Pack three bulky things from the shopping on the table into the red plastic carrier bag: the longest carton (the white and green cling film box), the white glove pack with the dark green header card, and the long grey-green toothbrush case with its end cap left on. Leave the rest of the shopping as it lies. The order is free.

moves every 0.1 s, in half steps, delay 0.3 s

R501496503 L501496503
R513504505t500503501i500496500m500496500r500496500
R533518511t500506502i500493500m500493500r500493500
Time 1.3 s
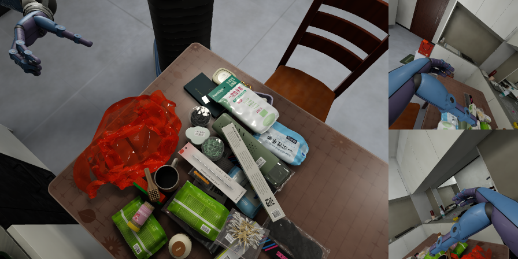C568 R426610343579511440450458425116t515473639i523611642m506611642r489611637e309656467 L583588380469526409405494531116t515527639i523389642m506389642r489389637e662649480

R556534520t500509502i500490500m500490500r500490500
R574546523t500510501i500490500m500489500r500489500e546570471
R584552526t500509503i500489500m500489500r500489500e554576468
R584552526t500509501i500489500m500489500r500489500e558578470
R569542525t500512501i500489500m500489500r500490500e551566478
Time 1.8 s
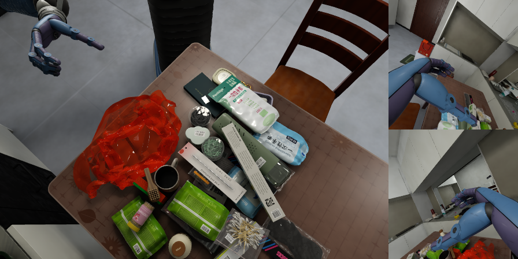C568 R439619346579511440450458425099t515484641i523598642m506599642r490599637e316666463 L583588380469527409405494531116t515527639i523389642m506389642r489389637e662649480

R548528517t500512500i500490500m500489500r500490500e537546486
R526514510t500505499i500490500m500489500r500489500 L498496503
Rt500503500i500489500m500489500r500489500
R501498503t500504498i500489500m500489500r500489500
Rt500507499i500495500m500495500r500495500
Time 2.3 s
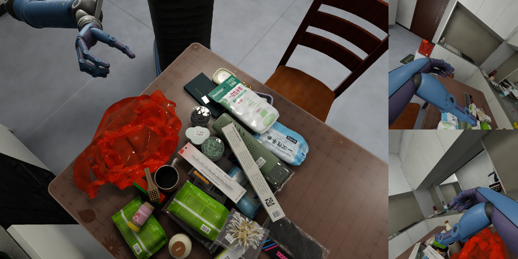C568 R453628350579511440449458425072t515496645i523583642m506583642r490584637e327680458 L584588380469526409405494531116t515527639i523389642m506389642r489389637e662649480

Rt500506500i500496500m500496500r500496500
Rt500507501i500498500r500498500
hold
R498494503t500505501
Rt500505500
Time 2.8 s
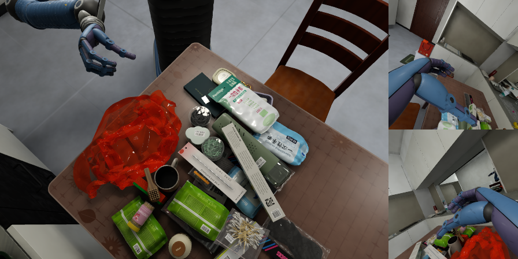C568 R453628350580511440450458425053t515504643i523572642m506572642r490573637e327680458 L584588380469527409405494531116t515527639i523389642m506389642r489389637e662649480

R496494503t499500500
Rt500508501i500495499m500497499
Rt500502500i500499500m500499500
Ri500501500m500501500
hold
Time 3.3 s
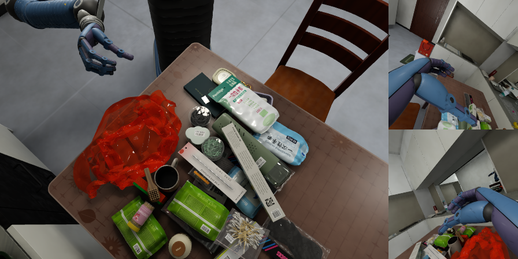C568 R453627350579511440450458425046t515510644i523571642m506571642r490573637e326680458 L583588380469527409405494531116t515527639i523389642m506389642r489389637e662649480

R503496504t500499500i500501500m500501500
R507494504496498503500
R514490503493496505500
R522486505490494506500
R530484508488492509500e511498481
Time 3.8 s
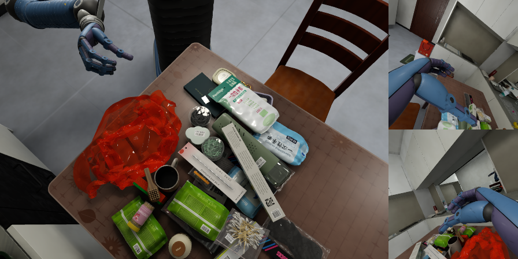C568 R453627351580511441450456425045t515511644i523571642m506572642r490573637e327680458 L583588380469527409405494531116t515527639i523389642m506389642r489389637e662649480

R540482511484490512500e511494476
R547478515479488513500e515496474
R555476517475486516500
R562474521471484518500
R569474525469482522500e522492460
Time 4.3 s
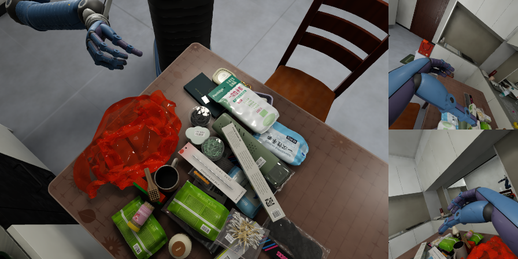C568 R463624353583512446461442428045t515511644i523571642m506572642r490572637e330679453 L583588380469527409405494531116t515527639i523389642m506389642r489389637e662649480

R575476530466480524500e522484457
R579476535460480526500e526484453
R582478541458480527500e532486451
R587484546454478529500e533482450
R591488551450476532500
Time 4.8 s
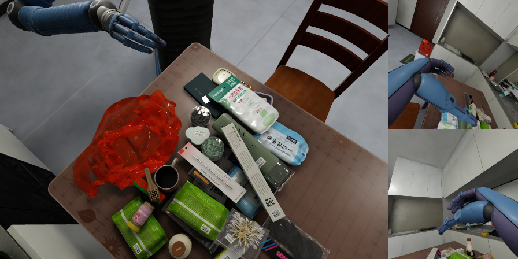C568 R485618361589515456489415448045t515511644i523571642m506572642r490572637e336677442 L584588380469527409405494531116t515527639i523389642m506389642r489389637e662649480

R592494556447476533500
R590502560445474533500
R588510563441474536500
R586520564440472538500
R580528563438472537500
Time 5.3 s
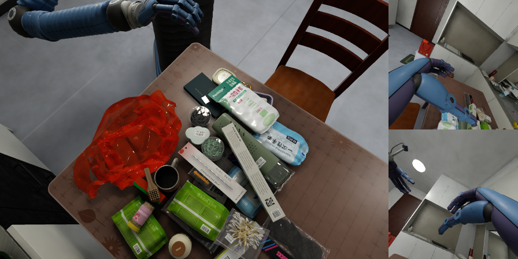C568 R507617373591523465520403489045t515511644i523571642m506572642r490572637e345670427 L584588380469527409405494531116t515527639i523389642m506389642r489389637e662649480

R573538562436470537500e545456445
R565546559433470538500
R556554552433470538500
R546560544435468539500
R538564535435468539500
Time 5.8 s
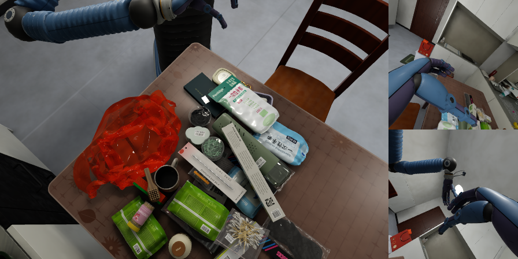C568 R528627389589535471546426550045t515511644i523571642m506572642r490572637e356656412 L584588380469527409405494531116t515527639i523389642m506389642r489389637e662649480

R528568525435468539500e543428455
R516568516436466540500
R504566505440468542500
R496564495443468541500
R488558484443468541500e542422471
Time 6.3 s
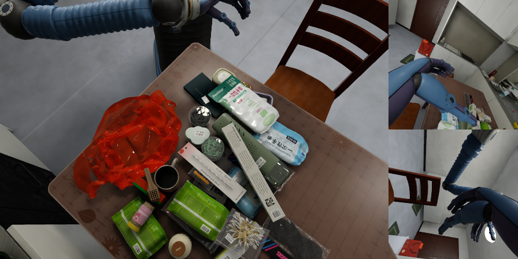C568 R538646397583548470540488591045t515511644i523571642m506572642r490572637e367639400 L584588380469526409405494531116t515527639i523389642m506389642r489389637e662649480

R481552476447470541500e540420474
R474544469450472541500e541424479
R469538465454474541500e539430483
R466528458457476540500e536432486
R464522457461476538500e534436489
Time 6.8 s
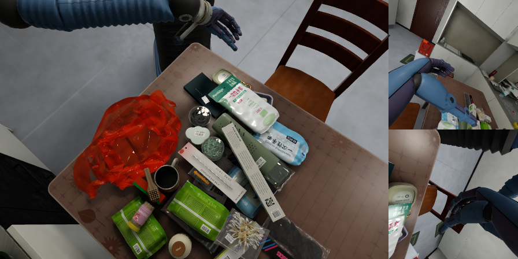C568 R534663392572560465507545589045t515511644i523571642m506572642r490572637e376619393 L584588380469527409405494531116t515527639i523389642m506389642r489389637e662649479

R463514456466480536500
R463506456469482535500
R466502458471484532500
R469496462475488528500
R470494467479490525500
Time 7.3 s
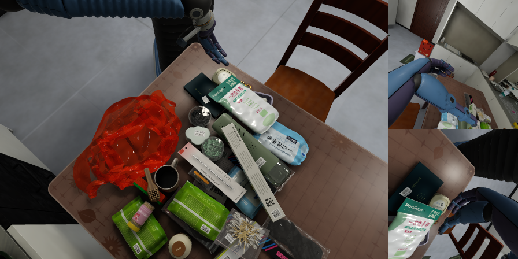C568 R524670379558568456470568566045t515511644i523571642m506572642r490572637e383602391 L584588380469526409405494531116t515527639i523389642m506389642r489389637e662649479

R474492472483492522500
R479492477486494517500
R483492481488496514500
R486494488492496510500
hold
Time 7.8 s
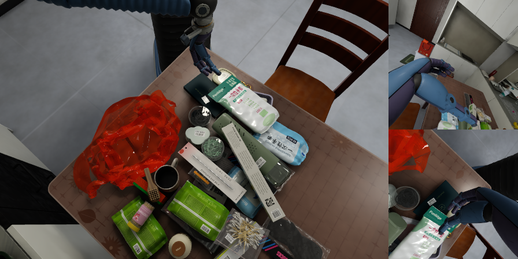C568 R516669370548571448449570549045t515511644i523571642m506572642r490572637e387592391 L584588380469526409405494531116t515527639i523389642m506389642r489389637e662649479

R496496500499500502500
hold
hold
R499500502
R504516497498500499500
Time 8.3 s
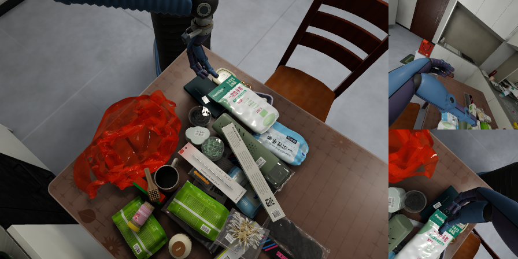C568 R514669368545572447444569546045t515511644i523571642m506572642r490572637e388590391 L584588380468527409405494531116t515527639i523389642m506389642r489389637e662649479

R507534495496500500500
R508544493496500500500
R509546491496502500500e524526490
R509548491496502500500e524528490
R509546491496500500500r500499500e521528491
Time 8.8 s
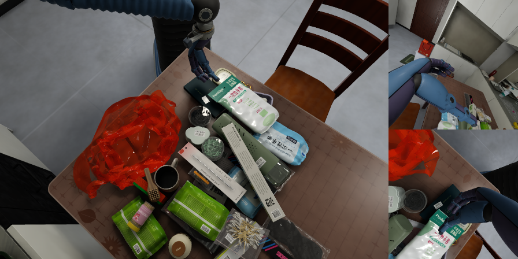C568 R516675367545570445444570544045t515511644i523571642m506572642r490572637e390594390 L584588380469527409405494531116t515527639i523389642m506389642r489389637e662649479

R515534485497500498500m500499500e523522492
R520520481t500501500i500499500r500499500e527518492
R522506478t500505501i500498500
R521500479t500501500i500499500m500499500r500499500
R521494479t500503501i500498500
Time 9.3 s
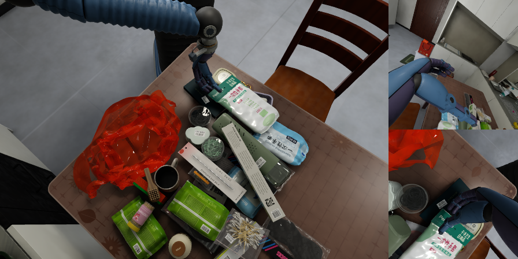C568 R520686362545568443445572543045t515511644i523571642m506571642r490572637e396599388 L584588380469526409405494531116t515527639i523389642m506389642r489389637e662649479

R517496482t500499499i500500501
R509496491i500501500
R503496499i500501500
Rt500499500
Rt500503500i500495500m500497500r500497500
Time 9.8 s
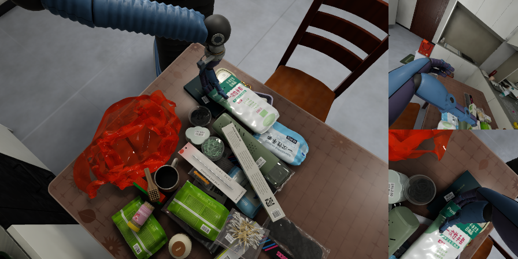C568 R525686357545569443445572543041t515514644i523570643m506570642r490571637e401600387 L584588380469527409405494531116t515527639i523389642m506389642r489389637e662649479

Rt500505500m500495500r500495500
Ri500495500r500495500
Rt500505500i500495500m500495500r500495500
Rt500505500i500495500m500495500r500495500
Rt500505500i500495500m500495500r500495500
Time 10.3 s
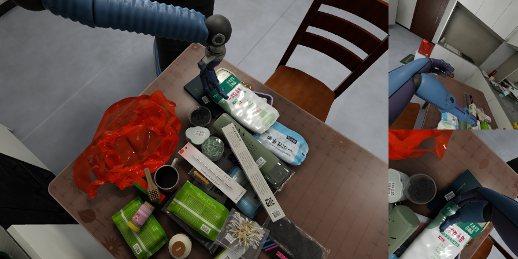C568 R526686357545568443445572543031t515519644i523565642m506565642r490566637e401600387 L584588380468526409405494531116t515527639i523389642m506389642r489389637e662649479

Rt500505500i500495500m500495500r500495500
Rt500505500i500495500m500495500r500495500
Rt500505500i500494500m500495500r500495500
Rt500504500i500494500m500495500r500495500
Rt500504499i500494499m500495500r500495500
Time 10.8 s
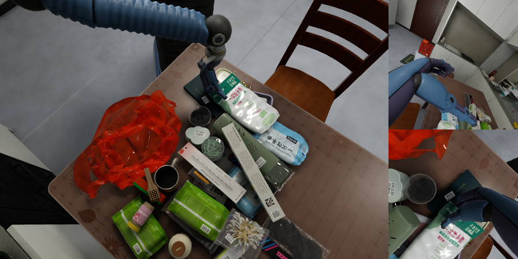C568 R526686357545568443445572543015t515527644i523557642m506557642r490558638e401600387 L584588380469526409405494531116t515527639i523389642m506389642r489389637e662649479

Rt499504499i500494499m500495500r500495500
Rt499504499i500495500m500495500r500495500
Rt500505499i500496500m500495500r500495500
Rt500505499i500495500m500495500r500494500
Rt500505500i500494500m500494500r500494500
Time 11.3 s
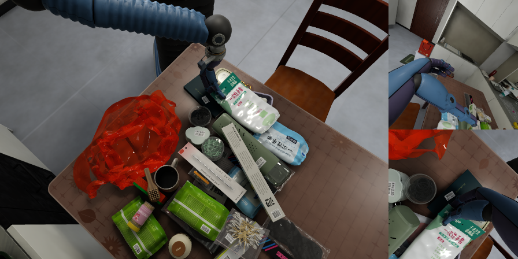C568 R526686357545568443445572543002t515533644i523549642m506550642r490551638e401600387 L584588380468526409405494531116t515527639i523389642m506389642r489389637e662649479

Rt499500500i499493499m500493499r500494500
Ri499493498m500492498
Rt501509500i498493497m500496497
Rt502519498i497491495m500495496
Rt503525497i496489494m499494495
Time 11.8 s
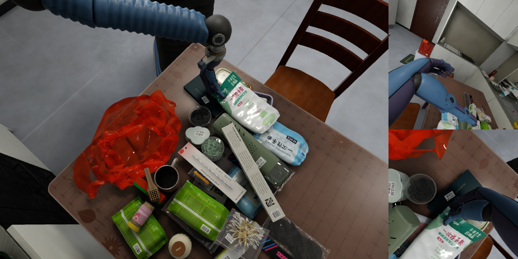C568 R526686357545568443445572543000t514532644i524545643m506546644r490543638e401600387 L584588380469526409405494531116t515527639i523389642m506389642r489389637e662649479

Rr500499499
Rt504523497m499491495
hold
hold
Rt502520497i494484492m500489495
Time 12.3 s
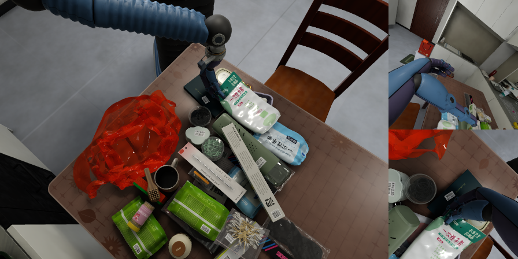C568 R526686357545568443445572543000t515537644i524545643m505550644r490543638e401600387 L584588380468526409405494531116t515527639i523389642m506389642r489389637e662649479

hold
hold
Rt504521497
Ri496485493
hold
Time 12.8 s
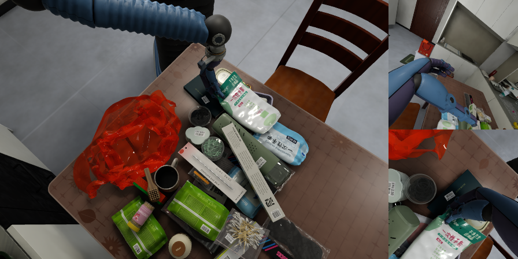C568 R526686357545568443445572543000t511537643i524546644m505551645r489544638e401600387 L584588380468526409405494531116t515527639i523389642m506389642r489389637e662649479

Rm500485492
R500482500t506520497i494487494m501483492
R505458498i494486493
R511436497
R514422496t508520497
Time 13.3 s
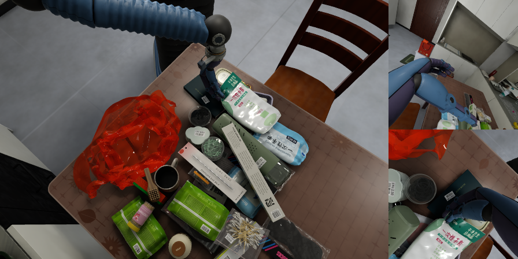C568 R526685357545568443445572543000t509540643i525544643m505554647r489545639e401600387 L584588380468527409405494531116t515527639i523389642m506389642r489389637e662649479

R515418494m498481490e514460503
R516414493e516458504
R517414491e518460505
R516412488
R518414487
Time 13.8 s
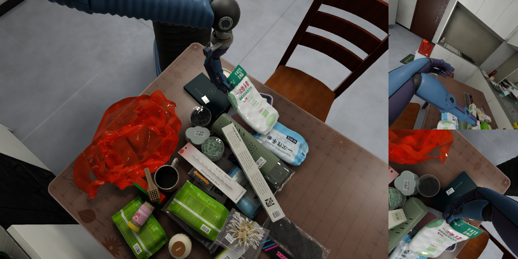C568 R530667356545569443445572543000t511540643i525545644m507554648r489545639e403590388 L584588380468527409405494531116t515527639i523389642m506389642r489389637e662649479

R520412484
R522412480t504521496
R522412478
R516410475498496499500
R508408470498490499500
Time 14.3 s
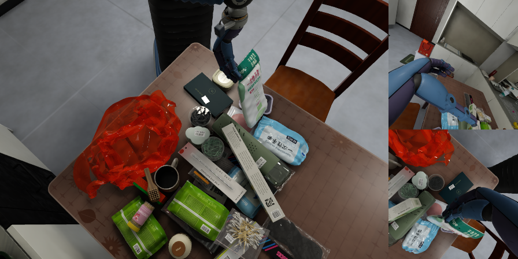C568 R535644351545569443445572543000t514540643i526548645m506553648r489544638e408580390 L584588380469526409405494531116t515527639i523389642m506389642r489389637e662649479

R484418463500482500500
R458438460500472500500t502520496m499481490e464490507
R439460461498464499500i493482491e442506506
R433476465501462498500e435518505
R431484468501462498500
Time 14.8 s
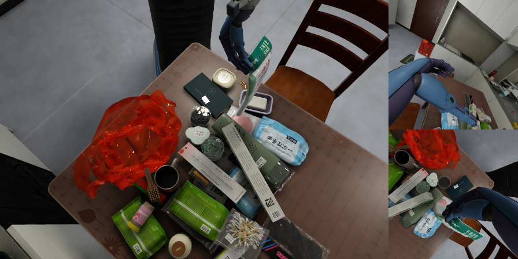C568 R535623343552569450440571535000t516541643i527549646m506552648r489543638e406573392 L584588380468526409405494531116t515527639i523389642m506389642r489389637e662649479

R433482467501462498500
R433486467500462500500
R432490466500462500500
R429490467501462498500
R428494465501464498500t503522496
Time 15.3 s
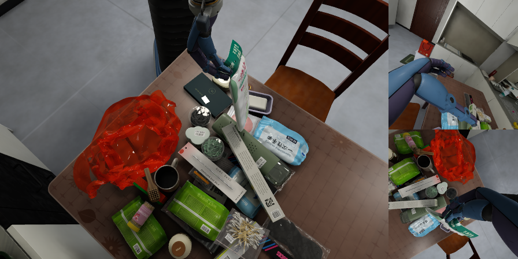C568 R518619334567569472432572513000t512541642i526546644m505553648r489543638e388578394 L584588380469526409405494531116t515527639i523389642m506389642r489389637e662649480

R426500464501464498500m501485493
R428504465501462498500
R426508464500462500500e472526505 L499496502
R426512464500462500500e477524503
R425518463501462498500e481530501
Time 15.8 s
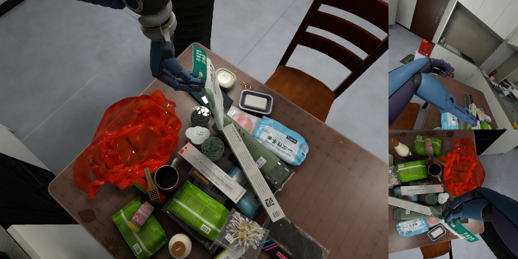C568 R498619325573568500433573487000t516539643i528548645m506549645r489543638e375585397 L584588380468526409405494531116t515527639i523389642m506389642r489389637e662649480

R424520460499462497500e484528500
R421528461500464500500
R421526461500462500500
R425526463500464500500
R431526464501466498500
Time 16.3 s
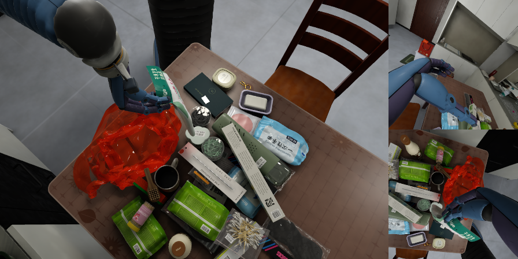C568 R479625316570568523440573468000t514540643i527547645m506552648r489543638e369591398 L584588380469527409405494531116t515527639i523389642m506389642r489389637e662649480

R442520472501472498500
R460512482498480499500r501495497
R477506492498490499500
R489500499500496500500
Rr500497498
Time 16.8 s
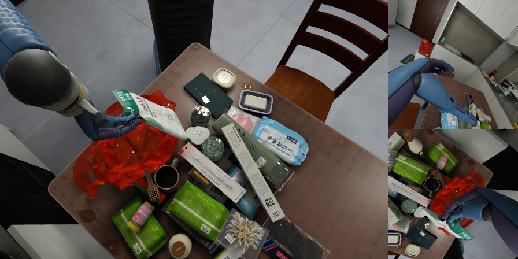C568 R462632309561567542453574452000t509540642i525542643m507554648r489546639e368597398 L584588380469527409405494531116t515527639i523389642m506389642r489389637e662649480

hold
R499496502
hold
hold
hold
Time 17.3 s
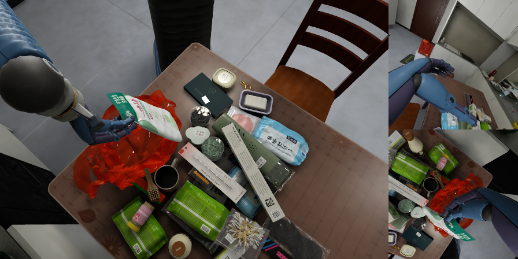C568 R462632308561567543453574452000t515539643i527547645m506551646r490542637e368597398 L584588380469526409405494531116t515527639i523389642m506389642r489389637e662649480

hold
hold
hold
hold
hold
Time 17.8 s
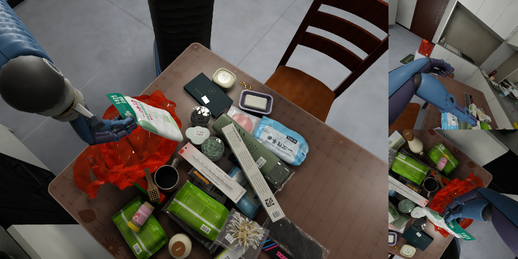C568 R462632308561567543453574452000t513539643i527546644m507551647r490542637e368597398 L584588380469526409405494531116t515527639i523389642m506389642r489389637e662649480

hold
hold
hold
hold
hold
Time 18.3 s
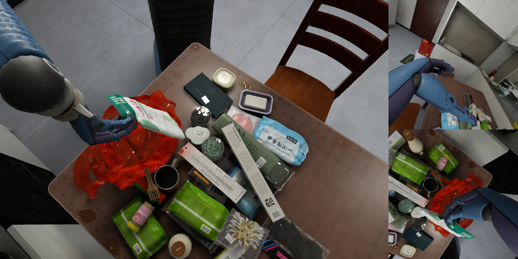C568 R462632308561567543453574452000t513539643i527546644m507551647r490543637e368597398 L584588380469526409405494531116t515527639i523389642m506389642r489389637e662649480

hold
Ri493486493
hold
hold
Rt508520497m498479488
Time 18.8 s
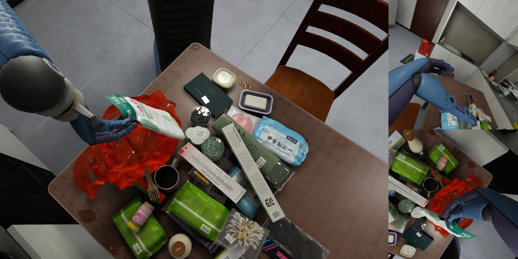C568 R462632308561567543453574452000t509542642i525545644m507555650r490543637e368597398 L584588380469526409405494531116t515527639i523389642m506389642r489389637e662649480

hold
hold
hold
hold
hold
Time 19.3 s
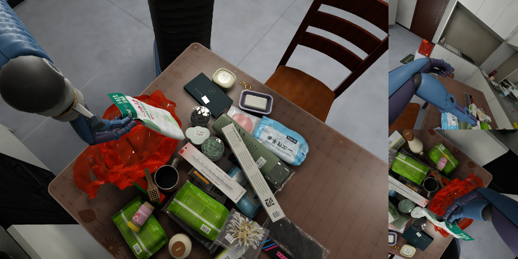C568 R462632308561567543453574452000t508541642i524543643m507553648r489544637e368597398 L584588380469526409405494531116t515527639i523389642m506389642r489389637e662649480

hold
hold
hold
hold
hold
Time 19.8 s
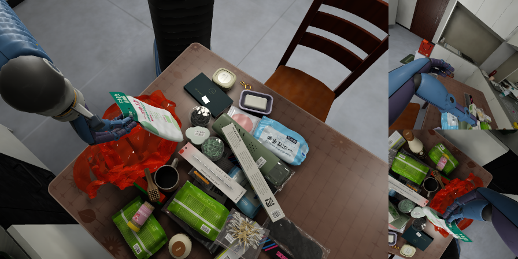C568 R462632308561567543453574452000t509541642i524544644m507555649r489543637e368597398 L584588380469526409405494531116t515527639i523389642m506389642r489389637e662649480

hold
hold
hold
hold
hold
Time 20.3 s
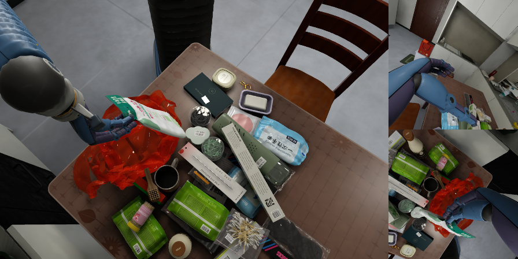C568 R462632308561567543453574452000t509539642i524545644m507553648r490543637e368597398 L584588380469526409405494531116t515527639i523389642m506389642r489389637e662649480

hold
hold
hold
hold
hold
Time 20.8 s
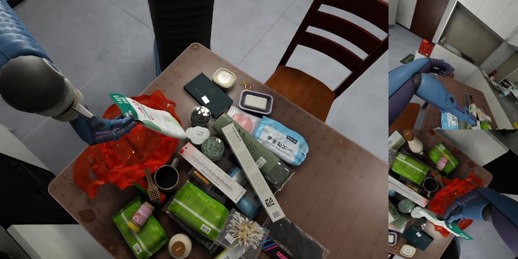C568 R462632308561567543453574452000t509538643i524544644m506553647r490543637e368597398 L584588380469526409405494531116t515527639i523389642m506389642r489389637e662649480

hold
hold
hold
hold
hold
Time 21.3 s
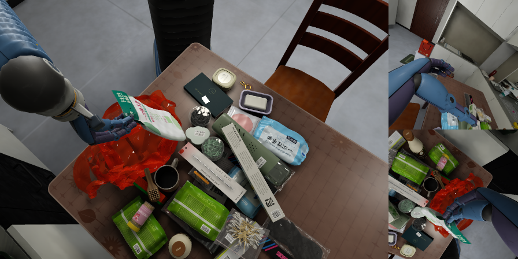C568 R462632308561567543453574452000t509538643i524544644m506553648r489544637e368597398 L584588380469526409405494531116t515527639i523389642m506389642r489389637e662649480

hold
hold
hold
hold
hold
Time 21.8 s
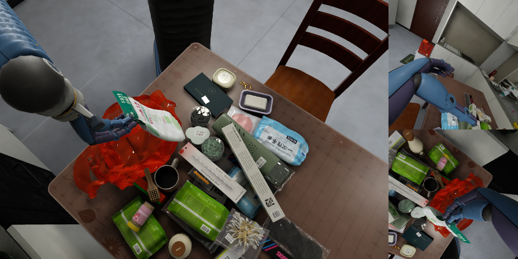C568 R462632308561567543453574452000t507541642i523542643m507554649r490543637e368597398 L584588380469526409405494531116t515527639i523389642m506389642r489389637e662649480

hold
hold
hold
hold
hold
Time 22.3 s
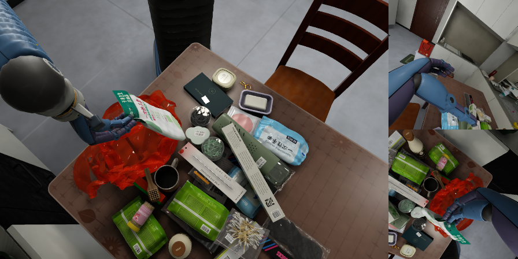C568 R462632308561567543453574452000t506540642i522539641m506554648r490543637e368597398 L584588380469526409405494531116t515527639i523389642m506389642r489389637e662649480

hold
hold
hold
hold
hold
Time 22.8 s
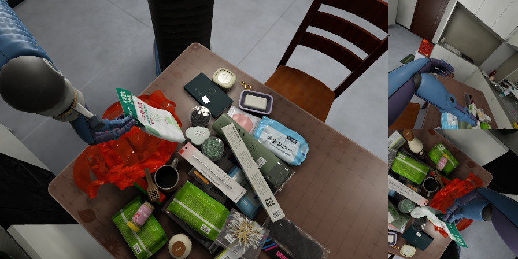C568 R462632308561567543453574452000t507541642i522538641m506555649r489544637e368597398 L584588380469526409405494531116t515527639i523389642m506389642r489389637e662649480

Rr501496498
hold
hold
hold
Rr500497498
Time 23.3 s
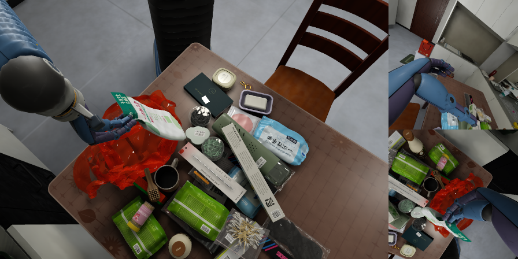C568 R462632308561567543453574452000t506541642i522539641m507555648r490545638e368597398 L584588380469526409405494531116t515527639i523389642m506389642r489389637e662649480

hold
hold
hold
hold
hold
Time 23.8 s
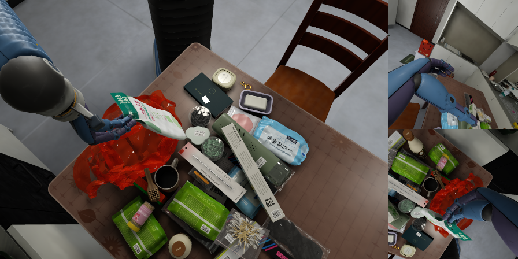C568 R462632308561567543453574452000t506542642i523539642m506555649r490546638e368597398 L584588380469526409405494531116t515527639i523389642m506389642r489389637e662649480

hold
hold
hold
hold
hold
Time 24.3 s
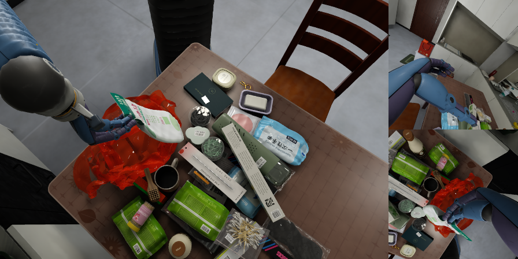C568 R462632308561567543453574452000t506542642i523539642m507555648r490545637e368597398 L584588380469526409405494531116t515527639i523389642m506389642r489389637e662649480

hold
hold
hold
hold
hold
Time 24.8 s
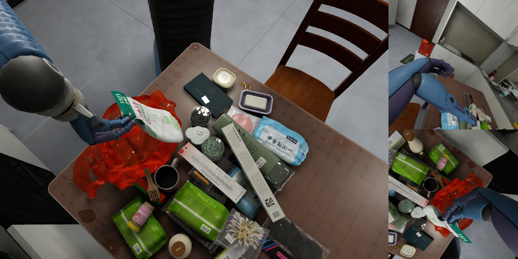C568 R462632308561567543453574452000t506542642i523540642m507555649r490546638e368597398 L584588380469527409405494531116t515527639i523389642m506389642r489389637e662649480

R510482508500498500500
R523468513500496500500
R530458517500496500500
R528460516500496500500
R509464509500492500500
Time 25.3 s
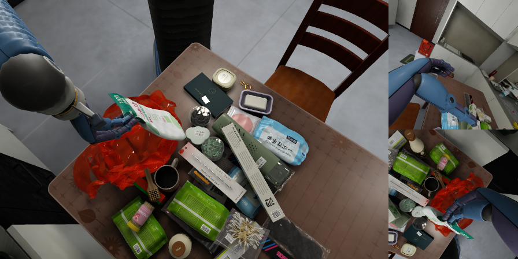C568 R464629309560567544453574451000t506542642i523539642m507555649r489546638e370596397 L584588380469527409405494531116t515527639i523389642m506389642r489389637e662649480

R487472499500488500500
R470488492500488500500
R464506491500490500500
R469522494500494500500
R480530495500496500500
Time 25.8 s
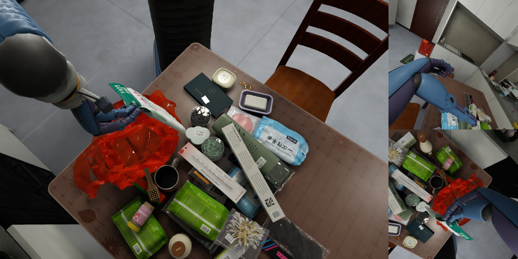C568 R465622310556567548457574448000t506542642i523539642m507555649r489547638e372593397 L584588380468526409405494531116t515527639i523389642m506389642r489389637e662649480

R488532498r500496498e501512498
R493530501
R496516503
hold
R498496503
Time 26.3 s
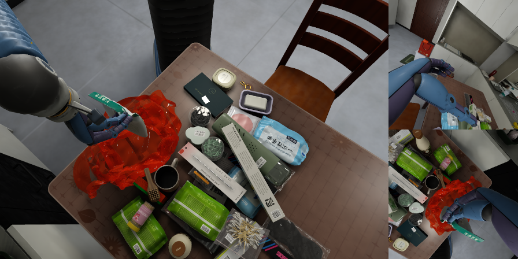C568 R460631309555567550459574446000t506542642i522539642m507556649r489548639e370596397 L584588380469527409405494531116t515527639i523389642m506389642r489389637e662649480

hold
hold
hold
Rr501496498
hold
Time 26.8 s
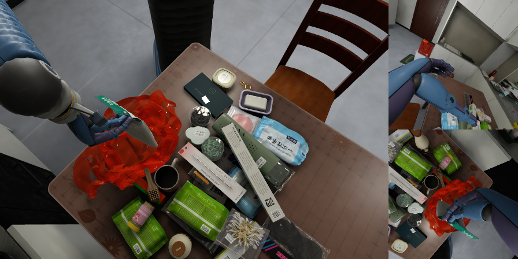C568 R460631309555567550459574446000t508542642i521535639m506554648r489547638e370596397 L584588380468526409405494531116t515527639i523389642m506389642r489389637e662649480

hold
hold
hold
hold
hold
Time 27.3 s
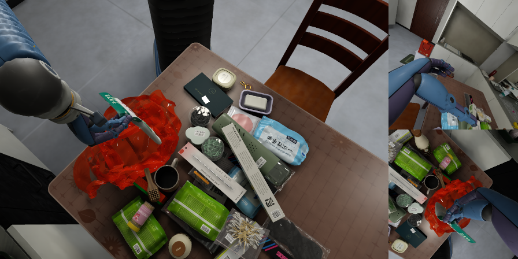C568 R460631309555567550459574446000t512544642i521536640m506556649r490545637e370596397 L584588380468526409405494531116t515527639i523389642m506389642r489389637e662649480

hold
hold
hold
hold
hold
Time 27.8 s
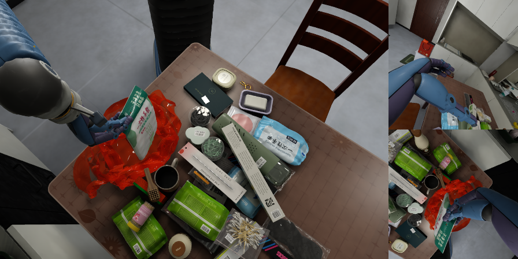C568 R460631309555567550459574446000t512542642i521536640m506555648r490544637e370596397 L584588380468526409405494531116t515527639i523389642m506389642r489389637e662649480

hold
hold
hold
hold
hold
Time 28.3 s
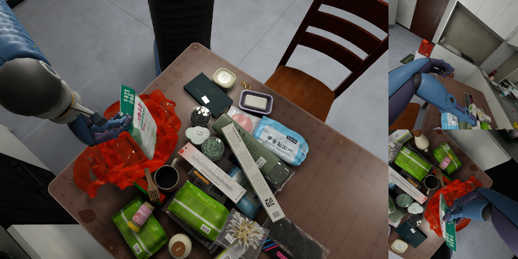C568 R460631309555567550459574446000t511542642i521536640m506556648r490545637e370596397 L584588380468526409405494531116t515527639i523389642m506389642r489389637e662649480

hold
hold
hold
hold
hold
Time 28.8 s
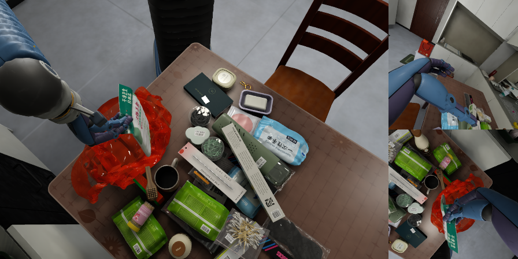C568 R460631309555567550459574446000t511543642i521536640m506556649r490545637e370596397 L584588380468526409405494531116t515527639i523389642m506389642r489389637e662649480

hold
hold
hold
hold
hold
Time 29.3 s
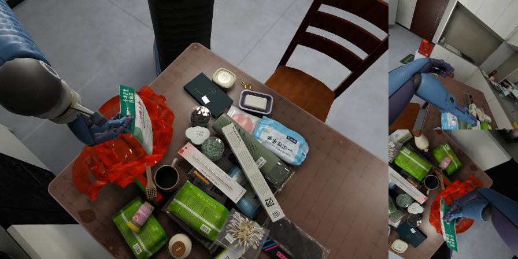C568 R460631309555567550459574446000t512543642i521537640m506556649r490545637e370596397 L584588380468526409405494531116t515527639i523389642m506389642r489389637e662649480

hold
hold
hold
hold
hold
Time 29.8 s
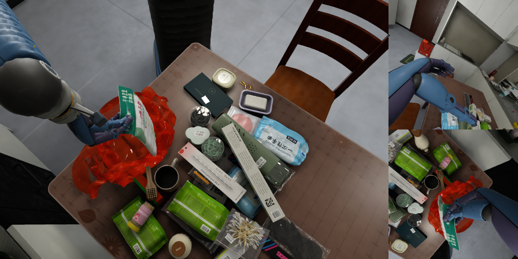C568 R460631309555567550459574446000t512542642i522537640m506555648r490545637e370596397 L584588380468527409405494531116t515527639i523389642m506389642r489389637e662649480

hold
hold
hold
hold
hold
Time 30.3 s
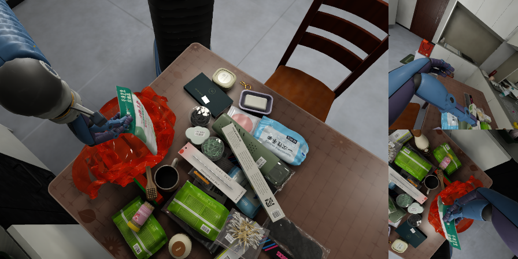C568 R460631309555567550459574446000t512541642i521536640m506555648r490545637e370596397 L584588380468526409405494531116t515527639i523389642m506389642r489389637e662649480

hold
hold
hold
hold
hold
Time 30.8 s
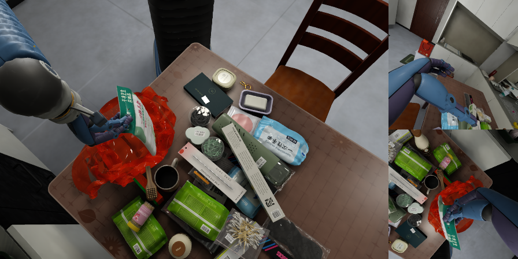C568 R460631309555567550459574446000t512541642i521536640m506555648r490545637e370596397 L584588380468526409405494531116t515527639i523389642m506389642r489389637e662649480

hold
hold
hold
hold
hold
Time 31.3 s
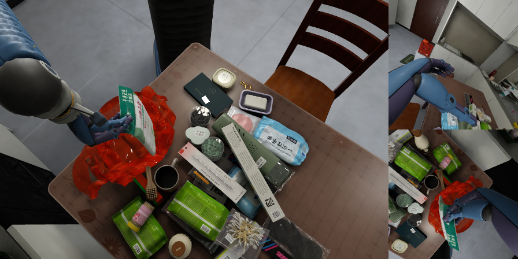C568 R460631309555567550459574446000t512541643i521536640m506555648r490544637e370596397 L584588380468526409405494531116t515527639i523389642m506389642r489389637e662649480

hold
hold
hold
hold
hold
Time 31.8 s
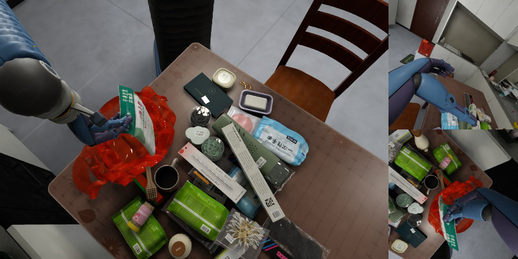C568 R460631309555567550459574446000t512541642i521536640m506555648r490544637e370596397 L584588380468526409405494531116t515527639i523389642m506389642r489389637e662649480

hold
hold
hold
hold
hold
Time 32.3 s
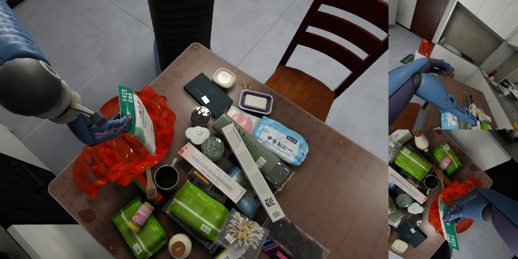C568 R460631309555567550459574446000t512542642i521536640m506555648r490544637e370596397 L584588380468526409405494531116t515527639i523389642m506389642r489389637e662649480

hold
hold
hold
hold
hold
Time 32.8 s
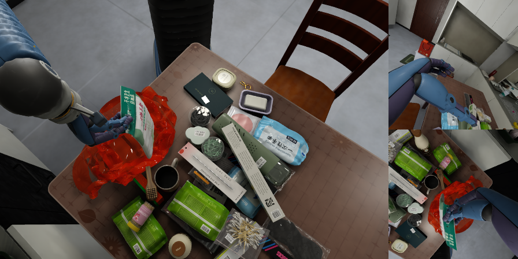C568 R460631309555567550459574446000t512542642i521537640m506556649r490545637e370596397 L584588380468526409405494531116t515527639i523389642m506389642r489389637e662649480

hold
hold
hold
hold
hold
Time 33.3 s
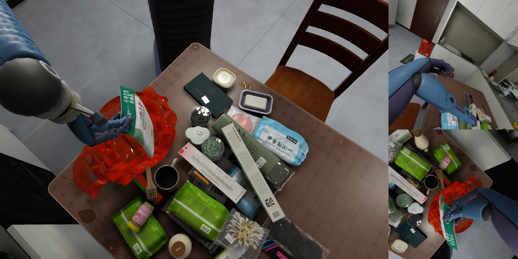C568 R460631309555567550459574446000t512542642i521537640m506556648r490544637e370596397 L584588380468526409405494531116t515527639i523389642m506389642r489389637e662649480

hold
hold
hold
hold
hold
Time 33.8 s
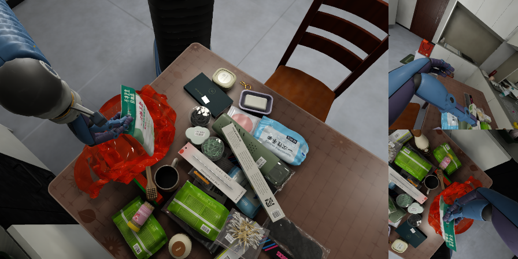C568 R460631309555567550459574446000t511542642i521537640m506556649r490544637e370596397 L584588380468527409405494531116t515527639i523389642m506389642r489389637e662649480

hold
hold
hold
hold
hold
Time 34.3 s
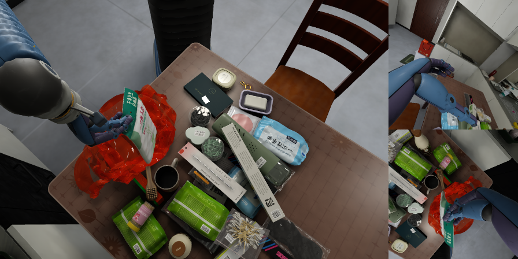C568 R460631309555567550459574446000t514544642i522538641m506555649r490544637e370596397 L584588380468526409405494531116t515527639i523389642m506389642r489389637e662649480

R497480501
R496462503
R498452503500498500500
R497456505500494500500
R496470507500486500500
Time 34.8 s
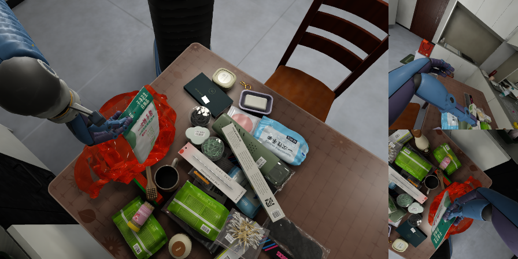C568 R460628309555567550459574446000t514547642i523541642m505555650r490543636e370595397 L584588380469527409405494531116t515527639i523389642m506389642r489389637e662649480

R494488510500480500500
R496498511501476498500
R498500512501476498500
R497500514498476499500
R497500514498476499500
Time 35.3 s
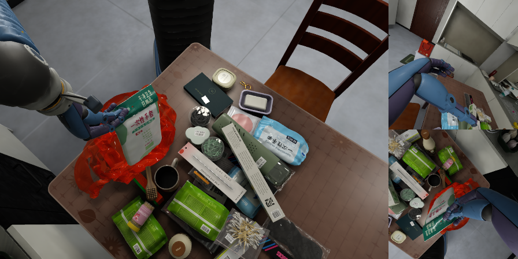C568 R459622311547567557466574442000t511546642i522539641m507557651r490543636e373592396 L584588380469527409405494531116t515527639i523389642m506389642r489389637e662649480

R497500514500478500500
R497500514500478500500
R497500514500476500500
R497500514500476500500
R496498511500480500500
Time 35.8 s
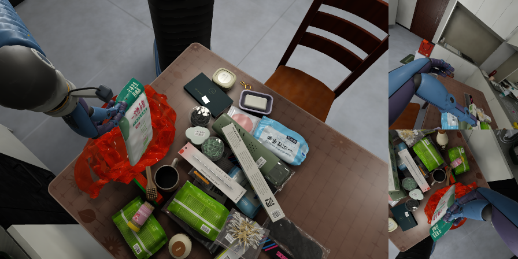C568 R458623315533567567481574435000t510544642i521537640m507557650r490543636e374593396 L584588380469526409405494531116t515527639i523389642m506389642r489389637e662649480

R496498507500486500500
R497498505
hold
hold
hold
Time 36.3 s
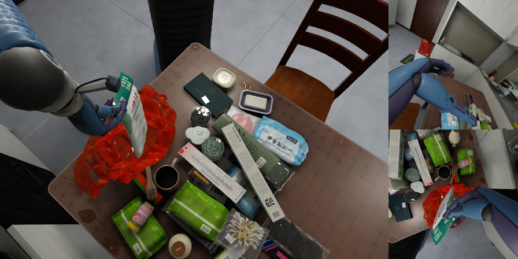C568 R458624317524567570490574433000t515549642i524542642m505556650r490542636e376594395 L584588380468526409405494531116t515527639i523389642m506389642r489389637e662649480

hold
hold
hold
hold
hold
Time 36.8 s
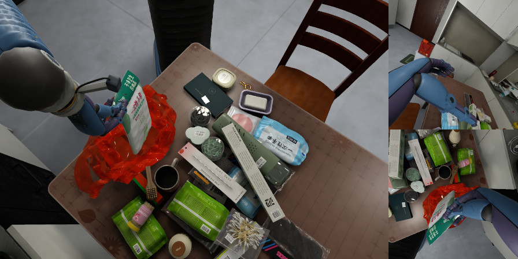C568 R458624317524567570490574433000t515549642i524542642m505557650r490542636e375594395 L584588380468526409405494531116t515527639i523389642m506389642r489389637e662649480

hold
hold
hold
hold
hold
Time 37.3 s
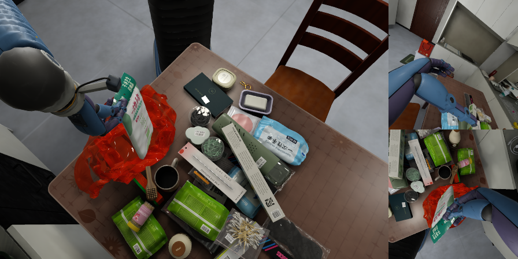C568 R458624317524567570490574433000t515547642i523541642m505555649r490542636e375594395 L584588380469527409405494531116t515527639i523389642m506389642r489389637e662649480

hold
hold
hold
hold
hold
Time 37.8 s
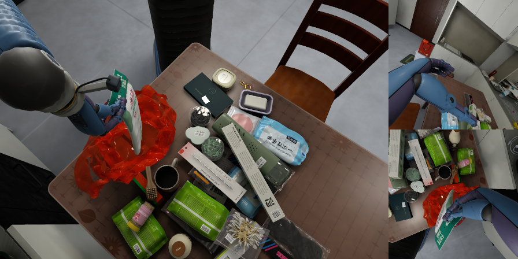C568 R458624317524567570490574433000t511542642i521537640m506555648r490543636e375594395 L584588380469526409405494531116t515527639i523389642m506389642r489389637e662649480

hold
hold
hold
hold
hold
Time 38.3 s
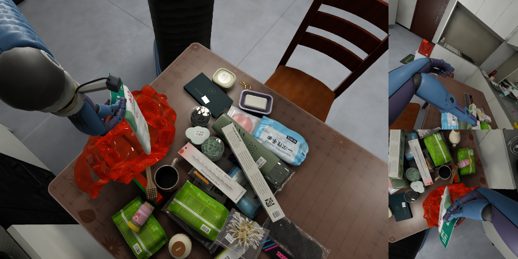C568 R458624317524567570490574433000t514545642i523539641m506556649r490543636e375594395 L584588380469526409405494531116t515527639i523389642m506389642r489389637e662649480

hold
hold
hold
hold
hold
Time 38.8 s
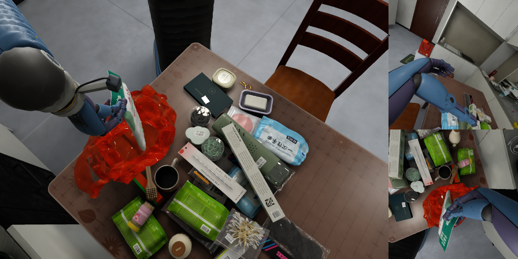C568 R458624317524567570490574433000t514545642i523540641m505556649r490543636e375594395 L584588380469526409405494531116t515527639i523389642m506389642r489389637e662649480

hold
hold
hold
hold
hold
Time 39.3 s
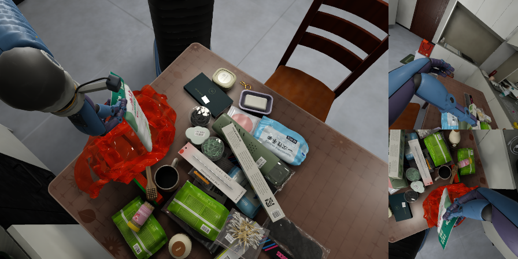C568 R458624317524567570490574433000t514545642i523540641m505556649r490543636e375594395 L584588380469526409405494531116t515527639i523389642m506389642r489389637e662649480

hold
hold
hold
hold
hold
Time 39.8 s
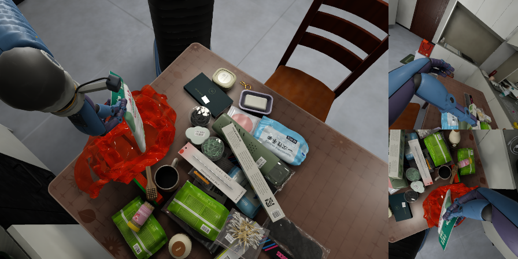C568 R458624317524567570490574433000t514545642i523539641m505556649r490543636e375594395 L584588380468526409405494531116t515527639i523389642m506389642r489389637e662649480

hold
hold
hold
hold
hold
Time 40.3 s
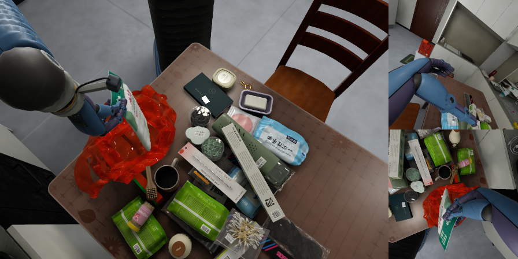C568 R458624317524567570490574433000t514545642i523540641m505556649r490543636e375594395 L584588380469526409405494531116t515527639i523389642m506389642r489389637e662649480

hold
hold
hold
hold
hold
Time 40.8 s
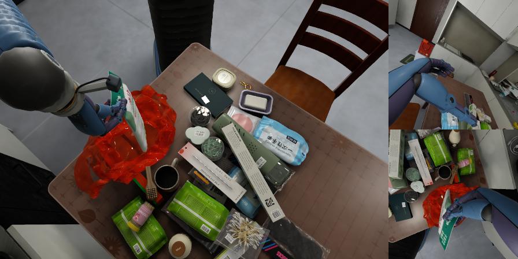C568 R458624317524567570490574433000t514545642i523539641m505556649r490543636e375594395 L584588380469526409405494531116t515527639i523389642m506389642r489389637e662649480

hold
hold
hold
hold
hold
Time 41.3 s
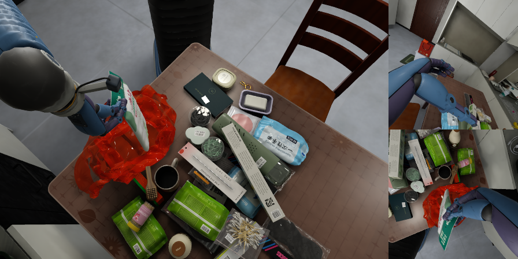C568 R458624317524567570490574433000t514545642i523539641m505556649r490543636e375594395 L584588380469526409405494531116t515527639i523389642m506389642r489389637e662649480

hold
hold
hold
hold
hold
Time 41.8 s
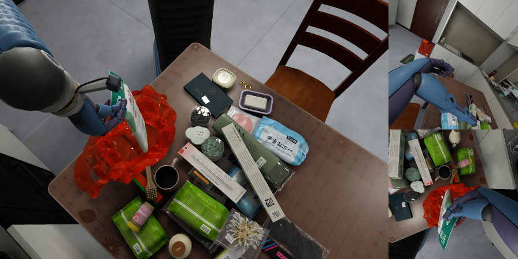C568 R458624317524567570490574433000t514545642i523540641m505556649r490543636e375594395 L584588380469526409405494531116t515527639i523389642m506389642r489389637e662649480

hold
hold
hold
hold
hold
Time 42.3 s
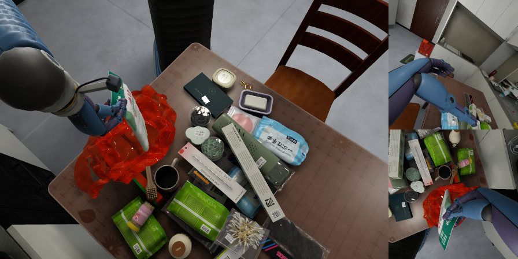C568 R458624317524567570490574433000t514545642i523540641m505556649r490543636e375594395 L584588380468526409405494531116t515527639i523389642m506389642r489389637e662649480

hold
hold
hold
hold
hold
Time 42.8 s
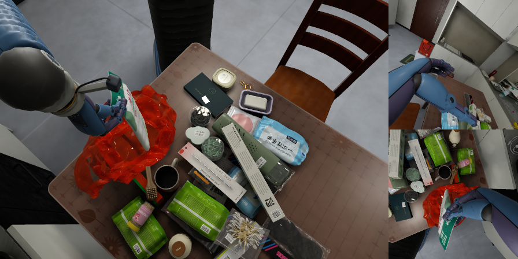C568 R458624317524567570490574433000t514545642i523540641m505556649r490543636e375594395 L584588380469526409405494531116t515527639i523389642m506389642r489389637e662649480

R494510510
R491526520
R488534525
R492534523 L496496503
R499534513
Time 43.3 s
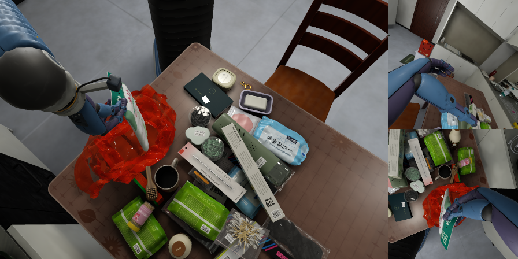C568 R457628320524567570490574433000t514545642i523539641m506556649r490543636e373595396 L584588380468527409405494531116t515527639i523389642m506389642r489389637e662649480

R510532503
R514530496e516514493
R514530492e522512489
R503528486e518516492
R490530481e516516493
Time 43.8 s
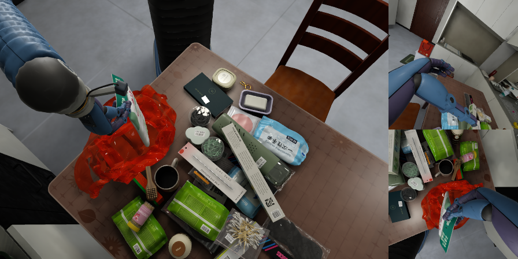C568 R458636321524567570490574433000t514546642i523540641m505556649r490543636e370600396 L584588380469527409405494531116t515527639i523389642m506389642r489389637e662649480

R473528474
R465520469
R460520469
R461522471
R461520471
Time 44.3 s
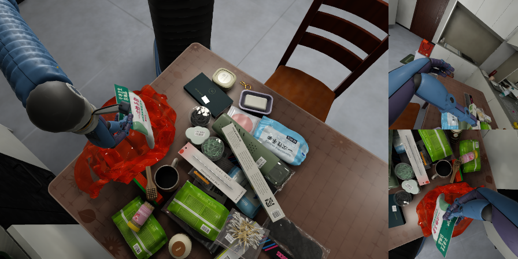C568 R454645314524567571490574434000t513547642i523540642m506557650r490543636e373603395 L584588380469527409405494531116t515527639i523389642m506389642r489389637e662649480

R462520470
R462520470
R461522471
R461526471
R463528472498502499500
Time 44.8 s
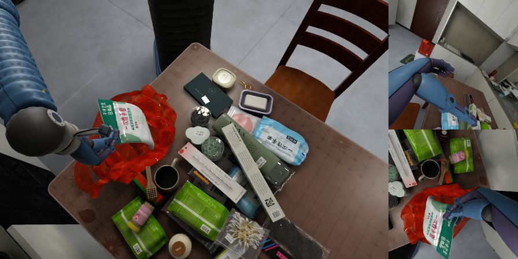C568 R444651305524567571490574434000t513547642i523540642m506557650r490543636e375606394 L584588380469527409405494531116t515527639i523389642m506389642r489389637e662649480

R466532474498504499500
R467536477500504500500
R469536478499506502500
R469536478499506502500
R470538481500506500500
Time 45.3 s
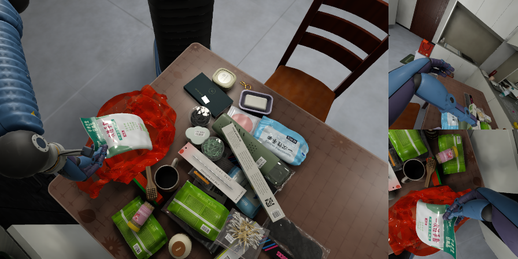C568 R435660298526567570488574434000t513547642i523540641m506557651r490543636e378610392 L584588380469527409405494531116t515527639i523389642m506389642r489389637e662649480

R471540482498506499500
R473538483498506499500
R477540485500506500500
R482542488500506500500
R481542489499506502500
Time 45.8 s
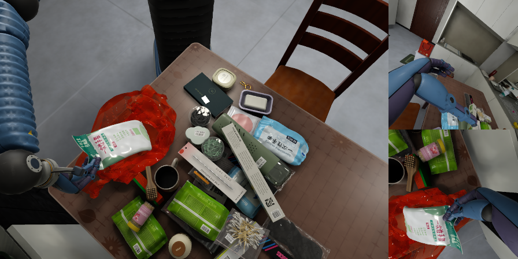C568 R428670292530567568485574434000t511544642i522538641m507556650r490543636e381615391 L584588380469527409405494531116t515527639i523389642m506389642r489389637e662649480

R483536490497506501500
R487530495498506499500
R492516498
hold
hold
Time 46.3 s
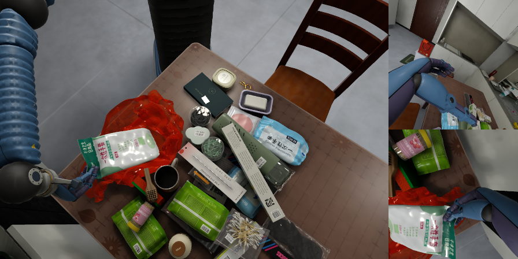C568 R424681289533567567481574435000t510543642i521537640m507556649r490544636e385620390 L584588380469527409405494531116t515527639i523389642m506389642r489389637e662649480

hold
hold
hold
hold
hold
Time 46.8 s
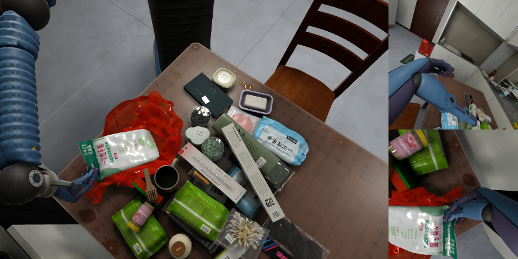C568 R424682288533567566481574435000t510542642i521536640m507556649r490544636e385621390 L584588380469526409405494531116t515527639i523389642m506389642r489389637e662649480

hold
hold
hold
hold
hold
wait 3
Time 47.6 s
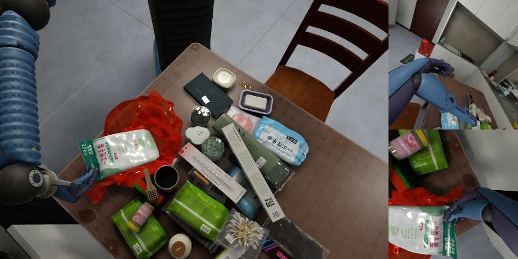C568 R424682288533567566481574435000t510542642i521536640m507556649r490544636e385621390 L584588380469527409405494531116t515527639i523389642m506389642r489389637e662649480

hold
hold
hold
hold
hold
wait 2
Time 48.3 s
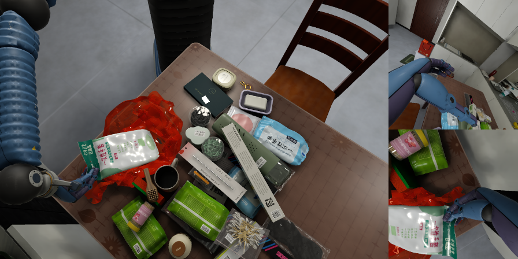C568 R424682288533567566481574435000t510542642i521536640m507556649r490544636e385621390 L584588380469526409405494531116t515527639i523389642m506389642r489389637e662649480

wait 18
R506484501
R514472499
R518468496
R519474495
R518484487
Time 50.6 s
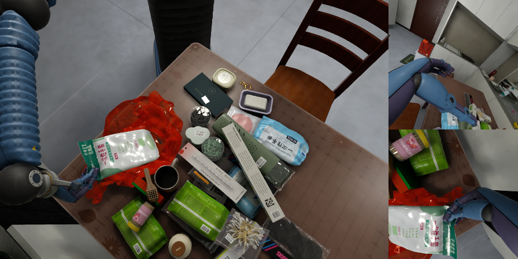C568 R426679288533567566481574435000t510542642i521536640m507556649r490544636e386619390 L584588380469527409405494531116t515527639i523389642m506389642r489389637e662649480

R519496483
R514510483
R508518486
R500518491e622514486
R497514501e620514489
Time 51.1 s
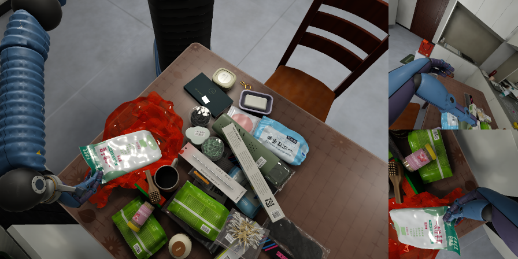C568 R431677283534567566481574435000t510542642i521536640m507556649r490544636e400618387 L584588380469527409405494531116t515527639i523389642m506389642r489389637e662649480

R500508509e579512494
hold
hold
R496496511
hold
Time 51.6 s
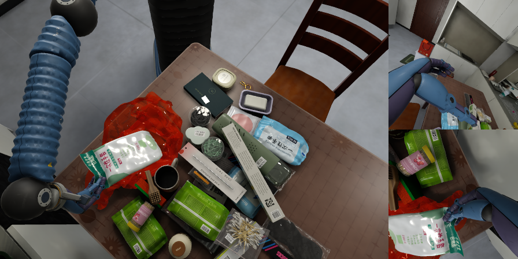C568 R431681281533567567481574435000t510543642i521536640m507556649r490544636e421620385 L584588380468526409405494531116t515527639i523389642m506389642r489389637e662649480

hold
R499496511
Re479502497
hold
hold
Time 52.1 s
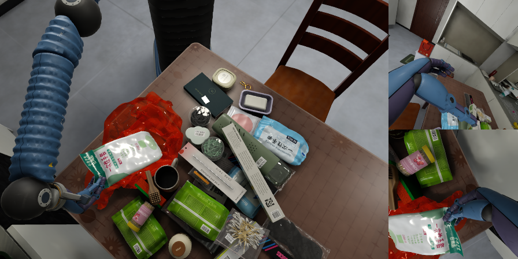C568 R431681281533567566481574435000t510542642i521536640m507556649r490544636e423620385 L584588380469526409405494531116t515527639i523389642m506389642r489389637e662649480

hold
hold
hold
hold
hold
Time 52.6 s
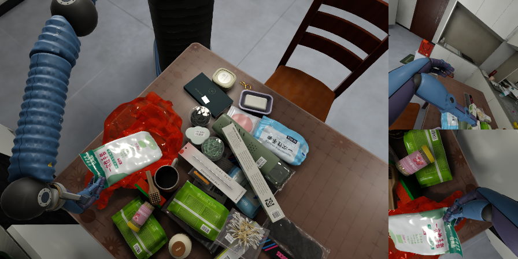C568 R431681281533567567481574435000t511542642i521536640m507555649r490543636e420620385 L584588380468526409405494531116t515527639i523389642m506389642r489389637e662649480

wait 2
Rt506517497i499497498m499482490r500502500
Rt505502501i502508501m499492492r500509501
Rt504486502i503519502m500504495r500516502
Rt504479502i501521502m499507495r500516501
Rt504475502i501524503m500506495r500512501
Rt503483500i499519501r500505500
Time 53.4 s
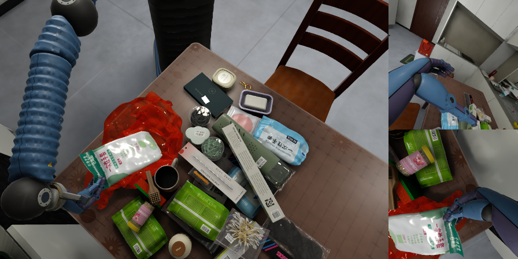C568 R431681281533567567481574435000t512542643i523544639m506557645r490555637e420620385 L584588380468526409405494531116t515527639i523389642m506389642r489389637e662649480

Rt500496500i500514501m500500497r500501500
Rt499501500m500498498
Rt499502500m500496498
Ri500503502
Ri500502502m500495499
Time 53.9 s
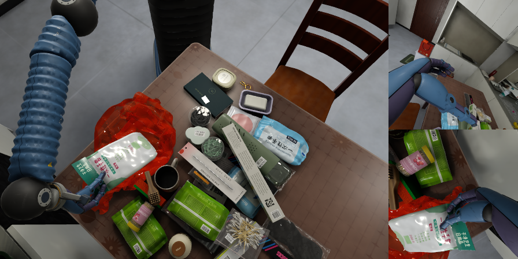C568 R431681281533567566481574435031t515520644i523566641m506566642r490563637e420620385 L584588380468526409405494531116t515527639i523389642m506389642r489389637e662649480

Ri500500501m500495499
Ri500500501
Ri500499501m500496500
R496496511t500495500i500506501m500502500r500505500
R494496510t500491500i500511500m500508500r500509500e487504499
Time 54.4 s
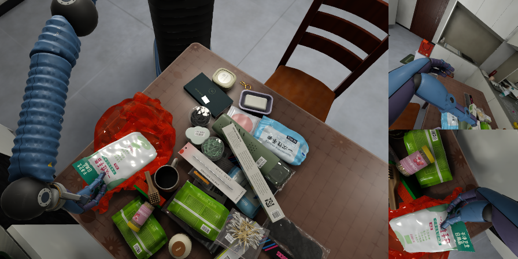C568 R431681281533567566481574435028t515521644i523565642m506562641r490563637e420620385 L584588380468526409405494531116t515527639i523389642m506389642r489389637e662649480

Rt500488499i500516499m500513499r500511500e484504500
Ri500514499m500511499
Ri500510499m500507499
Rt500498500i500506500
Ri500503501m501499500
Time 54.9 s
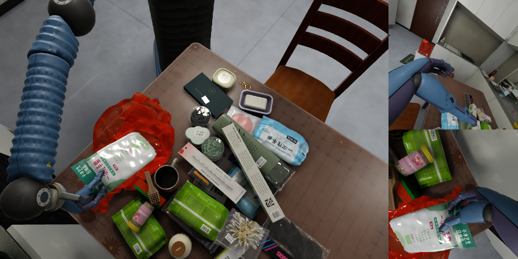C568 R430681281533567566481574435051t515511644i523576642m506576641r490574637e418620385 L584588380468526409405494531116t515527639i523389642m506389642r489389637e662649480

Ri500501501m501497500
Ri500500501m501495500
Ri500499501m500495500
Ri500499501m500495500
Ri500499501m500495500
Ri500499500m500495500
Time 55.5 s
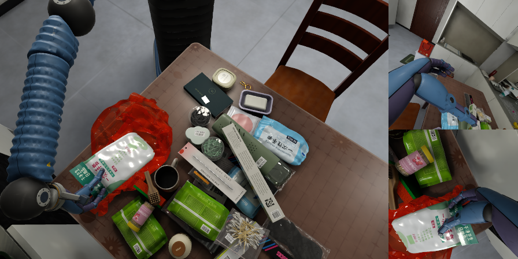C568 R430681281533567566481574435054t515509644i523578642m506577642r490574637e419620385 L584588380469527409405494531116t515527639i523389642m506389642r489389637e662649480

hold
hold
Ri500501500
hold
hold
Rm501498499
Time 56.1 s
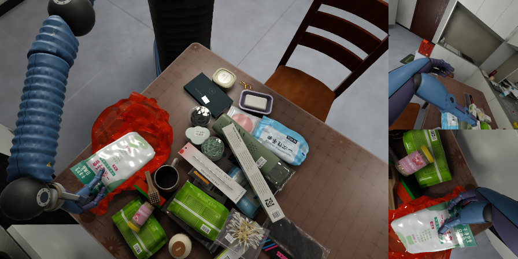C568 R430681281533567566481574435050t515509644i523574642m506573643r490574637e419620385 L584588380468526409405494531116t515527639i523389642m506389642r489389637e662649480

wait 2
Rm500499499
hold
Rm500500499
Ri500502501
hold
Rm500499500
hold
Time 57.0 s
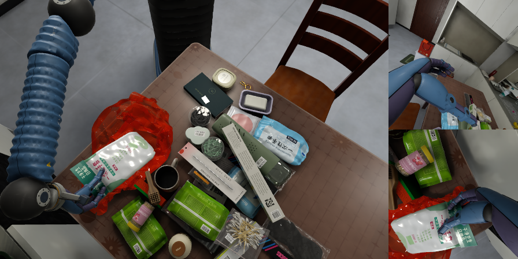C568 R430681281533567566481574435051t515509644i523574643m506574642r490574637e419620385 L584588380469526409405494531116t515527639i523389642m506389642r489389637e662649480

hold
hold
hold
Ri499501500
hold
hold
Ri500502500
hold
hold
Ri500501500
hold
hold
hold
hold
Rm500498500
hold
hold
Rm500499500
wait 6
Rm500499499
hold
hold
Rm501499499
hold
hold
hold
Ri500502500m500499500
hold
hold
Rm500498500
hold
hold
hold
hold
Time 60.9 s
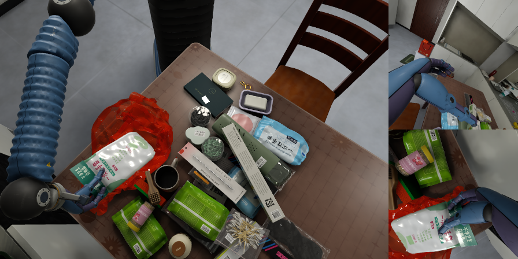C568 R430681281533567566481574435050t515509644i523574642m506574642r490574637e419620385 L584588380468526409405494531116t515527639i523389642m506389642r489389637e662649480

Ri500501501
hold
hold
hold
hold
hold
hold
hold
Ri500502500
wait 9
R499496511497502494500t500496499i499506499m501503499r500504500e424508505
R502494517493504487500e350510519
R494490527489504478500i500506500m501503499
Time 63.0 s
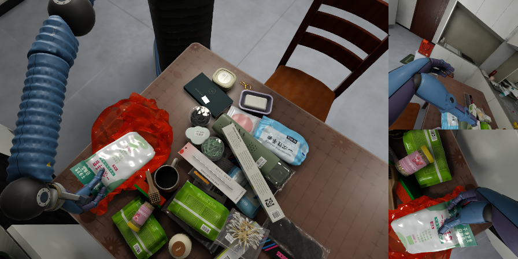C568 R430681281533567566481574435050t515509644i523574642m506574642r490574637e419620385 L584588380468526409405494531116t515527639i523389642m506389642r489389637e662649480

R502488526485504473500m500501500
R504486521484506471500t500499500 L501496503
R505488519486506472500
R501492514486506472500
R499492511484506471500m500499500
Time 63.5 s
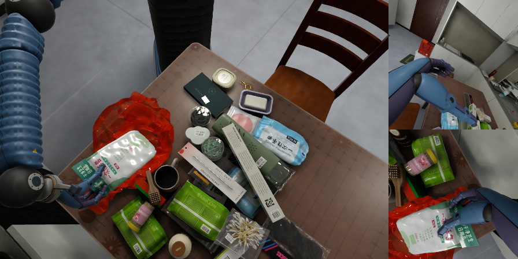C568 R432679285547566558492569428058t515506644i523579642m506579642r490578637e380623392 L584588380469526409405494531116t515527639i523389642m506389642r489389637e662649480

R494494510484506471500i499500501m500498500
R494492510484506471500
R494494510484506471500
R495496509485506473500i500499500
R496498507485506473500
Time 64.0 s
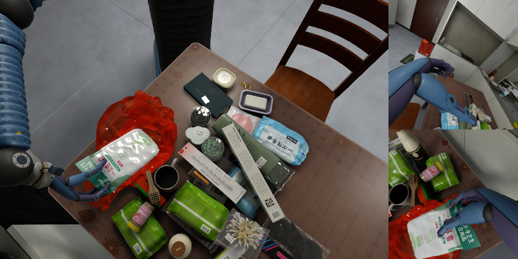C568 R433678287564560548504560420059t515505644i523579642m506578642r490578637e362631401 L584588380468527409405494531116t515527639i523389642m506389642r489389637e662649480

R496498507483504472500
R493498508483504472500
R495498504484506475500
R489498496488504480500i501499499
R484498487492502486500
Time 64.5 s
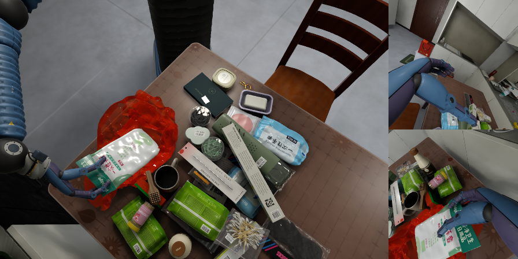C568 R433677287579549536513545412058t515505644i523578643m506577642r490578637e352641409 L584588380468527409405494531116t515527639i523389642m506389642r489389637e662649480

R479496477495502493500
R474498472497502496500
R471494470497500496500
R473496471
R476496473499500497500
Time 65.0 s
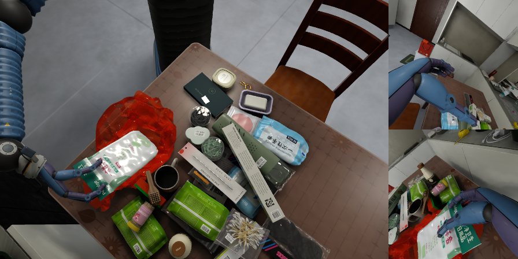C568 R428677283586541530516535408057t515505644i524577642m506577642r490578637e353646410 L584588380469527409405494531116t515527639i523389642m506389642r489389637e662649480

R479496479m500500501
R488496489
hold
hold
hold
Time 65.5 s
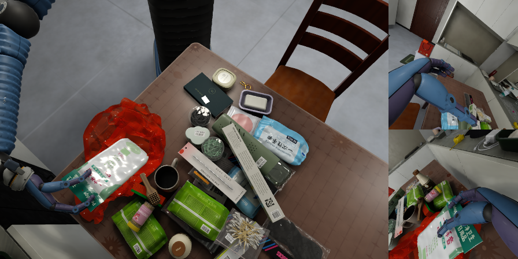C568 R423677276587539530517534407057t515505644i524577642m506577642r490578637e361645405 L584588380469527409405494531116t515527639i523389642m506389642r489389637e662649480

Rm500500499
hold
hold
R501496503
hold
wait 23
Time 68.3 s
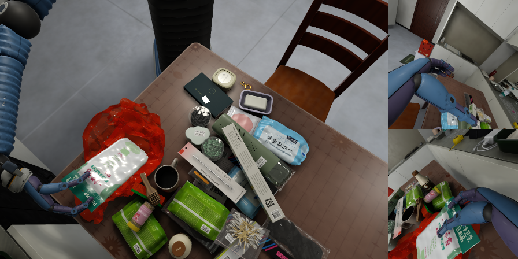C568 R423677276587539530517534407057t515505644i524577642m506577642r490578637e361645405 L584588380469527409405494531116t515527639i523389642m506389642r489389637e662649480

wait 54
R499496502497500501500
R503496504494506503500
R505498507491512504500
R506498510487518507500
R509500512482520508500 L498496503
R510500515481522510500
R511500513481522510500e455492532
R509500512481524510500
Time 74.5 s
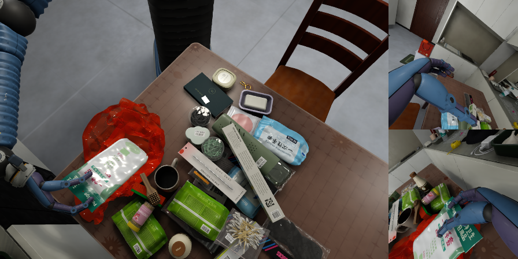C568 R424678276587546516504525403057t515505644i524577642m506577642r490578637e351647412 L584588380469526409405494531116t515527639i523389642m506389642r489389637e662649480

R512502511481524510500
R512506511481522510500
R513508510481522510500
R510508508483520509500e485460503
R511504509484516507500
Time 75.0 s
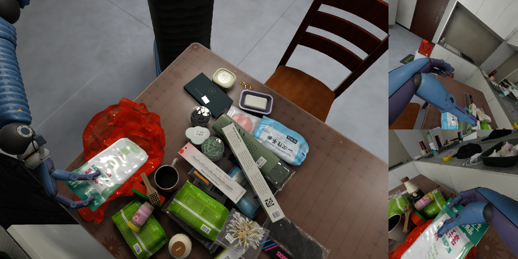C568 R427680278583555488482507402057t515505644i524577642m506577642r490578637e338641420 L583588380468527409405494531116t515527639i523389642m506389642r489389637e662649480

R510506508487514507500
R513510510487516507500e507562513
R511512509486518508500e513592518
R504520505488514505500e516580513
R501528503e515554506
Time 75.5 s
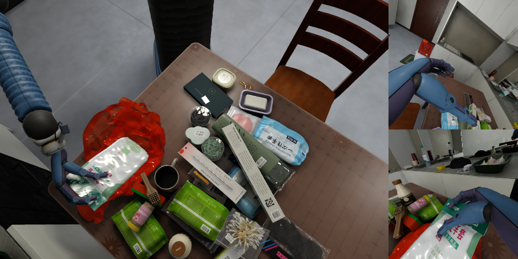C568 R429683278576558470468493405057t515505644i524577642m506577642r490578637e335641423 L583588380468527409405494531116t515527639i523389642m506389642r489389637e662649480

R504524509497506501500e512540507
R510514519499508502500e509540512
R515504527500510500500e508544514
R516500529500512500500e507540513
R518500529500512500500e507534513
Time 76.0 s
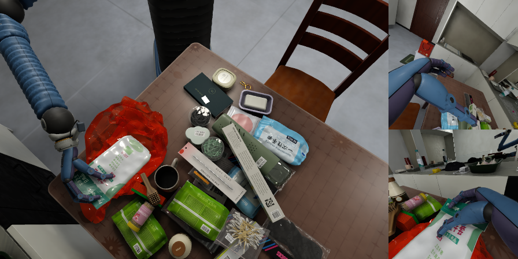C568 R430689279571558459460486410057t516505644i524577642m506577642r490578637e337656427 L583588380468527409405494531116t515527639i523389642m506389642r489389637e662649480

R518498529498512499500e508530511
R517500528498510499500e507528508
R513500526500508500500t498500499e508526507
R507498516500506500500e508518502
hold
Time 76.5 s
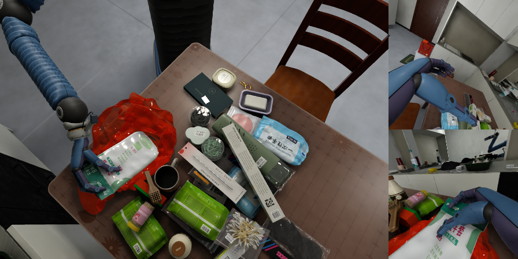C568 R435689286566558452450486414057t516505644i524577642m506577642r490578637e337664431 L584588380469526409405494531116t515527639i523389642m506389642r489389637e662649480

hold
Rt499497499
hold
hold
Rt499497499
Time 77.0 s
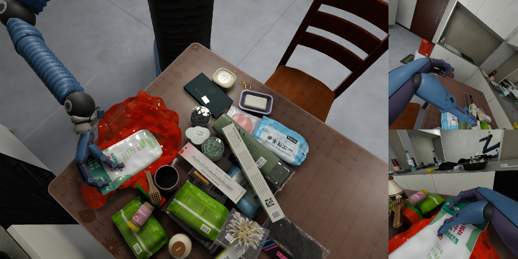C568 R436689288565558450447486416056t515506644i524577642m506577642r490578637e338666432 L584588380469527409405494531116t515527639i523389642m506389642r489389637e662649480

hold
Rt498497499
hold
hold
Rt499497499
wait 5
Rt499499499
hold
hold
hold
Rt499498499
hold
Rt499497499
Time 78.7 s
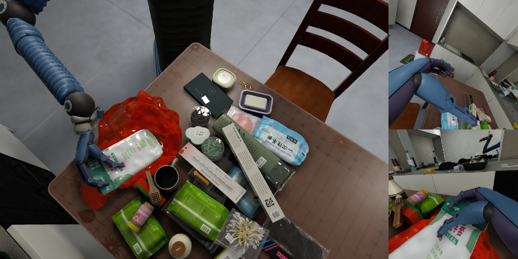C568 R436689288565558450447486416057t515506644i524577642m506577642r490578637e338666432 L584588380469527409405494531116t515527639i523389642m506389642r489389637e662649480

hold
hold
hold
hold
hold
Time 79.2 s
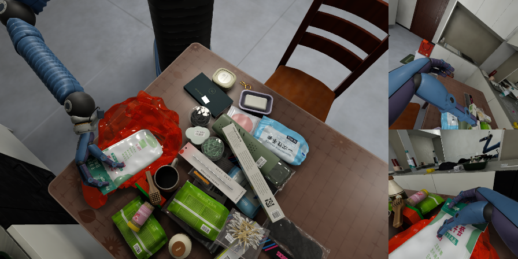C568 R436689288565558450447486416057t515505643i524577642m506577642r490578637e338666432 L584588380469527409405494531116t515527639i523389642m506389642r489389637e662649480

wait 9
Rt499499500
hold
hold
Rt499496499i499503500m500503500r500503500
R498496499r500502500
R497496496t499493498i500506500m500506500r500505500
R496496495t499496499i500502500m500502500r500502500
R496498495t499493498i500505500m500505500r500505500
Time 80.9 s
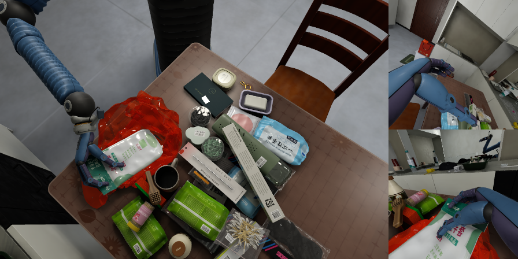C568 R436689288565558450447486416062t515502643i523579642m506579642r490580637e338665431 L584588380469527409405494531116t515527639i523389642m506389642r489389637e662649480

R497498496t499495499i500503501r500502500
R497496496t499492498i500507501m500507500r500505500
R497496496t499494499i500504501r500502500
R497496496t500492498i500507500m500507500r500505500
R497496496i500506499m500505500
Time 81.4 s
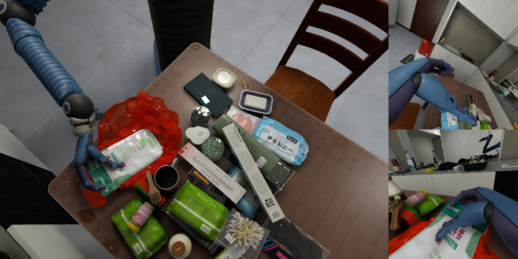C568 R435689287565558450447486416077t515495642i523586643m506587642r490586637e338665431 L584588380469527409405494531116t515527639i523389642m506389642r489389637e662649480

R497496496t499491498i500510499m500508500r500506500
R497496496t499494499
R497496496t499493501i500509500m500508500r500506500
R497496498t499495498i500502500m500502500
R497498498t499496496i500502500m500502500r500506500
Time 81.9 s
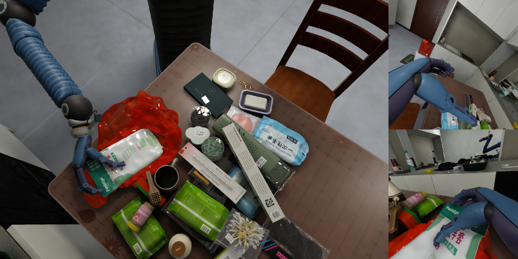C568 R434689285565558450447486416096t515485640i523596642m506597642r490593637e338665430 L584588380469527409405494531116t515527639i523389642m506389642r489389637e662649480

R497498496t499498495i500499500m500499500r500503500
R497496496t499495497i500503500m500502500r500505500
R497496496t499497499i500499500m500499500r500501500
R497496496t499494500i500503500m500503500r500503500
R497496496t498495500i500499500m500499500r500499500
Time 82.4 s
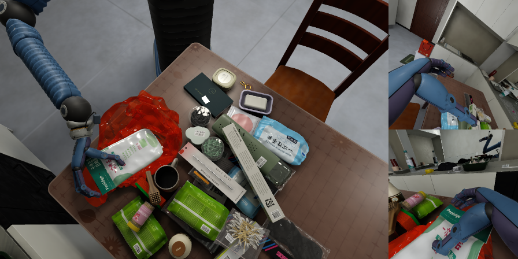C568 R434689284565558450447486416105t515480637i523600642m506600642r490600638e339664430 L584588380469527409405494531116t515527639i523389642m506389642r489389637e662649480

R497496496t498492499i500503500m500503500r500503500
R497498498t499493499i500505500m500505500r500506500
R498498499i500506500m500507500
Rt500498500r500504500
Rt499501500m500502500
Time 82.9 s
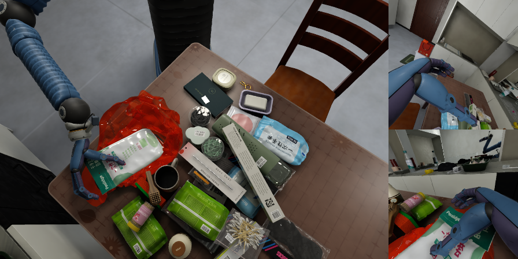C568 R433689283565558450447486416116t514471637i523603642m506602642r489604638e339664429 L584588380469527409405494531116t515527639i523389642m506389642r489389637e662649480

Rt499502501
Rt499503501
Rt499503501
Rt499503501
Rt499503501
Rt499504501
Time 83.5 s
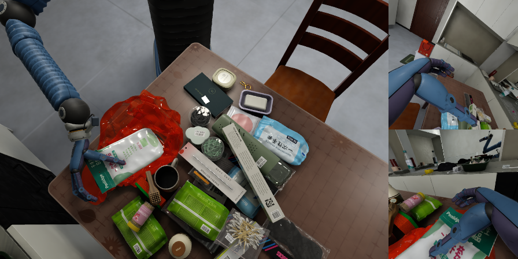C568 R433689283565558450447486416116t515473638i523606642m506607642r489607638e339664429 L584588380469527409405494531116t515527639i523389642m506389642r489389637e662649480

Rt499504502
Rt499504502
Rt499504502
hold
hold
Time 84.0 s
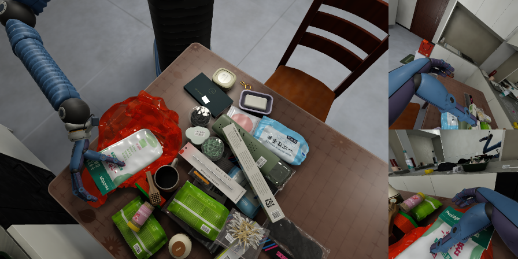C568 R433689283565558450447486416114t515477640i523606642m506607642r489607638e339664429 L584588380469527409405494531116t515527639i523389642m506389642r489389637e662649480

hold
R497474501
R495450497m500499500
R493430496
R497422498t500501500i500497500m500498500r500499500
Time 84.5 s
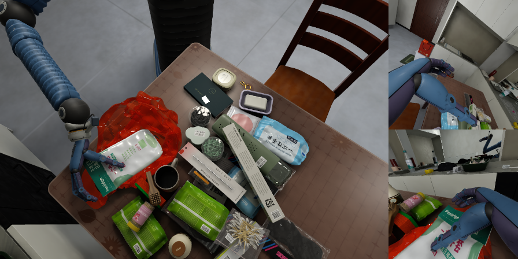C568 R433686282564558450447486416112t515479641i523606642m506607642r489607638e339663429 L584588380469527409405494531116t515527639i523389642m506389642r489389637e662649480

R499406502t501501500i500496500m500496500r500496500
R503394504t501503501i500496501m500498500r500493500
R503392506t501500500i500498500r500499500
R505400507t500503500i500496500m500497500r500499500e498454483
R503422504i500496500m500495500r500497500
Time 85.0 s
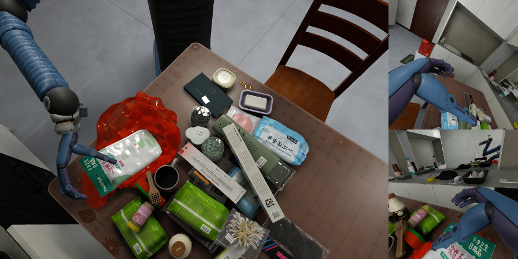C568 R432666282564558450447486416107t515481642i523603642m506603642r489603638e337654426 L583588380469527409405494531116t515527639i523389642m506389642r489389637e662649480

R501448503t500503499i500495500m500495500
R501474503t500502500i500499500m500499500r500495500
Rt500506501i500496500m500498500
Rt500501500i500499500r500499500
Rt500504501i500497500r500499500
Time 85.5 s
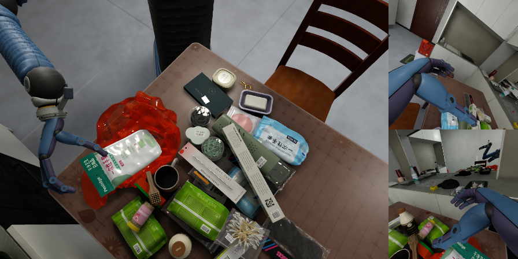C568 R433649283564558450447486416098t515485641i523597642m506599642r490598638e336646424 L584588380469527409405494531116t515527639i523389642m506389642r489389637e662649480

Rt500511501i500494500m500496500
Rt500499499i500501500m500499500
hold
hold
Rt500497500
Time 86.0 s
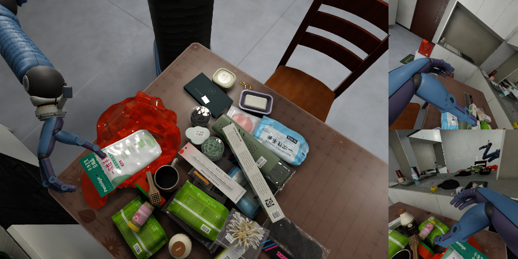C568 R433649283564558450447486416088t515492642i523594642m506596642r490597638e336646424 L584588380469527409405494531116t515527639i523389642m506389642r489389637e662649480

hold
Rt500500498
Rt500499498
hold
hold
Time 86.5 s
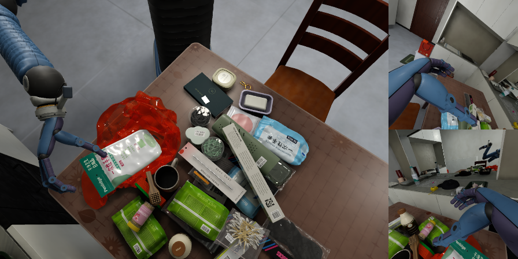C568 R433649283564558450447486416094t515487642i523596642m506596642r490597638e336646424 L584588380469527409405494531116t515527639i523389642m506389642r489389637e662649480

hold
hold
hold
hold
hold
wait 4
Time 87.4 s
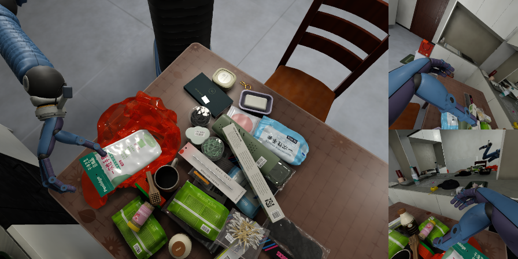C568 R433649283564558450447486416095t515487641i523596642m506596642r490597638e336646424 L584588380469527409405494531116t515527639i523389642m506389642r489389637e662649480

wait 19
R503496502501500498500
R512496502502498492500
R526494503503498486500e510502490
R537492503505496480500e515500485
R551488503508494473500e520500481
R563486503510494466500e526502478
R571486503513494461500e530504475
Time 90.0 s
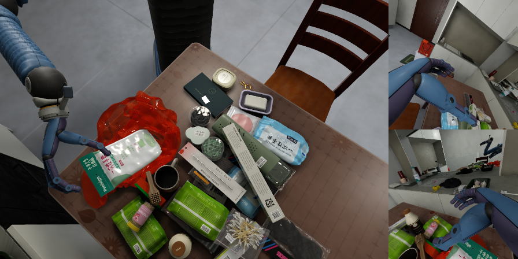C568 R438648283571552452448493415095t515487641i523596642m506596642r490597638e337646422 L583588380469527409405494531116t515527639i523389642m506389642r489389637e662649480

R576480503516494454500e532502475
R584474506520492447500e536502472
R592466508522492444500e540500470
R596464508525492438500e545498465
R597458506531492432500e547496465
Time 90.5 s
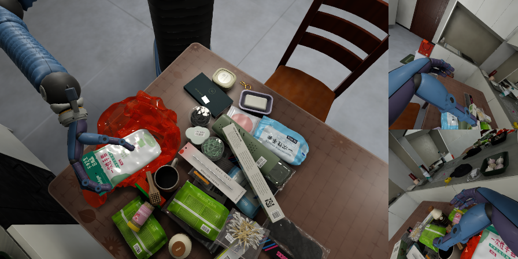C568 R462642284590523464458528413095t515487641i523596642m506596642r490597638e344646416 L584588380469527409405494531116t515527639i523389642m506389642r489389637e662649480

R597452506535492428500e553496463
R596446505539492426500e555494462
R594444504545492424500e561492461
R591442501551490421500e565490461
R589442497555490418500e568486460
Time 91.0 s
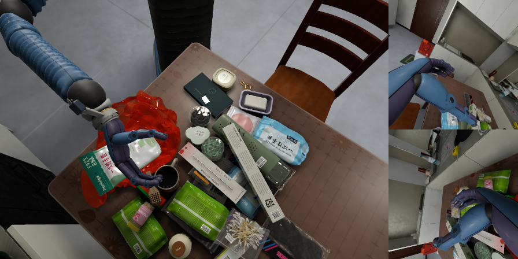C568 R486629285593477470492566425095t515487641i523596642m506596642r490597638e356644407 L584588380469527409405494531116t515527639i523389642m506389642r489389637e662649480

R585444492558492416500e573484460
R581448490563492416500e573484463
R577452486566490415500e579480466
R573460484570490415500e580480467
R573468484573490415500e581478470
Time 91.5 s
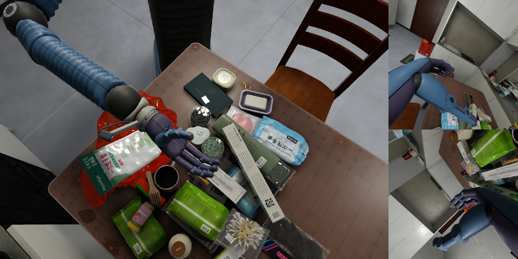C568 R508613281560436452555577467095t515487641i523596642m506596642r490597638e374640397 L584588380469526409405494531116t515527639i523389642m506389642r489389637e662649480

R572474483574492413500e585476472
R572490483576492414500e591482473
R570498482576492414500e591480477
R571504487574494413500e594476479
R571512492573496415500e595472482
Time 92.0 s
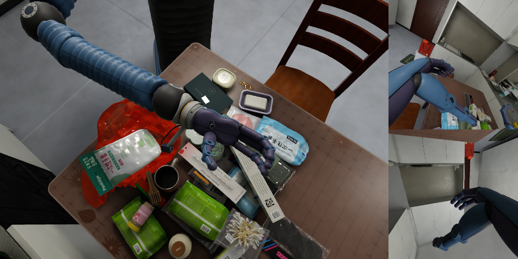C568 R525607273516451414598518508095t515487641i523596642m506596642r490597638e394633389 L584588380469526409405494531116t515527639i523389642m506389642r489389637e662649480

R571518496569500417500e595472486
R571526501568504419500e594470491
R570530507565508420500e595468494
R564530513563512420500e591466498
R553530516557516422500e584470501
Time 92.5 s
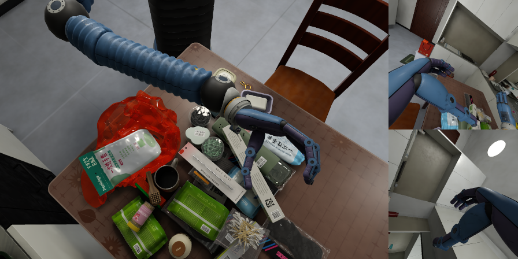C568 R544615269501510400580440495095t515487641i523596642m506596642r490597638e417624385 L584588380469527409405494531116t515527639i523389642m506389642r489389637e662649479

R531530510555524423500e576474503
R507530504552532424500e566482505
R492536502547538428500e559488505
R484538505542542434500e557492504
R478542506536544440500e552496506
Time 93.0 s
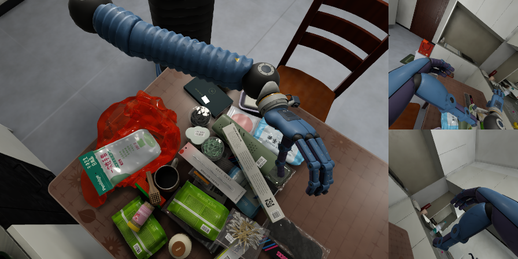C568 R556627272510556418517417446095t515487641i523596642m506596642r490597638e435616385 L584588380469526409405494531116t515527639i523389642m506389642r489389637e662649479

R476542510531546444500e548496508
R476540514526546450500e548496508
R476538519522546457500e548498508
R478536520519544462500e545502509
R478530522517542466500e544500507
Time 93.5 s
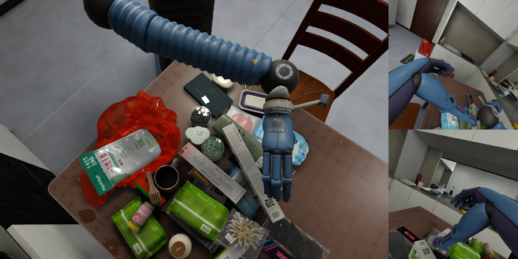C568 R552641275517573433446450432095t515487641i523596642m506596642r490597638e445614386 L584588380469526409405494531116t515527639i523389642m506389642r489389637e662649479

R479526525514540471500e539500508
R481524526512538475500e539502508
R484518525510536478500e538500510
R485516523509532484500e538502510
R486512522507526488500e533504507
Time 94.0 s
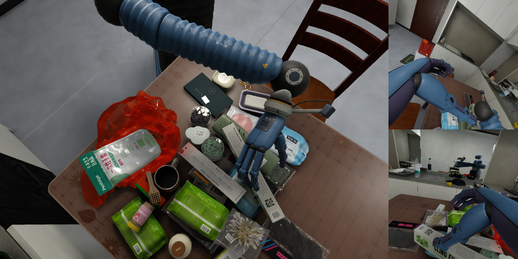C568 R547650281515576437416477452095t515487641i523596642m506596642r490597638e451613388 L584588380468527409405494531116t515527639i523389642m506389642r489389637e662649479

R488508521506522490500e528504507
R490506517505520491500e527504508
R492504514504516493500e526504507
R494502510502510497500e522504505
R496498507501506498500
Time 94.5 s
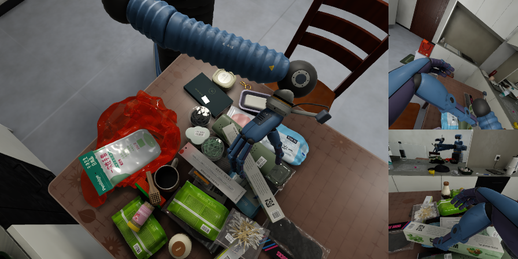C568 R544654286510578438404490473095t515487641i523596642m506596642r490597638e456612389 L584588380469526409405494531116t515527639i523389642m506389642r489389637e662649479

hold
R496496503
hold
hold
hold
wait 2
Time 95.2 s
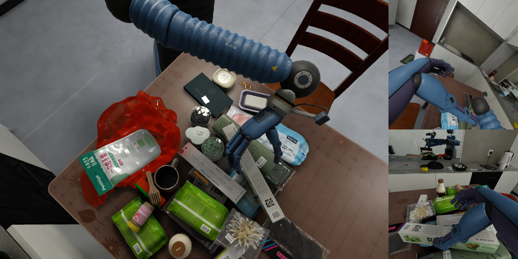C568 R543655287508579439403492478095t515487641i523596642m506596642r490597638e457612389 L584588380468526409405494531116t515527639i523389642m506389642r489389637e662649478

R495496504
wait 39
Rt500498500i500502500m500502500r500502500
Rt500494500i500506500m500506500r500506500
Rt500493500i500509500m500509500r500509500
Rt500493499i500510500m500510500r500511500
Rt500493498i500509500m500509500r500509500
Rt500494498
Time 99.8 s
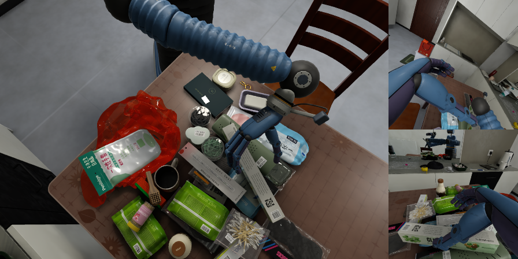C568 R543655288508579439403492478103t515482641i523600642m506600642r490601638e456612389 L584588380468526409405494531116t515527639i523389642m506389642r489389637e662649478

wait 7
Rt500501500i500499500m500499500r500499500
Rt500504502i500495500m500495500r500495500
Rt500507502i500492500m500492500r500492500
Rt500509502i500490500m500490500r500490500
Rt500510501i500489500m500489500r500490500
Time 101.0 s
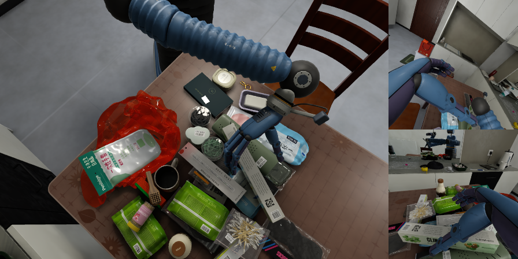C568 R543655288508579439403492478116t515474639i523610642m506610642r489611638e456612389 L584588380468526409405494531116t515527639i523389642m506389642r489389637e662649478

Rt500509503i500495500m500495500r500496500
Ri500495500m500495500r500496500
Rt500506503i500499500m500499500r500496500
Rt500509502i500496500m500498500
Rt500499500i500499500m500498500r500499500
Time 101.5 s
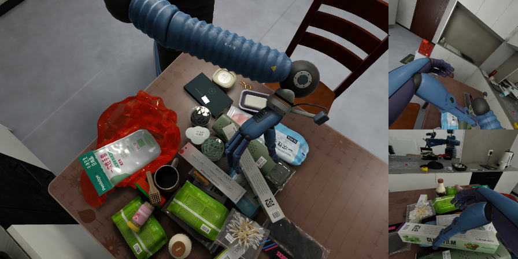C568 R543655288508579439403492478095t515487643i523597642m506597642r490598638e456612389 L584588380468526409405494531116t515527639i523389642m506389642r489389637e662649478

Ri500499500
Rm500499500
hold
Rr500499500
hold
hold
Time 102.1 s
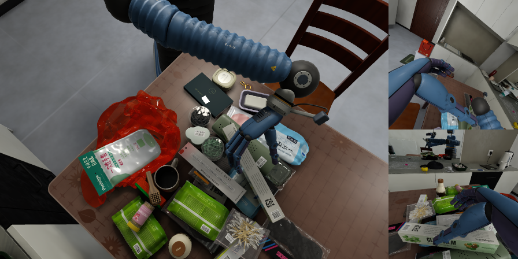C568 R543655288508579439403492478090t515489644i523594642m506594642r490594638e456612389 L584588380468526409405494531116t515527639i523389642m506389642r489389637e662649478

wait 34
R501514503499500502500
R503532504497500505500
R504544505497500505500
R504544505497500505500
R504544505e525550512
R503540504496500503500
R501536503
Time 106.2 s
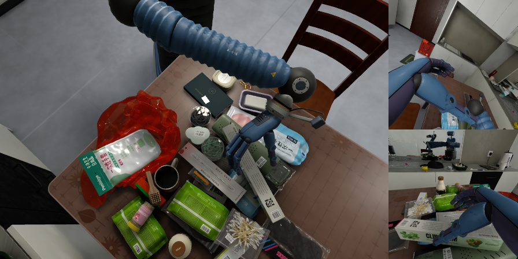C568 R544665288505578437403488478090t515489644i523594642m506594642r490594638e459617390 L584588380468527409405494531116t515527639i523389642m506389642r489389637e662649478

R501534503
R499530502
R499524502
R499510502
hold
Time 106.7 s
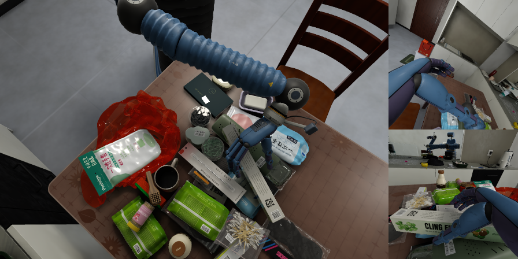C568 R545674288504577436403487478090t515489644i523594642m506594642r490594638e461625391 L584588380468527409405494531116t515527639i523389642m506389642r489389637e662649479

hold
R498496503t500504497i500497500m500497500r500497500
Rt500505497i500495500m500495500r500495500
Rm500495500
Rt500500499i500495500m500495500r500495500
Ri500495500m500495500r500495500
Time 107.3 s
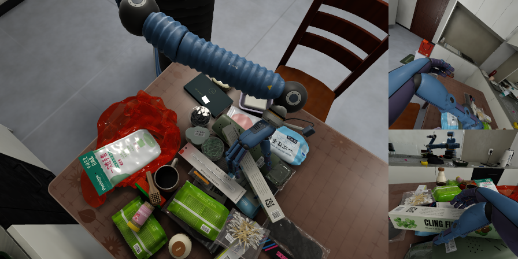C568 R545676288504577436403487478083t515493643i523591642m506591642r490592638e462627391 L584588380468526409405494531116t515527639i523389642m506389642r489389637e662649479

Rt500504499i500495500m500495500r500495500
Rt500504500i500495500m500495500r500495500
Ri500495500m500495500r500495500
Rt500503500i500495500m500495500r500495500
Rt500505501i500495500m500495500r500495500
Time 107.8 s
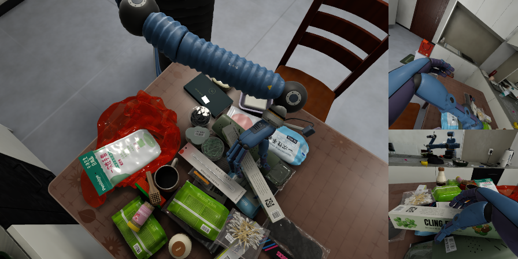C568 R545676288504577436403487478076t515493642i523584642m506584642r490585638e462627391 L584588380468526409405494531116t515527639i523389642m506389642r489389637e662649479

Rt500505501i500495500m500495500r500495500
Rt500505501i500495500m500495500r500495500
Rt500505501i500495500m500495500r500495500
Rt500505501i500495500m500495500r500495500
Rt500505501i500495500m500495500r500494500
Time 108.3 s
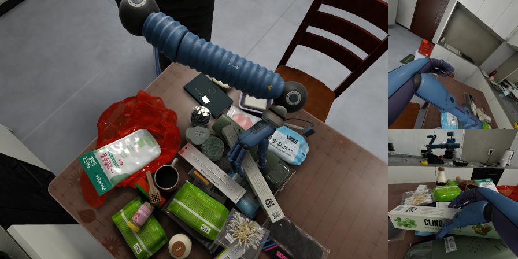C568 R545676288504577436403487478061t515500643i523577642m506576642r490577638e462627391 L584588380468526409405494531116t515527639i523389642m506389642r489389637e662649479

Rt500504500i500495500m500495500r500494500
Rt500504500i500495500m500495500r500498500
Rt500499500i500495500m500495500r500500499
Rt500503500i500498499m500499499r500498499
Rt500511502i499495498m500498499
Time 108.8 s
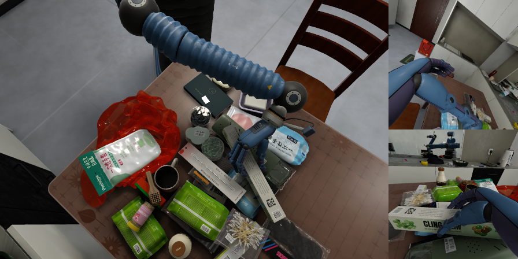C568 R545676288504577436403487478048t515506644i523569642m506569642r490570638e462627391 L584588380468526409405494531116t515527639i523389642m506389642r489389637e662649479

Rt500520502i499492497m500497498
Rt500520502i499490497m500495498r500497499
Ri499488497m500493498r500496499
Rm500492498
hold
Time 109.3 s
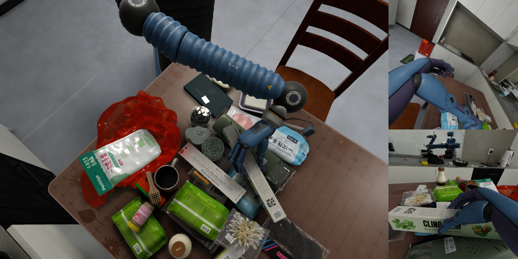C568 R545676288504577436403487478042t515511645i523568642m506568642r490570638e462627391 L584588380468527409405494531116t515527639i523389642m506389642r489389637e662649479

hold
hold
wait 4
R499474502
R499450502
R496426503e507464499
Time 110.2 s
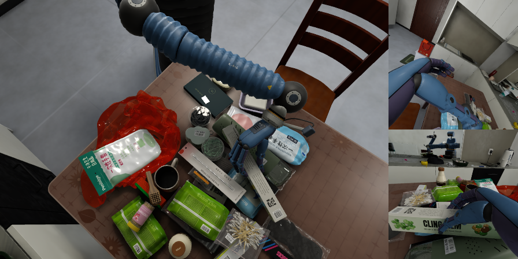C568 R545676288504577436403487478041t516512645i523568643m506568643r489570638e462627391 L584588380468526409405494531116t515527639i523389642m506389642r489389637e662649479

R495414504t499514500m500493497e505456498
R491406504500496500500e496454495
R484408505500492500500e477458492
R459424507498482499500e430466482
R439454514498470499500e388480474
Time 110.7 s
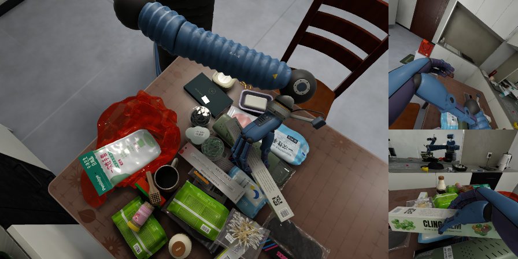C568 R545659288505577436404487477042t515511645i523567643m506568643r489570638e459617390 L584588380468526409405494531116t515527639i523389642m506389642r489389637e662649479

R425472515497464501500
R426486518497462501500
R428490519497462501500e368498495 L499496502
R428490519497462501500e370496503
R428490517497462501500e376500509
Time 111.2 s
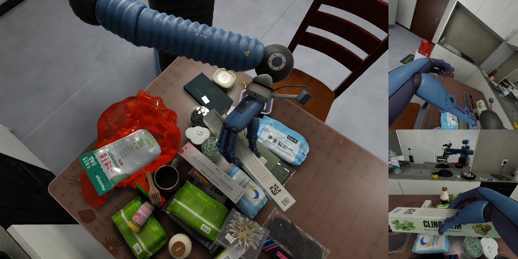C568 R531647291520576438413485454042t515511644i523568643m506568643r489570638e428610385 L584588380468526409405494531116t515527639i523389642m506389642r489389637e662649479

R427488516498462499500e377502516
R427492516498462499500e377504523
R425488515497462501500e384504527
R427488516497462501500e391504531
R427492516497462501500e393506536
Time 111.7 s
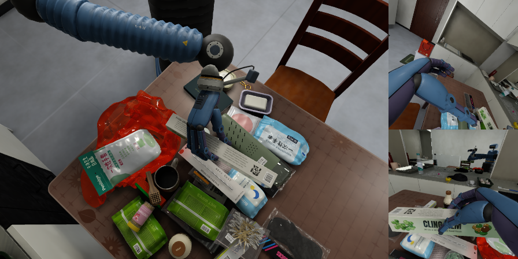C568 R512645297542574448436483425042t515511644i523568643m506568643r489570638e393609388 L584588380468526409405494531116t515527639i523389642m506389642r489389637e662649479

R428488515496462500500e397504541
R428488515497462498500e402502544
R425492515498462499500e407502547
R421496513497462501500e414500548
R419498514497462501500e416492552
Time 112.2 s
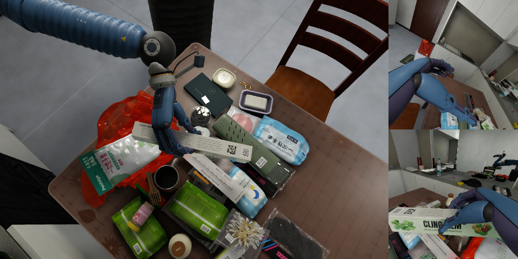C568 R494644301557573463466480408042t515511644i523568643m506568643r489570638e364609399 L584588380468526409405494531116t515527639i523389642m506389642r489389637e662649480

R415504517498462499500e422488553
R410504518498462499500e429476554
R410504518497462501500e439462551
R420510517497468501500e453460543
R432508510498476499500e469466531
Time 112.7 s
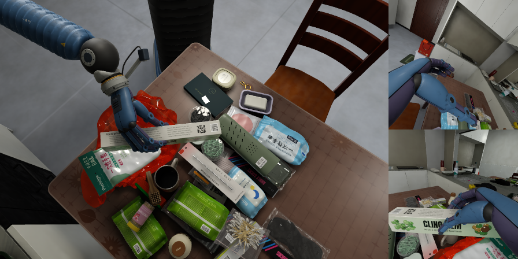C568 R473645307566573483499477403042t515511644i523568643m506568643r489570638e342605413 L584588380468526409405494531116t515527639i523389642m506389642r489389637e662649480

R440510510500480500500e472500526
R441506511498480499500e470534525
R438512513498478499500e468570525
R437510515497476501500e469580526
R433518518497474501500e475580525
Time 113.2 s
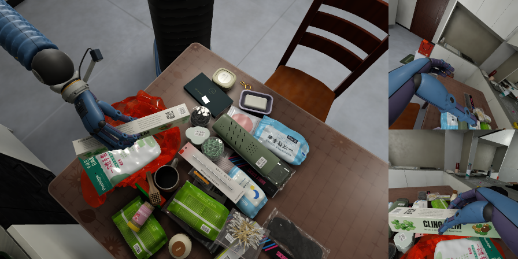C568 R458648311569573495519476405042t515511644i523568643m506568643r489570638e331602423 L584588380468527409405494531116t515527639i523389642m506389642r489389637e662649480

R431524517498474499500
R440534517498476499500
R464540512
R488534505500494500500
R501516503
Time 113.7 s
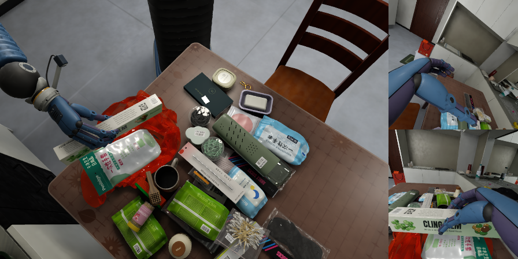C568 R439656315568573509540474412042t515511644i523568643m506568643r489570638e324621431 L583588380469527409405494531116t515527639i523389642m506389642r489389637e662649480

R503502502
hold
hold
hold
hold
hold
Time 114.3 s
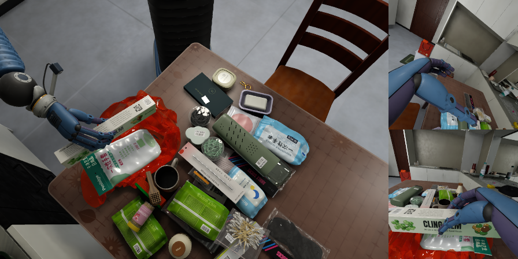C568 R439660316568573510541474413042t515511644i523568643m506568643r489570638e324625431 L583588380468527409405494531116t515527639i523389642m506389642r489389637e662649480

R503496502
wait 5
R502496501
hold
hold
hold
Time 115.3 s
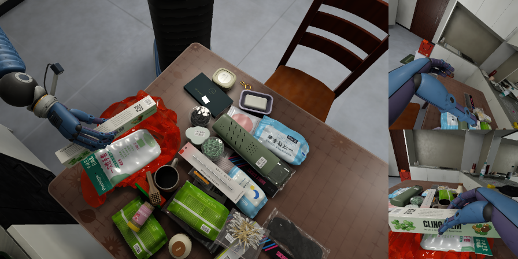C568 R440660315568573510541474413042t515511644i523568643m506568643r489570638e324625431 L583588380469527409405494531116t515527639i523389642m506389642r489389637e662649480

Rt501515502
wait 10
Rt499513500i499489497m500494498
hold
hold
hold
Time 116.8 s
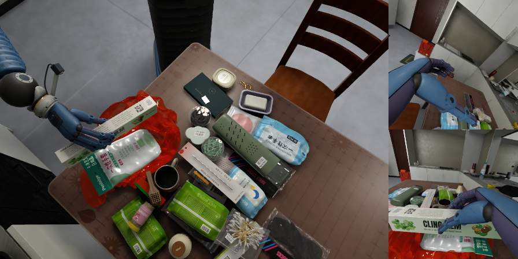C568 R440660315568573510541474413041t515512645i523567643m506568642r489569638e324625431 L583588380469527409405494531116t515527639i523389642m506389642r489389637e662649480

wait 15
R500512504
R502530505501502498500
R503542506502502497500
R503542506502502497500
R502538505
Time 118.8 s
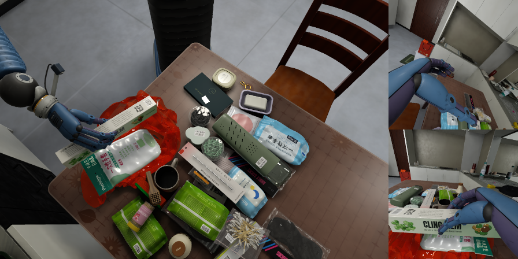C568 R440664316568572510541474412041t515511645i523567643m506568643r489570638e324627431 L584588380469527409405494531116t515527639i523389642m506389642r489389637e662649480

R501532503499500497500
R501528503
R499528502500500500500
R499522502
R499520502
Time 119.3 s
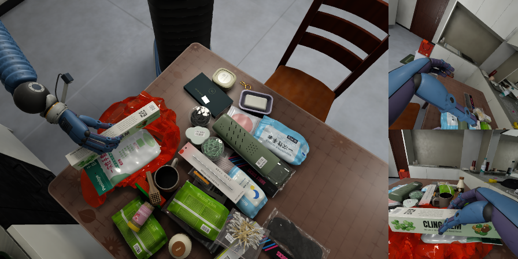C568 R440673316570571511540474412041t515511645i523567643m506568643r489569638e325634432 L583588380469527409405494531116t515527639i523389642m506389642r489389637e662649480

R499510502
hold
hold
hold
hold
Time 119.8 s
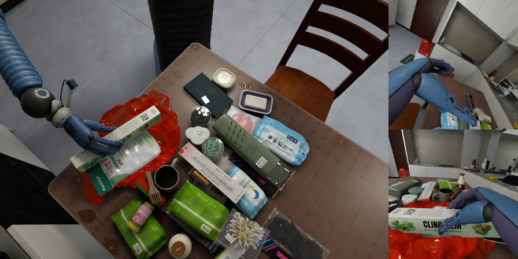C568 R440679316570571510540474412041t515511645i523567643m506568643r489570638e325636432 L583588380469527409405494531116t515527639i523389642m506389642r489389637e662649480

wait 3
R502498501t500508500i500494498m500497499r500498500
Rt500501500i500499500m500499500r500499500
R501498503t500499500i500501500m500501500r500501500
hold
Ri500501499m500501499r500501500
Rt499500500r500501500
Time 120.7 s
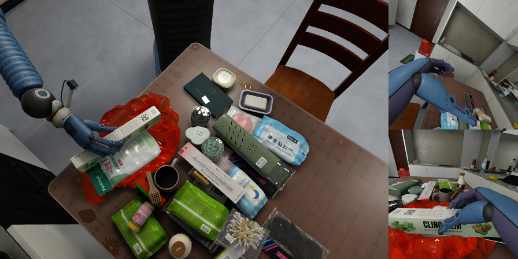C568 R440679316570571511540474412044t515509644i523568643m506568643r489570638e325636432 L584588380469527409405494531116t515527639i523389642m506389642r489389637e662649480

Rt500496500i500504500m500505500r500505500
Rt500490499i499511500m500512500r500509500
Rt500486497i500515499m500514499r500511499
Rt500492498i500510500m500509500
Rt500498499i500503500m500503500
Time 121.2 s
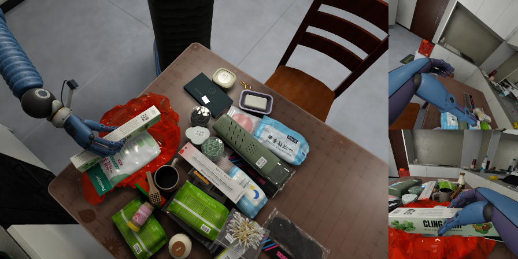C568 R440679316570571511540474412060t515502644i523577643m506578643r489578638e325636432 L583588380469527409405494531116t515527639i523389642m506389642r489389637e662649480

Rt500503500i500499500r500501500
Rm500499500
Rt500502500
hold
hold
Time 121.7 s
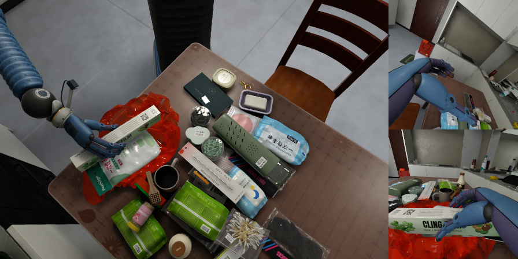C568 R440679316570571511540474412069t515500643i523583642m506583642r489584637e325636432 L583588380469527409405494531116t515527639i523389642m506389642r489389637e662649480

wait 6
R501488503
R501468503
R500446500e502476492
R500428500e499466493
R503414502e499460493
R508406502500504500500e499454493
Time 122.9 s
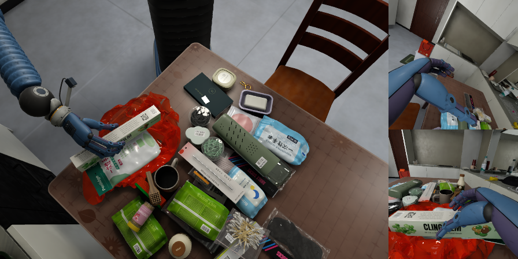C568 R440672316570571511540474412068t515500643i523583642m506583642r489584637e325633432 L583588380469527409405494531116t515527639i523389642m506389642r489389637e662649480

R525412500502510501500t500497499i500503500m500503499r500503500
R550442500505520503500m500503499
R568470501508528502500t500498500i500502500m500502500r500502500
R566486500506528501500t500496499i500503500m500503500r500503500
R556494502504524500500
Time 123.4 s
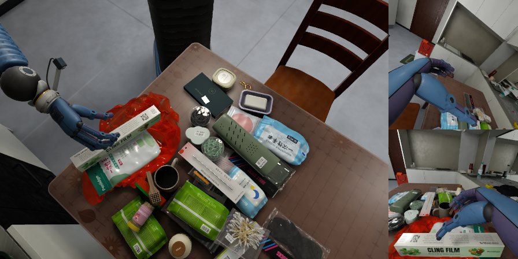C568 R448653316570571505530477408072t515499642i523585642m506586641r489586637e325619430 L583588380469527409405494531116t515527639i523389642m506389642r489389637e662649480

R551500503505522503500i500501500m500501500r500501500
R555500503505522503500t500497499i500503500m500503500r500503500e531494469
R559500501506524501500e533534466
R564502499506528501500
R574500498506532501500t500496499i500503500m500503500r500503500
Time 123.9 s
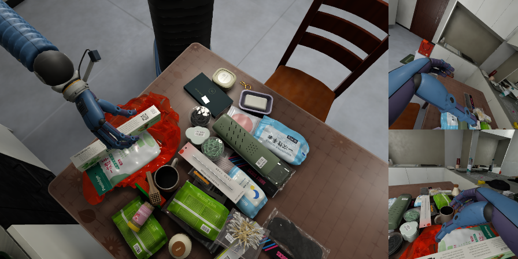C568 R462653315569572495512482402078t515495642i523588642m506588642r489589637e331605423 L584588380469526409405494531116t515527639i523389642m506389642r489389637e662649480

R583500498508536502500i500502500m500502500r500502500
R585500499508536502500t500495502i500504500m500504500r500504500e577522440
R585500499506536501500t500498501i500501500m500501500r500501500e584512439
R584500501507536504500t500497502i500504500m500504500r500504500e591508439
R584504501507536504500t500497499i500502500m500502500r500502500e600508439
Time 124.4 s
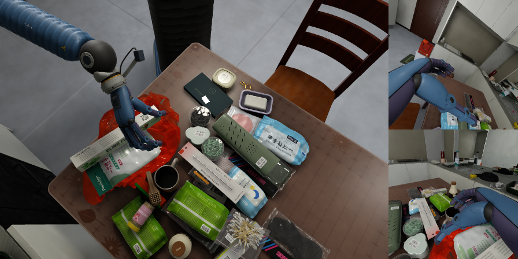C568 R481654313564574481483489402087t515491642i523592642m506593642r489593637e345614410 L584588380469527409405494531116t515527639i523389642m506389642r489389637e662649480

R585504499508536502500t500492498i500505500m500505500r500505500e611504441
R589506497508534502500t500498498i500501500m500501500r500501500e618502444
R593512497508534502500t500495499i500504500m500504500r500504500e630504447
R597520499508534502500t500499498i500501500m500500501r501500500e639510452
R598526497507534504500t500496498i500504500m500504500r500504500e642516460
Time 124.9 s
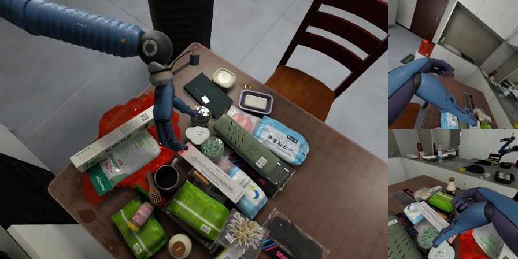C568 R504656312554577467453495412098t515485643i523597642m506598642r489598637e371615395 L584588380469527409405494531116t515527639i523389642m506389642r489389637e662649480

R598532497507530504500t500498500i500503500m500503500r500503500e644520468
R596538496506526501500e641524478
R591542498506524501500e634526486
R583540498503522502500e627528493
R572538499503518502500e610528500
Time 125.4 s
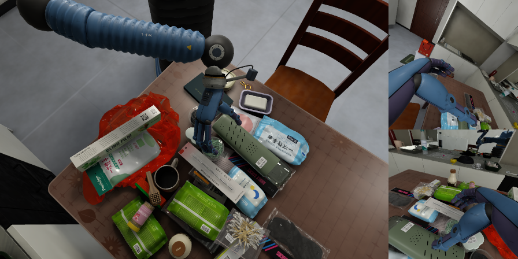C568 R532666309541581458428500430105t515481641i523601642m506602642r489602637e407618386 L584588380469527409405494531116t515527639i523389642m506389642r489389637e662649479

R551522499502512501500
R528512499502508501500
R509504500
hold
hold
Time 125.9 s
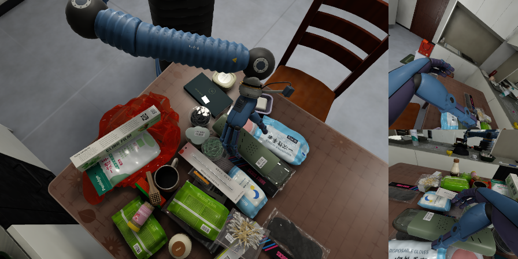C568 R546674309534583456420501440105t515481642i523602642m506602642r489602637e430623385 L584588380469527409405494531116t515527639i523389642m506389642r489389637e662649479

R499496502
hold
hold
hold
R493494501
hold
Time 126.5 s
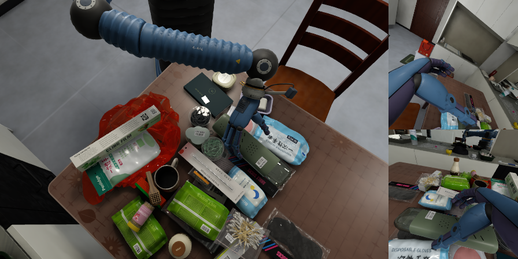C568 R547674309534583456420501440105t515481642i523602642m506602642r489602637e431623385 L584588380469526409405494531116t515527639i523389642m506389642r489389637e662649479

R495496502
hold
hold
hold
hold
hold
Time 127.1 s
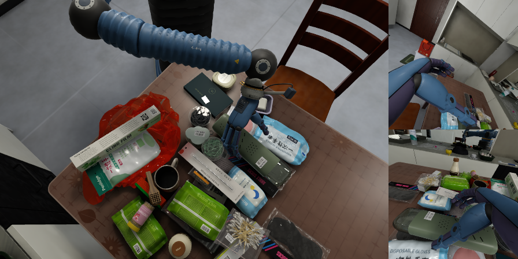C568 R546674309534583456420501440105t515481642i523602642m506602642r489602637e430623385 L584588380468526409405494531116t515527639i523389642m506389642r489389637e662649479

hold
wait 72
R503512502497500501500
R508528502
R510538503499500502500e525522505
R506536501e523518504
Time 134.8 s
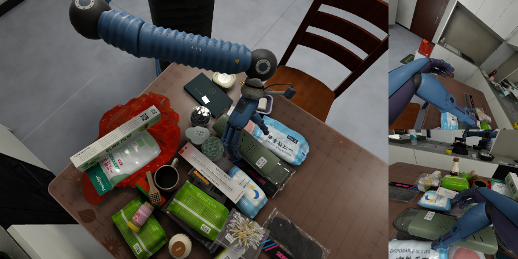C568 R546675308534583455420500440105t515481642i523602642m506602642r489602637e430624385 L584588380468526409405494531116t515527639i523389642m506389642r489389637e662649479

R503536502e519522504
R503536504e516526504
R503530504
R501522503
R499512502
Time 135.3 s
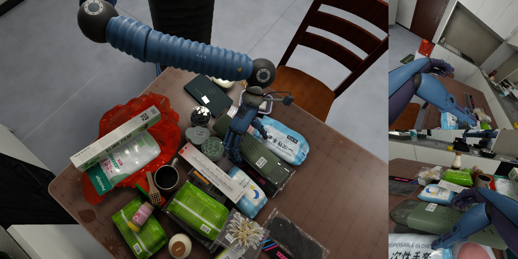C568 R548686309533583455420499440105t515481642i523602642m506602642r489602637e434629386 L584588380468527409405494531116t515527639i523389642m506389642r489389637e662649479

R499504502
hold
Rt500501500i500498500m500498500r500498500
Rt500505500i500495500m500495500r500495500
Ri500495500m500495500r500495500
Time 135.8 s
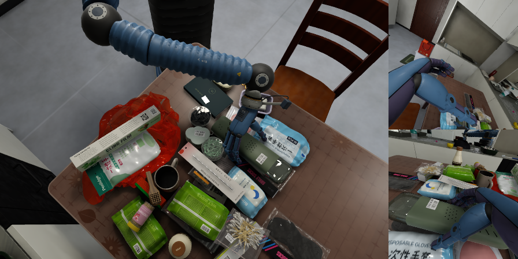C568 R549690309533583455420499440106t515481641i523601642m506602642r489602637e434631386 L584588380468526409405494531116t515527639i523389642m506389642r489389637e662649479

Rt499504500i500495500m500495500r500495500
Rt499504502i500495500m500495500r500495500
Rt499504502i500495500m500495500r500495500
Rt499503502i500495500m500495500r500495500
Ri500495500m500495500r500495500
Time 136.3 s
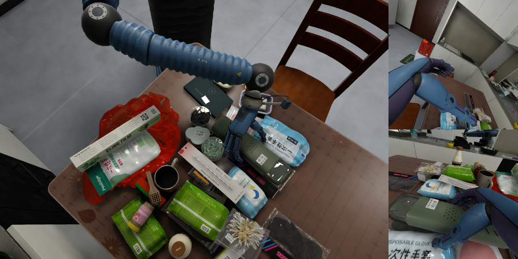C568 R549690309533583455420500440095t516485642i523595642m506595642r489595637e434631386 L584588380469526409405494531116t515527639i523389642m506389642r489389637e662649479

Rt499507499i500495500m500495500r500495500
Ri500495500m500495500r500495500
Rt500508498i500495500m500495500r500495500
Rt500502499i500495500m500495500r500499500
Ri500495500m500501500r500501500
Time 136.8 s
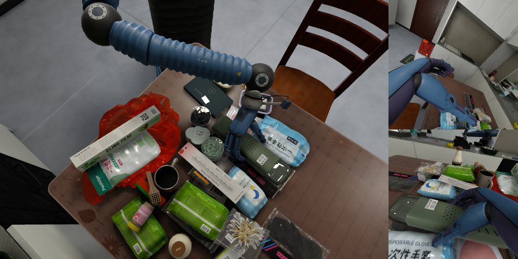C568 R549690309533583455420500440084t515488642i523587642m506587642r489588637e434631386 L584588380468526409405494531116t515527639i523389642m506389642r489389637e662649479

Rt499507502i500498500m500499500r500499500
Rt499517504i499493499m500496499r500498500
Rt500526506i499488499m500492499r500497500
Rt500527506i499486498
hold
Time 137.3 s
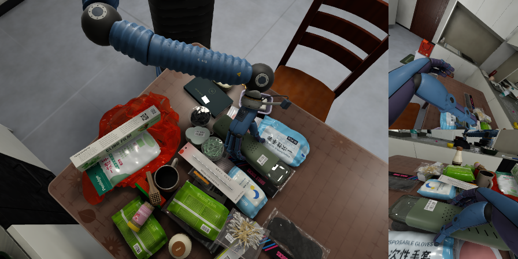C568 R549690309533583455420499440078t515492641i523584642m506586642r489587637e434631386 L584588380468526409405494531116t515527639i523389642m506389642r489389637e662649479

Rt500524504
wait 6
R497476501
R497452501e506478497
R499428502e505464496
R498414503e505460496
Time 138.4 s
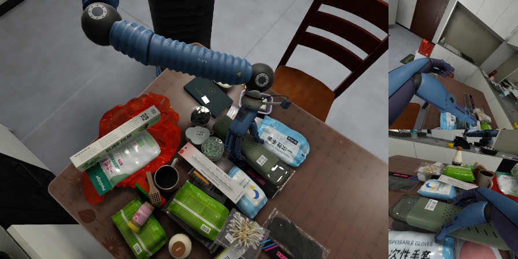C568 R549687309533583455420499440076t515494642i523584642m506586642r489588638e434631386 L584588380468527409405494531116t515527639i523389642m506389642r489389637e662649479

R494406503500498500500e497458496
R486406501500494500500e486456497
R463420497499482502500
R436436492501472503500
R423456489501466503500e399482501
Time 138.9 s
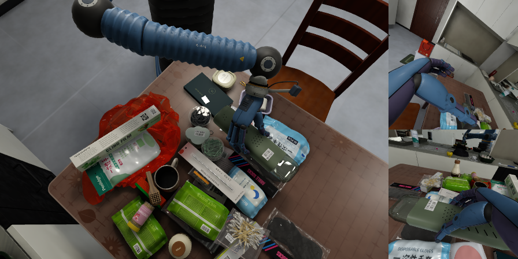C568 R548668309534583456421499438075t515495642i523584642m506586642r489588638e431619385 L584588380468526409405494531116t515527639i523389642m506389642r489389637e662649479

R422468488502462501500i499488498m500491498r500496500e394486505 L495496502
R423476491502462501500t500516500i500489498m500488499r500496500e396490510
R425476490501464503500t499492498i501503502m500500501r500499500e403494514 L499496502
R453480494499476502500t499493498i501502503m500500502r500496500e441498511
R482492499t499494498i501501502m500500501r500495500e482504504
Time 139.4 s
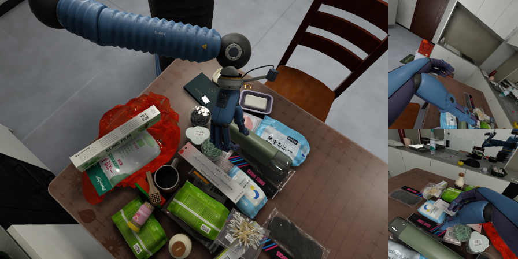C568 R528657307544584469446498416031t515523646i522565639m506572641r489582637e404613386 L583588380468527409405494531116t515527639i523389642m506389642r489389637e662649479

Rm500495500
R499496502500500500500t500504500i500494500m500495500r500495500 L499496502
Rt500505500i500495500m500495500r500495500
R496496503t500505500i500495500m500495500r500495500
Rt500505500i500495500m500495500r500495500 L496496503
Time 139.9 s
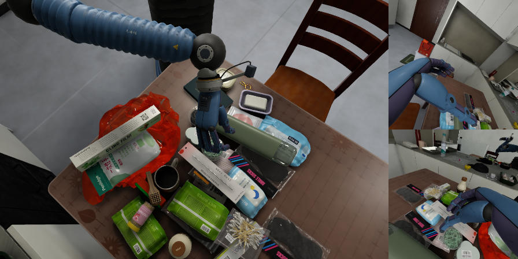C568 R525655306546584473453497412037t515517644i523566642m506570642r489577638e396612387 L584588380468527409405494531116t515527639i523389642m506389642r489389637e662649479

Rt500505500i500495500m500495500r500495500
Rt500505500i500495500m500495500r500495500
R497496501t500505500i500495500m500495500r500495500 L496496503
Rt500505500i500495500m500495500r500495500 L496496503
Rt500504500i500495500m500495500r500495500
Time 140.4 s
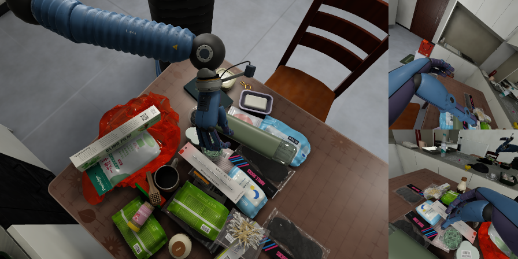C568 R524655306546584473453497412021t515524644i523557642m506563642r489569638e395612387 L584588380468526409405494531116t515527639i523389642m506389642r489389637e662649479

Rt500504500i500495500m500495500r500495500
Rt500504499i500495500m500495500r500495500
Ri500494500m500495500r500495500
Rt500504499m500495500r500495500
Rt500505500m500495500r500495500
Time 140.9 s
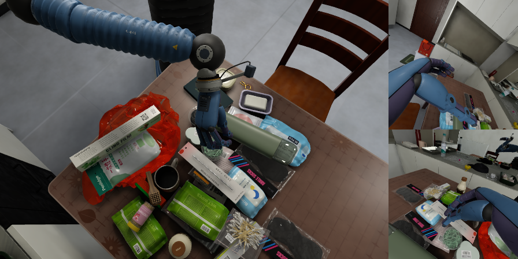C568 R524655306546584473453497412007t515531644i523550642m506555642r489561638e395612387 L584588380469526409405494531116t515527639i523389642m506389642r489389637e662649479

Rt500505500m500495500r500495500
Rm500495500r500495500
Rt501509499i498494497m500499498r500493500
Rt501513498i498492496m500498498r500493500
Rt500504499i499497498m500501499
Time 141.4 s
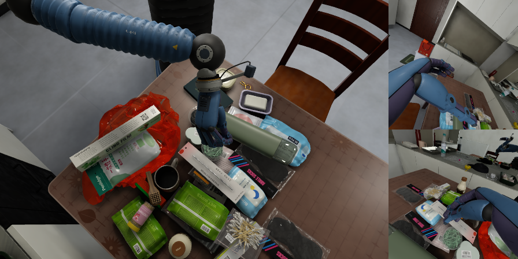C568 R524655306546584473453497412000t515536644i524546643m506547642r489553638e395612387 L584588380469526409405494531116t515527639i523389642m506389642r489389637e662649479

Rt501502500i499497499
Rt501502500m500499500
Rt501503500
hold
hold
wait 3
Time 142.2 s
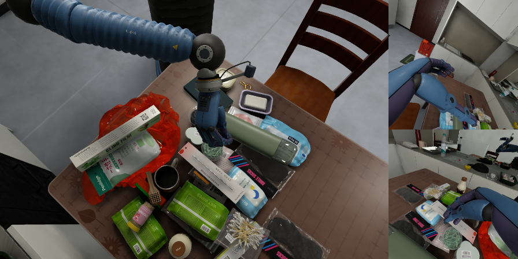C568 R524655306546584473453497412000t514537643i523546643m506547642r489546638e395612387 L584588380469526409405494531116t515527639i523389642m506389642r489389637e662649479

hold
hold
hold
hold
Ri500497499
hold
hold
hold
Ri498497499
hold
hold
Ri499497498
hold
hold
Ri500497499
hold
hold
Ri499498499
hold
hold
hold
hold
hold
hold
hold
hold
hold
hold
hold
hold
Ri499497499
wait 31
Rt500503500
hold
hold
Ri500498499
hold
hold
hold
hold
Ri499497499
hold
Rt501504500
hold
hold
hold
hold
hold
R514504512500504500500t501499500i499501499m500503500r500504501
R530512524501506498500t500481501i503518501m501519502r500514502
R544520532503508499500t500462499i501534501m501533501r500536501
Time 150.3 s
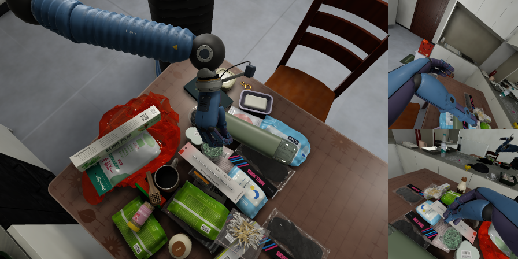C568 R524655306546584473453497412000t514537644i524546643m506548642r489546638e395612387 L584588380469526409405494531116t515527639i523389642m506389642r489389637e662649479

R546522533502508501500t500459497i502539500m500535500r500539499e555512492
R546522533502508501500i498527499m500524499e552510493
R542524531503508499500i498513498r500512498e551514494
R539530529503508499500
R535526524501506498500
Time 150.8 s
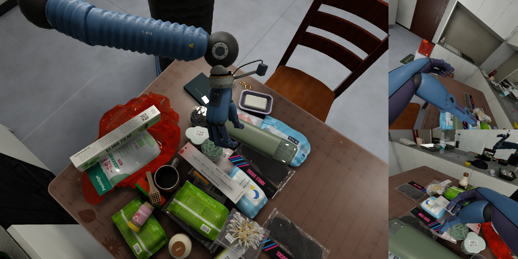C568 R534660312544585471448498415068t515500643i525583644m506583643r489584639e406614386 L584588380468526409405494531116t515527639i523389642m506389642r489389637e662649479

R530530524502504501500
R528530520502504501500
R524526518500504500500
R517520514e528514499
R509508509501502498500e519504499
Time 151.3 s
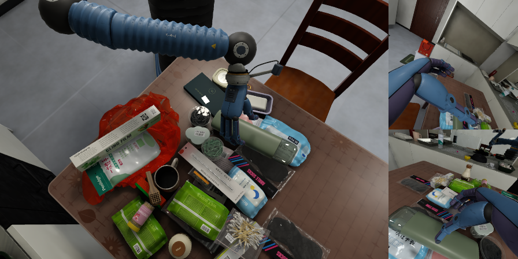C568 R544669319543585470443500418081t515493641i523590642m506589642r489590637e416620385 L584588380469527409405494531116t515527639i523389642m506389642r489389637e662649479

Re512502500
R496496503500500500500
hold
R499496502
hold
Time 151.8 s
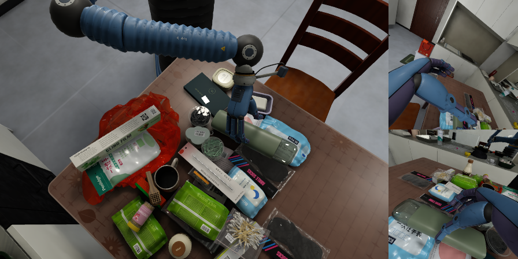C568 R547673321543585470441501419081t515493641i523590642m506589642r489590637e419621385 L584588380469527409405494531116t515527639i523389642m506389642r489389637e662649479

hold
R499496502
hold
hold
hold
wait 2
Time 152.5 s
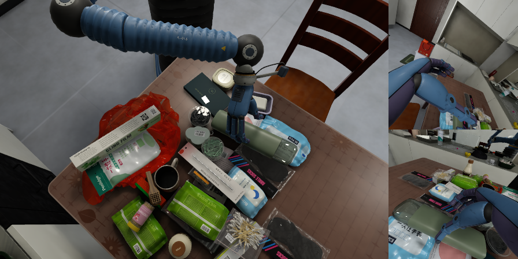C568 R548673321542585470441501419081t515493641i523590642m506589642r489590637e419621385 L584588380468526409405494531116t515527639i523389642m506389642r489389637e662649479

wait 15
R499504502495500504500t500497500i500502500m500504500r500503500
R500512504491498511500t500494502i500506500m500507499r500507500
R503516506488498514500t500488500i500509501m500510500r500510500
R504518505487498516500t500489499i500510500m500510500r500510500
R504522505488498514500
R503522504491498511500
R501526503494500506500e522510501
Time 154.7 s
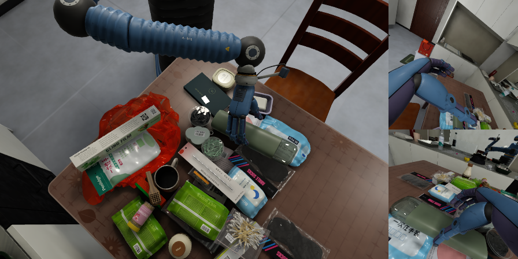C568 R548677321535586464443489419102t515483642i523599643m506600642r489600637e423621385 L584588380469526409405494531116t515527639i523389642m506389642r489389637e662649479

R503528502
R505530503
R505530503
R503526502
R502522501e515516502
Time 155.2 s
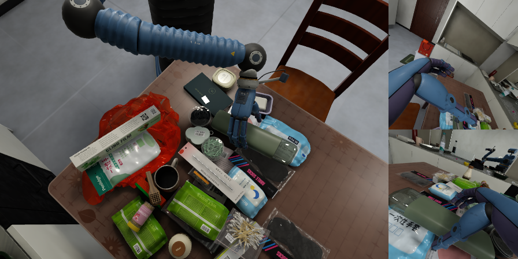C568 R549685321530587460444482419107t514480641i523602642m506603642r489603637e426623385 L584588380468527409405494531116t515527639i523389642m506389642r489389637e662649479

R500512500
hold
hold
Rt501502500i500498500m500498500r500498500
Rt501505500i500495500m500495500r500495500
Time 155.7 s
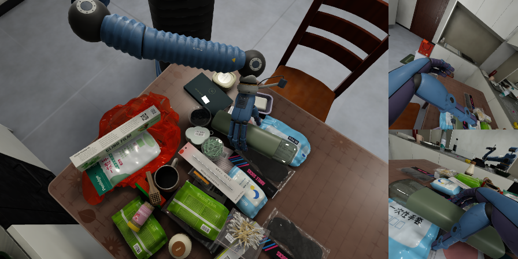C568 R550690321530586460444482419107t514480641i523602642m506603642r489603637e428626385 L584588380469527409405494531116t515527639i523389642m506389642r489389637e662649478

Ri500494500
Rt500505500i500494500m500495500r500495500
Rt499503503i500494500m500495500r500495500
Rt500505500i500494500m500495500r500495500
Rt500503500i500495500m500495500r500495500
Rt500500501i500495500m500495500r500495500
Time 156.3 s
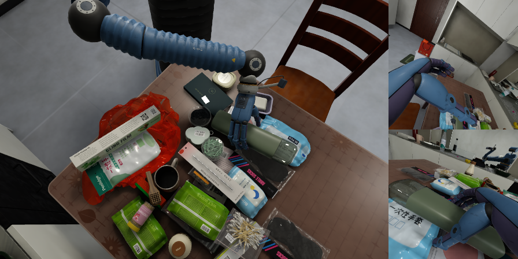C568 R550690321530586460444482419093t515487642i523594642m506596642r489596637e428626385 L584588380468526409405494531116t515527639i523389642m506389642r489389637e662649479

Rt500498502i500495500m500495500r500495500
Rt500504499i500495500m500495500r500495500
Rt500506498i499500500m500495500r500495500
Rt500506498m500495500r500495500
Rt500501500i500499500m500500499r500495500
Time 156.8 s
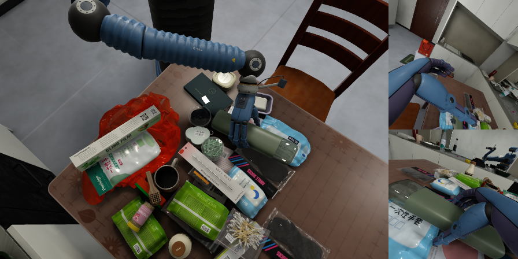C568 R550690321530586460444482419085t515488644i524587642m506588642r489588637e428626385 L584588380468526409405494531116t515527639i523389642m506389642r489389637e662649479

Rt500508504i500493500m500497499r500499500
Rt500515505i500490499m500495499r500499500
Rt500520505i499488499m500494499r500498500
Rt500517504m500494499
hold
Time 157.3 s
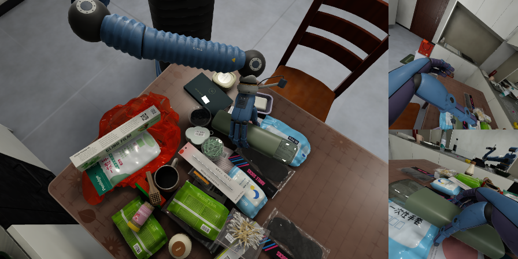C568 R550690321530586460444482419080t515492643i523587642m506587642r489586638e428626385 L584588380468526409405494531116t515527639i523389642m506389642r489389637e662649479

Ri499489499
Rt500515503
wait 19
R499480502
R499464502
R499450502e505478498
R496446503e504474497
R496436503e501472498
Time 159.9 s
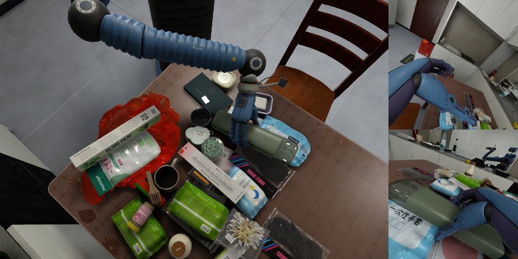C568 R550687321530586460444482419077t515495644i523587642m506587642r489586638e428625385 L584588380468527409405494531116t515527639i523389642m506389642r489389637e662649478

R497436501e503472499
R499442502
R499458502
R499478502
R497490501
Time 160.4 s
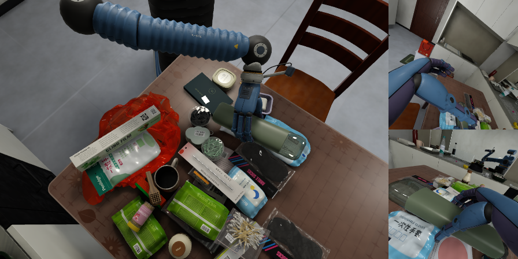C568 R550673321530586460444482419077t515495644i523587642m506587642r489586638e426617385 L584588380468526409405494531116t515527639i523389642m506389642r489389637e662649479

hold
hold
hold
hold
hold
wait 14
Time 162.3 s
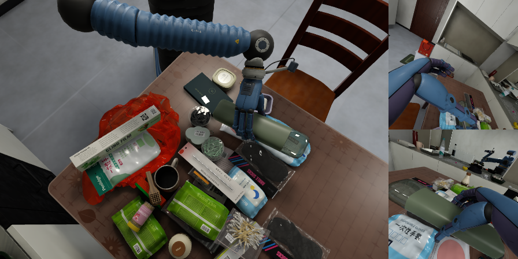C568 R550670321530586460444482419077t515495644i523587642m506587642r489586638e426616385 L584588380468526409405494531116t515527639i523389642m506389642r489389637e662649479

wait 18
R490474501
R480450498e489478499
R465436492502494501500e470466500
R451436489503486504500e449464501
R430446482502476505500e417472504
R419468480503468506500e407484507
R414480477505466507500e399490512
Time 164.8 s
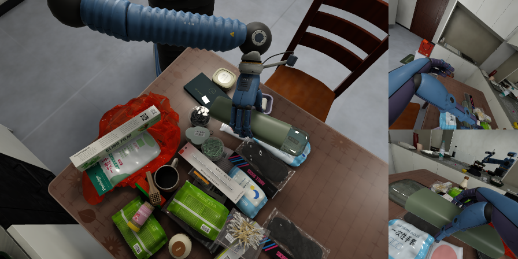C568 R544659319531587462448482417077t515495644i523587642m506587642r489586638e418609385 L584588380468526409405494531116t515527639i523389642m506389642r489389637e662649479

R416478478505464507500e403486517
R416482478505464507500e407494519
R416478478505464507500e412494522
R416486478505466507500e417494525
R417480477503466506500e426490525
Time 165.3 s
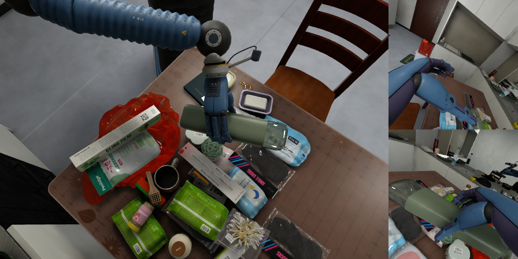C568 R520653314534591477481483403077t515495644i523587642m506587642r489586638e391604389 L584588380468526409405494531116t515527639i523389642m506389642r489389637e662649479

R414482477505464507500e434492525 L498496503
R411488478505464507500e435500526
R411486475505466507500e442500525
R408492476505466507500e447502525
R402500475505466507500e453512522
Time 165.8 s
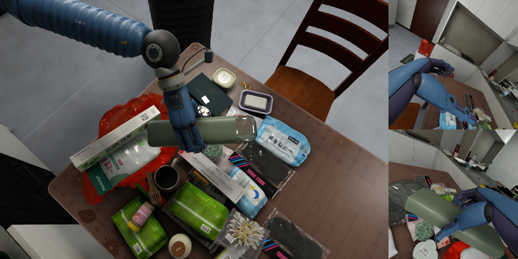C568 R500651309533594491511487401077t515495644i523587642m506587642r489586638e370602396 L584588380468527409405494531116t515527639i523389642m506389642r489389637e662650479

R398502473503466506500e456520521
R397510475503468506500e461524520
R397516475503468506500e472528514
R400516474503470506500
R404524476503472506500
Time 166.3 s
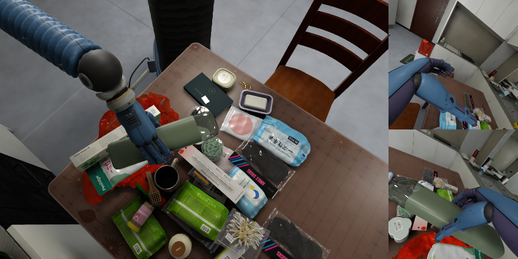C568 R474652303528596504541492409077t515495644i523587642m506587642r489586638e357604403 L584588380468527409405494531116t515527639i523389642m506389642r489389637e662649480

R411530478503476506500
R426536484503480506500
R457544492501488503500e501528498
R483552497e505524496
R497556501
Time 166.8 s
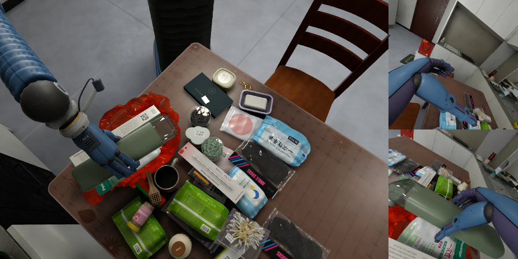C568 R450660297520597513562498421077t515495644i523587642m506587642r489586638e351613406 L584588380469527409405494531116t515527639i523389642m506389642r489389637e662649480

R501554503
R501550503
R499544502
R499536502
R498534503e510516494
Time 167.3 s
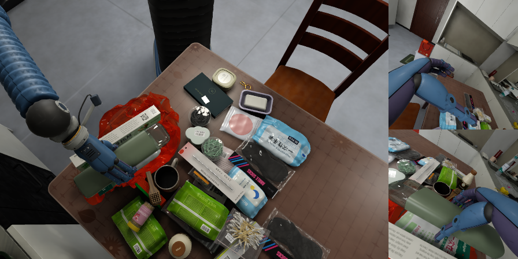C568 R448675296520597513563498422077t515495645i523587642m506587642r489586638e351619406 L584588380468527409405494531116t515527639i523389642m506389642r489389637e662649480

R499530502
R499522502
R501514503
hold
hold
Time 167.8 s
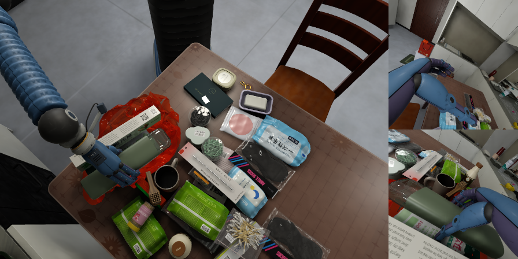C568 R448684296520597513563498422077t515495645i523587642m506587642r489586638e352623406 L584588380469527409405494531116t515527639i523389642m506389642r489389637e662649480

hold
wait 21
R499498502t500508502i500494500m500497500r500499500
Rt500501500i500499500m500499500r500499500
Rt500499501i500501500m500501500r500501500
Rt500499500
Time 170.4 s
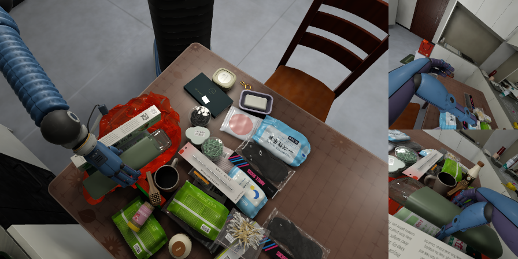C568 R448685296520597513563498422077t515495645i523587642m506587642r489586638e352624406 L584588380469527409405494531116t515527639i523389642m506389642r489389637e662649480

Rt500499498i500501500m500501500r500502500
Rt500497497i500502500m500502500r500502500
Rt500494498i500505500m500505500r500505500
Rt500492497i500508500m500509500r500508500
Rt500489496m500507500r500508500
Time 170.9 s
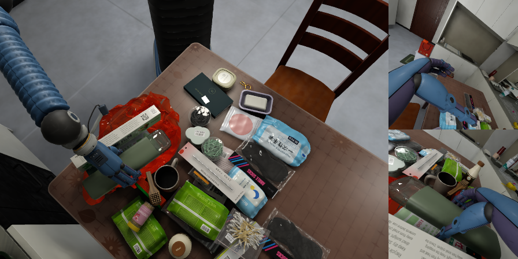C568 R448685296520597513563498422084t514491642i523590642m506589642r489589638e352624406 L584588380469527409405494531116t515527639i523389642m506389642r489389637e662649480

Rt500493498i500503500
Rt500495498m500502500
Rt501498498i500499500
Rt501499498
R501498503t501501499
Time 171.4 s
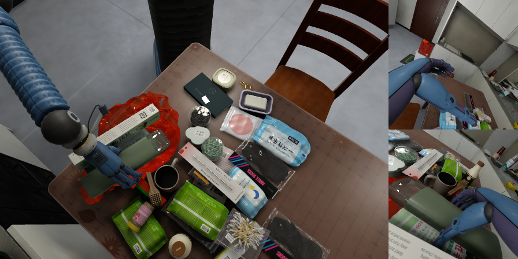C568 R448685296520597513563498422100t514481641i523597642m506596642r489597638e352624406 L584588380469527409405494531116t515527639i523389642m506389642r489389637e662649480

R502500501t500502502
Rt500502502
R500498500
R500498500t500502500
R500500500t500502500m500501499
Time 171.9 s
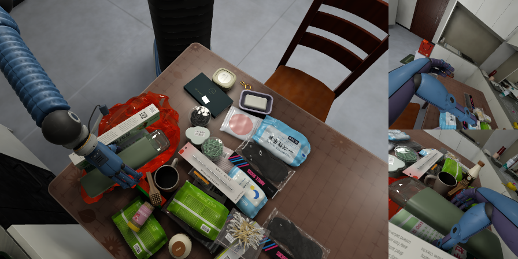C568 R449686296520597513563498422099t515482641i523597642m506597642r489597638e352624406 L584588380469527409405494531116t515527639i523389642m506389642r489389637e662649480

R500500500t500503500
R500490500
R499472502
R499454502
R499442502m500500501e506476494
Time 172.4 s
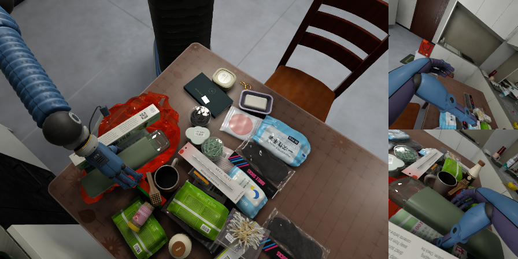C568 R449686296520597513563498422096t516486641i523597642m506597641r489597638e352624406 L584588380469527409405494531116t515527639i523389642m506389642r489389637e662649480

R499430502e506470494
R499414502e506466494
R501406503e509464491
R501400503e508462493
R499404502e512466491
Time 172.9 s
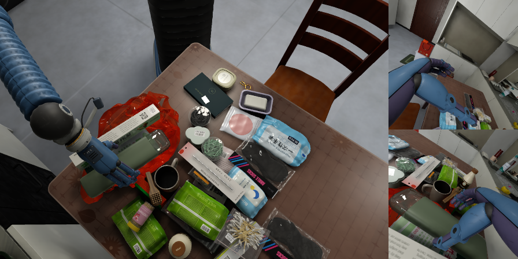C568 R449670296520597513563498422096t516486641i523597642m506597642r489597638e352617406 L584588380469526409405494531116t515527639i523389642m506389642r489389637e662649480

R499416502e510470494
R499428502
R498450503
R499468502
hold
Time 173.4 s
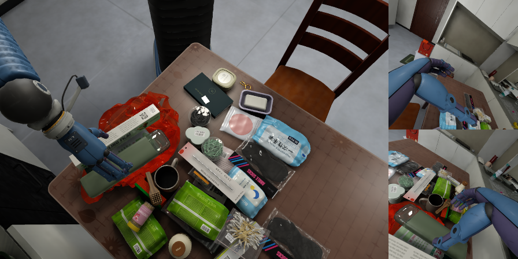C568 R449648296520597513563498422096t516486641i523597642m506597642r489597638e352607406 L584588380468527409405494531116t515527639i523389642m506389642r489389637e662649480

hold
hold
hold
hold
hold
hold
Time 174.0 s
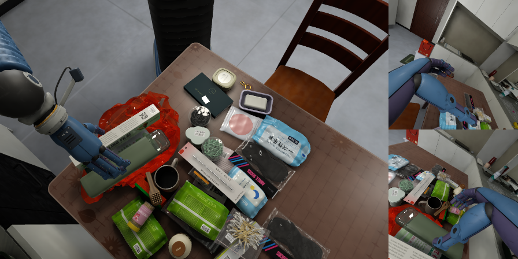C568 R449644296520597513563498422096t516486641i523597642m506597642r489597638e352606405 L584588380469527409405494531116t515527639i523389642m506389642r489389637e662649480

hold
hold
hold
hold
hold
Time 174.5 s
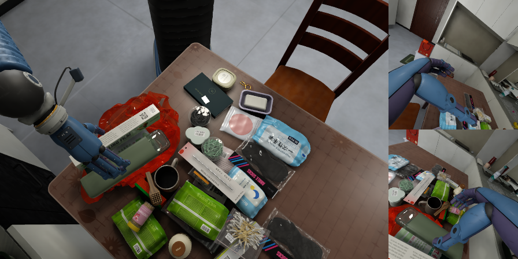C568 R449644296520597513563498422096t516486641i523597642m506597642r489597638e352606405 L584588380469527409405494531116t515527639i523389642m506389642r489389637e662649480

hold
hold
hold
hold
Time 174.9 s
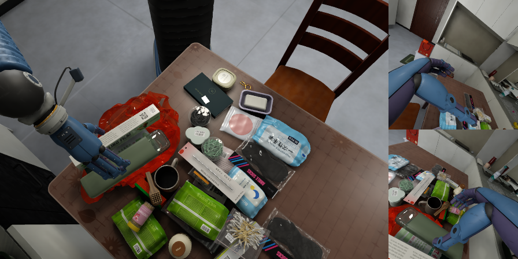C568 R449644296520597513563498422096t516486641i523597642m506597642r489597638e352606405 L584588380469527409405494531116t515527639i523389642m506389642r489389637e662649480

hold
hold
hold
hold
hold
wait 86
done
